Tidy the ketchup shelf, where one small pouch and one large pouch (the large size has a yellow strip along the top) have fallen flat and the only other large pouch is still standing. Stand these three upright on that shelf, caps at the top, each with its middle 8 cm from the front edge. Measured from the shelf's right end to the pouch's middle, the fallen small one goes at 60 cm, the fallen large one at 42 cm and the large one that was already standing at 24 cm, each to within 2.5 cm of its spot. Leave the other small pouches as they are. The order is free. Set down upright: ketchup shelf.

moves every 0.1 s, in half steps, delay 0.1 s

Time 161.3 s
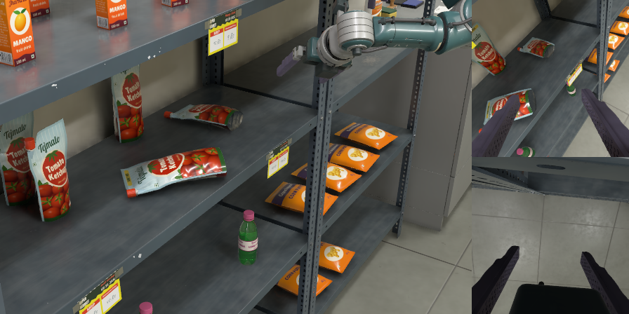C527 R592619704500600500554500584080e646556719 L531622578472562574596522518080e602584548

hold
R500502500 L500502500
R500508500e500508500 L500508500e500508500
R500516500e500516500 L500516500e500516500
R500522500e500524500 L500522500e500524500
R500528500e500530500 L500528500e500530500
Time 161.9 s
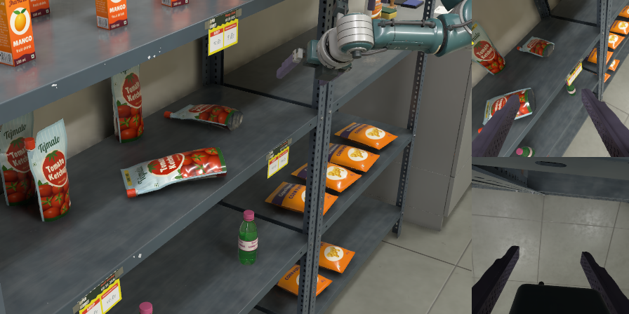C527 R592621704500600500554500584080e646559719 L531624578472562574596522518080e602587548

R500538500e500538500 L500538500e500538500
R500544500e500544500 L500544500e500544500
R500552500e500548500 L500550500e500546502
R500554500e500548500 L500554500e498546502
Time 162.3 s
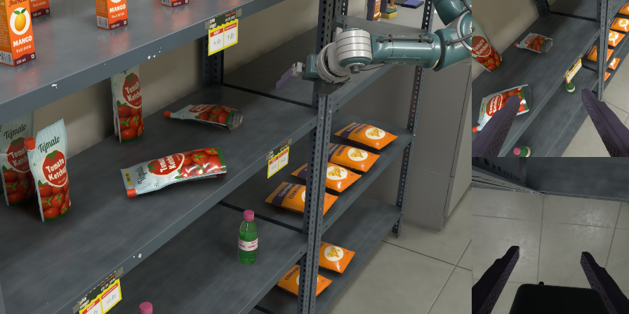C527 R592628704500600500554500584080e646565719 L531631578472562574596522518080e602593548

R500552500e500546500 L500552500e500546502
R500544500e500544500 L500546500e500544500
R500542500e500544500 L500542500e500544500
R500542500e500544500 L500542500e500544500
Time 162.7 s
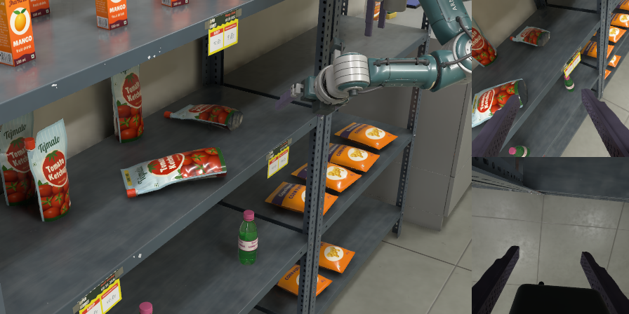C527 R592640704500600500554500584080e646577719 L531643578472562574596522518080e602604549

R500544500e500544500 L500544500e500544500
R500546500e500544500 L500546500e500544500
R500544500e500544500 L500544500e500544500
R500544500e500544500 L500544500e500544500
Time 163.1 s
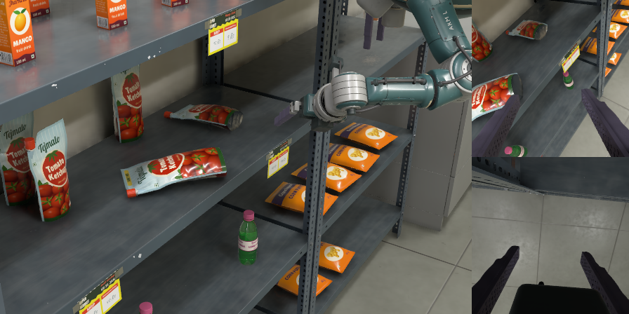C527 R592648704500600500554500584080e646584719 L531651578472562574596522518080e602611549

R500542500e500544500 L500544500e500544500
R500542500e500544500 L500542500e500544500
R500546500e500544500 L500544500e500544500
R500546500e500544500 L500544500e500544500
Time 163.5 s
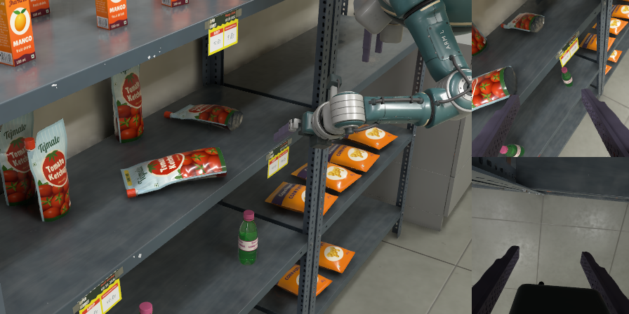C527 R592656704500600500554500584080e646593719 L531660578472562574596522518080e602620549

R500544500e500544500 L500544500e500544500
R500540500e500542500 L500542500e500544498
R500544500e500544500 L500544500e500544500
R500544500e500544500 L500544500e500544500
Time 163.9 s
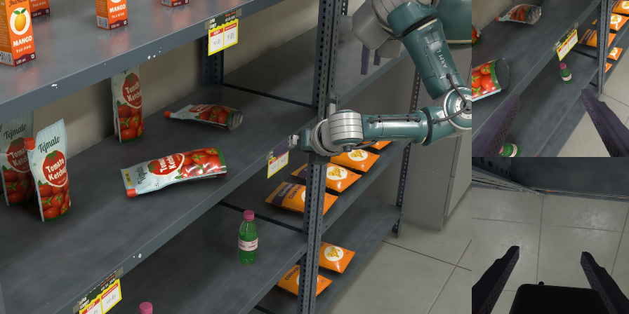C527 R592665704500600500554500584080e646601719 L531668578472562574596522518080e602629549

R500544500e500544500 L500542500e500544500
R500544500e500544500 L500544500e500544500
R500542500e500544500 L500544500e500544500
R500544500e500544500 L500546500e500544500
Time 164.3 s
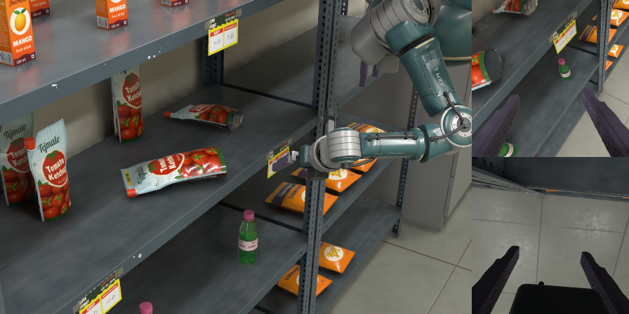C527 R592676704500600500554500584080e646613719 L531679578472562574596522518080e602640549

R500544500e500544500 L500544500e500544500
R500546500e500544500 L500544500e500544500
R500544500e500544500 L500544500e500544500
R500542500e500544500 L500542500e500544500
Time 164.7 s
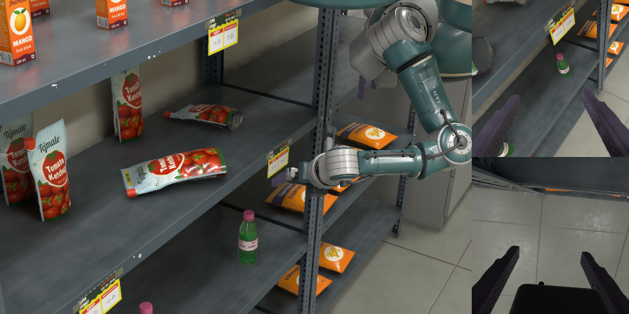C527 R592684704500600500554500584080e646619719 L531686578472562574596522518080e602647549

R500544500e500544500 L500544500e500544500
R500544500e500544500 L500544500e500544500
R500544500e500544500 L500546500e500544500
R500544500e500544500 L500544500e500544500
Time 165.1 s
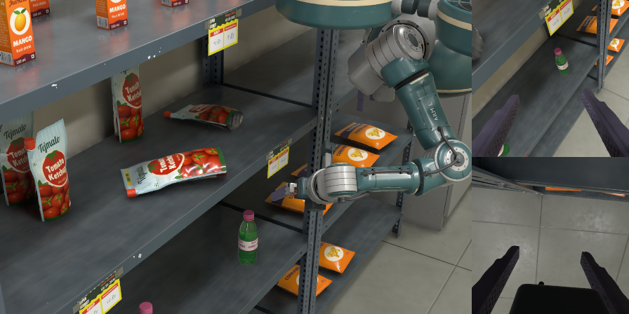C527 R592693704500600500554500584080e646631719 L531696578472562574596522518080e602658549

R500542500e500544500 L500542500e500542500
R500540500e500542500 L500540500e500542500
R500538500e500540500 L500538500e502542498
R500532500e500538502 L500530500e501540496
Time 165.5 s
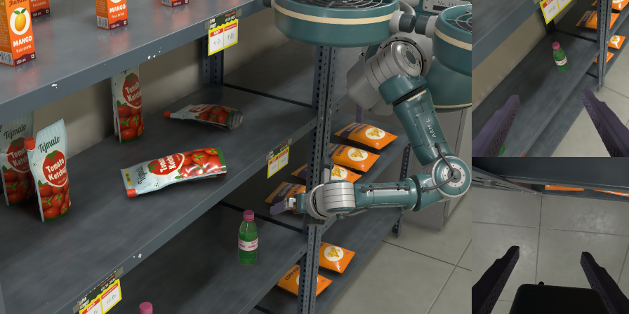C527 R592702704500600500554500584080e646639719 L531705578472562574596522518080e602667549

R500522500e500530502 L500522500e501530496
R500514500 L500516500e500518500
hold
R500504500
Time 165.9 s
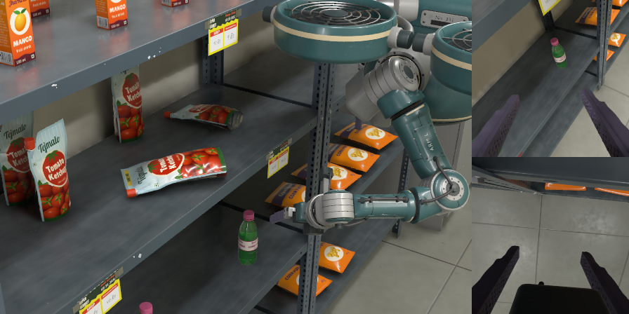C527 R592706704500600500554500584080e646643720 L531709578472562573596522518080e602671548

hold
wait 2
E499493
E496470
E493439
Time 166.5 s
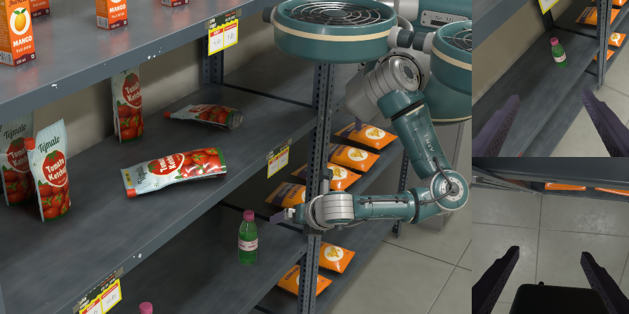C527 R592706704500600500554500584080e646643719 L531709578472562574596522518080e602671548

E490413
E489404
E490417
E493448
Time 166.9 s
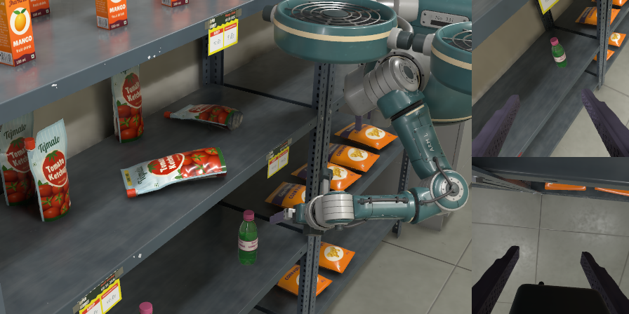C527 R592706704500600500554500584080e646643719 L531709578472562574596522518080e602671548

hold
hold
hold
hold
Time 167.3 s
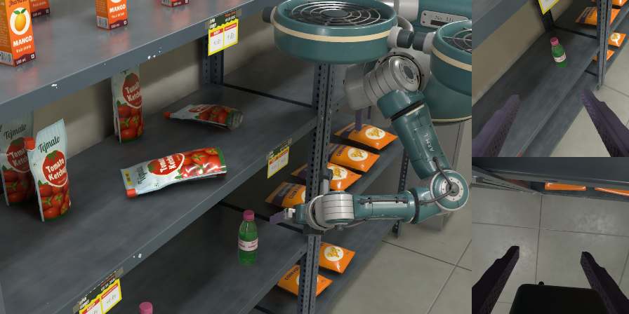C527 R592706704500600500554500584080e646643719 L531709578472562574596522518080e602671548

hold
hold
L494498501499508506500
L488494502497518515494
L476488505494536530500
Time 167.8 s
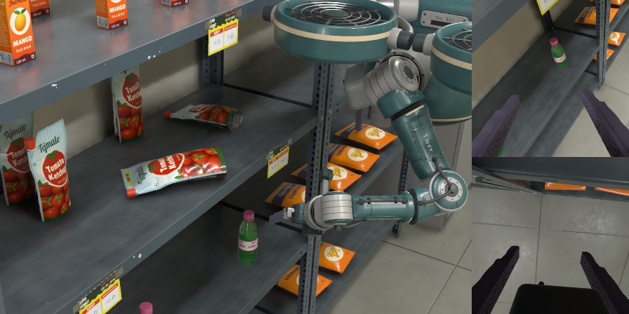C527 R593706704500600500554500584080e646643719 L530709578473561574596525515080e601671548

L467482507490550543489
L459476508488562551500
L458472506487568556484
L458470504486572560500
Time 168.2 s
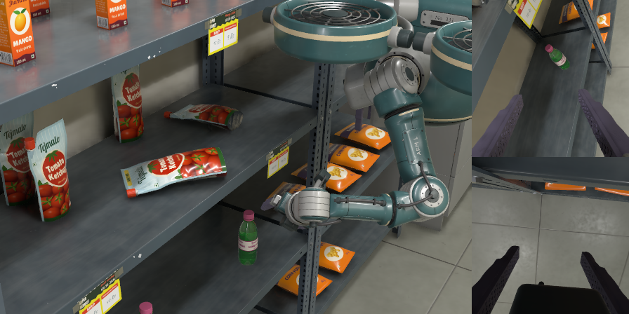C527 R592706704500600500554500584080e646643719 L522704580484560578578556473064e587672541

L459468500484572560496
L461466498482570561500
L464464495481564557500
L479478496487542537500e456500503
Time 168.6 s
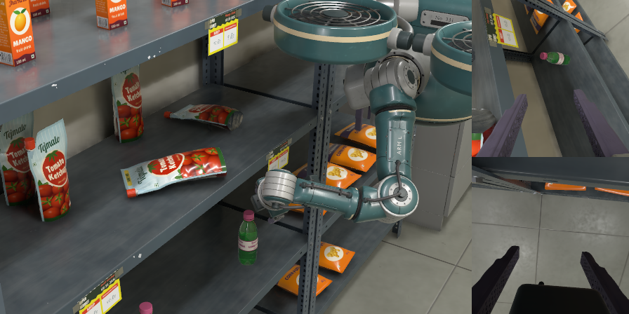C527 R592706704500600500554500584080e646643719 L515698579495565576534573440060e574669537

L491492498e477522525
Le487532537
Le489528537
L491490498495516513500e473518530
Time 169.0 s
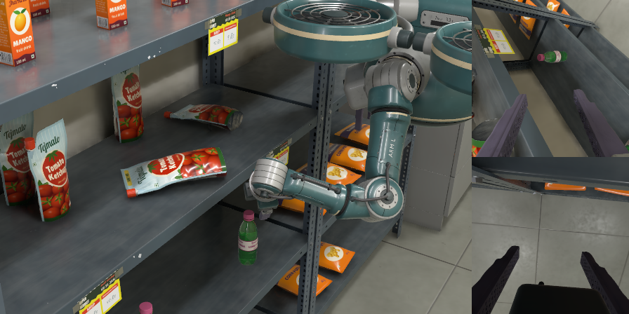C527 R592706704500600500554500584080e646643719 L513696579498568574517573434060e567672542

L478474494485542538500e455494507
L465462489476562554500
L460460486473568559500
L460460484473568559500
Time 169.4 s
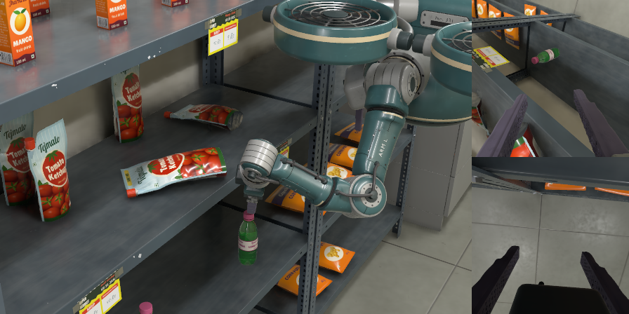C527 R592706704500600500554500584080e646643719 L507690577500577563469560426060e557668541

L458460484471568559500
L454460483469568559500
L448460484467568558500
L444466487464566556500
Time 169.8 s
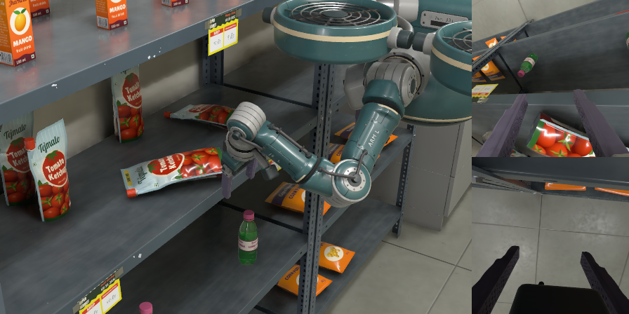C527 R592706704500600500554500584080e646643719 L500683574494587548424528441060e551661538

L441472490462566557500
L435478493460566555500
L432482495460564553500
L430486498457564551500
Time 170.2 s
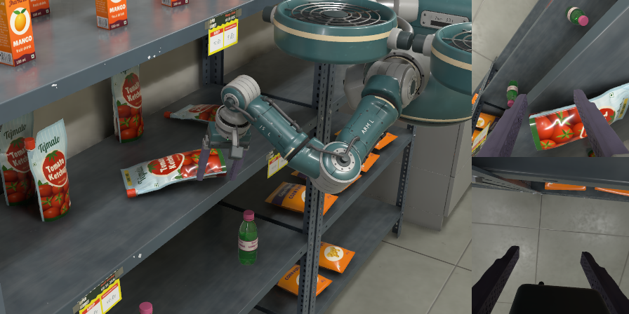C527 R592706704500600500554500584080e646643719 L485677571475593527403478488060e544649535

L431490502455562550500
L436490505454558546500
L443492510457556541500
L450492514460552537500
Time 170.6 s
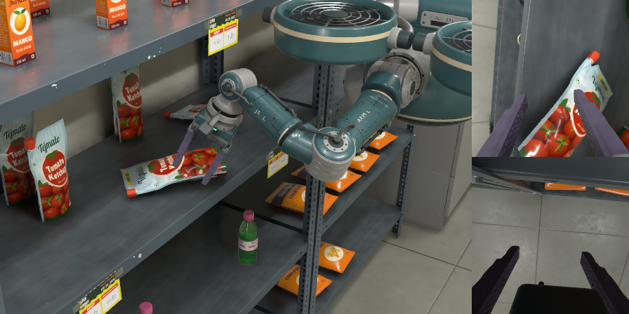C527 R592706704500600500554500584080e646643719 L472675572455588512420454538060e541642534

L457494519462548532500
L464494524463546530500
L471494528463546528500
L479492535462546526500
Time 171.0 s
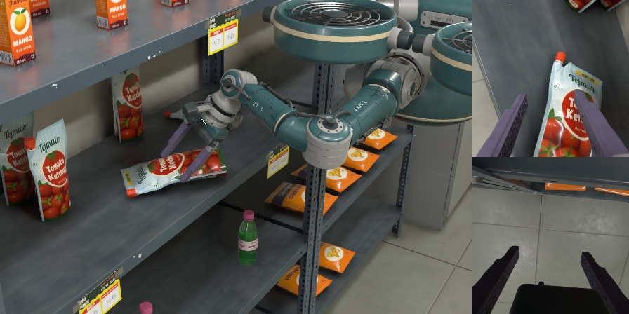C527 R592706704500600500554500584080e646643719 L465674575442581507444454570060e540637534

L481490538462548524500
L485490546461548520500
L490494553460546516500
L495496556462542514500
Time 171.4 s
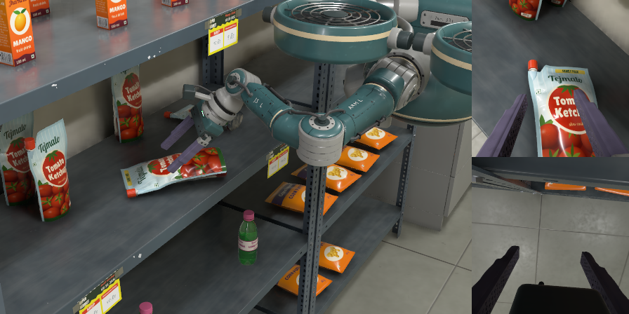C527 R592706704500600500554500584080e646644719 L462672585432573506482475595060e536639538

L499498555467536511500
L501500545475528507500
L502500530482518504500
L501502516490510502500
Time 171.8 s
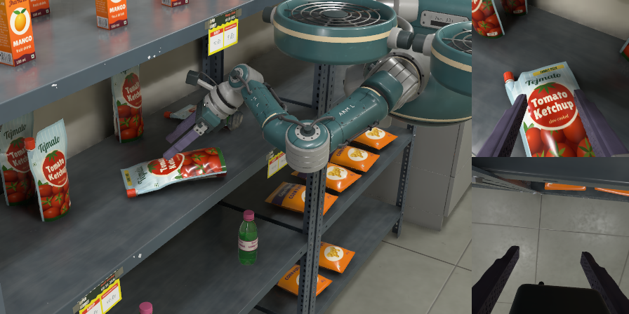C527 R592706704500600500554500584080e646644719 L462672593429570507502492600060e532644543

hold
L500500502
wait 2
L500508500
L500518498
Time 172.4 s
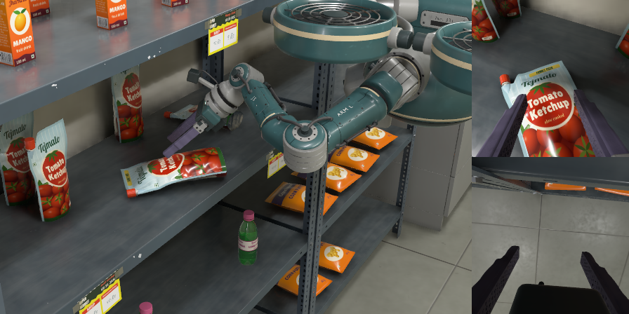C527 R592706704500600500554500584080e646643719 L462672595429570507505495600060e532645545

L499532496
L497540496500502498500
L498540498
L500534498
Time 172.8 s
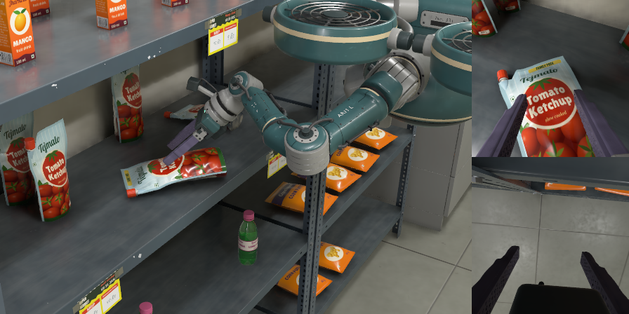C527 R592706704500600500554500584080e646643719 L461677594429570507505495600060e533646544

L502528498
L502522500
L506518507500504500500
L509512514500510500500
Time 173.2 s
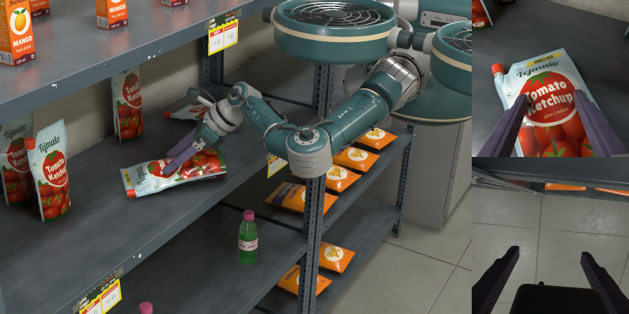C527 R592706704500600500554500584080e646643719 L461682594429570508506494600060e534647543

L519510531500522498500
L528510549499534496500
L537510562499540496500
L540510567501542496500
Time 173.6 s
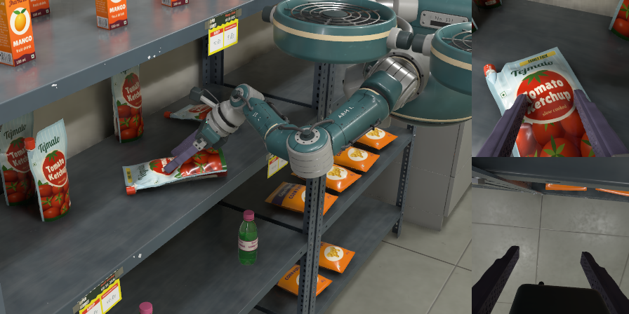C527 R592706704500600500554500584080e646644719 L463683599430570516518495598060e534646542

L540510567501544496500
L540510567502544498500
L540510567502544498500
L542510567501544496500
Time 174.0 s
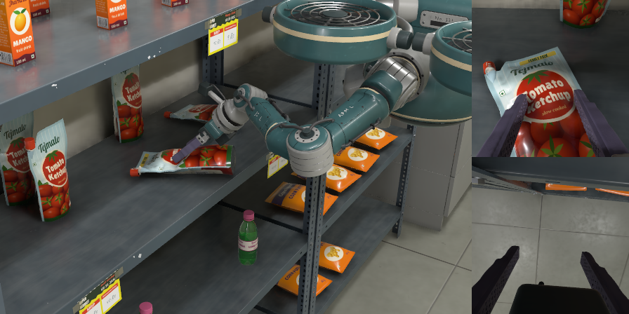C527 R592706704500600500554500584080e646644719 L470683613438570537548497588060e534646543

L540508565501542496500
L539508561501540496500
L530502545503530495497
L520494529501518496509
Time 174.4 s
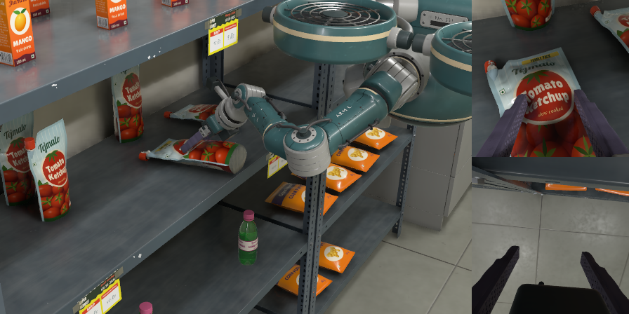C527 R592706704500600500554500584080e646644719 L475683623449570550568497573061e533647545

L511476514
L508458509502504498500
L505456503
L502464502
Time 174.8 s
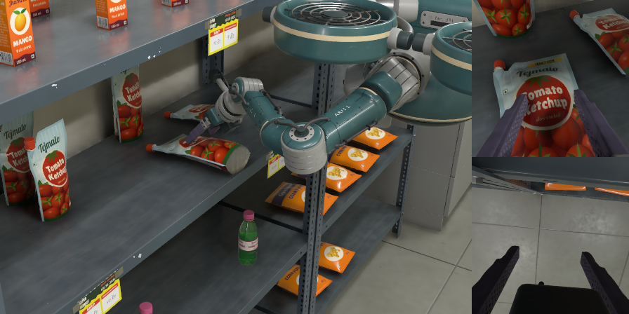C527 R592706704500600500554500584080e646644719 L478679626455571554573495568060e531646546

L500480500
hold
hold
hold
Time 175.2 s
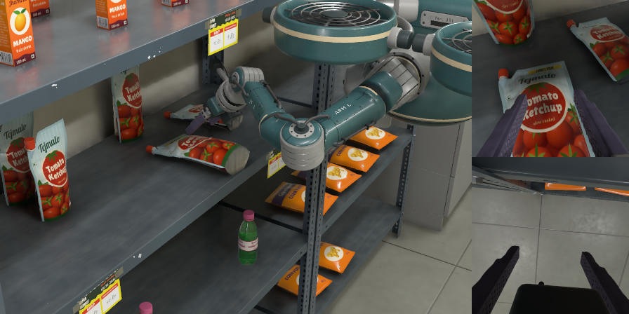C527 R592706704500600500554500584080e646643719 L478674627455571555574494567060e530644546

hold
hold
hold
hold
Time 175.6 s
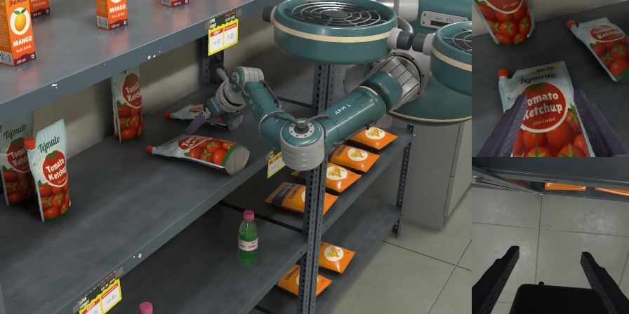C527 R592706704500600500554500584080e646643719 L478674627455571555574494567060e530644546

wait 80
L496500511500500498503
L495500526497498496506
L490500551495496495500
L488500574494496491510
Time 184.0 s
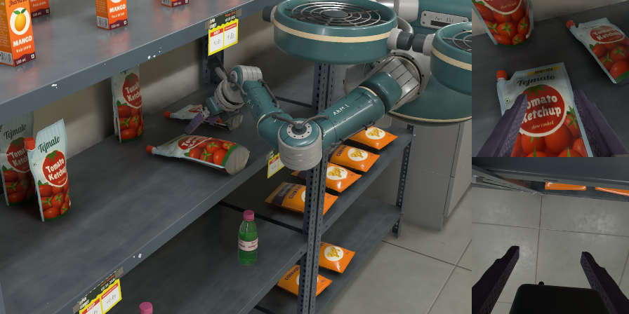C527 R592706704500600500554500584080e646643719 L477674629456571554573494568060e529646549

L486500591491494487500
L485500599489492488500
L488498604485492489500
L492498604485490489500
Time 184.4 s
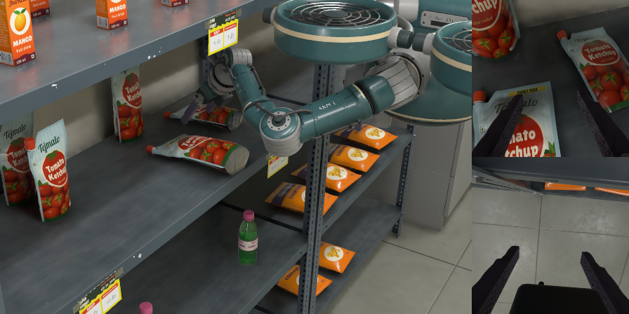C527 R592706704500600500554500584080e646644719 L474674646460578548570492571070e521648571

L496498601486490491500
L499498596486488493500
L503498585487488495500
L507500574489488496500
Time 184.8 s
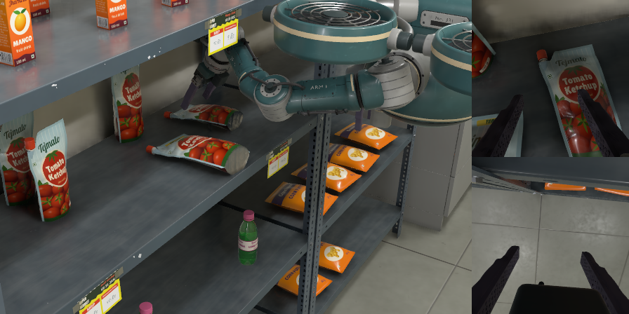C527 R592706704500600500554500584080e646644719 L473674666463585537565495576070e521640598

L508502549492492500500
L506502529496494501500
L501502514
hold
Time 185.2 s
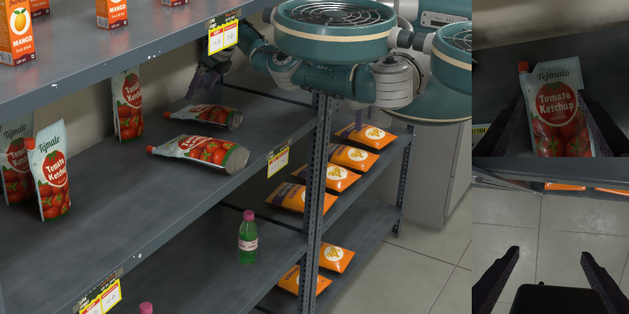C527 R592706704500600500554500584080e646644719 L474674677463588529560499580070e528631615

hold
hold
hold
L500500500
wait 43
L500510502
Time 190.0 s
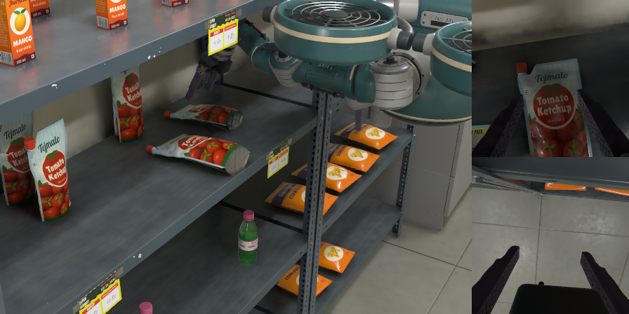C527 R592706704500600500554500584080e646643719 L474674678463588529559498580070e529630616

L500520502500500502500
L501532504
L498536502
L500536502
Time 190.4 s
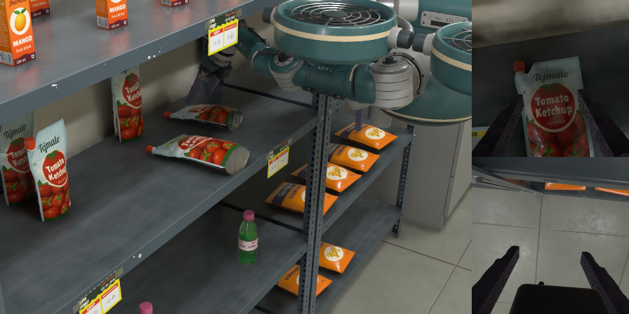C527 R592706704500600500554500584080e646643719 L474678679462588529559499580070e529632616

L500532502500500502500
L500530500
L498528500
L500524500
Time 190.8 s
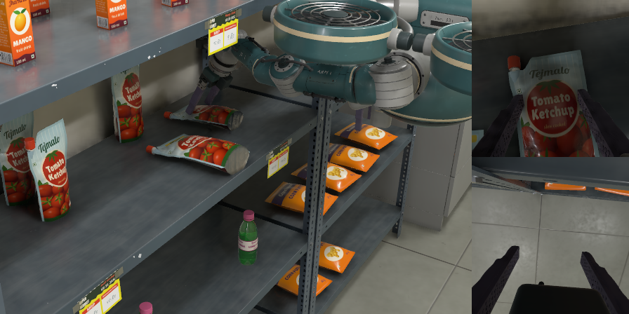C527 R592706704500600500554500584080e646643719 L474686679461587529559499580070e530636616

L500520500
hold
hold
L502506500
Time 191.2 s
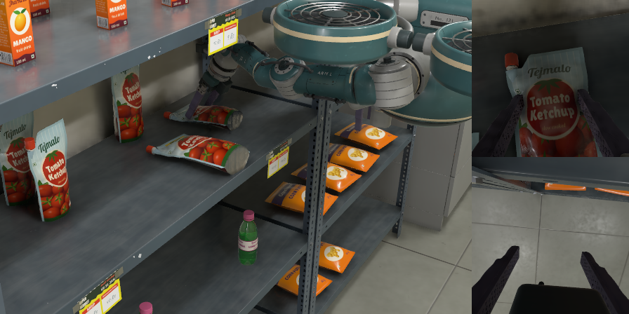C527 R592706704500600500554500584080e646643719 L474687679461587530559499580070e530637616

L502506500500500498493
hold
hold
L502504498500500500493
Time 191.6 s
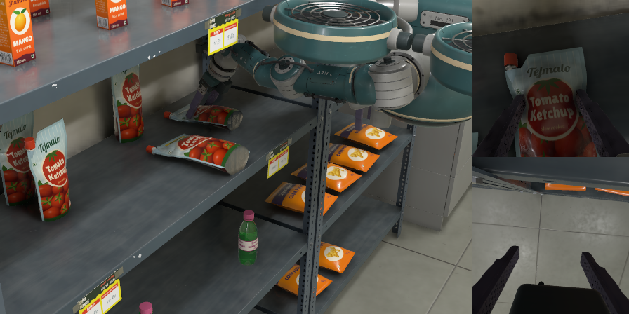C527 R592706704500600500554500584080e646644719 L474688679461587530559499580063e530637617

hold
L500504498500500500493
hold
L502504500500500498493
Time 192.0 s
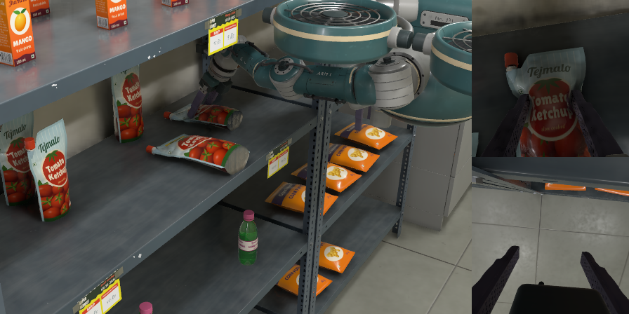C527 R592706704500600500554500584080e646643719 L474688679461587530559499580054e530638616

hold
L502504500500500500493
hold
L500504498500500500493
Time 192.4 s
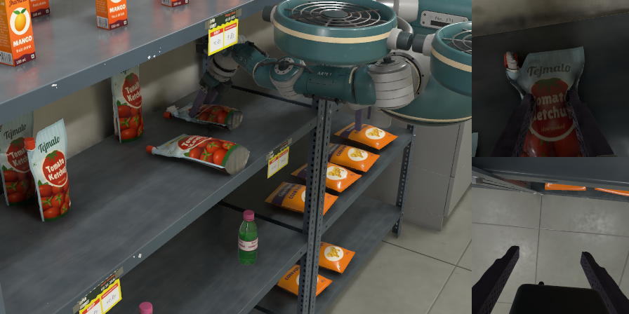C527 R592706704500600500554500584080e646643719 L474688679461587530559499580043e530637616

hold
L500504500500500498493
hold
L502504500500500498493
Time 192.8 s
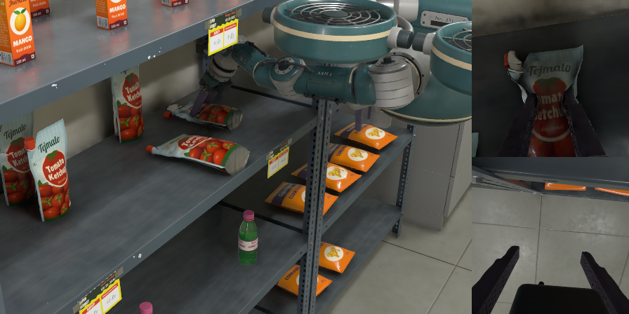C527 R592706704500600500554500584080e646643719 L474688679461587529559499581034e530637616

hold
L500504498500500500493
hold
L500504498500500500493
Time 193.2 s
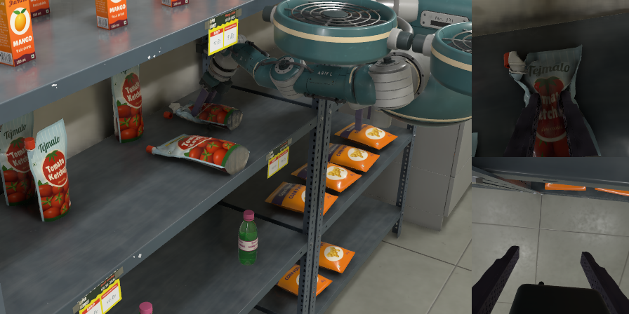C527 R592706704500600500554500584080e646643719 L474688679461587530559499580026e530637616

hold
L500506498500500500493
hold
L502506498500500498493
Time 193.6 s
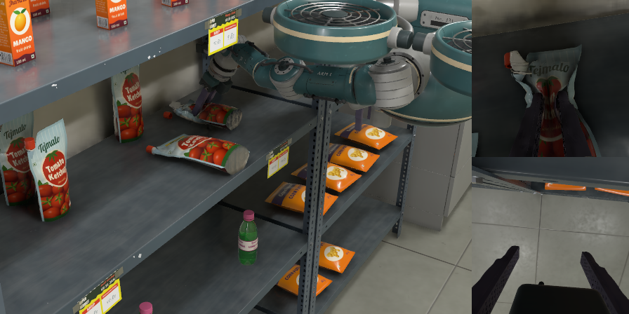C527 R592706704500600500554500584080e646643719 L474687679461587530560499580019e530637616

hold
L502506498500500498494
hold
L500506498500500500495
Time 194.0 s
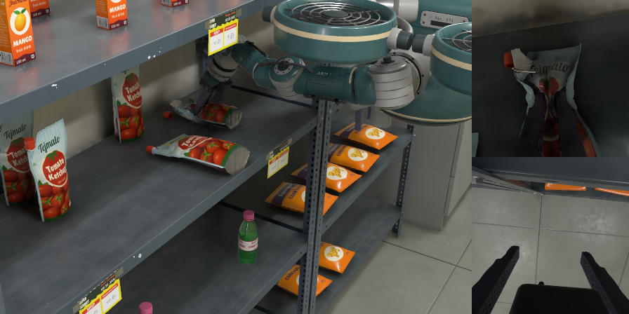C527 R592706704500600500554500584080e646643719 L474687679461587530560499580013e530637616

hold
L502506498500500500497
hold
L500508498
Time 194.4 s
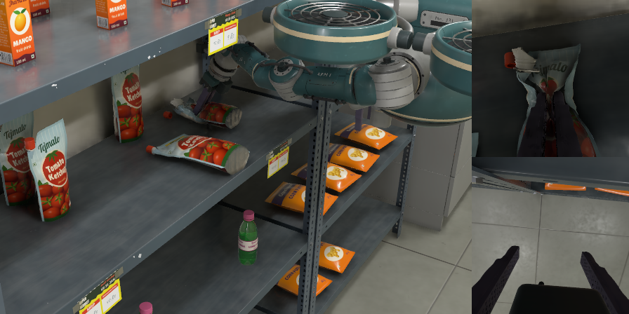C527 R592706704500600500554500584080e646643719 L474687679461587530560499580009e530638615

hold
L500506500500500498497
hold
hold
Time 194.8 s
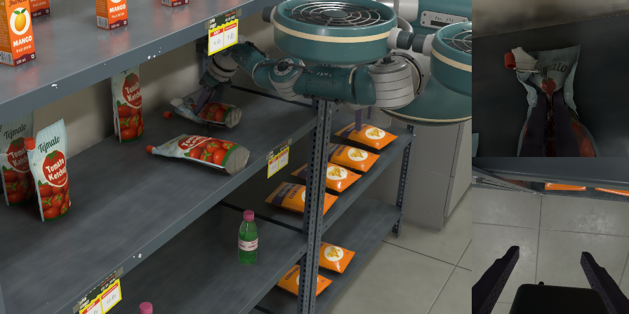C527 R592706704500600500554500584080e646643719 L474687679461587530560499580006e530638616

L502508498
L502508498498500500497
L502508498498500498504
L502508498500500498504
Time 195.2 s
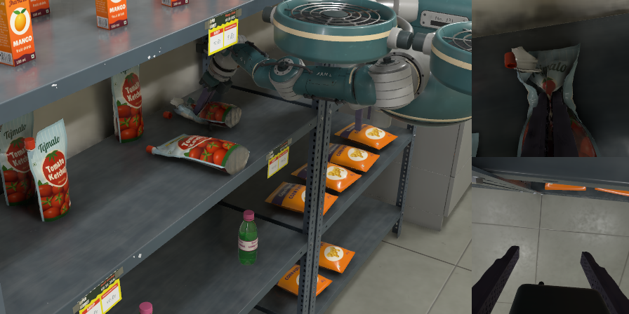C527 R592706704500600500554500584080e646643719 L474687679461587530560499580004e530637616

hold
L500508498500500500504
hold
L502508500500500500504
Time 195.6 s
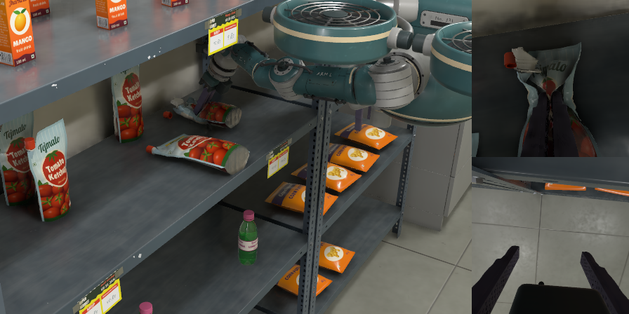C527 R592706704500600500554500584080e646643719 L474687679461587530560499580005e530638616

hold
L500508498
hold
hold
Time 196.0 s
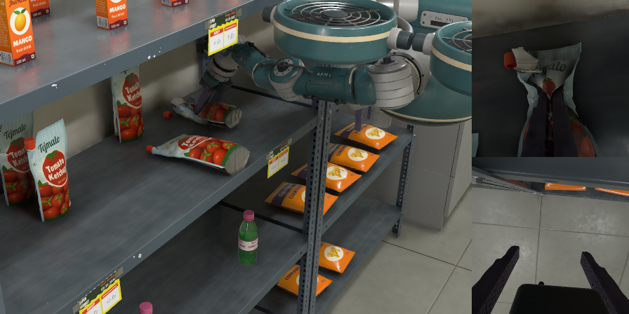C527 R592706704500600500554500584080e646643719 L474687679461587530560499580004e530638615

hold
hold
hold
hold
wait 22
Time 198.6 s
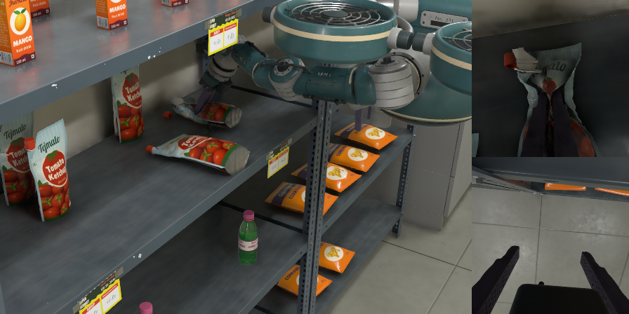C527 R592706704500600500554500584080e646643719 L474687679461587530560499580005e530638615

hold
hold
hold
hold
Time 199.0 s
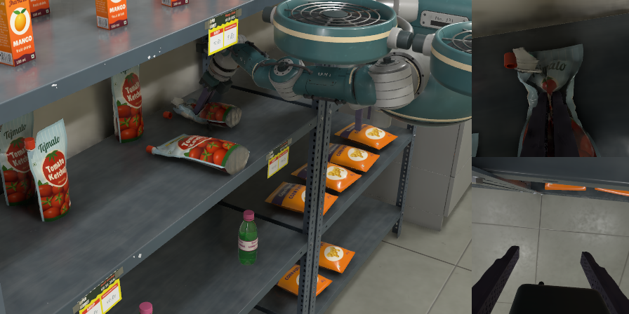C527 R592706704500600500554500584080e646643719 L474687679461587531560499580005e530638615

hold
hold
hold
hold
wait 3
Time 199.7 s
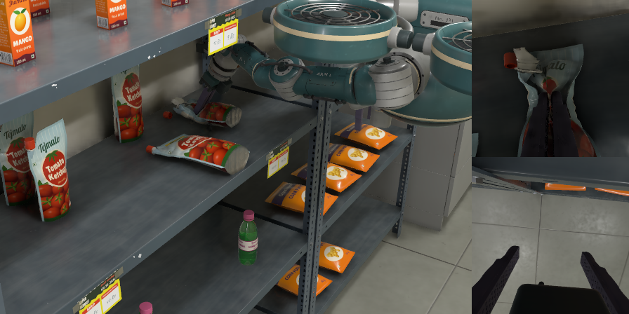C527 R592706704500600500554500584080e646643719 L474687679461587531560499580005e530638615

hold
hold
hold
hold
hold
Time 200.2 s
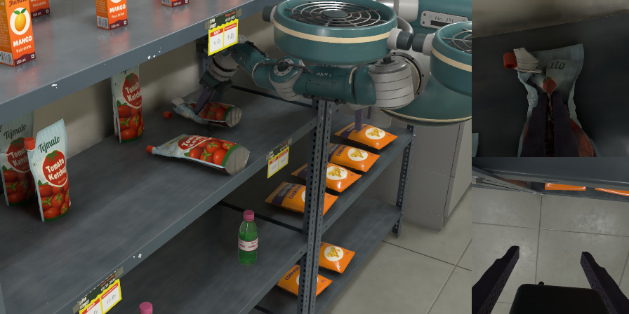C527 R592706704500600500554500584080e646643719 L474687679461587531560499580005e530638615

hold
hold
hold
hold
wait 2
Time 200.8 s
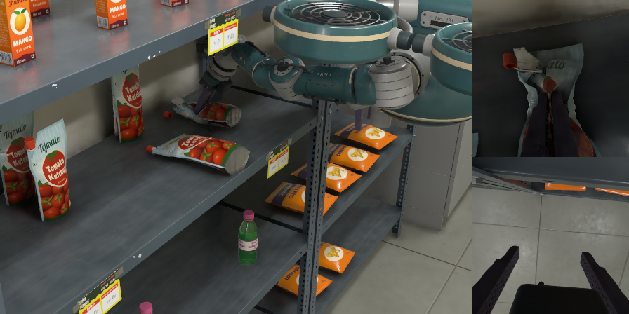C527 R592706704500600500554500584080e646643719 L474687679461587531560499580005e530638615

hold
hold
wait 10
E502500
E516500
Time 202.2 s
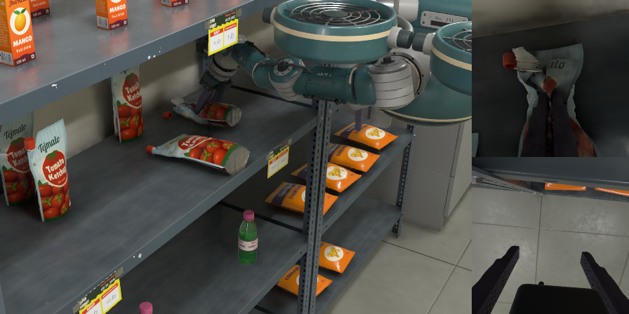C527 R592706704500600500554500584080e646643719 L474687679461587531560499580005e530638615

E539500
E558500
E558500
hold
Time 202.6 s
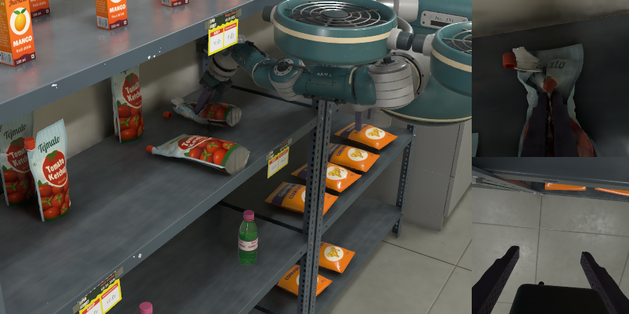C527 R592706704500600500554500584080e646643719 L474687679461587531560499580005e530638615

hold
hold
hold
hold
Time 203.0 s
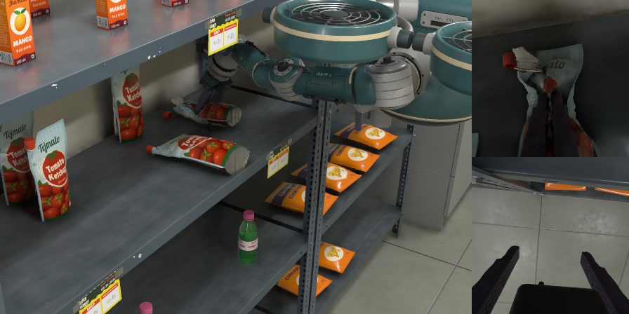C527 R592706704500600500554500584080e646643719 L474687679461587531560499580005e530638615

hold
L498508498498498500500
hold
hold
L498510498500500500500
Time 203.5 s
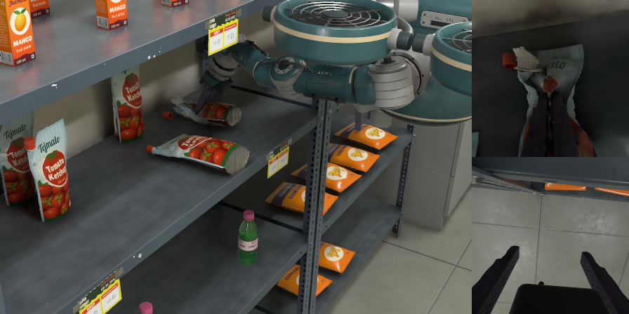C527 R592706704500600500554500584080e646643719 L474687679462587530560499580004e530637616

hold
L498510498500500500504
hold
L498506498
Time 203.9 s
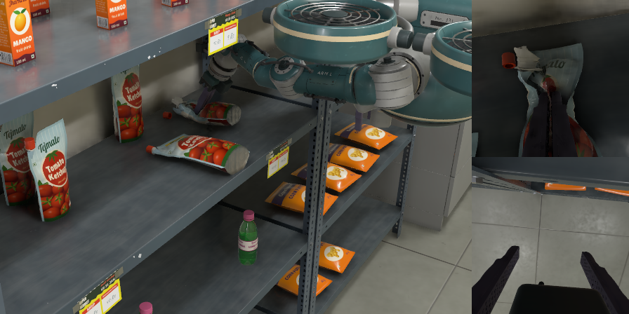C527 R592706704500600500554500584080e646643719 L474687679462587530560498580003e530637616

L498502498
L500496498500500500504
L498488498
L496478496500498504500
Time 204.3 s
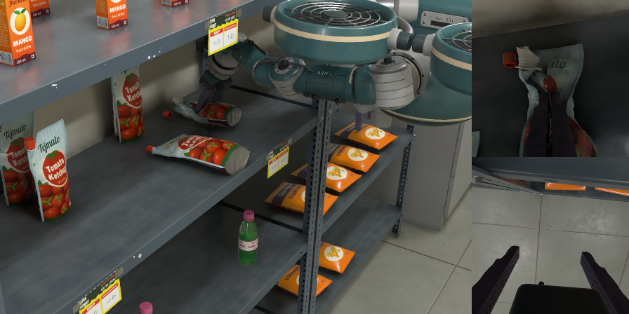C527 R592706704500600500554500584080e646644719 L475686679462587530560498580002e530637616

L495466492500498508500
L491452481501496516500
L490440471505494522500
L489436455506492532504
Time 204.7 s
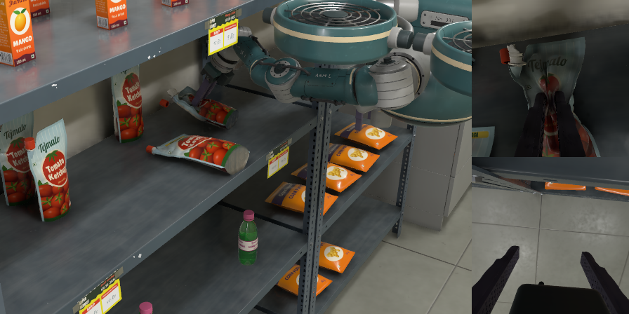C527 R593706704500600500554500584080e646643719 L474678676455584529558503581018e527638612

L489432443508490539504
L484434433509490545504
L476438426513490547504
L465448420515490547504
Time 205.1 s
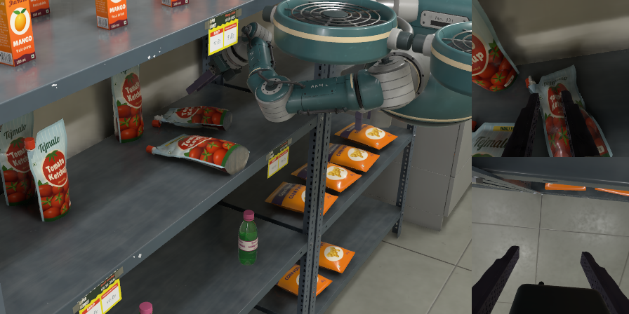C527 R592706704500600500554500584080e646643719 L470664663428563531549514586025e520644592

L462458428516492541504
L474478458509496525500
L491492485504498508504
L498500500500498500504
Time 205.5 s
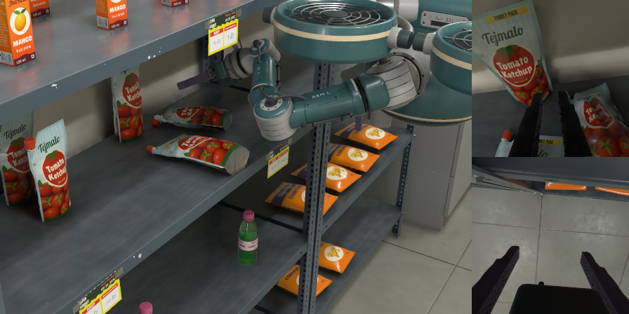C527 R592706704500600500554500584080e646643719 L466658653417546532543517588016e520646581

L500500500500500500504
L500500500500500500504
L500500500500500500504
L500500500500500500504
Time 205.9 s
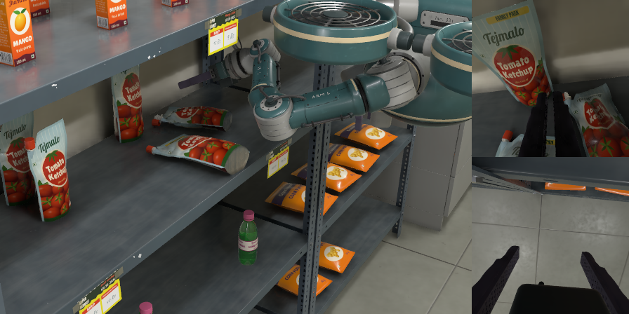C527 R592706704500600500554500584080e646643719 L466658653417546532543517589004e520646581

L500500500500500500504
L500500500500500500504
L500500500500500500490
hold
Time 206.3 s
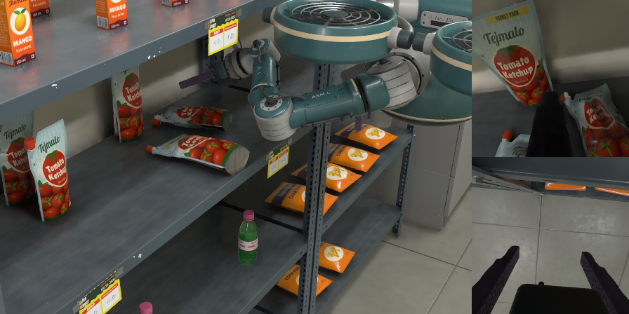C527 R592706704500600500554500584080e646643719 L466658653417546532543517589000e520646581

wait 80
L498504506498500496510
L497510512497498490535
L495518524495498480500
L496526534494498472540
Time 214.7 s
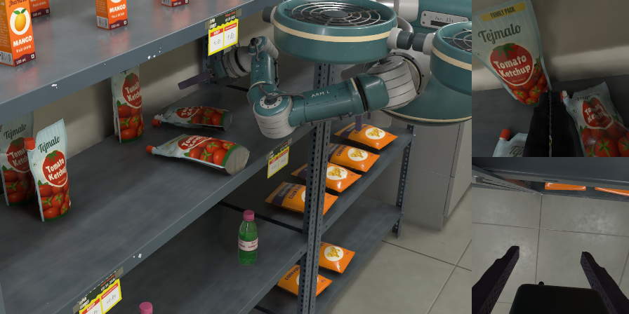C527 R592706704500600500554500584080e646643719 L465660655420552530543515589011e520645585

L497532542494498464540
L499534542494496462540
L501534542494496462500
L506536540494498462500
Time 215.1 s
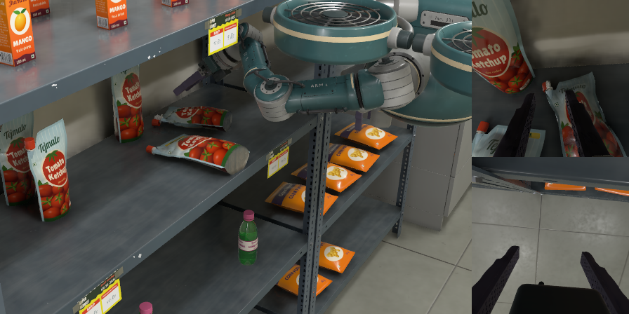C527 R592706704500600500554500584080e646644719 L464667664436572526544507589047e521640599

L510534537496498462500
L514530531498498466500
L513522521499498476500
L509514513499500484500
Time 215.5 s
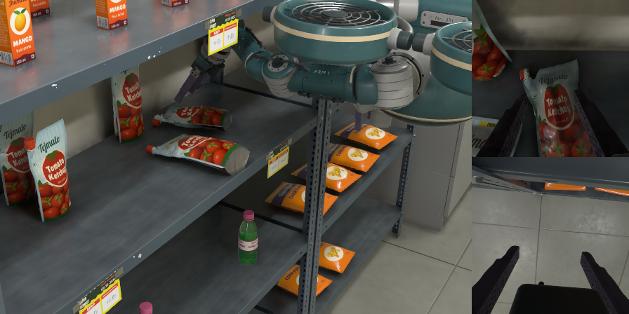C527 R592706704500600500554500584080e646644719 L467673670454586524544499590060e526632612

L504508504
L502502502
hold
hold
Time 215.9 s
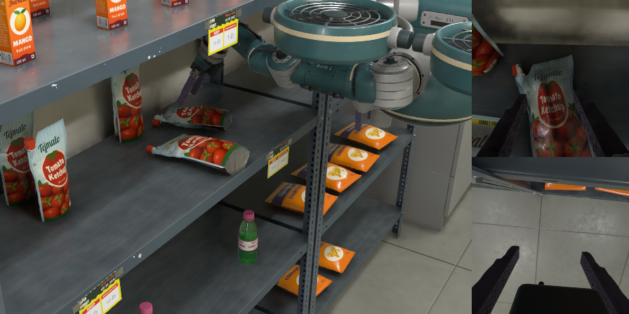C527 R592706704500600500554500584080e646644719 L467674671457587523544497590060e528630614

hold
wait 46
L500510502
L500522502
L500532502500502500500
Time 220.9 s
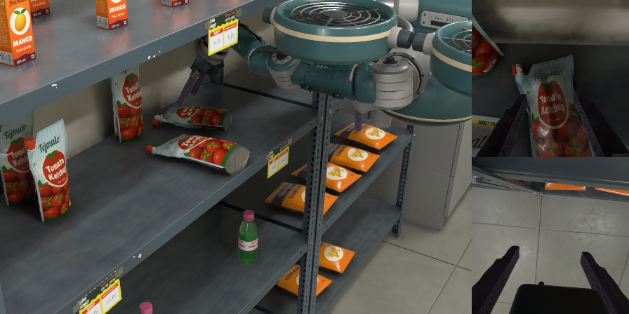C527 R592706704500600500554500584080e646643719 L467676671457587523544497590060e528631614

L500536502
L500536500
L500532500
L500530500
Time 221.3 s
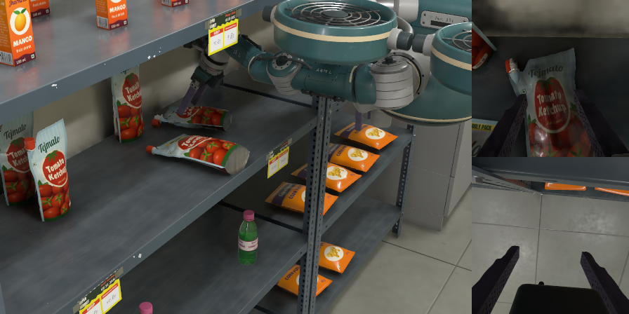C527 R592706704500600500554500584080e646643719 L467683671457587524544497590060e528635614

L500528502
L500524500
L500518500
L500512498
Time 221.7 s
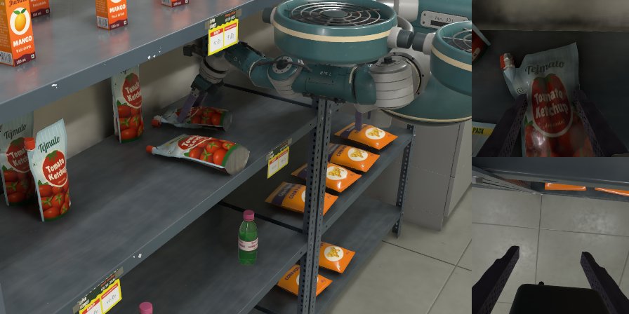C527 R592706704500600500554500584080e646643719 L467687671457587524545497589060e529636614

hold
hold
L502506498500500500493
hold
hold
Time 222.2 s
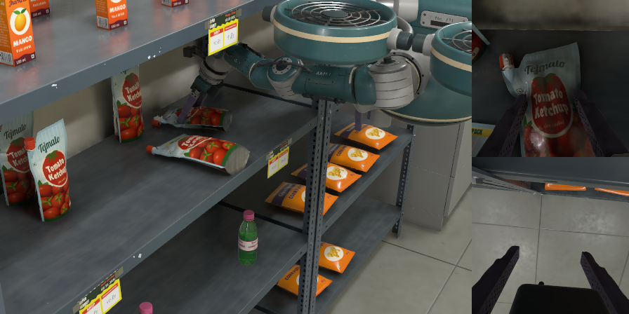C527 R592706704500600500554500584080e646643719 L467687671457587524545497589060e528637614

L500506498498500498504
L500506498498500498493
hold
hold
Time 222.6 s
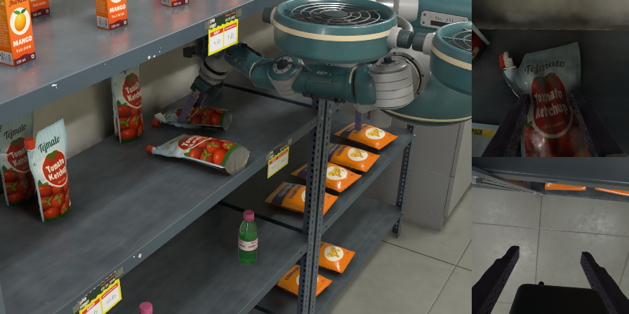C527 R592706704500600500554500584080e646643719 L467688671457587524545497589053e529636615

L502504498500500500493
L502504498500500500493
L500506498500500500493
hold
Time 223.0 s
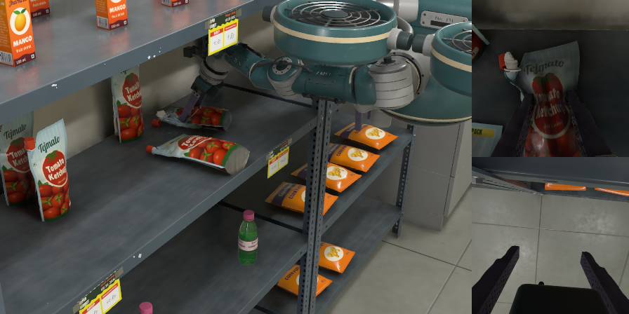C527 R592706704500600500554500584080e646643719 L467688671457587524545497589041e529637614

L500504498500500498493
hold
L502504498498500500493
hold
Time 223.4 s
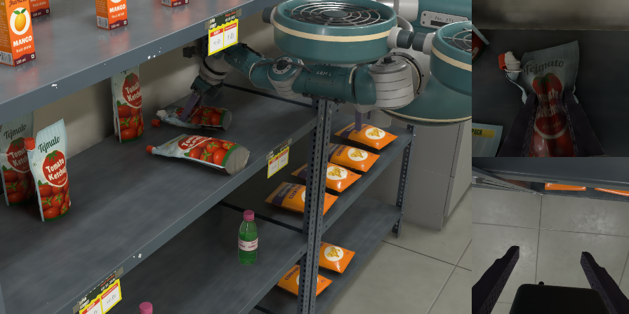C527 R592706704500600500554500584080e646643719 L467688671458587524545497589029e529636615

L500506498500500500493
L500506498
L500506498500500498493
hold
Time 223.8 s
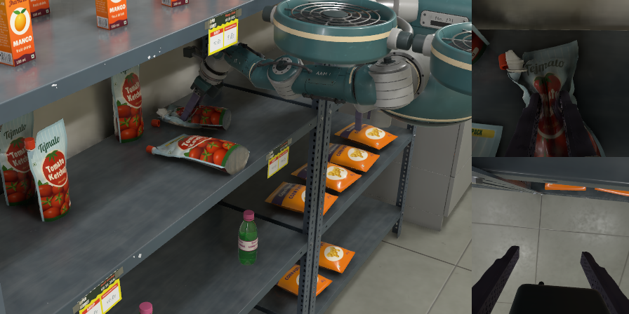C527 R592706704500600500554500584080e646643719 L467688671457587524545497589024e529637614

L502506498500500500493
hold
L500506498498500500493
L500506498
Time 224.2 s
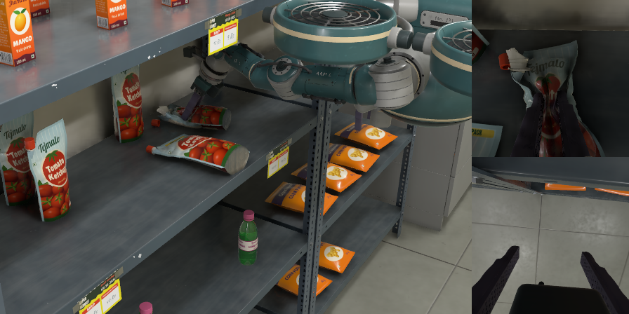C527 R592706704500600500554500584080e646643719 L467687671457587525545497589017e528637614

L502506498500500498495
hold
L500506498500500500496
hold
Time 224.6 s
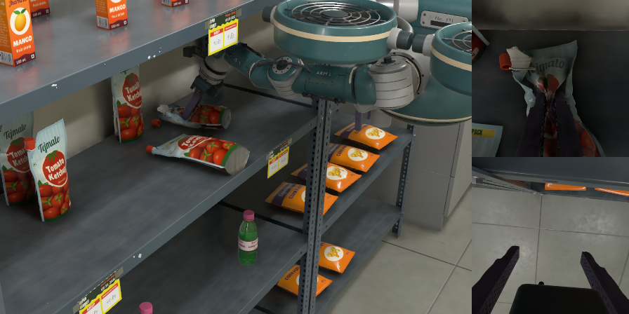C527 R592706704500600500554500584080e646643719 L467687671457587524545497589008e529636615

hold
hold
L502506498500500498497
hold
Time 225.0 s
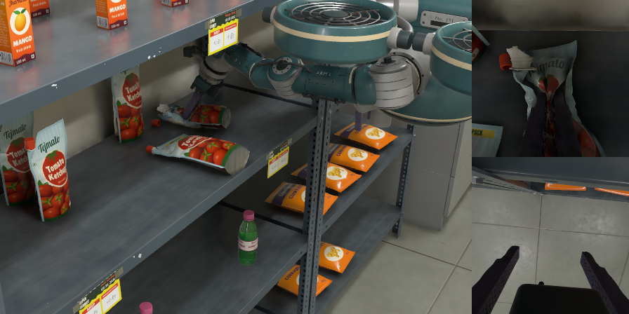C527 R592706704500600500554500584080e646643719 L467687672457587524545497589006e529636615

hold
hold
L500508498498498500497
L500508498498498500504
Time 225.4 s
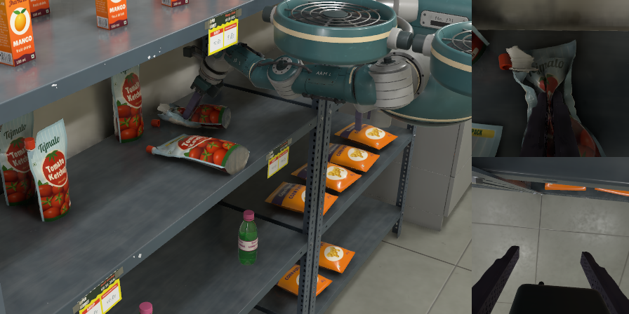C527 R592706704500600500554500584080e646643719 L467687671457587524545497589004e529636614

L502506498500500500504
hold
L500508496
hold
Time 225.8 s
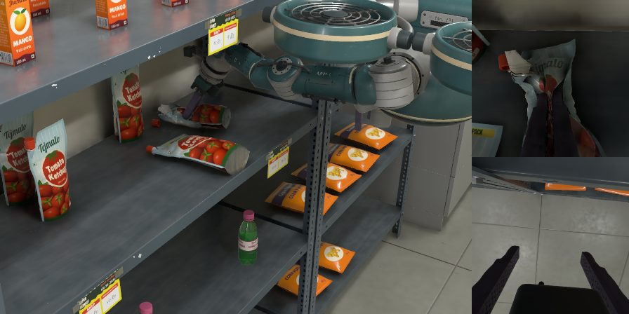C527 R592706704500600500554500584080e646643719 L467687672457587524545497589005e529637614

hold
hold
hold
hold
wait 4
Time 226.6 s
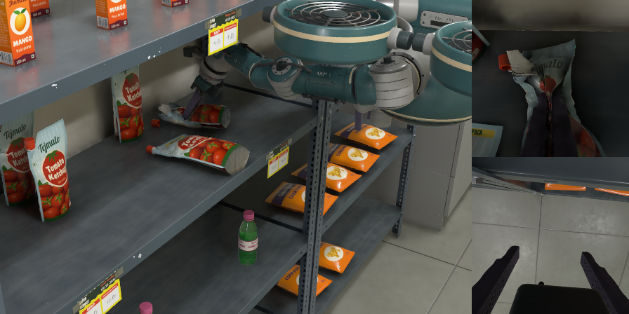C527 R592706704500600500554500584080e646643719 L467687671457587524545497589004e528637614

hold
hold
hold
hold
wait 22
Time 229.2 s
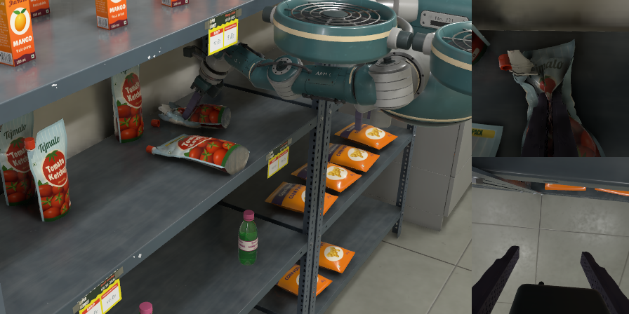C527 R592706704500600500554500584080e646643719 L467687671457587524545497589004e529637614

hold
L502504498498500498500
L502502498
L502494498
L502486498
L506474500502500500500
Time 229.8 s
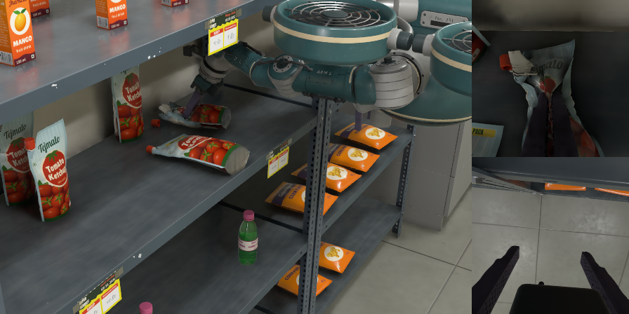C527 R592706704500600500554500584080e646644719 L467686671457587524545498589004e529635615

L508464502506500504500
L514456503509502511500
L518452503513502517500
L522450495517500523500
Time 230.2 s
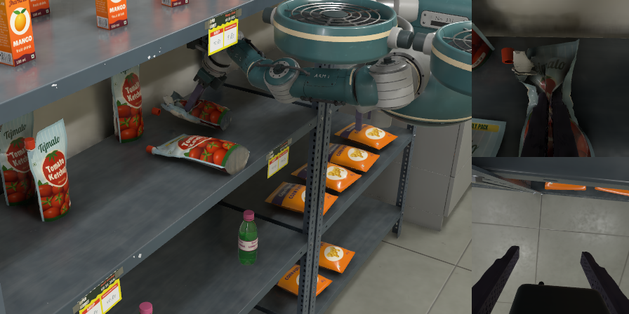C527 R592706704500600500554500584080e646643719 L469679672453584528545496589004e525640607

L521448485520498527500
L514446471524496534500
L503446458526494538500
L489444447526492540500
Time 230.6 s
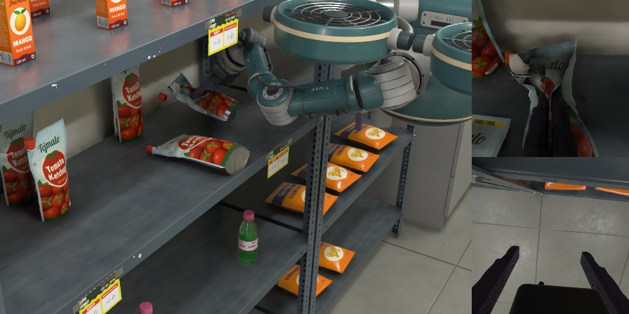C527 R593706704500600500554500584080e646643719 L473670669439570537545493589004e522646596

L478444441526492540500
L468446434524492542500
L460448427523492544500
L459454421521492543500
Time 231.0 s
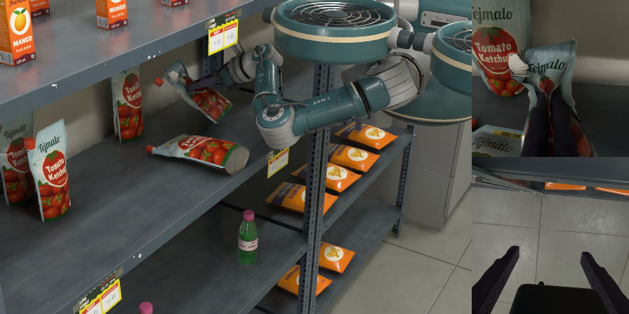C527 R593706704500600500554500584080e646643719 L469660657420543543543490590004e522651579

L457458417517494543500
L457464415516496541500
L457468413514496539500
L459474411512496537500
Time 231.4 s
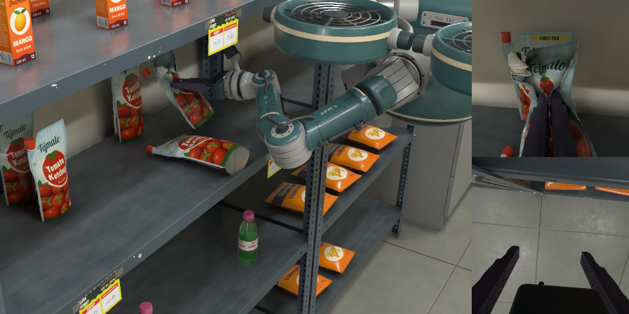C527 R593706704500600500554500584080e646643719 L461652640410512543542491590004e526653561

L463476412508496535500
L467480410504496534500
L474486406502494532500
L480492405502494530500
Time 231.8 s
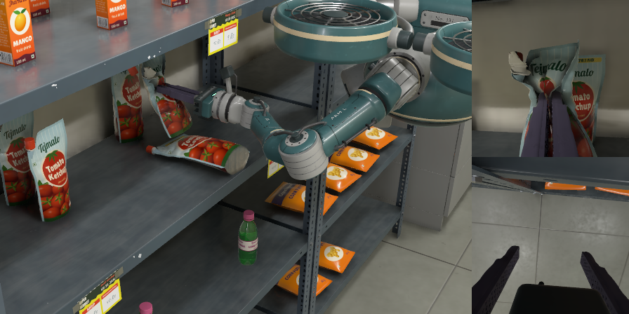C527 R593706704500600500554500584080e646643719 L454647622410488541542497591004e532651547

L490500405500494528500
L500508406498492528500
L510516408498492528500
L517524413500492530500
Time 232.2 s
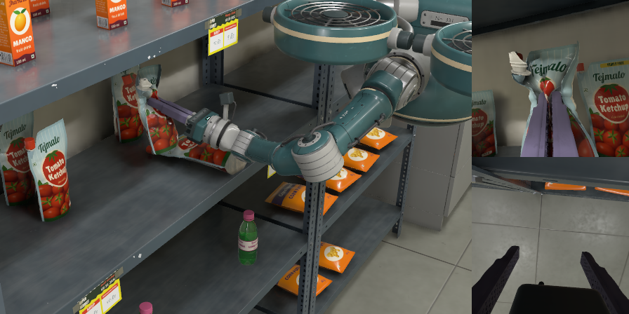C527 R593706704500600500554500584080e646643719 L453648600413469537537507593004e539646538

L525528417500494530500
L529530426500494526500
L526526437501496524500
L521522451503496520500
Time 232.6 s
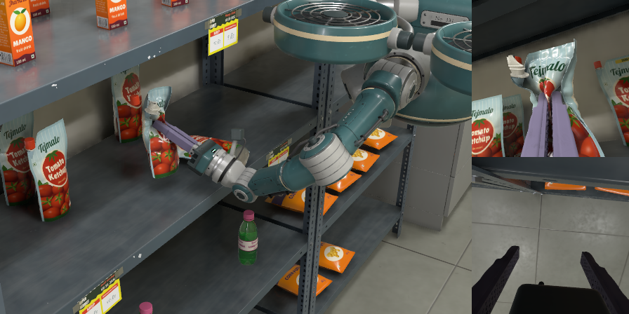C527 R593706704500600500554500584080e646643719 L457654586418455535533514593004e541648536

L516514469503498514504
L509508483502498508500
hold
hold
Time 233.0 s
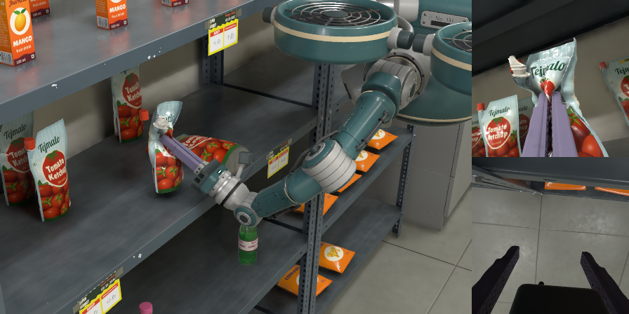C527 R593706704500600500554500584080e646643719 L461658579422447534530516594003e543652537

hold
hold
hold
hold
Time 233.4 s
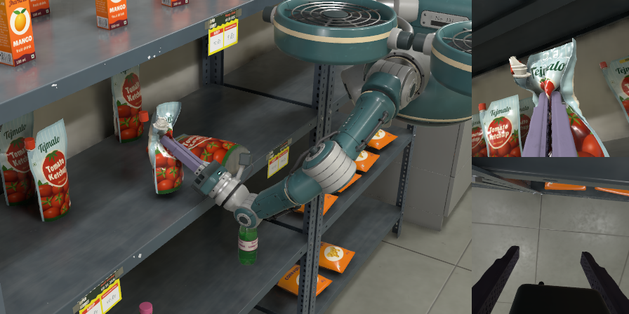C527 R593706704500600500554500584080e646643719 L461658579422447534530516594003e543652537

hold
hold
L498496500
L498496500502500500504
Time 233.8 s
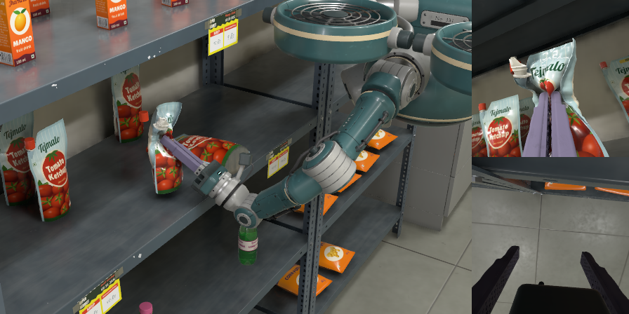C527 R593706704500600500554500584080e646643719 L461658579422447534530516594002e543652537

hold
hold
hold
hold
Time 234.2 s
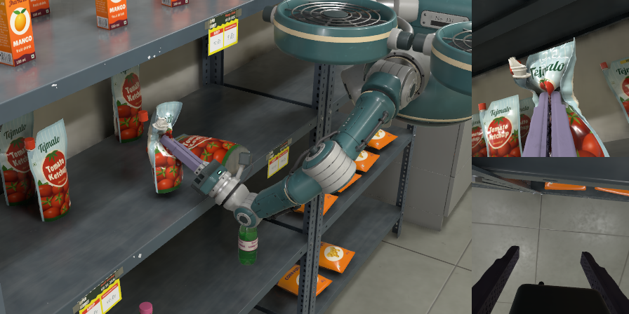C527 R593706704500600500554500584080e646643719 L461658579422447534530516594002e543652537

hold
hold
hold
hold
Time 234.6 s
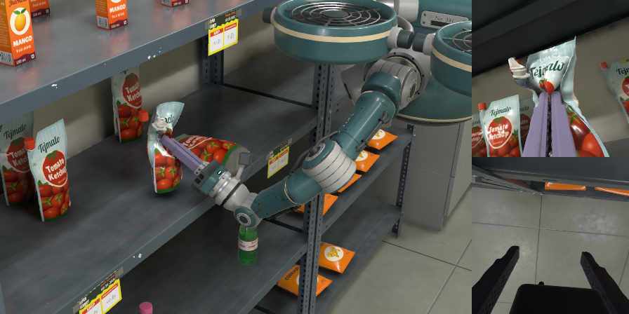C527 R593706704500600500554500584080e646643719 L461658579422447534530516594002e543652537

hold
hold
hold
hold
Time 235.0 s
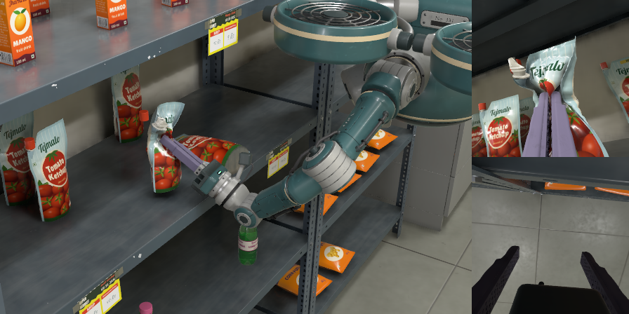C527 R593706704500600500554500584080e646643719 L461658579422447534530516594002e543652537

hold
hold
hold
hold
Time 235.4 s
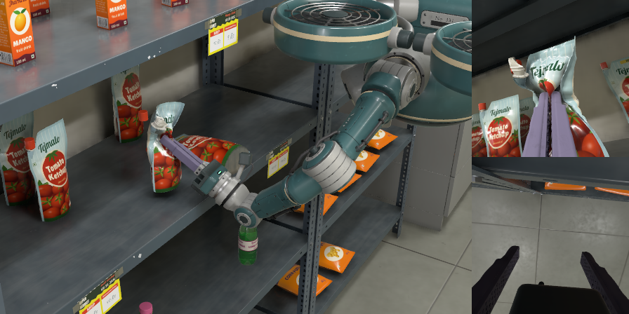C527 R593706704500600500554500584080e646643719 L461658579422447534530516594003e543652537

hold
hold
hold
hold
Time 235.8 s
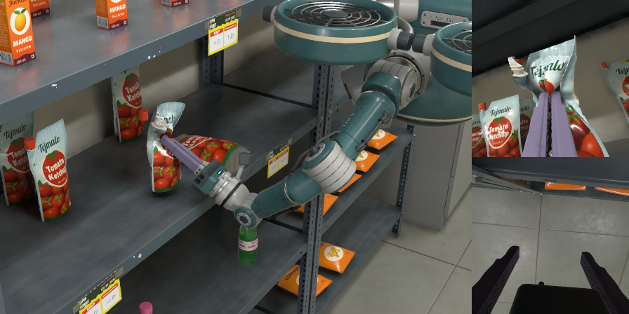C527 R593706704500600500554500584080e646643719 L461658579422447534530516594002e543652537

hold
hold
hold
hold
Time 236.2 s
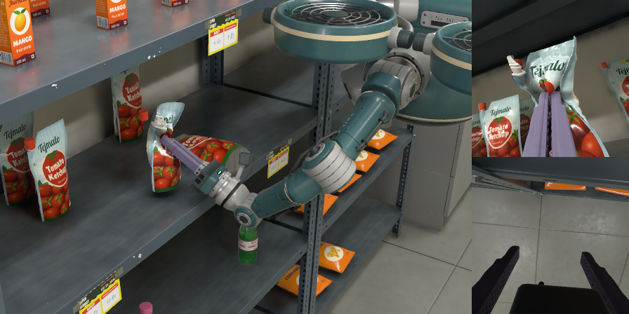C527 R593706704500600500554500584080e646643719 L461658579422447534530516594002e543652537

hold
hold
hold
hold
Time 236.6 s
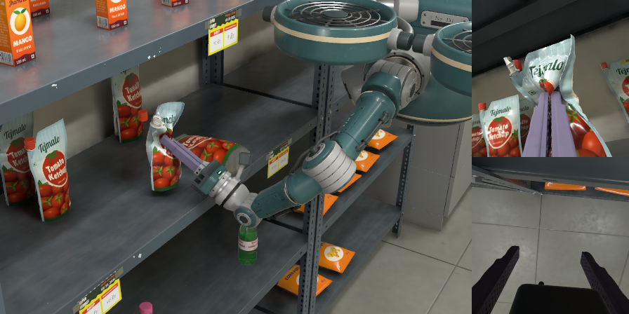C527 R593706704500600500554500584080e646643719 L461658579422447534530516594002e543652537

hold
hold
hold
L498498500500500502500
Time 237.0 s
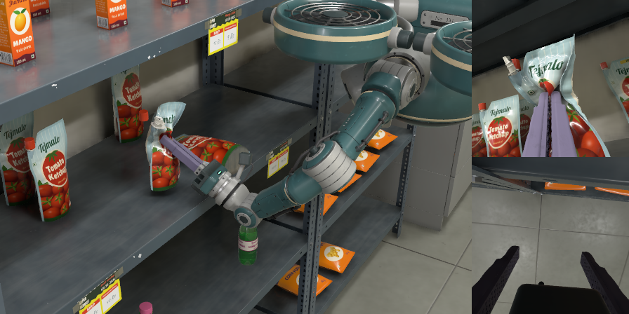C527 R593706704500600500554500584080e646643719 L461658579422447534530516594002e543652537

hold
hold
hold
L500500500
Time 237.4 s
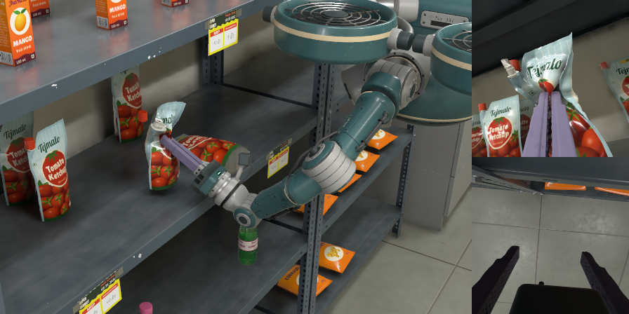C527 R593706704500600500554500584080e646643719 L461658579423446534530516594003e543652538

L498504500
L498508502
L496508502
L496510500
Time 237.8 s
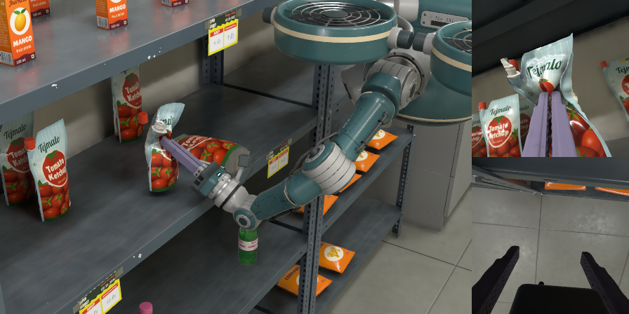C527 R593706704500600500554500584080e646643719 L461659579423446534530516594003e543654539

L498510500
L500510500
L500508500
L498508500
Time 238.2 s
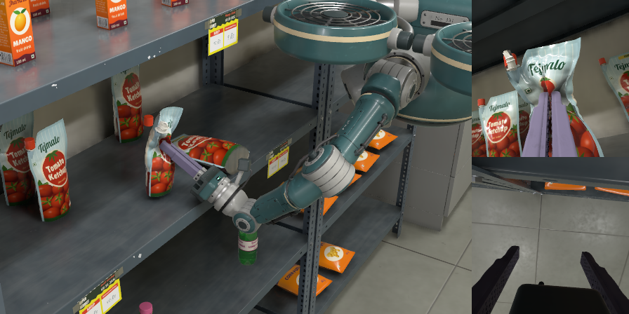C527 R593706704500600500554500584080e646643719 L461661579423447534530516594003e543655540

L498508500
L498510500
L498510500
L500512500
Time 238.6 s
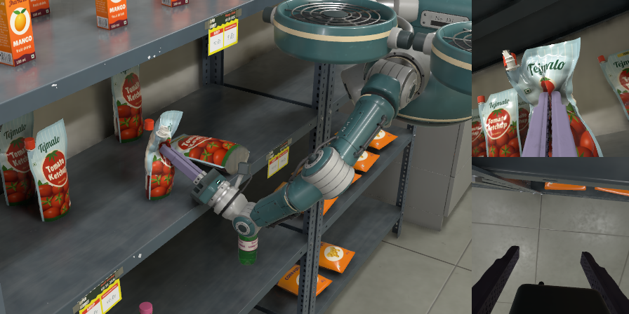C527 R593706704500600500554500584080e646643719 L460663579423446534530516594003e543657541

L500498500
hold
hold
hold
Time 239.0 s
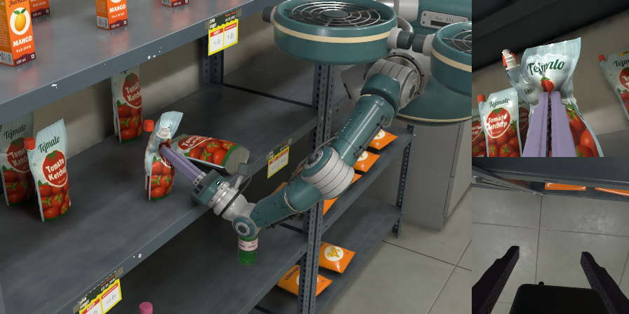C527 R593706704500600500554500584080e646644719 L460664579423446534530516594002e543657541

hold
hold
hold
hold
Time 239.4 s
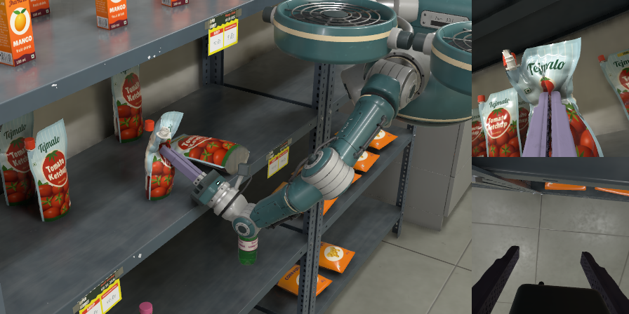C527 R593706704500600500554500584080e646644719 L460664579423446534530516594002e543657541

hold
hold
hold
L504500498500500500514
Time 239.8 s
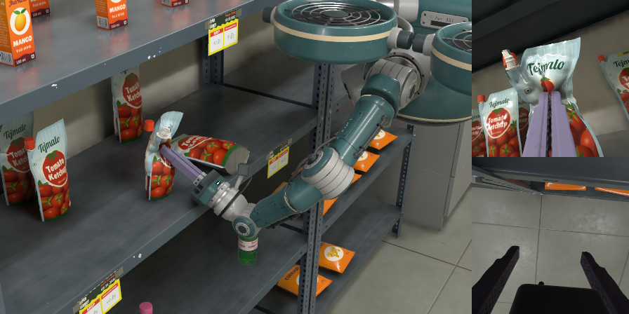C527 R592706704500600500554500584080e646643719 L460664579423446534530516594002e543657541

L506500498500500500530
L508500496
L508500496500500500540
L508500496500500500526
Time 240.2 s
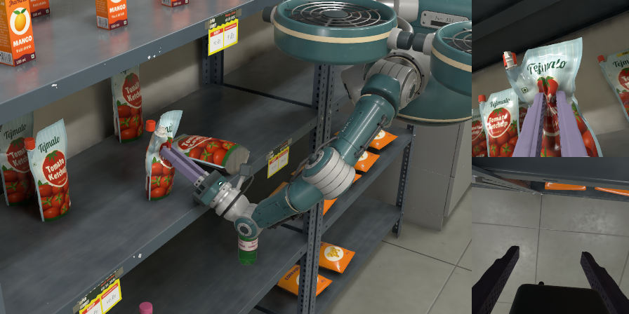C527 R592706704500600500554500584080e646643719 L462664578423446534530516594029e543657540

L510502497500500500530
L510500495
L508500495500500500528
L508500496
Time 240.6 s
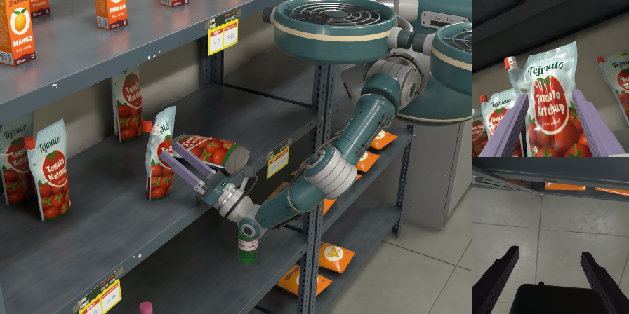C527 R592706704500600500554500584080e646643719 L464664578423446534530516594061e544656539

L508500496
hold
hold
hold
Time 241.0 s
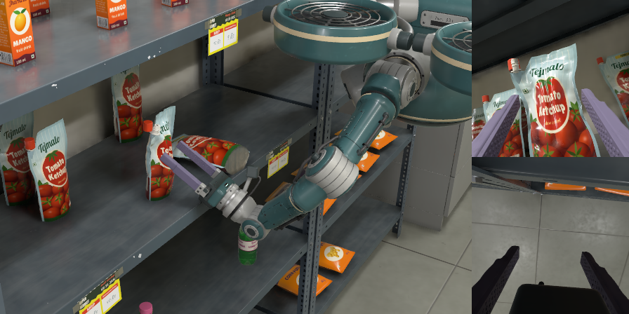C527 R592706704500600500554500584080e646643719 L465664577422447534530516594080e544655538

hold
hold
L502502500
hold
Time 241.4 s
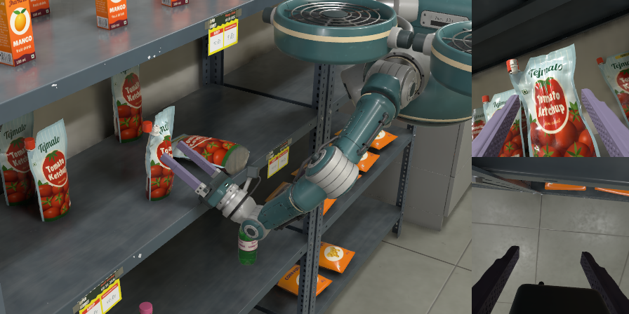C527 R592706704500600500554500584080e646643719 L465664577423446534530516594080e544655538

hold
hold
hold
hold
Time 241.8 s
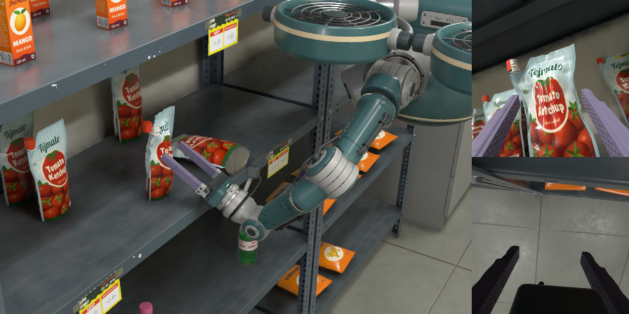C527 R592706704500600500554500584080e646643719 L465664577423446534530516594080e544655538

hold
hold
hold
hold
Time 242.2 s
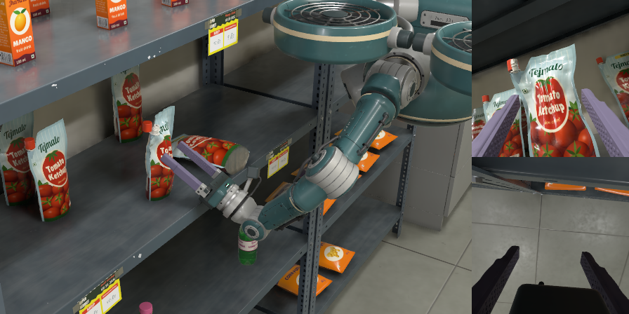C527 R592706704500600500554500584080e646643719 L465664577423446534530516594080e544655538

hold
hold
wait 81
Le508506498
hold
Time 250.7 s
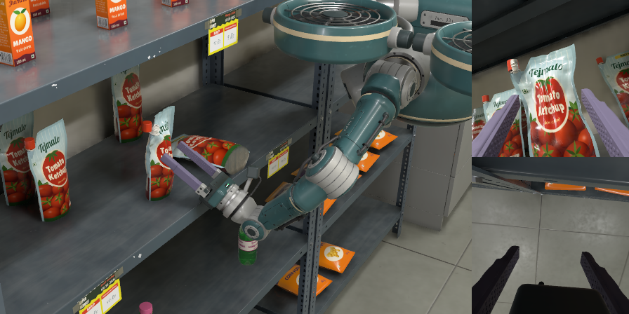C527 R592706704500600500554500584080e646643719 L465664577423446534530516594080e544655538

L502502500e512508497
L504502500
L508508496
L514512493
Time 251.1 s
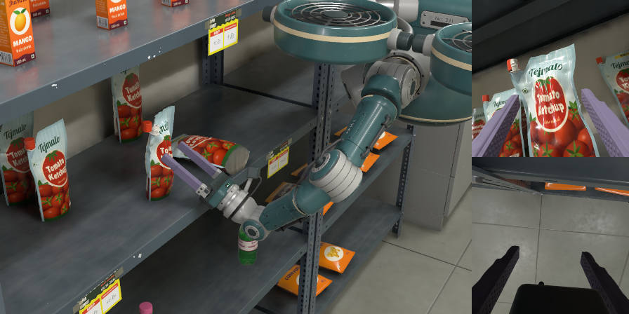C527 R592706704500600500554500584080e646644719 L466664577422447534530516594080e547657538

L521518489
L527520488
L535516488498500500500
L543510491498502498500
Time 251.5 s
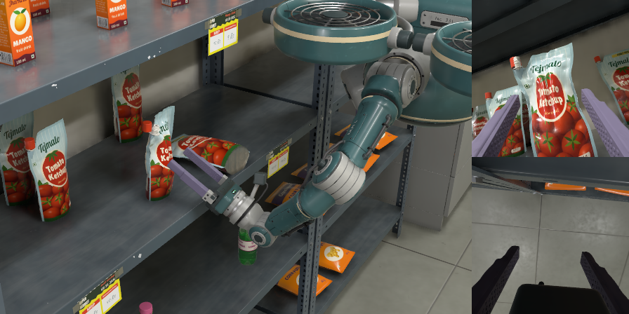C527 R592706704500600500554500584080e646644719 L469667575423446534530516594080e548658537

L546492507494510498500
L546474529488520495500
L540460559483528491500
L535454584479534487500
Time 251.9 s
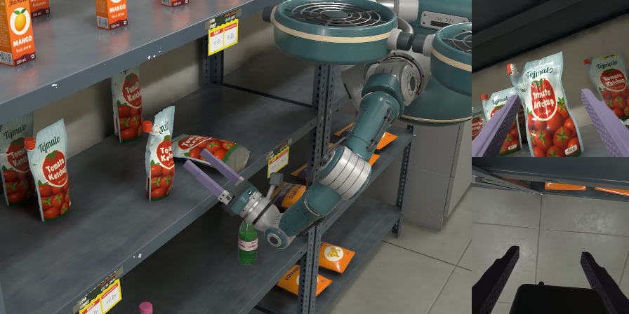C527 R592706704500600500554500584080e646644719 L478666577424450541536519591080e549651532

L524458604477536485500
L511464613477536485500
L493470614477534483500
L479474611477530481500
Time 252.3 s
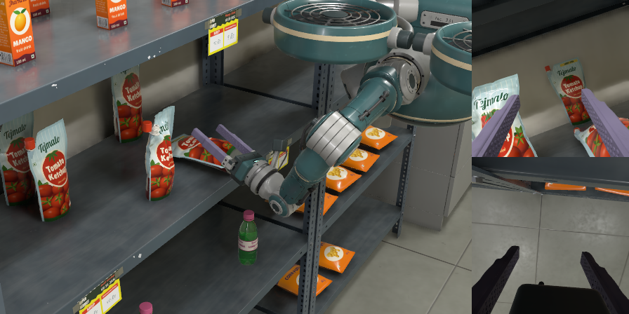C527 R592706704500600500554500584080e646644719 L483658599433468567561527575080e541631532

L466480602477524477500
L456484595477520477500
L447486581478512475500
L442486567480506475500
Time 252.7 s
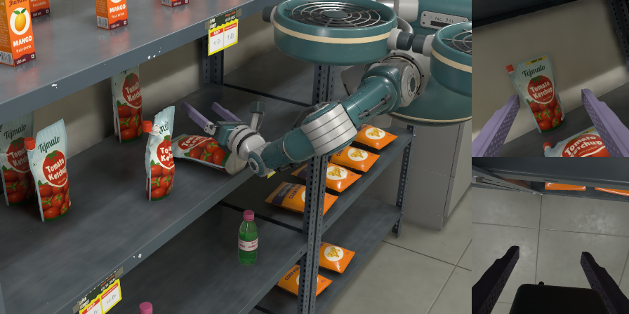C527 R592706704500600500554500584080e646644719 L477654617440487579575526561080e540632532

L444484561482504475500e483588543
L437486552482500471500e472592570
L425488544480492467500e456576593
L418490533480486463500e444536603
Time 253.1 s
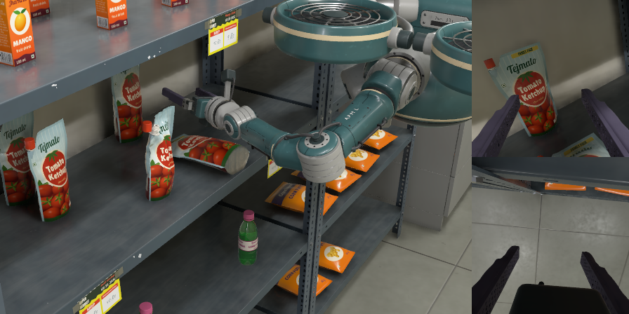C527 R592706704500600500554500584080e646643719 L465651630442508581581520555080e538649540

L409492518482478461500
L412496505486476463500
L422502493490478471500
L444504491493484480500
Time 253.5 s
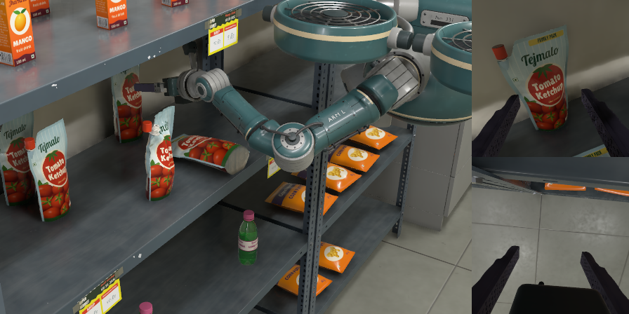C527 R592706704500600500554500584080e646643719 L446650634438534571576505564080e524649562

L464504494497490486500
L480502495
L492502498
L498502500500498500500
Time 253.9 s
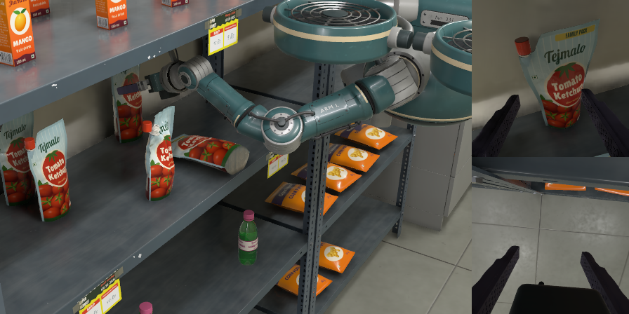C527 R592706704500600500554500584080e646643719 L440651632437540567573500568080e522647566

L500500500
L500500500
hold
hold
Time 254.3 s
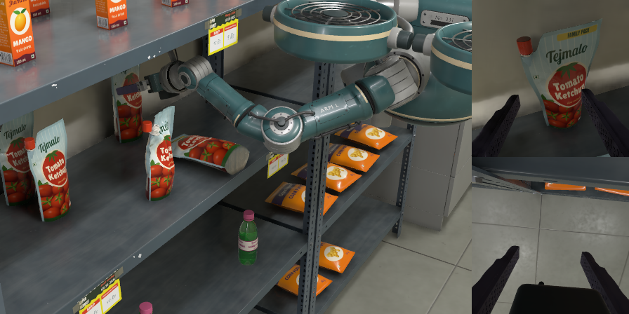C527 R592706704500600500554500584080e646643719 L440651632437540566572500569080e522647566

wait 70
L494500506
L485500513500502500500
L477500523
L472500528500502500500
L470500532
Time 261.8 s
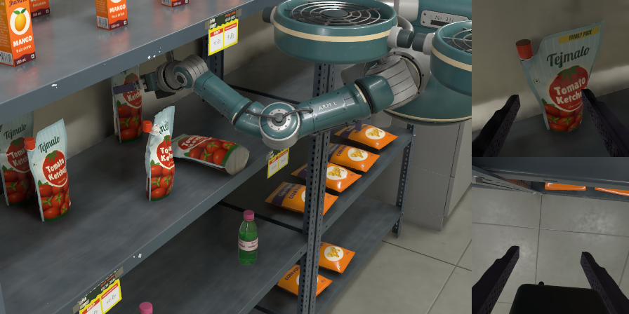C527 R592706704500600500554500584080e646643719 L437651634438541567573500568080e521645570

L470498534
L470498532
L474500530500500500493
L483500523
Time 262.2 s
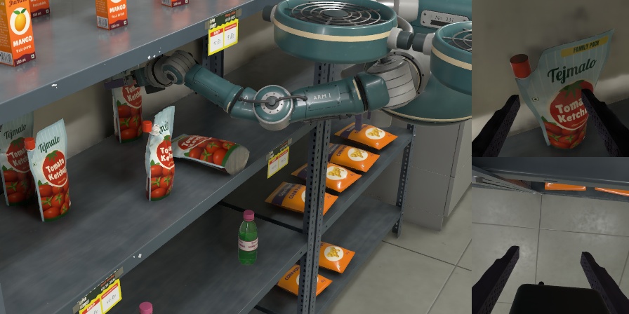C527 R592706704500600500554500584080e646643719 L431651641438541567574500568080e518640581

L493500516
L497500510
L499502510500500500493
L502500508
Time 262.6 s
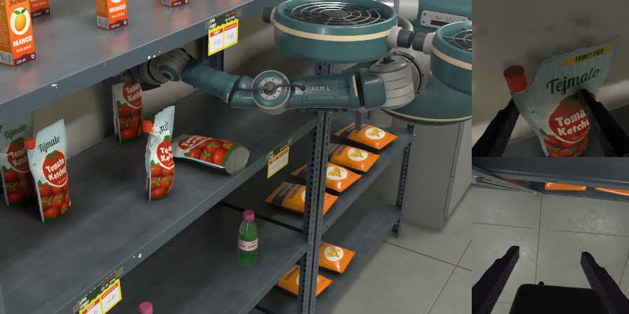C527 R592706704500600500554500584080e646643719 L429651645438541567574500568073e518635587

L502500508500500500493
L501500510
L501500510500500500493
L503500510
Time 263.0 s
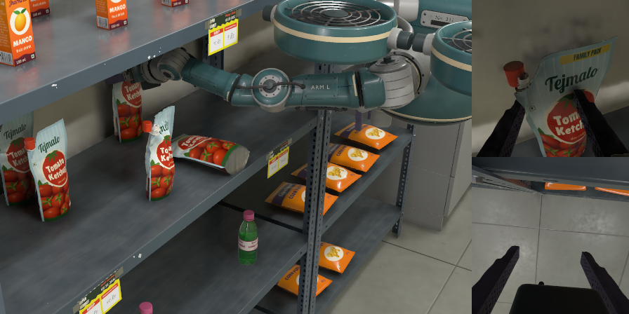C527 R592706704500600500554500584080e646643719 L429651647438541567574500568060e518634589

L502502508500500500493
L502502508
L500500506500500500493
hold
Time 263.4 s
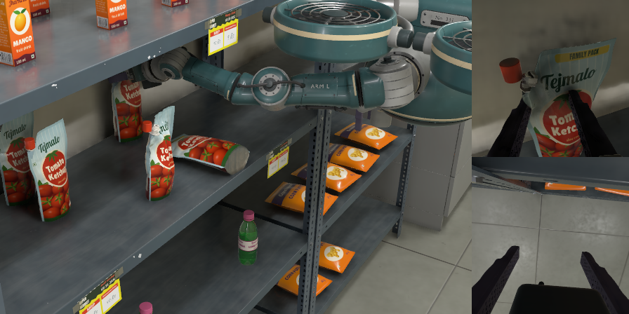C527 R592706704500600500554500584080e646643719 L429651648438540567574500568047e518634590

L500500500500500500493
L502500500
L502500500500500500493
hold
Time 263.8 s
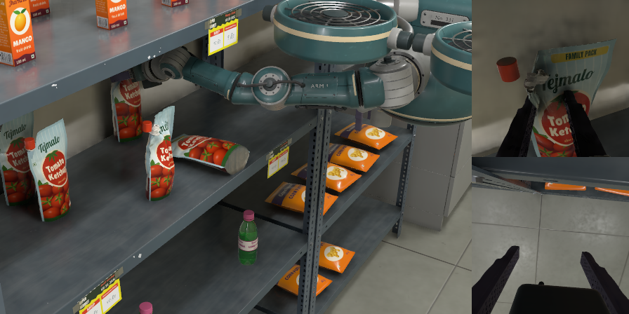C527 R592706704500600500554500584080e646643719 L429651649438540567574500568035e518634590

L500500500500500500493
hold
L498498500500500500493
hold
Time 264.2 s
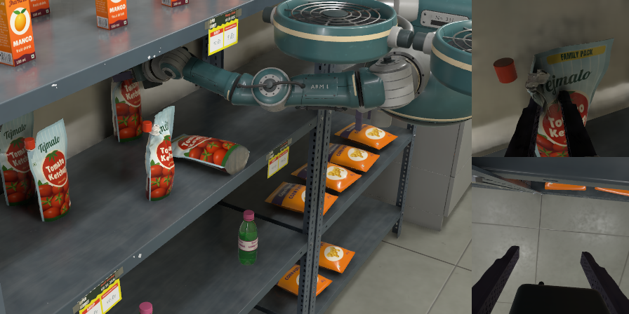C527 R592706704500600500554500584080e646643719 L429651649438541567573500568020e518634590

L500498502500500502493
hold
L500498500500500500494
hold
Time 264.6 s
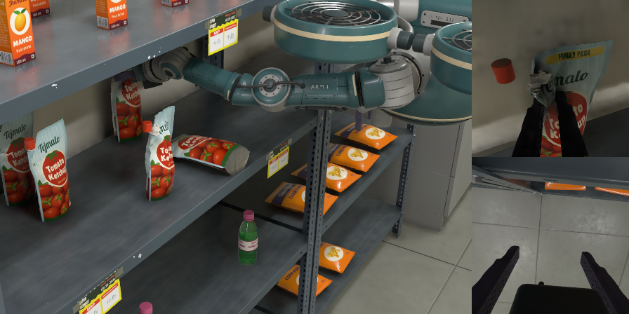C527 R593706704500600500554500584080e646643719 L429651649438540567573500568012e518634590

L500498500500500500496
hold
L498498500500500500496
hold
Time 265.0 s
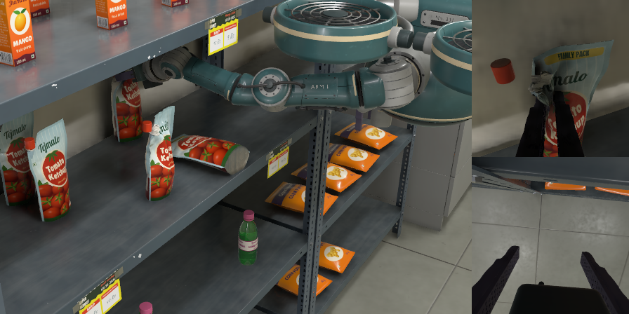C527 R593706704500600500554500584080e646643719 L429651649438541567573500568010e518635590

hold
hold
L500498500500500502497
hold
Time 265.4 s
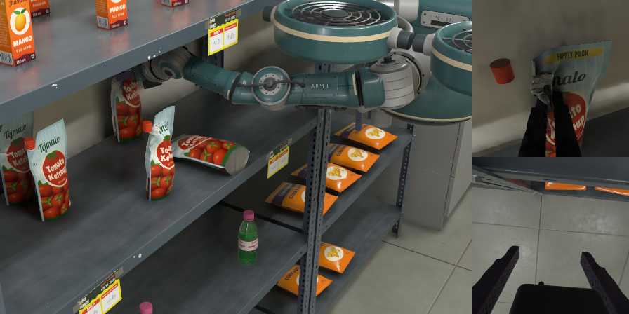C527 R593706704500600500554500584080e646643719 L429651649438541567573500568008e518634590

L500496500
L500492500
L500486500502500500497
L500480498502500500504
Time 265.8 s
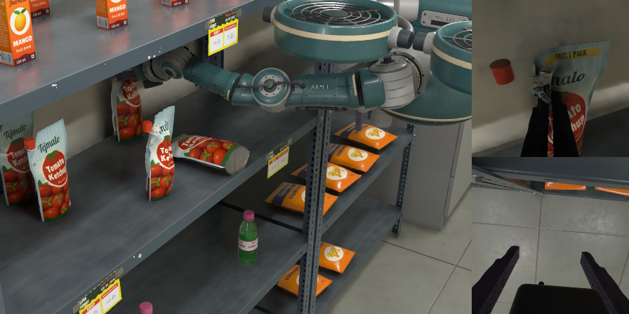C527 R593706704500600500554500584080e646643719 L429651649438541567573500568005e518635589

L504472498502502502504
L508466498502502504500
L518464503505506510500
L527466512511512519500
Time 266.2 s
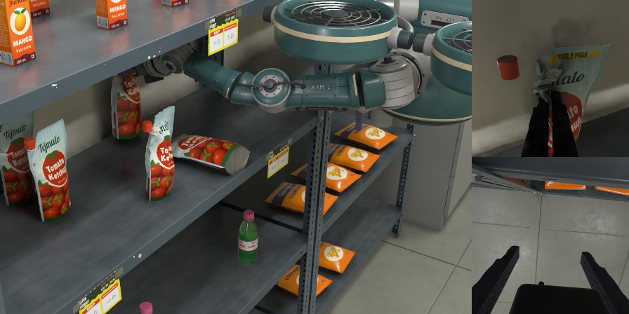C527 R593706704500600500554500584080e646643719 L430647648438541567574501568004e518635588

L541472523514520529500
L556474533514526535500
L572474536512530537500
L586470537508532535500
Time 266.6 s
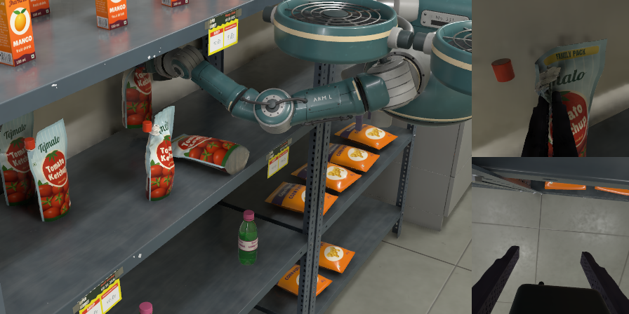C527 R593706704500600500554500584080e646643719 L438642652441526576580510559004e519644580

L596472536506530528500
L602476532505528524500e518538473
L607482525503526518500
L607484519505524512500
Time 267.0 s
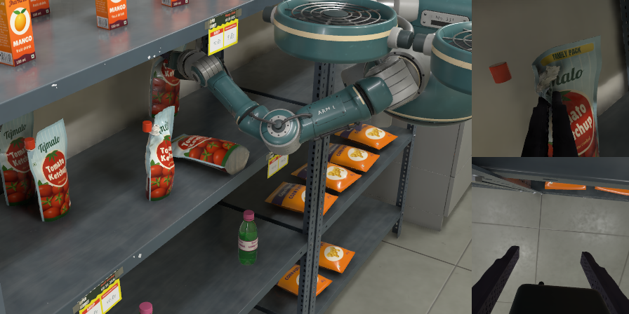C527 R593706704500600500554500584080e646644719 L459638660455512589587527541004e524654572

L608486511506520504500
L606490504506518498500
L606496497507516490500
L605504492507514482500
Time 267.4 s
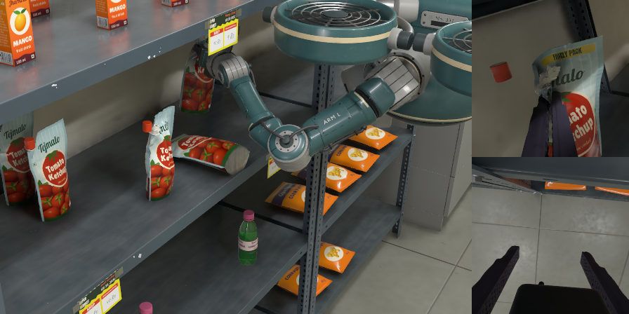C527 R593706704500600500554500584080e646644719 L478636662465509593591529531003e527658566

L599510486507512476500
L593518482508510472500
L581520483510508473500
L567520484509506477500
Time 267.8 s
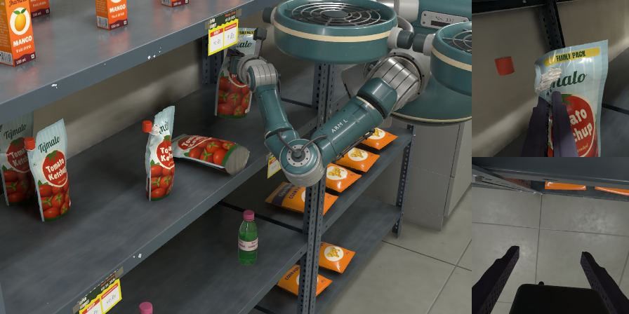C527 R593706704500600500554500584080e646644719 L501640659475509596596511524004e535663556

L545512489507504484500
L524506493505502490500
L510500499
L502498500502500498500
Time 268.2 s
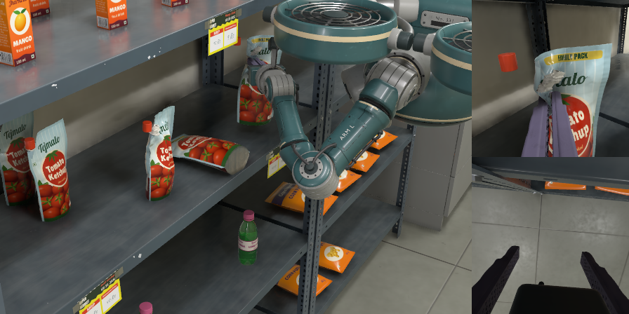C527 R593706704500600500554500584080e646644719 L510643657478509597598501522003e539666554

hold
hold
L498496500504500500500
hold
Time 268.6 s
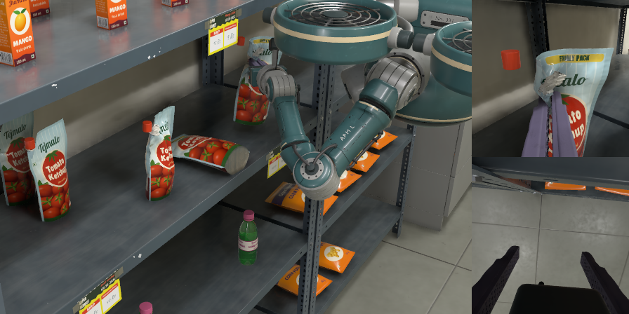C527 R593706704500600500554500584080e646644719 L510643657478509597598500522003e539666554

hold
hold
hold
hold
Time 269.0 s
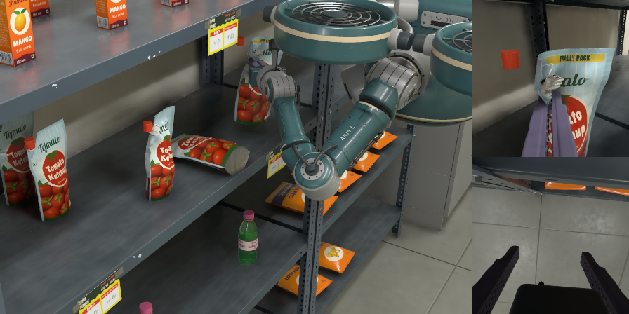C527 R593706704500600500554500584080e646644719 L510643657478508597598500522003e540666553

L500498502
L500500502
L500506500
L500508500
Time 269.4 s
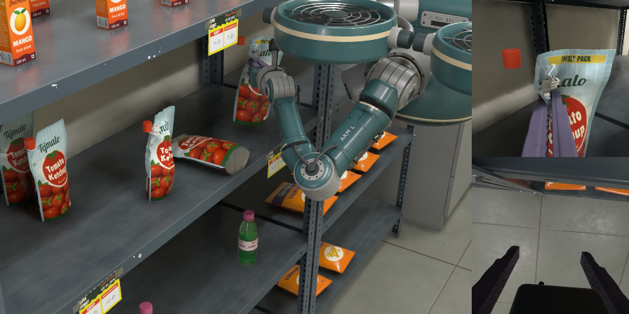C527 R593706704500600500554500584080e646644719 L510643657478508597598500522004e540666554

L498510500
L498508502
L500508500
L502508500
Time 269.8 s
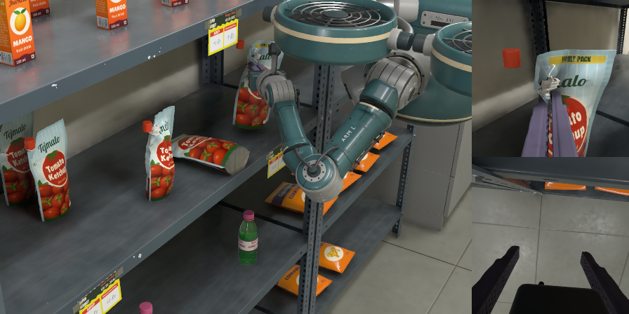C527 R593706704500600500554500584080e646644719 L510646657478508597598500522004e541667553

L500508500
L498508502
L500508502
L500510500
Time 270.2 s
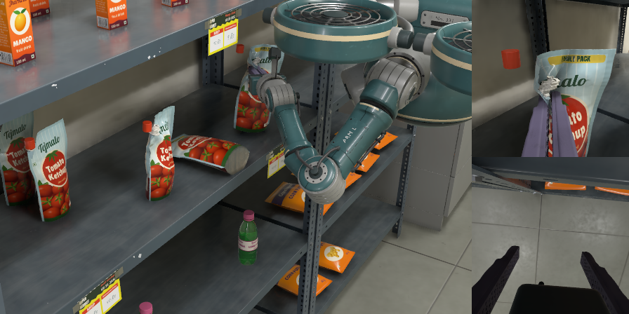C527 R593706704500600500554500584080e646644719 L510648657478508597598500522003e542667552

L500508500
L498508500
L500510500
L500512500
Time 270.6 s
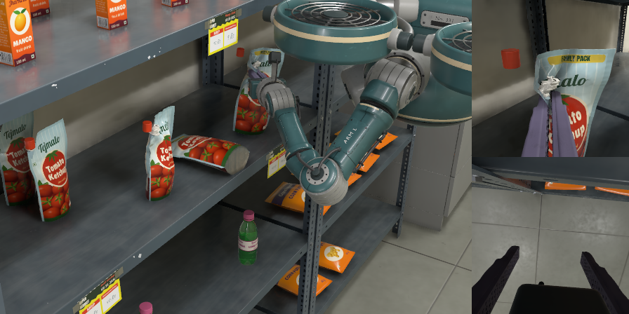C527 R592706704500600500554500584080e646643719 L510651657478508597598500522003e543668552

L500512502
L500498500502500500500
L502494500
hold
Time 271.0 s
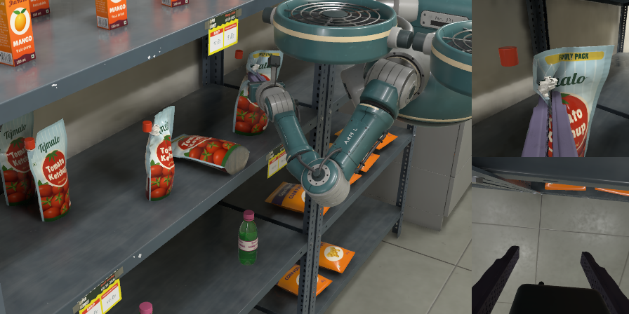C527 R592706704500600500554500584080e646643719 L510652657478507597598500522003e544668551

hold
hold
hold
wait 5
L500500500498500498513
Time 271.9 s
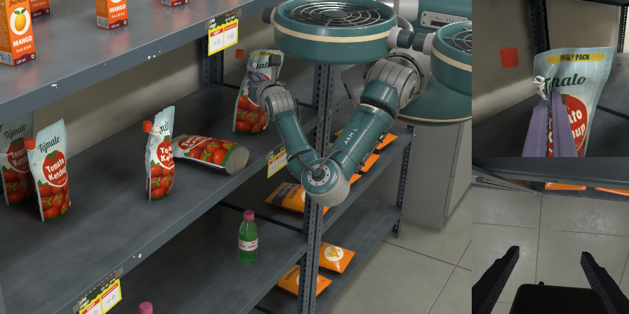C527 R592706704500600500554500584080e646644719 L510651657478507597598500522003e544668551

L500500498498500498529
hold
L502500496500500500540
L502500496500500500540
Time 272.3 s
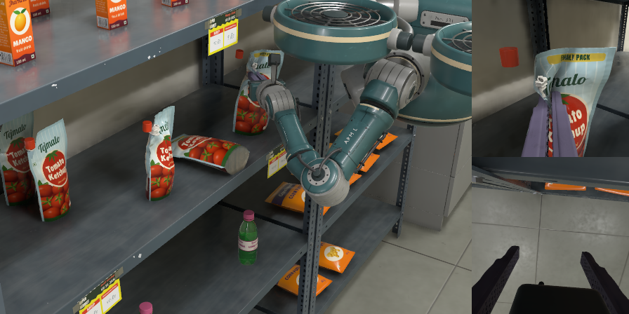C527 R592706704500600500554500584080e646644719 L510652657478508597597499522004e544668551

L502500496500502500540
L502502498500502500535
L502502496500500500540
L502502496500500500533
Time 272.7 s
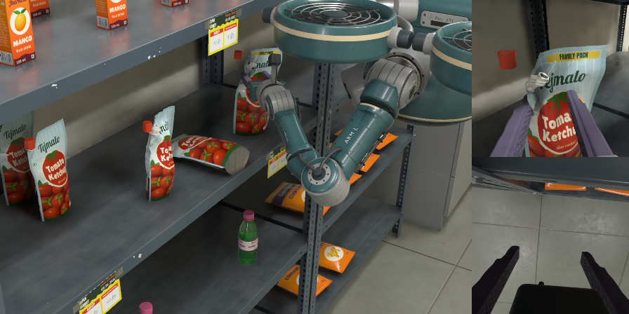C527 R592706704500600500554500584080e646644719 L510651656478508597598500522051e544667550

hold
L500500498
hold
hold
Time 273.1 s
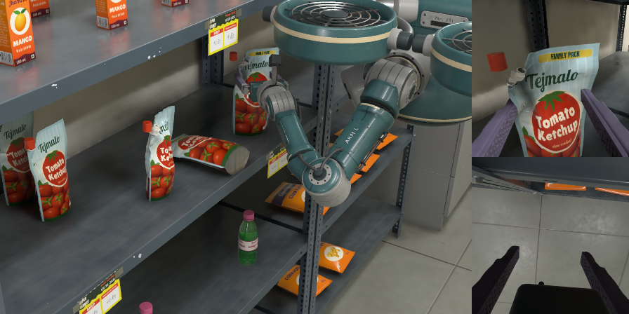C527 R592706704500600500554500584080e646644719 L510651655478508597598500522080e544667549

hold
hold
hold
hold
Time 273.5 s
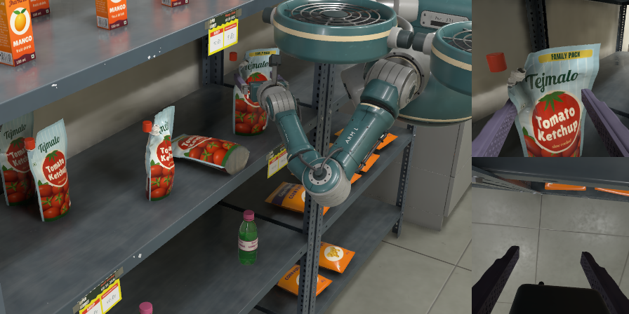C527 R592706704500600500554500584080e646644719 L510651655478508597598500522080e544667549

L500500502500500500493
hold
L500500502
L500500502
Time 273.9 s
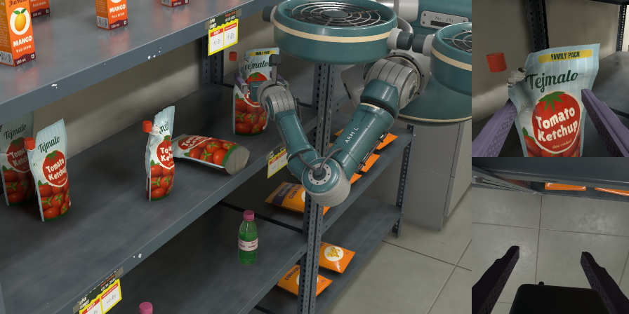C527 R592706704500600500554500584080e646644719 L510651656478508597598500522073e544667550

L500500504500500500493
L500502504
L500502504500500500493
L500500504
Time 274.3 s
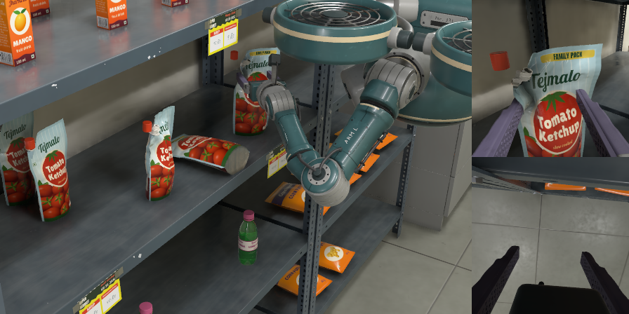C527 R592706704500600500554500584080e646644719 L510652656478508597598500522062e544667550

L500500504500500500493
hold
L500500502500500500493
hold
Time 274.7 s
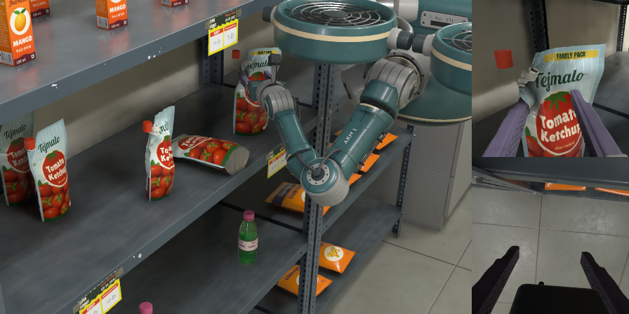C527 R592706704500600500554500584080e646644719 L510651657478508597598500522048e544668551

L500500500500500500493
hold
L502500500500500500493
hold
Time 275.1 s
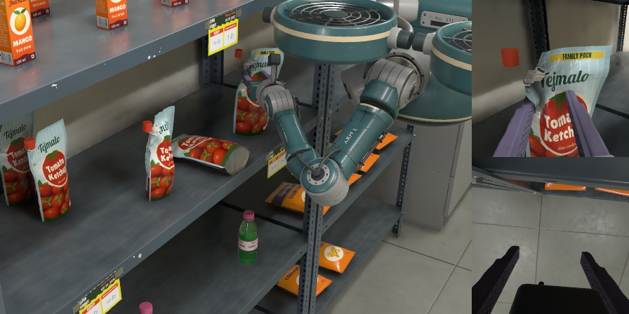C527 R592706704500600500554500584080e646644719 L510651657478508597598500522034e544668551

L502500500500500498493
L500502500
L500502500500500500493
hold
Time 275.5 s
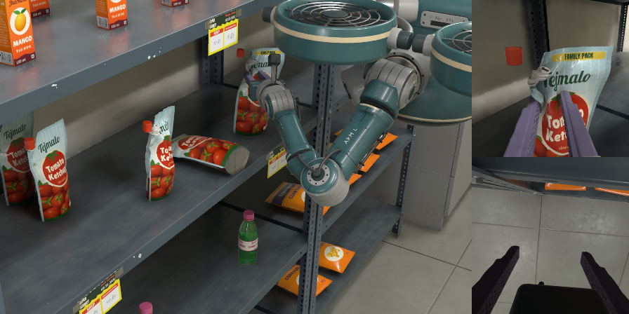C527 R592706704500600500554500584080e646644719 L510651657478508597598499522021e544668551

L502500500500500500493
hold
L500500500500500500494
L500500500
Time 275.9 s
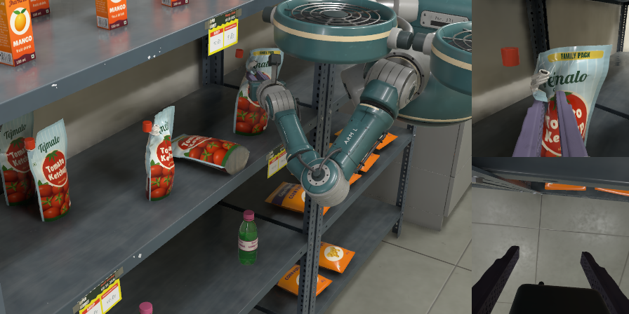C527 R592706704500600500554500584080e646644719 L510652657478508597598500522011e544668551

L500498500500500500496
hold
L500500500500500500497
hold
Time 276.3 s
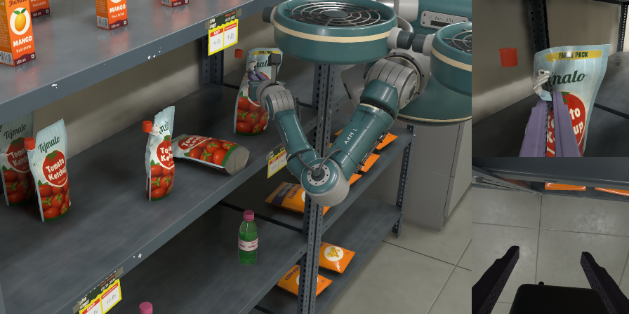C527 R592706704500600500554500584080e646644719 L510651657478508597598500522004e544668551

hold
hold
hold
L500498502500500500504
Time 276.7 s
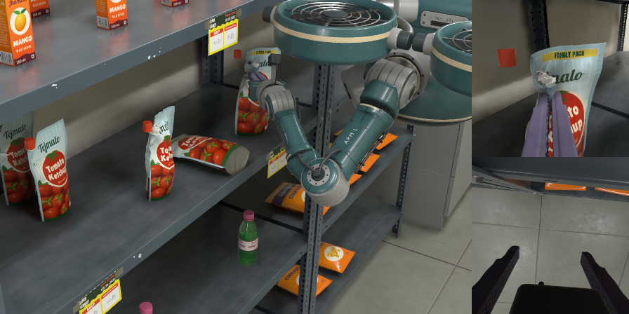C527 R592706704500600500554500584080e646644719 L510652657478508597598500522004e544668551

hold
L500500500
hold
hold
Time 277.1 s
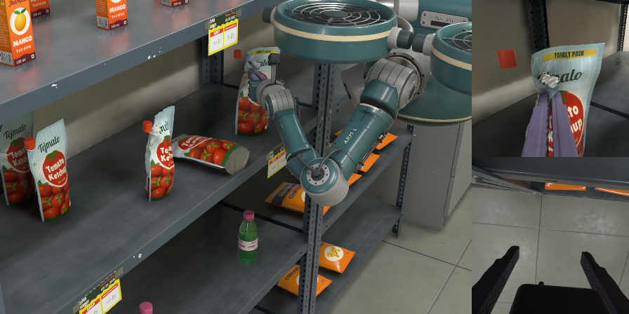C527 R592706704500600500554500584080e646644719 L510651657478508597598500522004e543668552

hold
hold
hold
hold
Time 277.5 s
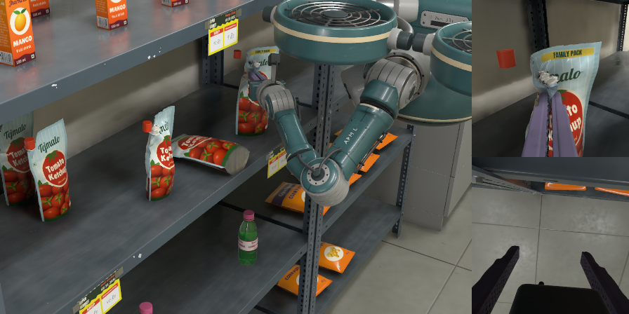C527 R592706704500600500554500584080e646644719 L510652657478508597598500522003e544668551

hold
hold
hold
hold
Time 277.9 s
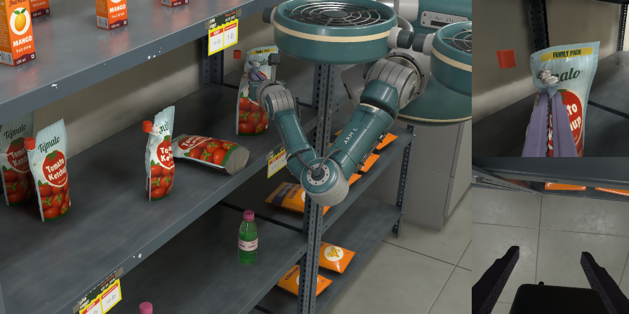C527 R592706704500600500554500584080e646644719 L510652657478508597598500522004e544668551

hold
hold
L500496500
L500490500
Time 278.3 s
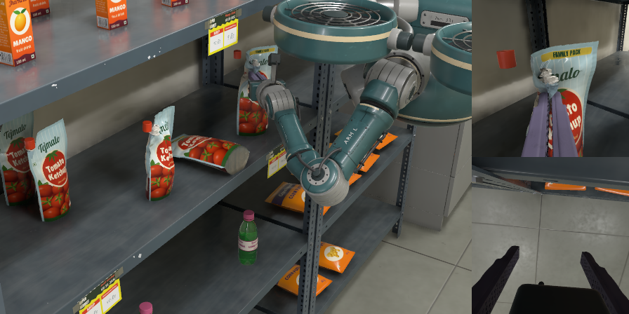C527 R592706704500600500554500584080e646644719 L510652657478508597598500522004e544668551

L500480498
L500474496502500500500
L501472490
L503474486
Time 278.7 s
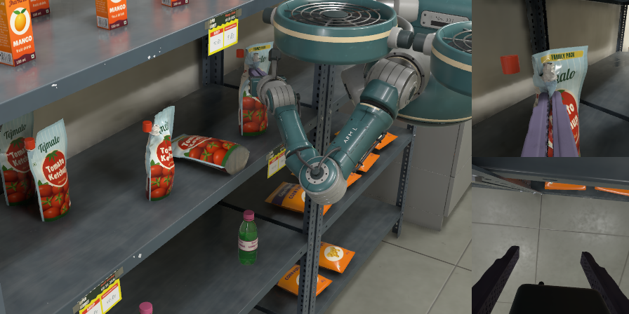C527 R593706704500600500554500584080e646644719 L510648656478509597598499522004e543667552

L503478480
L505484480
L505488484504500500500
L503492490504500500504
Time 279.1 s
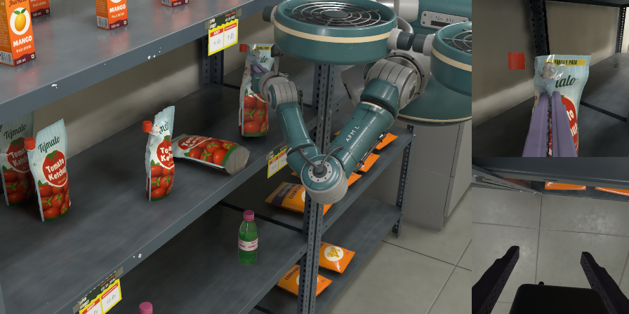C527 R593706704500600500554500584080e646643719 L511645652478509597598499522003e543665548

hold
hold
hold
hold
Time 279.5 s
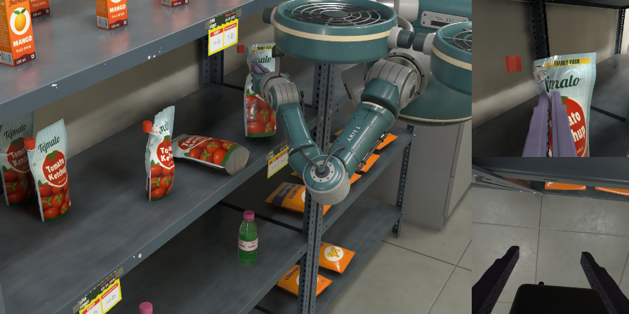C527 R593706704500600500554500584080e646643719 L512645651478508597598499522003e543664547

hold
hold
hold
hold
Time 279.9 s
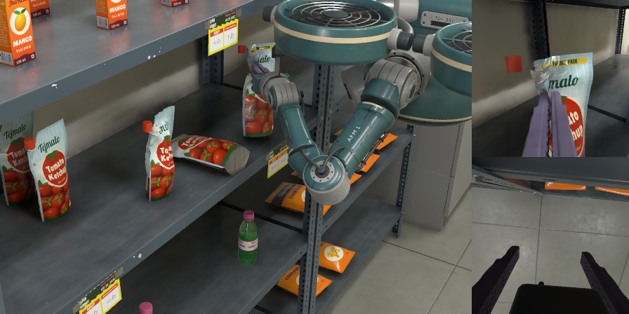C527 R593706704500600500554500584080e646644719 L511645651478508597598499522003e543664547

hold
L498496500
hold
L498502500
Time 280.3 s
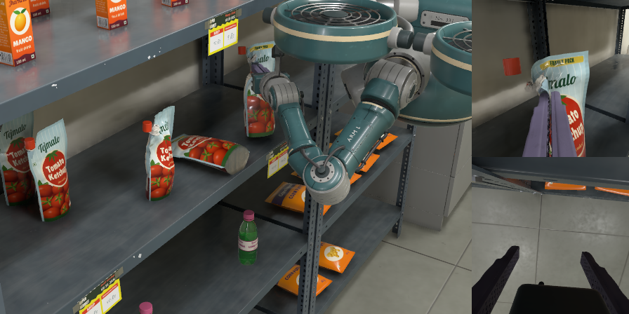C527 R593706704500600500554500584080e646644719 L511645651478508597598499522002e543664547

L500506500
L500508500
L500508500
L500508500
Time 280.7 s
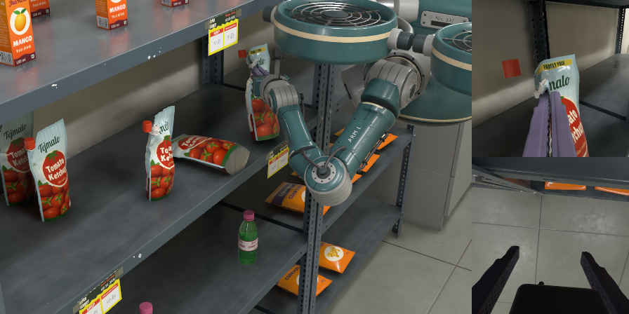C527 R593706704500600500554500584080e646644719 L511646651478508597598499522002e544664546

L500510500
L498510500
L500512500
L500512500
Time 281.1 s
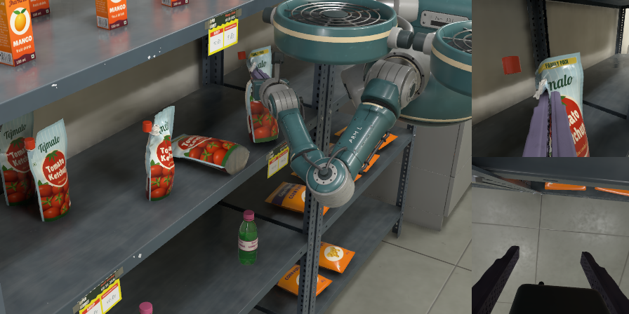C527 R592706704500600500554500584080e646643719 L511648651478507597598500522002e545665546

L500496500502500500500
L500492500500500500500
hold
hold
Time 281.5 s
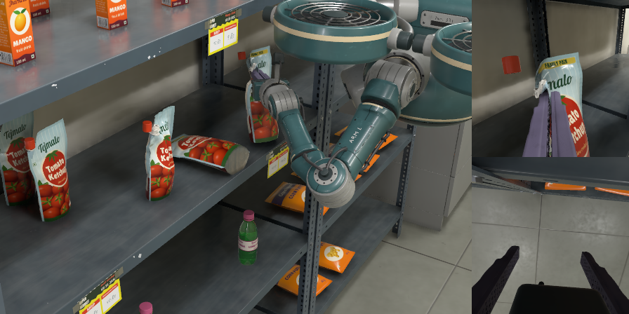C527 R592706704500600500554500584080e646644719 L511648651478507597598500522002e546665546

hold
hold
hold
hold
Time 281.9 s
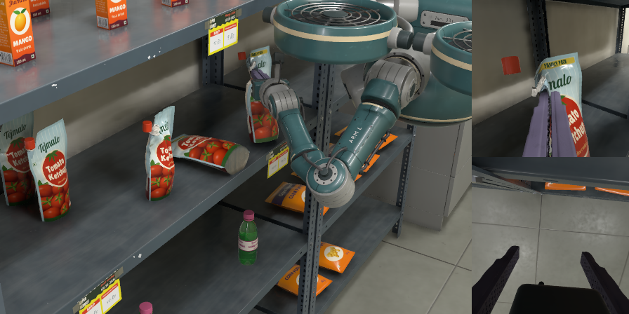C527 R592706704500600500554500584080e646644719 L511648651478507597598500522002e545665546

hold
hold
hold
hold
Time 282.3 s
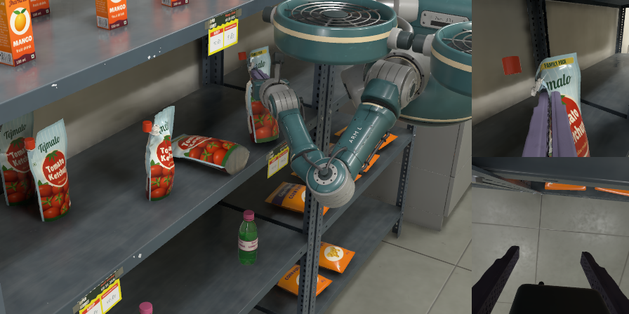C527 R592706704500600500554500584080e646644719 L511648651478507597598500522003e545665546

L500502500498500498513
L500502498498500498530
L500500496
L502500496500500500540
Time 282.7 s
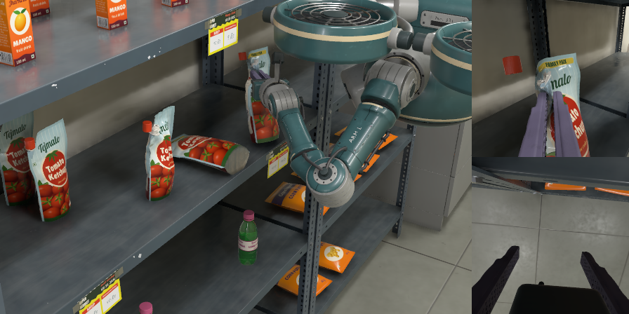C527 R592706704500600500554500584080e646644719 L511648651478508597598500522013e545665546

L502500496500500500529
L500500496500500500536
L500500496
L500500496500500500534
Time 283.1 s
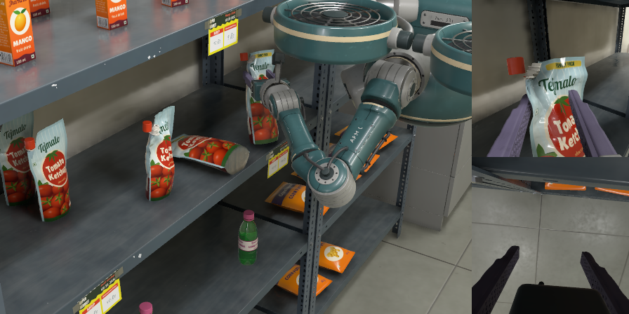C527 R592706704500600500554500584080e646644719 L512648650478508597598500522055e546664544

hold
L500500496
hold
L500500500
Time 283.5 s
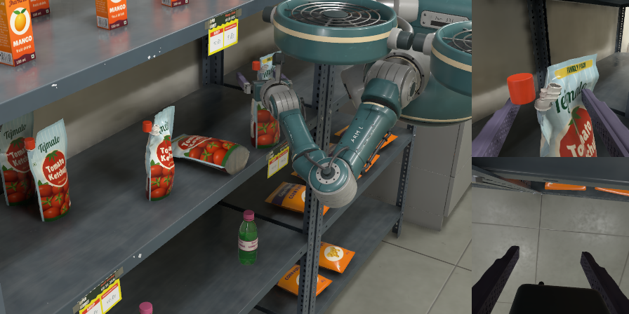C527 R592706704500600500554500584080e646644719 L512648649478508597598499522080e546664544

hold
hold
hold
hold
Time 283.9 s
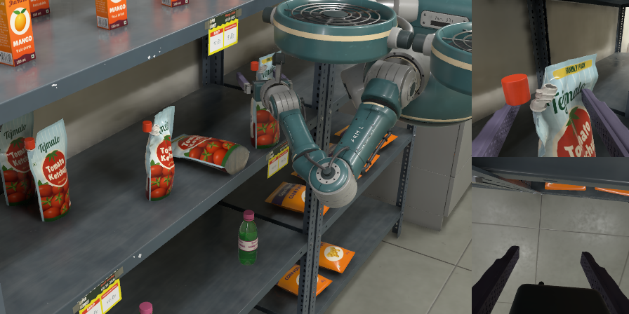C527 R592706704500600500554500584080e646644719 L512648649478508597598499522080e546664544

hold
hold
hold
hold
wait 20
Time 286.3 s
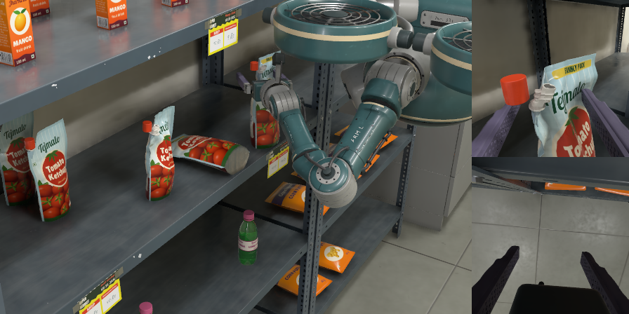C527 R592706704500600500554500584080e646644719 L512648649478508597598499522080e546664544

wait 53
L504500500500506500496
L508502500500514500493
L508502500498520500500
L510502501498524500500
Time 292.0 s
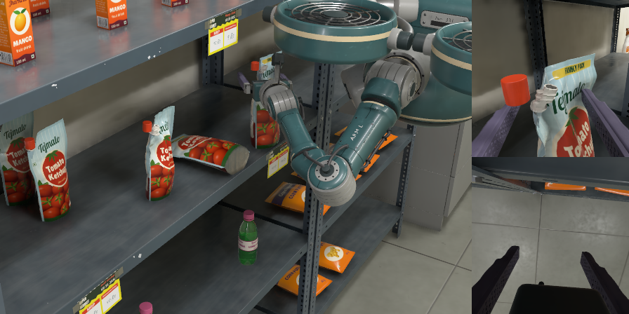C527 R592706704500600500554500584080e646643719 L513649649484508598599499516080e544660542

L512502501500528500493
L516500501500530500493
L516500501500530500493
L516502501500530500493
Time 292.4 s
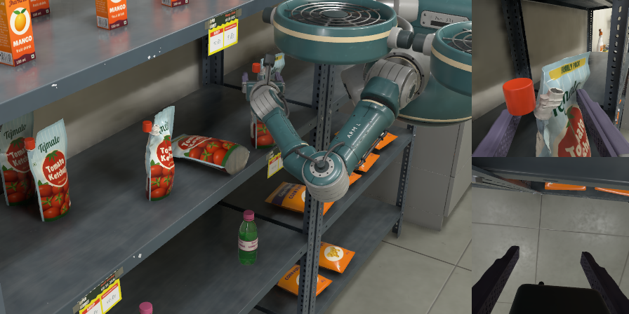C527 R593706704500600500554500584080e646644719 L515649649501509600600499499066e542661545

L514500499500526500493
L512500499500522500493
L506502500498514500493
L502502500498506500493
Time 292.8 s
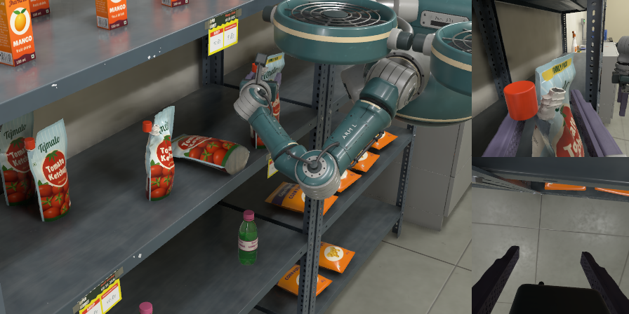C527 R592706704500600500554500584080e646644719 L518649649519509598598499481052e539663550

L500500500500500500493
L500500500500500500493
L500500500500500500493
L500500500500500500493
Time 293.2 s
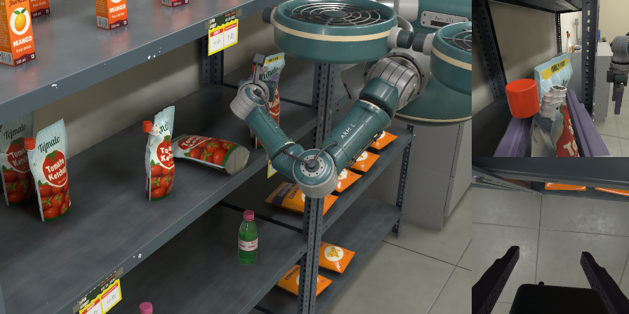C527 R592706704500600500554500584080e646644719 L518649649522509597598499478038e538663551

L500500500500500500493
L500500500500500500493
hold
L500500500500500500493
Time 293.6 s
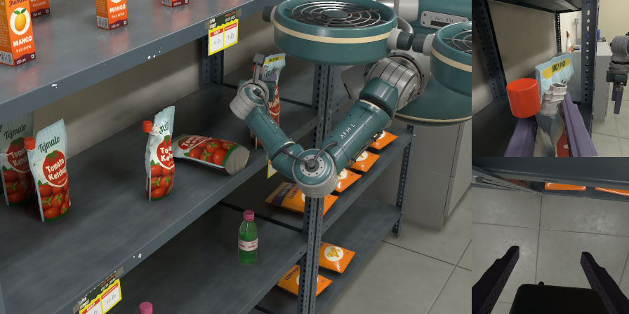C527 R592706704500600500554500584080e646644719 L518649649522509597598499478025e538663551

hold
L500498500500500500493
hold
L498498500500500500494
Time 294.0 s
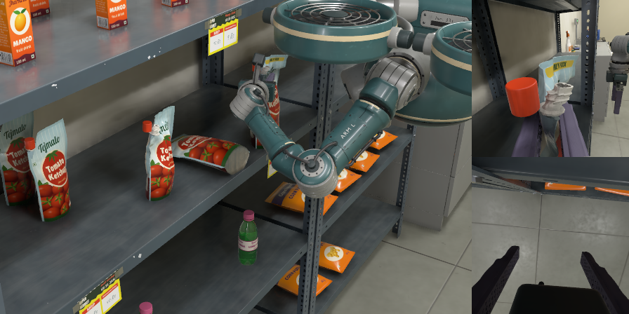C527 R592706704500600500554500584080e646644719 L518649649522509597598499478015e538663551

hold
L498498500500500502496
L500498500
L500498500500500500497
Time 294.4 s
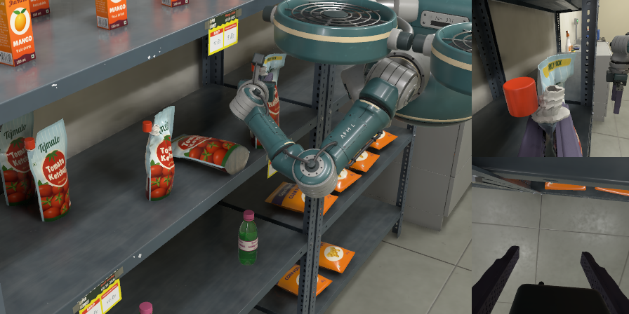C527 R593706704500600500554500584080e646644719 L518649649522509597598499478008e538663551

hold
hold
hold
L498498500500498500497
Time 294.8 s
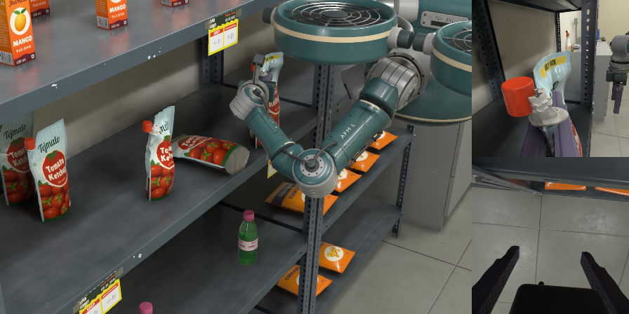C527 R593706704500600500554500584080e646644719 L518649649522509597597499478005e538663551

L498498500500498500504
L500498500500500502504
hold
L500498500500500500504
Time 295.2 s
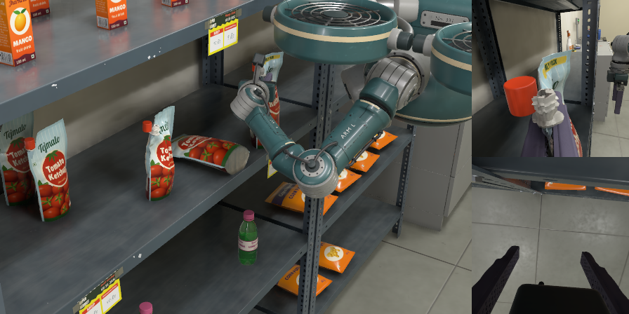C527 R593706704500600500554500584080e646644719 L518649649522510597598499478005e538663551

L498498500500500500504
hold
hold
L500498500502500500504
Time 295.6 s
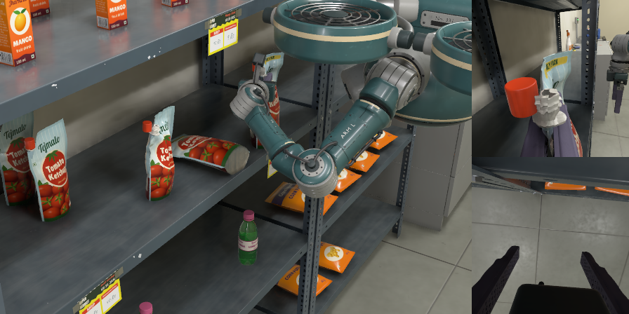C527 R593706704500600500554500584080e646644719 L518649649522510597598499478005e538663551

hold
hold
L498494502
L498490502
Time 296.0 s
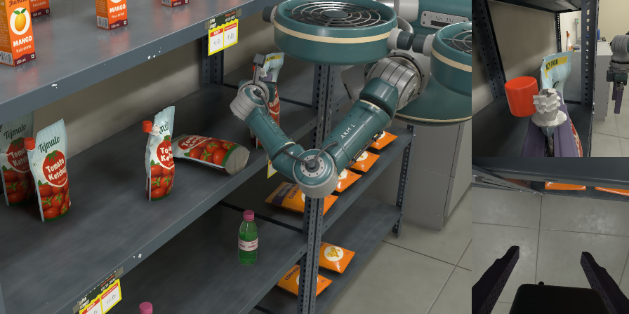C527 R593706704500600500554500584080e646644719 L518649649522509597598500478005e539663551

L496482504
L496478508
L491478513
L487482517
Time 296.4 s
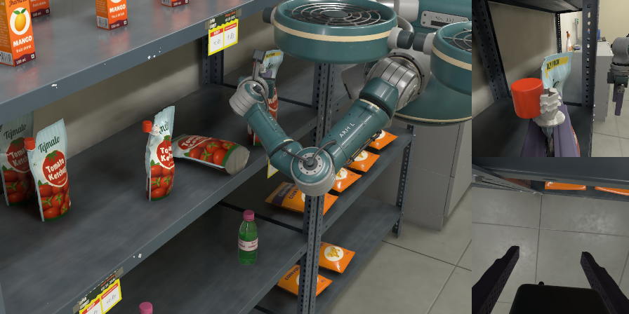C527 R593706704500600500554500584080e646644719 L518647650522510597598500478005e537662552

L485486521
L482490525
L484494525
L485494523
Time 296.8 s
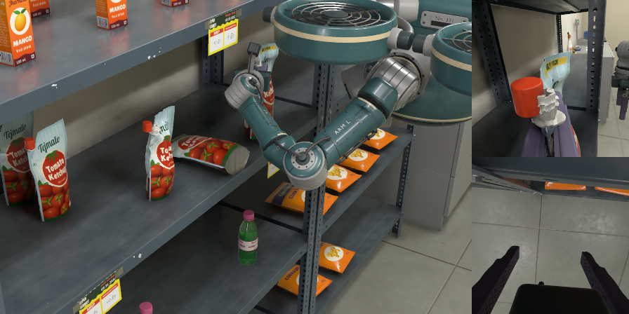C527 R593706704500600500554500584080e646644719 L515645654522509597598500478005e534661557

L487496517
L491496511
hold
hold
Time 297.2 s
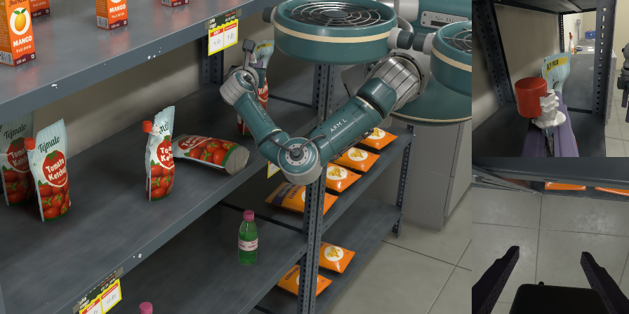C527 R593706704500600500554500584080e646644719 L513644658522509597598500478005e532661561

hold
hold
hold
hold
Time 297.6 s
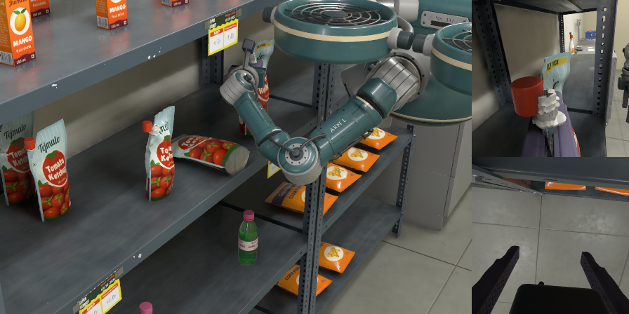C527 R593706704500600500554500584080e646644719 L512644658522509597598500478004e531661561

hold
hold
hold
hold
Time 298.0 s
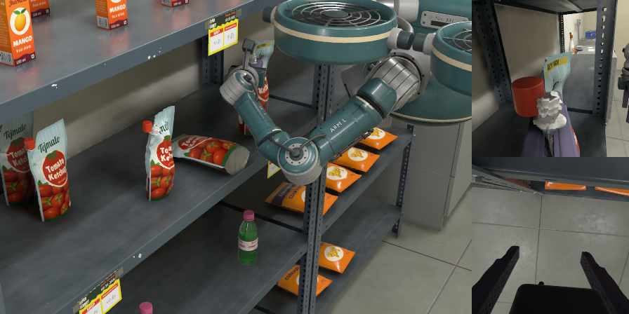C527 R593706704500600500554500584080e646644719 L512644658522509597598500478004e532661561

hold
hold
hold
hold
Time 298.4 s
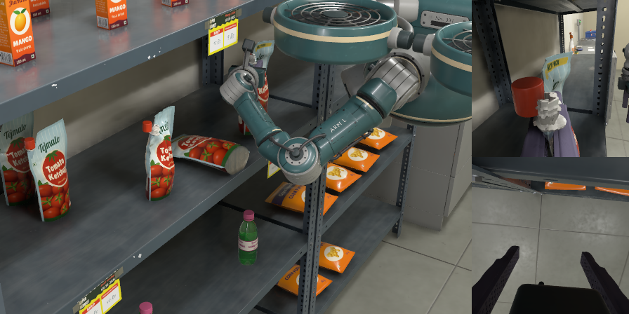C527 R593706704500600500554500584080e646644719 L512644658522509597598500478004e532661561

hold
hold
hold
hold
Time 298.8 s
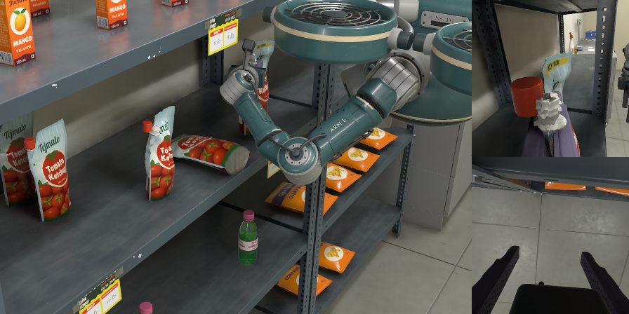C527 R593706704500600500554500584080e646644719 L512644658522509597598500478004e532661561

hold
hold
hold
hold
hold
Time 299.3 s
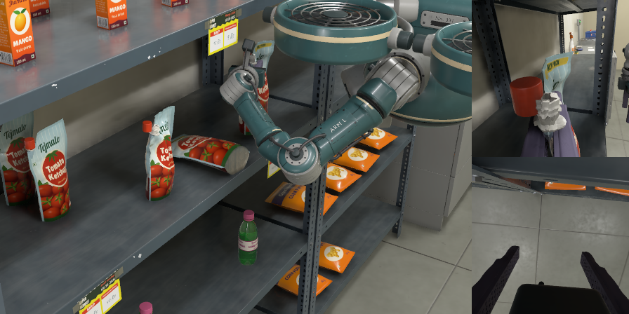C527 R593706704500600500554500584080e646644719 L512644658522509597598500478004e532661561

hold
hold
hold
hold
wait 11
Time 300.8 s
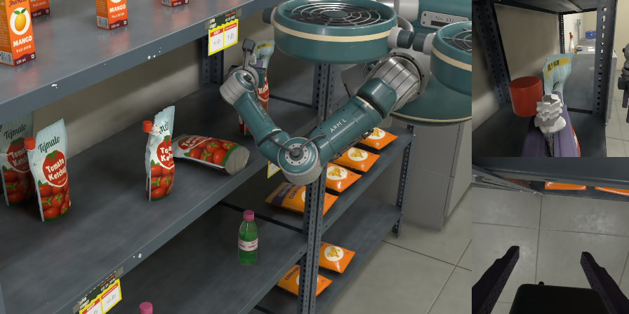C527 R593706704500600500554500584080e646644719 L512644658522509597598500478004e532661561

L500500500
L500506498
L500508498
L500508498
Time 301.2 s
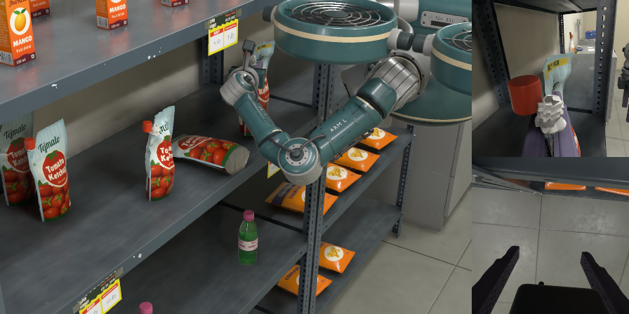C527 R593706704500600500554500584080e646644719 L513646658522509597598500478004e532662560

L500506500
L500508500
L500508500
L498508500
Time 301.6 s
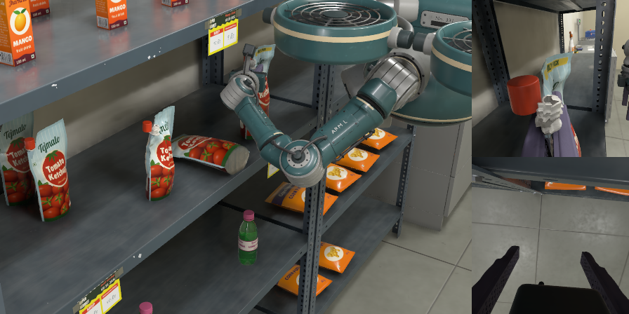C527 R593706704500600500554500584080e646644719 L513648658522509597598500478004e533663560

L498508500
L498508500
L500508500
L500510500
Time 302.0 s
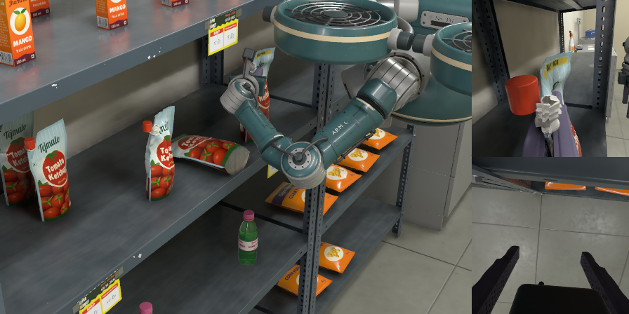C527 R593706704500600500554500584080e646644719 L513649658522509597598500478004e534663560

L500510500
L500496500
L502494500498500500504
hold
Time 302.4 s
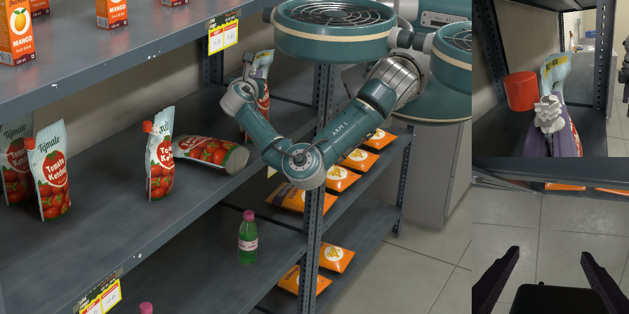C527 R592706704500600500554500584080e646644719 L513650658522509597598500478004e534664560

L500498500
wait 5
L500498500500500500513
L500500500
L498502498500500500529
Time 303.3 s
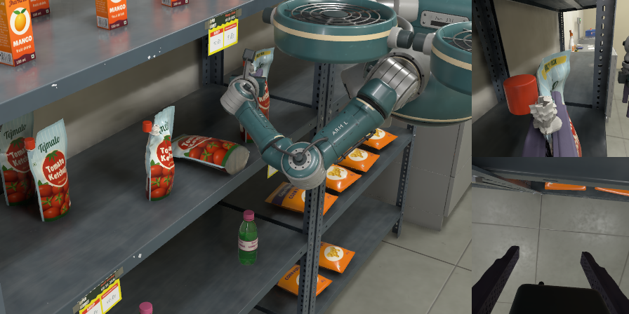C527 R592706704500600500554500584080e646644719 L513650658522509597598500478003e534663560

hold
L498500496500500500540
L500502496500500500528
L500502496500500500534
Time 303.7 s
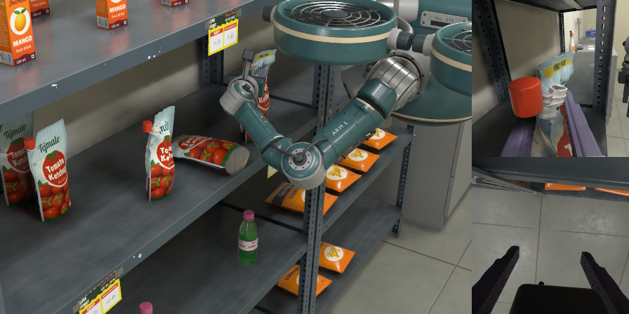C527 R592706704500600500554500584080e646643719 L512650657521509597598500478035e534663560

L500502496
L500502496498500500532
L500500496
L498500496
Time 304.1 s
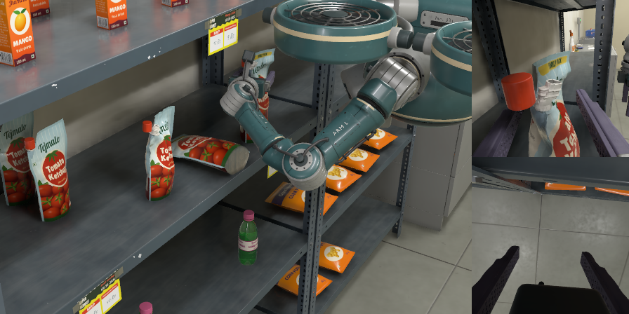C527 R592706704500600500554500584080e646644719 L512650656521510597598500478071e534663559

hold
hold
hold
hold
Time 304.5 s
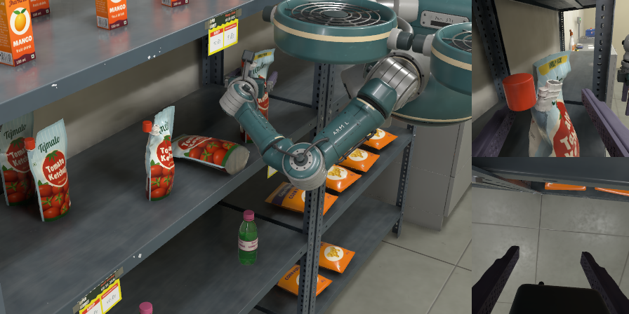C527 R592706704500600500554500584080e646644719 L512650656521510597598500478080e534663559

hold
hold
hold
hold
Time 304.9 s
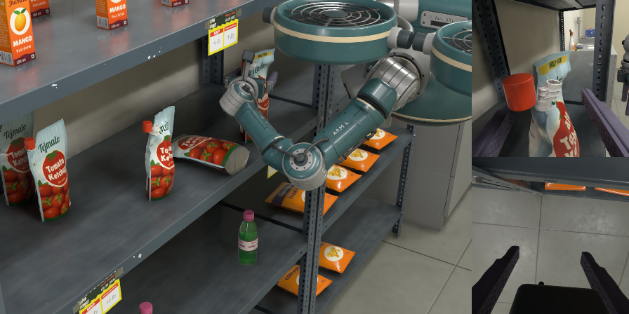C527 R592706704500600500554500584080e646644719 L512650656521510597598500478080e534663559

hold
hold
hold
hold
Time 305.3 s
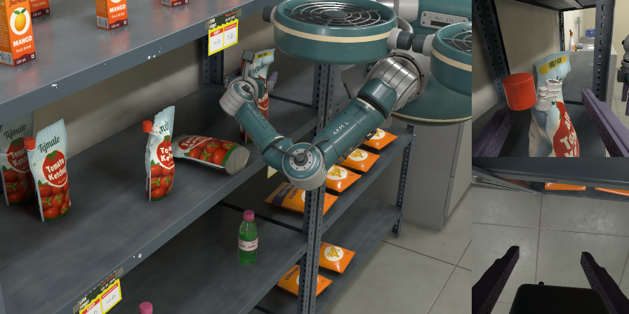C527 R592706704500600500554500584080e646644719 L512650656521510597598500478080e534663559

L498500492
L495500482
L492500463
L487500447
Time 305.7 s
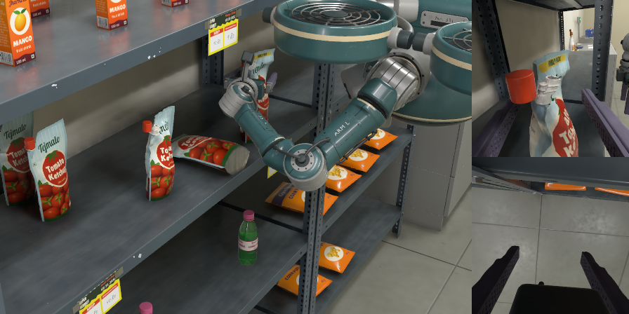C527 R592706704500600500554500584080e646644719 L512650653522510597598500478080e534663557

L486500435
L482500431
L476504436496496498500
L465510446488490495500
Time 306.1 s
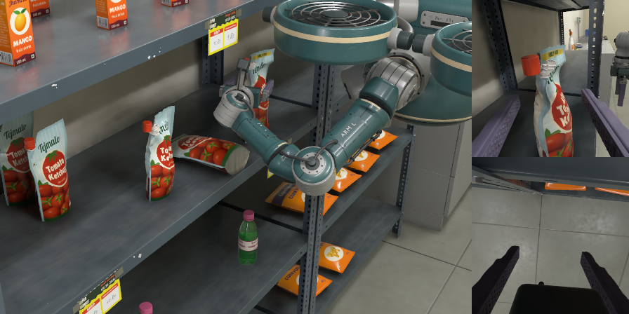C527 R592706704500600500554500584080e646643719 L509650640521510597598499479080e538661550

L450520459478482493500
L436530472469474490500
L427538481463466488500
L425542487461460486500
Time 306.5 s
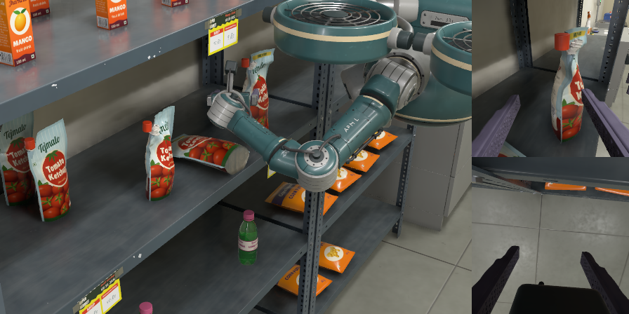C527 R592706704500600500554500584080e646643719 L498655633508526596599491494080e538655544

L428544492461456486500
L434544494463456486500
L440544494465454488500
L446542497467452490500
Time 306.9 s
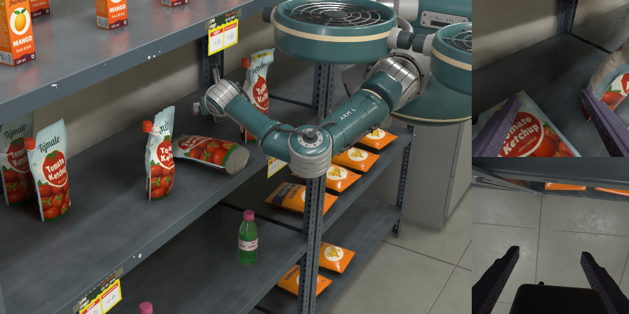C527 R592706704500600500554500584080e646643719 L484664630485551585595483527080e534647543

L454540497469450490500
L460536496469450490500
L468532492468450492500
L477524489470448494500
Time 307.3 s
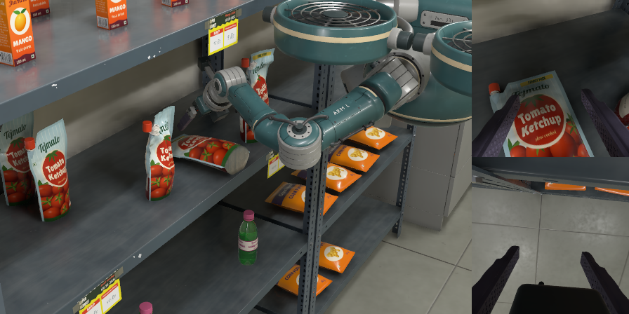C527 R592706704500600500554500584080e646644719 L475672629464569563579486560080e529645548

L487516485470450496500
L495510482472456496500
L501504484478468499500
L503502488486480499500
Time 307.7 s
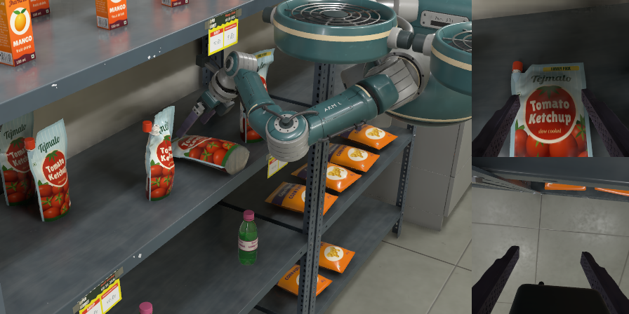C527 R592706704500600500554500584080e646644719 L473675626451580534555498583080e524646558

L502500494492490500500
hold
hold
hold
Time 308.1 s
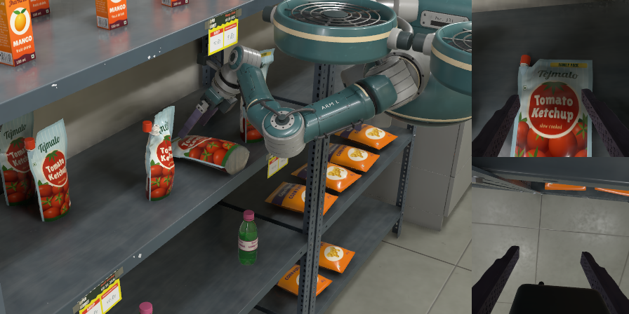C527 R592706704500600500554500584080e646644719 L473675625449582526549503587080e523646561

L502508500
L502516500500498500500
L502524500
L502528500
L500528500
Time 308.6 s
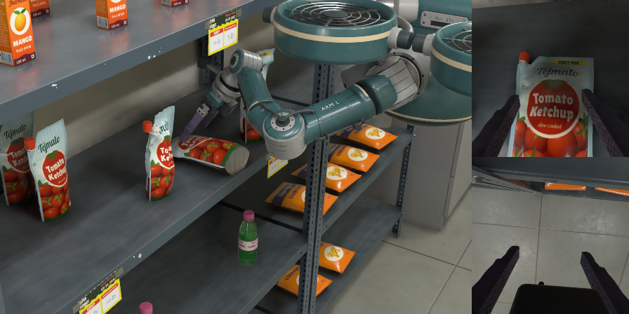C527 R592706704500600500554500584080e646644719 L473678625449582526549503587080e523647561

L500526500
L500524500
L500524500
L500522500
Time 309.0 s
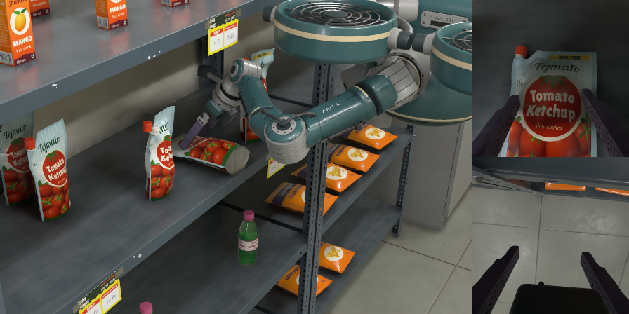C527 R592706704500600500554500584080e646644719 L473683625449582526549503587080e524649560

L502518500
L502514500
L502510500500500498493
hold
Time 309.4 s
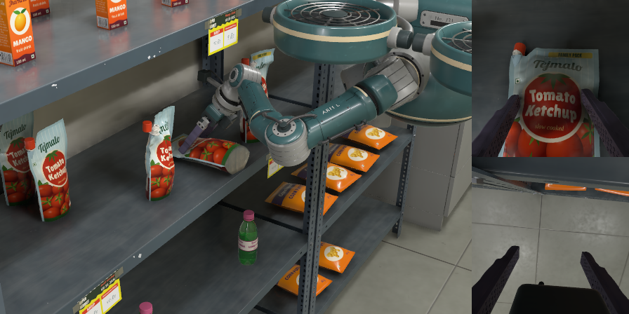C527 R592706704500600500554500584080e646643719 L473685625448582526549503587080e525650560

hold
L504508498498500498504
L502508500498500500493
L502508500
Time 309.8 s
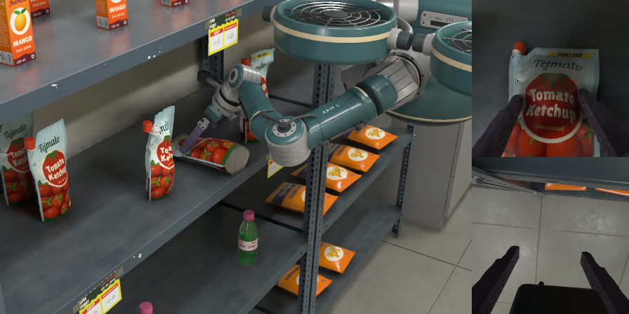C527 R592706704500600500554500584080e646644719 L473685625449582527549502587073e525650560

hold
hold
L502506500500500498493
hold
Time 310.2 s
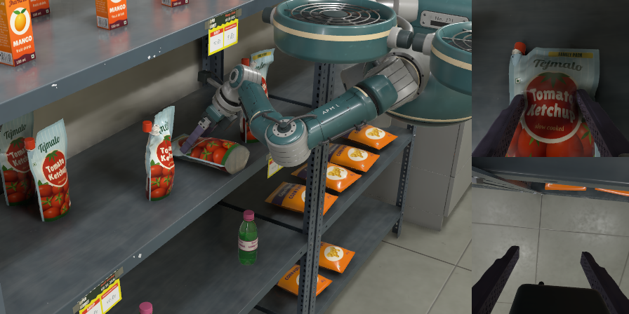C527 R592706704500600500554500584080e646644719 L473686625448581526549503587068e525650560

L502506498498500498493
hold
L502506500498500500493
hold
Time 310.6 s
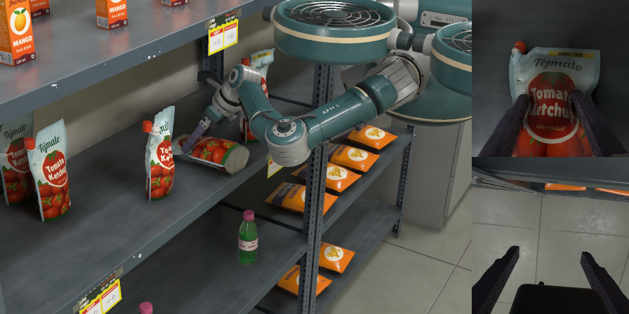C527 R592706704500600500554500584080e646644719 L473686625449582526549502587058e525650560

L502506500500500498493
hold
L502506498498500498493
L502506500498500500500
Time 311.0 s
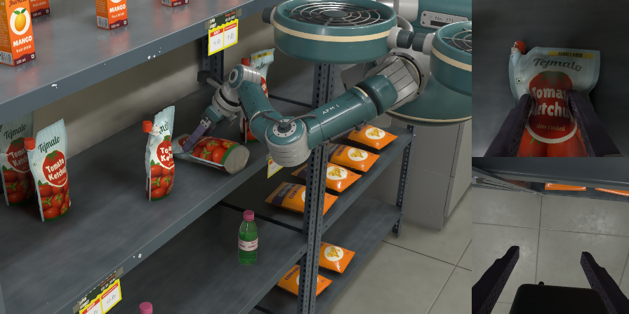C527 R592706704500600500554500584080e646644719 L473686625449582527549502587050e525650560

L502506500498500500493
hold
L502506500500500498493
hold
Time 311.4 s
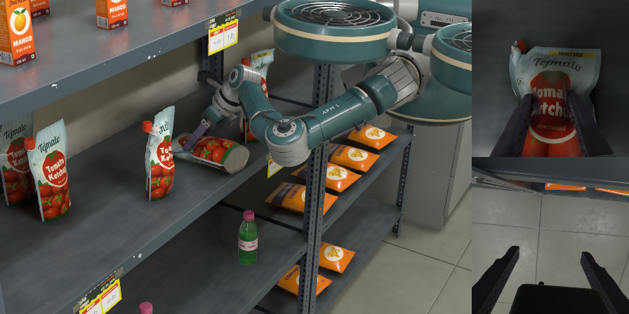C527 R592706704500600500554500584080e646644719 L473686625449582526548502587043e525650560

L502506500498500500493
L502506500498500500500
L502506500498500498493
hold
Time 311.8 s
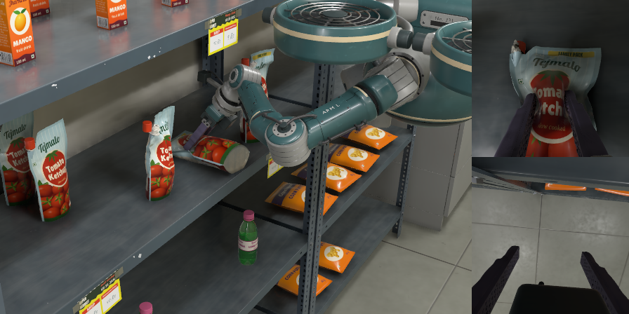C527 R592706704500600500554500584080e646644719 L473686625448582526549502587037e525650560

L502506500500500500493
hold
hold
hold
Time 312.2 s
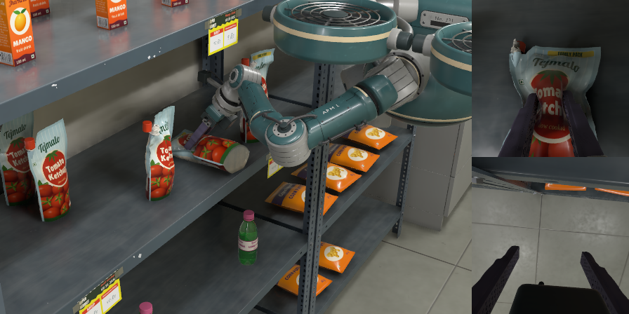C527 R592706704500600500554500584080e646644719 L473685625448581527549502587032e525650560

L502508498498500498493
L502508498498500498504
L502508498498498498504
hold
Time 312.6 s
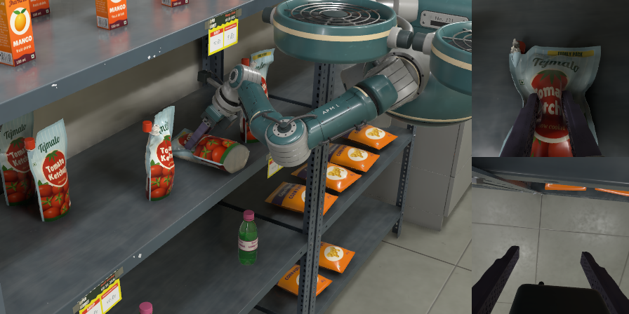C527 R592706704500600500554500584080e646644719 L473685625449581527549502587030e525650560

L502508500
hold
L502508500498500498504
hold
L502508498498500500504
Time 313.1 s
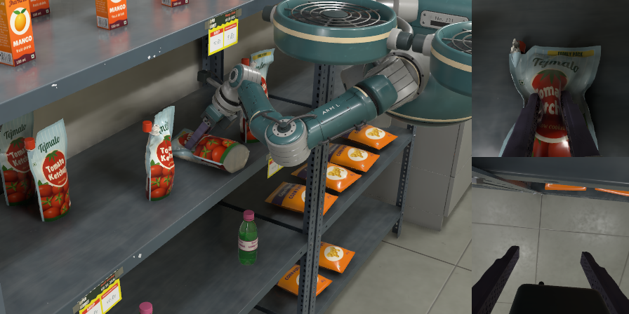C527 R592706704500600500554500584080e646644719 L473685625449582526548502588028e525650560

hold
L502508500500500498504
L502508500
L502508498498500498504
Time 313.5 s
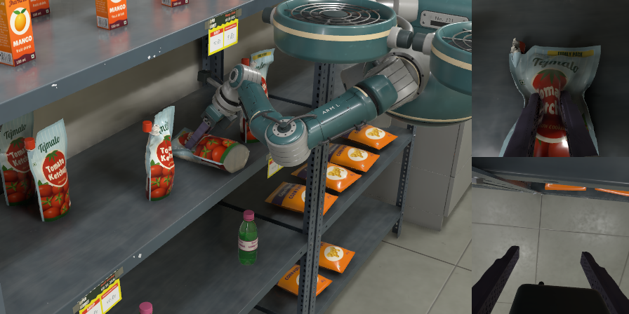C527 R592706704500600500554500584080e646644719 L473685625449582527548502587026e525650560

hold
hold
hold
L502508500498500498504
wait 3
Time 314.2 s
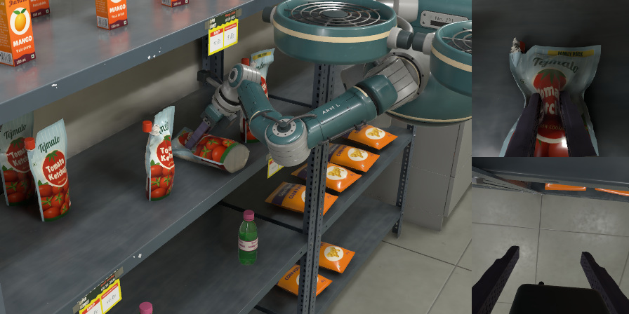C527 R592706704500600500554500584080e646644719 L473685625449582526549502587024e525650560

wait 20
L502506498
L502502498
L502496498500500500504
L502488500
L500478500
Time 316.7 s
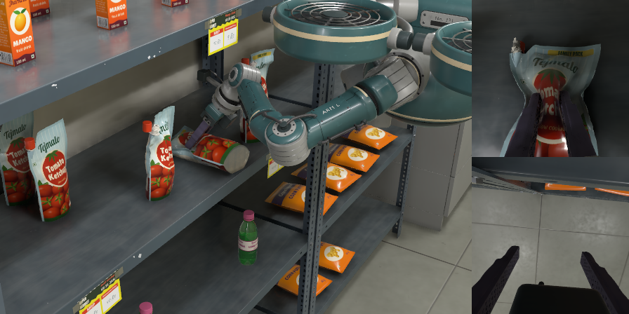C527 R592706704500600500554500584080e646644719 L473685625449582526549502587024e525649560

L496468504504504502500
L488462507511508509504
L479456511519514515500
L473458512527520520504
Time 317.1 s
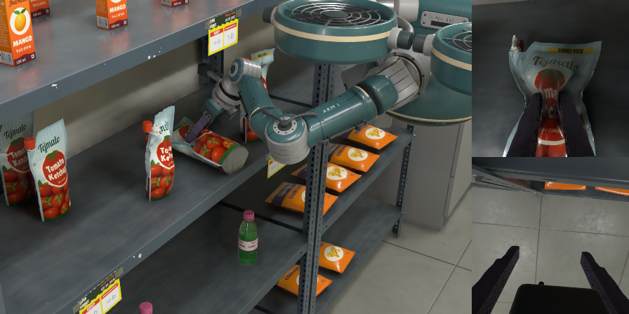C527 R593706704500600500554500584080e646644719 L473680626448580530551500586022e525648559

L471454514533524524500
L473454516534524528504
L475454516536522530500
L477456515536520532504
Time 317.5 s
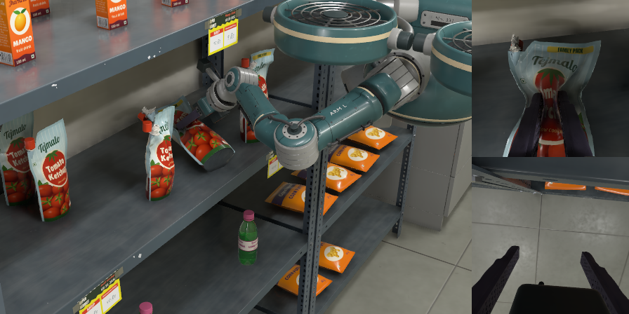C527 R593706704500600500554500584080e646643719 L467672629443563553564493577020e529647550

L479456513538518532500
L485456511538514534500
L489456509538510534500
L496458506538506536500
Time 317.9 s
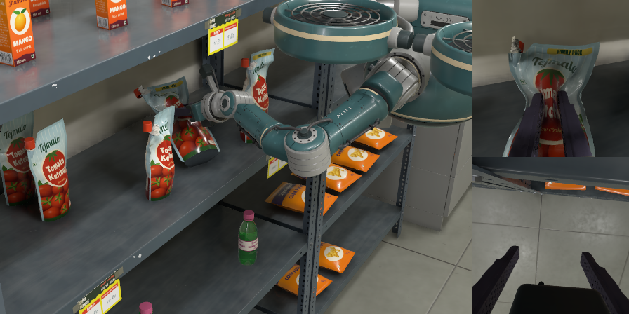C527 R593706704500600500554500584080e646643719 L463664631440533573574491566019e533647544

L500458502540504537500
L508462496540500537500
L515464491540496535500
L521470483540490535500
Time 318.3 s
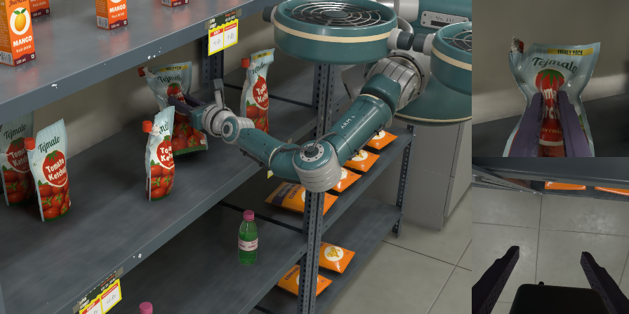C527 R593706704500600500554500584080e646644719 L464656631438494578578494562019e541661545

L527472478538484532500e556574532
L538476472536478530500e564570534
L546480467536474528500
L552488463533470524500
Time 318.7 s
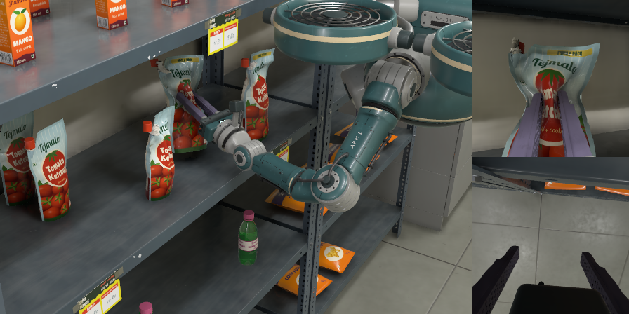C527 R593706704500600500554500584080e646644719 L470652627435465567573494568019e550672550

L556492463529468522500e574544537
L552496465523472515500e564528530
L544500471517476511504e555520525
L531500480511484509500
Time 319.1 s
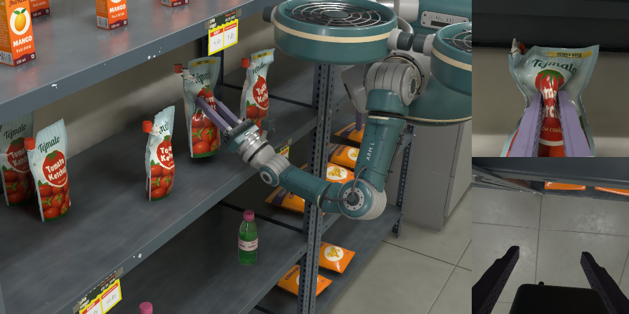C527 R593706704500600500554500584080e646644719 L481652620429445544558489580019e566681558

L519500491508490506500
L506496496
L500496500
hold
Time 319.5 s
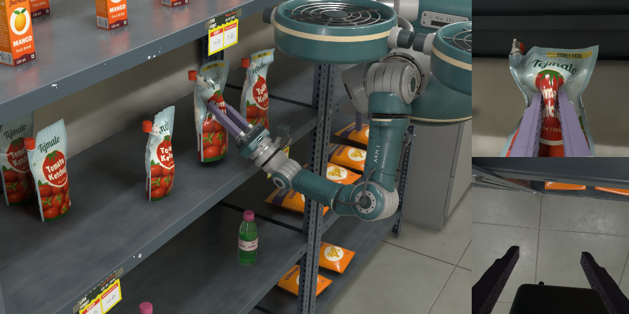C527 R593706704500600500554500584080e646644719 L485653617427440534552486585018e571683561

L498496502502500502500
hold
hold
hold
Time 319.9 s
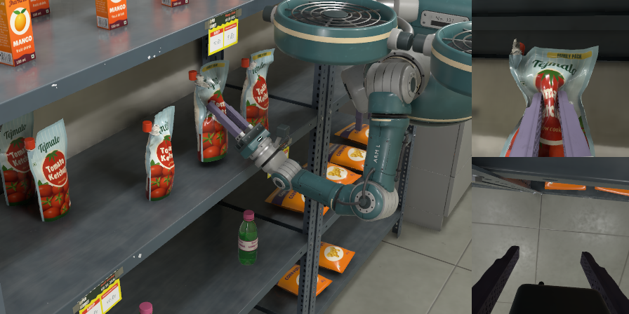C527 R593706704500600500554500584080e646643719 L485653617428440534552486585018e571683561

hold
hold
L498494500
hold
hold
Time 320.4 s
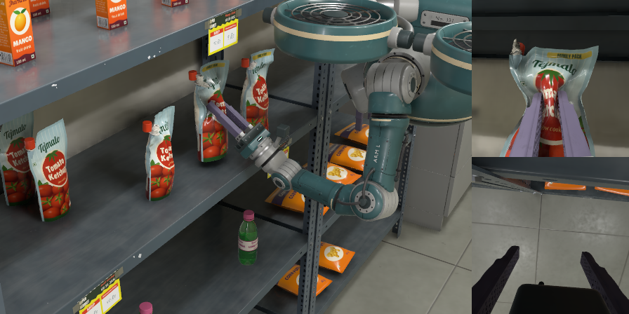C527 R593706704500600500554500584080e646643719 L485653617428440534552486584018e571683561

hold
L498498498
L498502498
L500506496
L500506496
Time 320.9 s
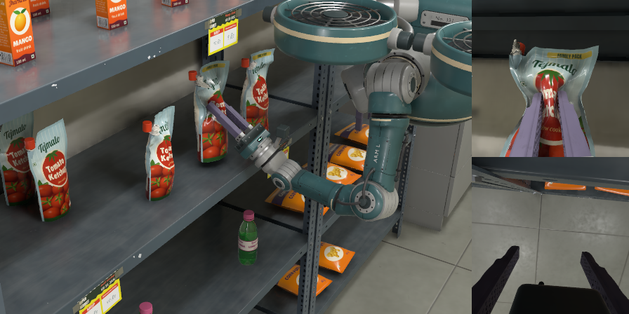C527 R593706704500600500554500584080e646643719 L485653616428440534552486584018e571683561

L500508498
L498508500
L498508500
L498506500
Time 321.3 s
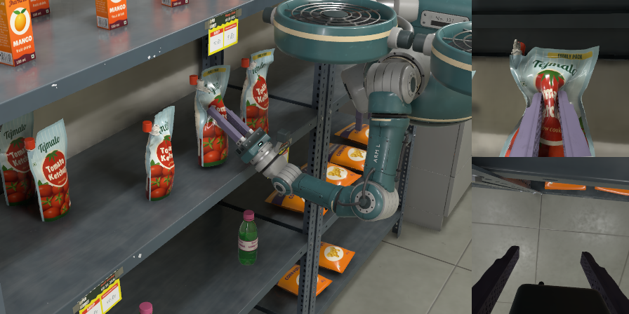C527 R593706704500600500554500584080e646643719 L486656616428440534552486585018e571683560

L498508500
L498510502
L498510502
L498512502
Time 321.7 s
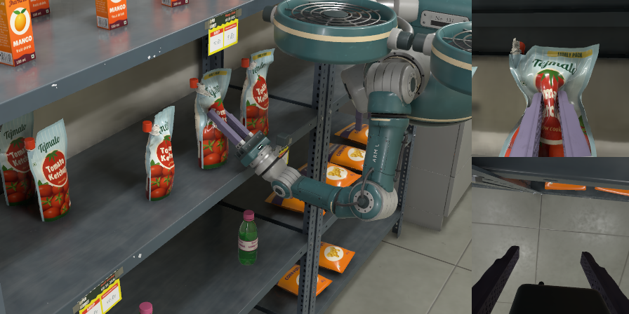C527 R593706704500600500554500584080e646643719 L486657616428439534552486584018e571683560

L498494502500500500504
hold
hold
hold
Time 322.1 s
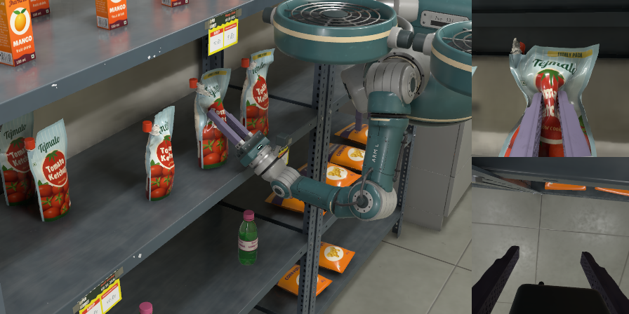C527 R593706704500600500554500584080e646644719 L486657616428439534552486584018e570683560

hold
hold
L502498498500500500507
L506502496498500500515
L506502496
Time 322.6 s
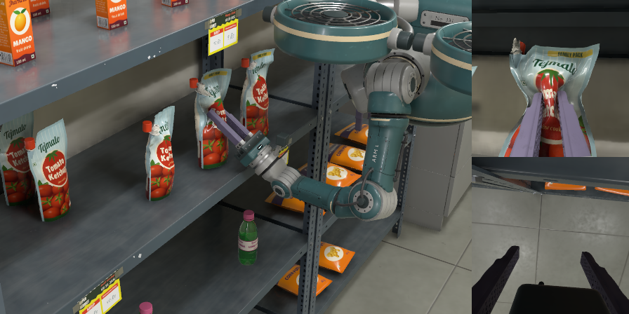C527 R592706704500600500554500584080e646643719 L486657616428440534552486584018e571683560

L506498496500500500530
L504498498
L506500498500500500523
L506500496
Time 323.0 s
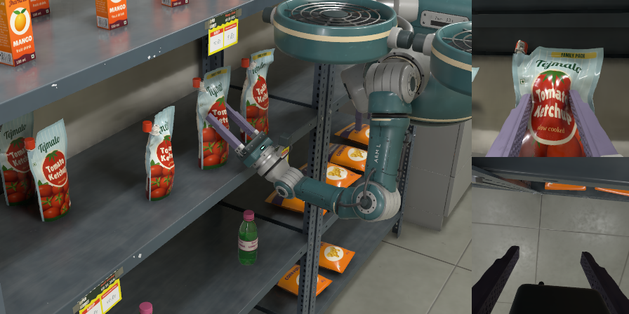C527 R592706704500600500554500584080e646643719 L487657615428440534552486584049e572683559

L506498496500500500522
L506498496
L506500498
hold
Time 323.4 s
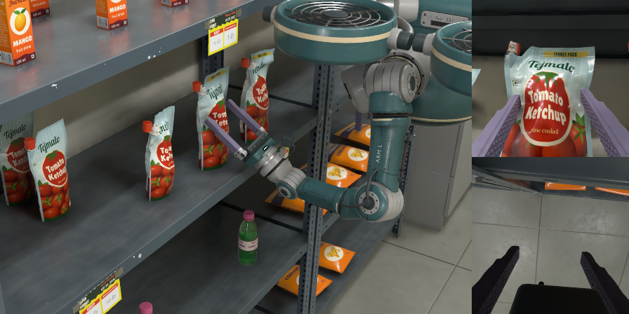C527 R592706704500600500554500584080e646643719 L489657614428440534551486585080e573683558

L500500500
hold
hold
L500500500
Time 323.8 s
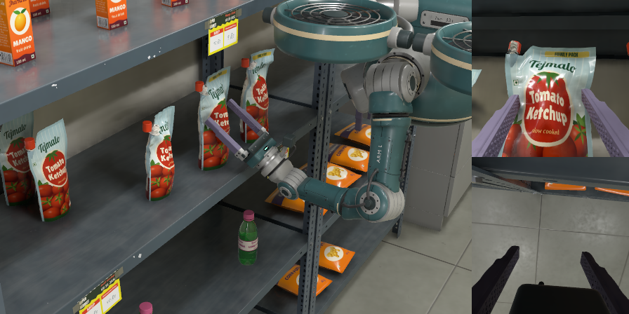C527 R592706704500600500554500584080e646643719 L489657614428440534551486585080e574683558

hold
hold
L500502500
hold
hold
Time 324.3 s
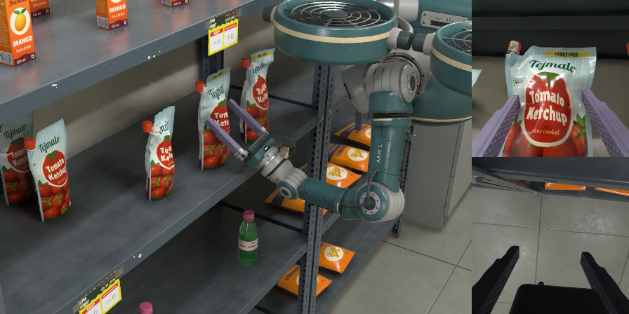C527 R592706704500600500554500584080e646643719 L489657614428440534551486585080e574683558

hold
hold
hold
L506500498
L510500495
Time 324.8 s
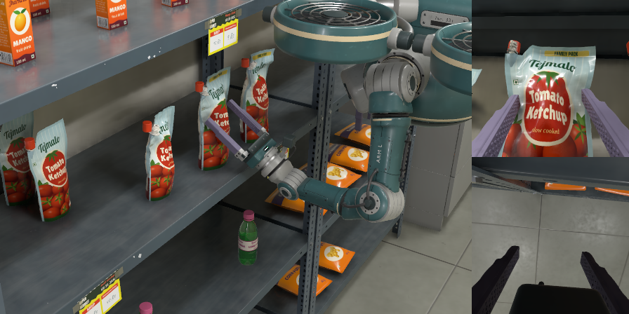C527 R592706704500600500554500584080e646643719 L489657614428440534551486585080e574683558

L519500491
L527498486
L539500480
L548500475498500500500
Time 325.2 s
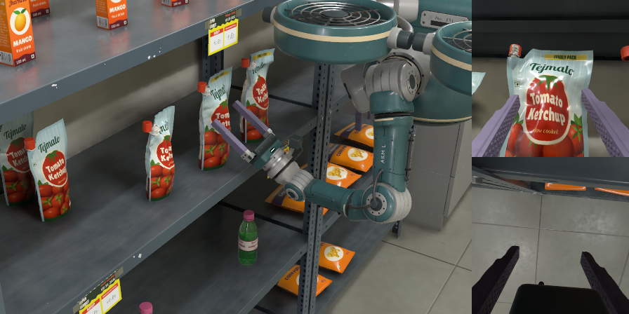C527 R592706704500600500554500584080e646643719 L494657612427440534551486585080e577682556

L546502467494496496500
L537504458489492491500
L525508449481488485500
L517510445475486480500
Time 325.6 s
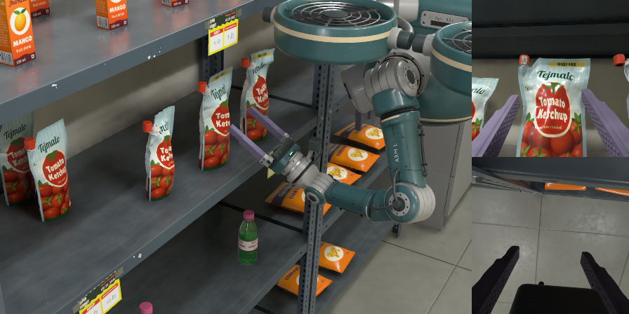C527 R592706704500600500554500584080e646643719 L502658605423446535548489587080e586677549

L514510441475486478500
L513510445477486479500e567454482
L511508455481488483500
L506506468487490489500
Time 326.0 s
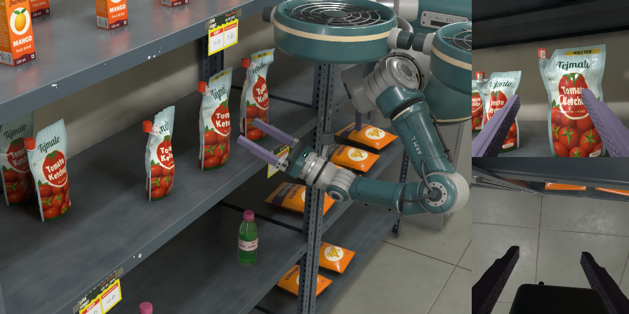C527 R592706704500600500554500584080e646643719 L505660593413465535538497592080e600668542

L503504484492494496500
hold
hold
hold
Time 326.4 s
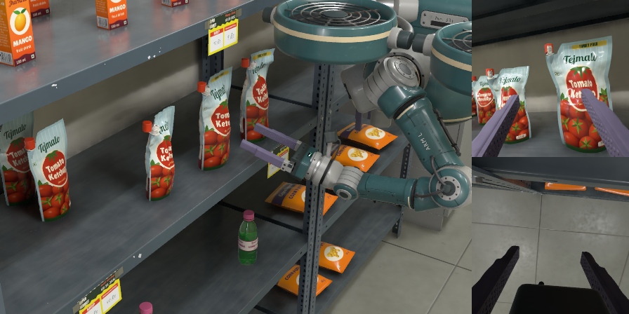C527 R592706704500600500554500584080e646644719 L506661590411470533535501594080e605664542

hold
hold
hold
hold
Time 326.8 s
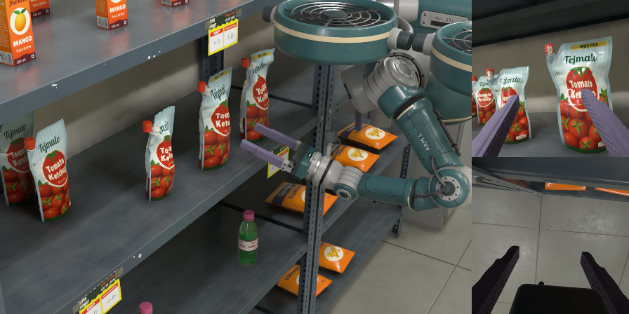C527 R592706704500600500554500584080e646644719 L506661591411469533535501594080e605664542

hold
hold
hold
hold
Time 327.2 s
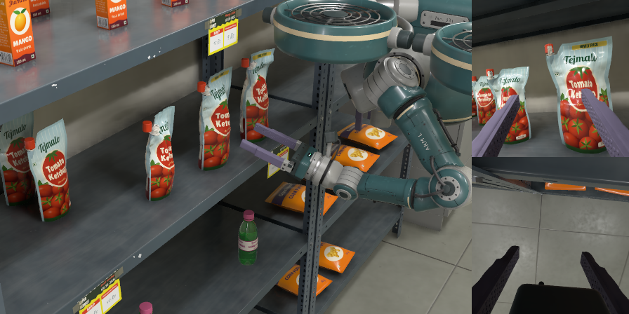C527 R592706704500600500554500584080e646644719 L506661591411469533535501594080e605664542

hold
hold
hold
hold
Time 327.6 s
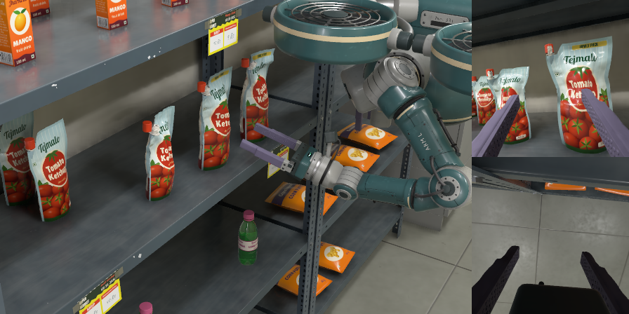C527 R592706704500600500554500584080e646644719 L506661591411469533535501594080e605664542

done
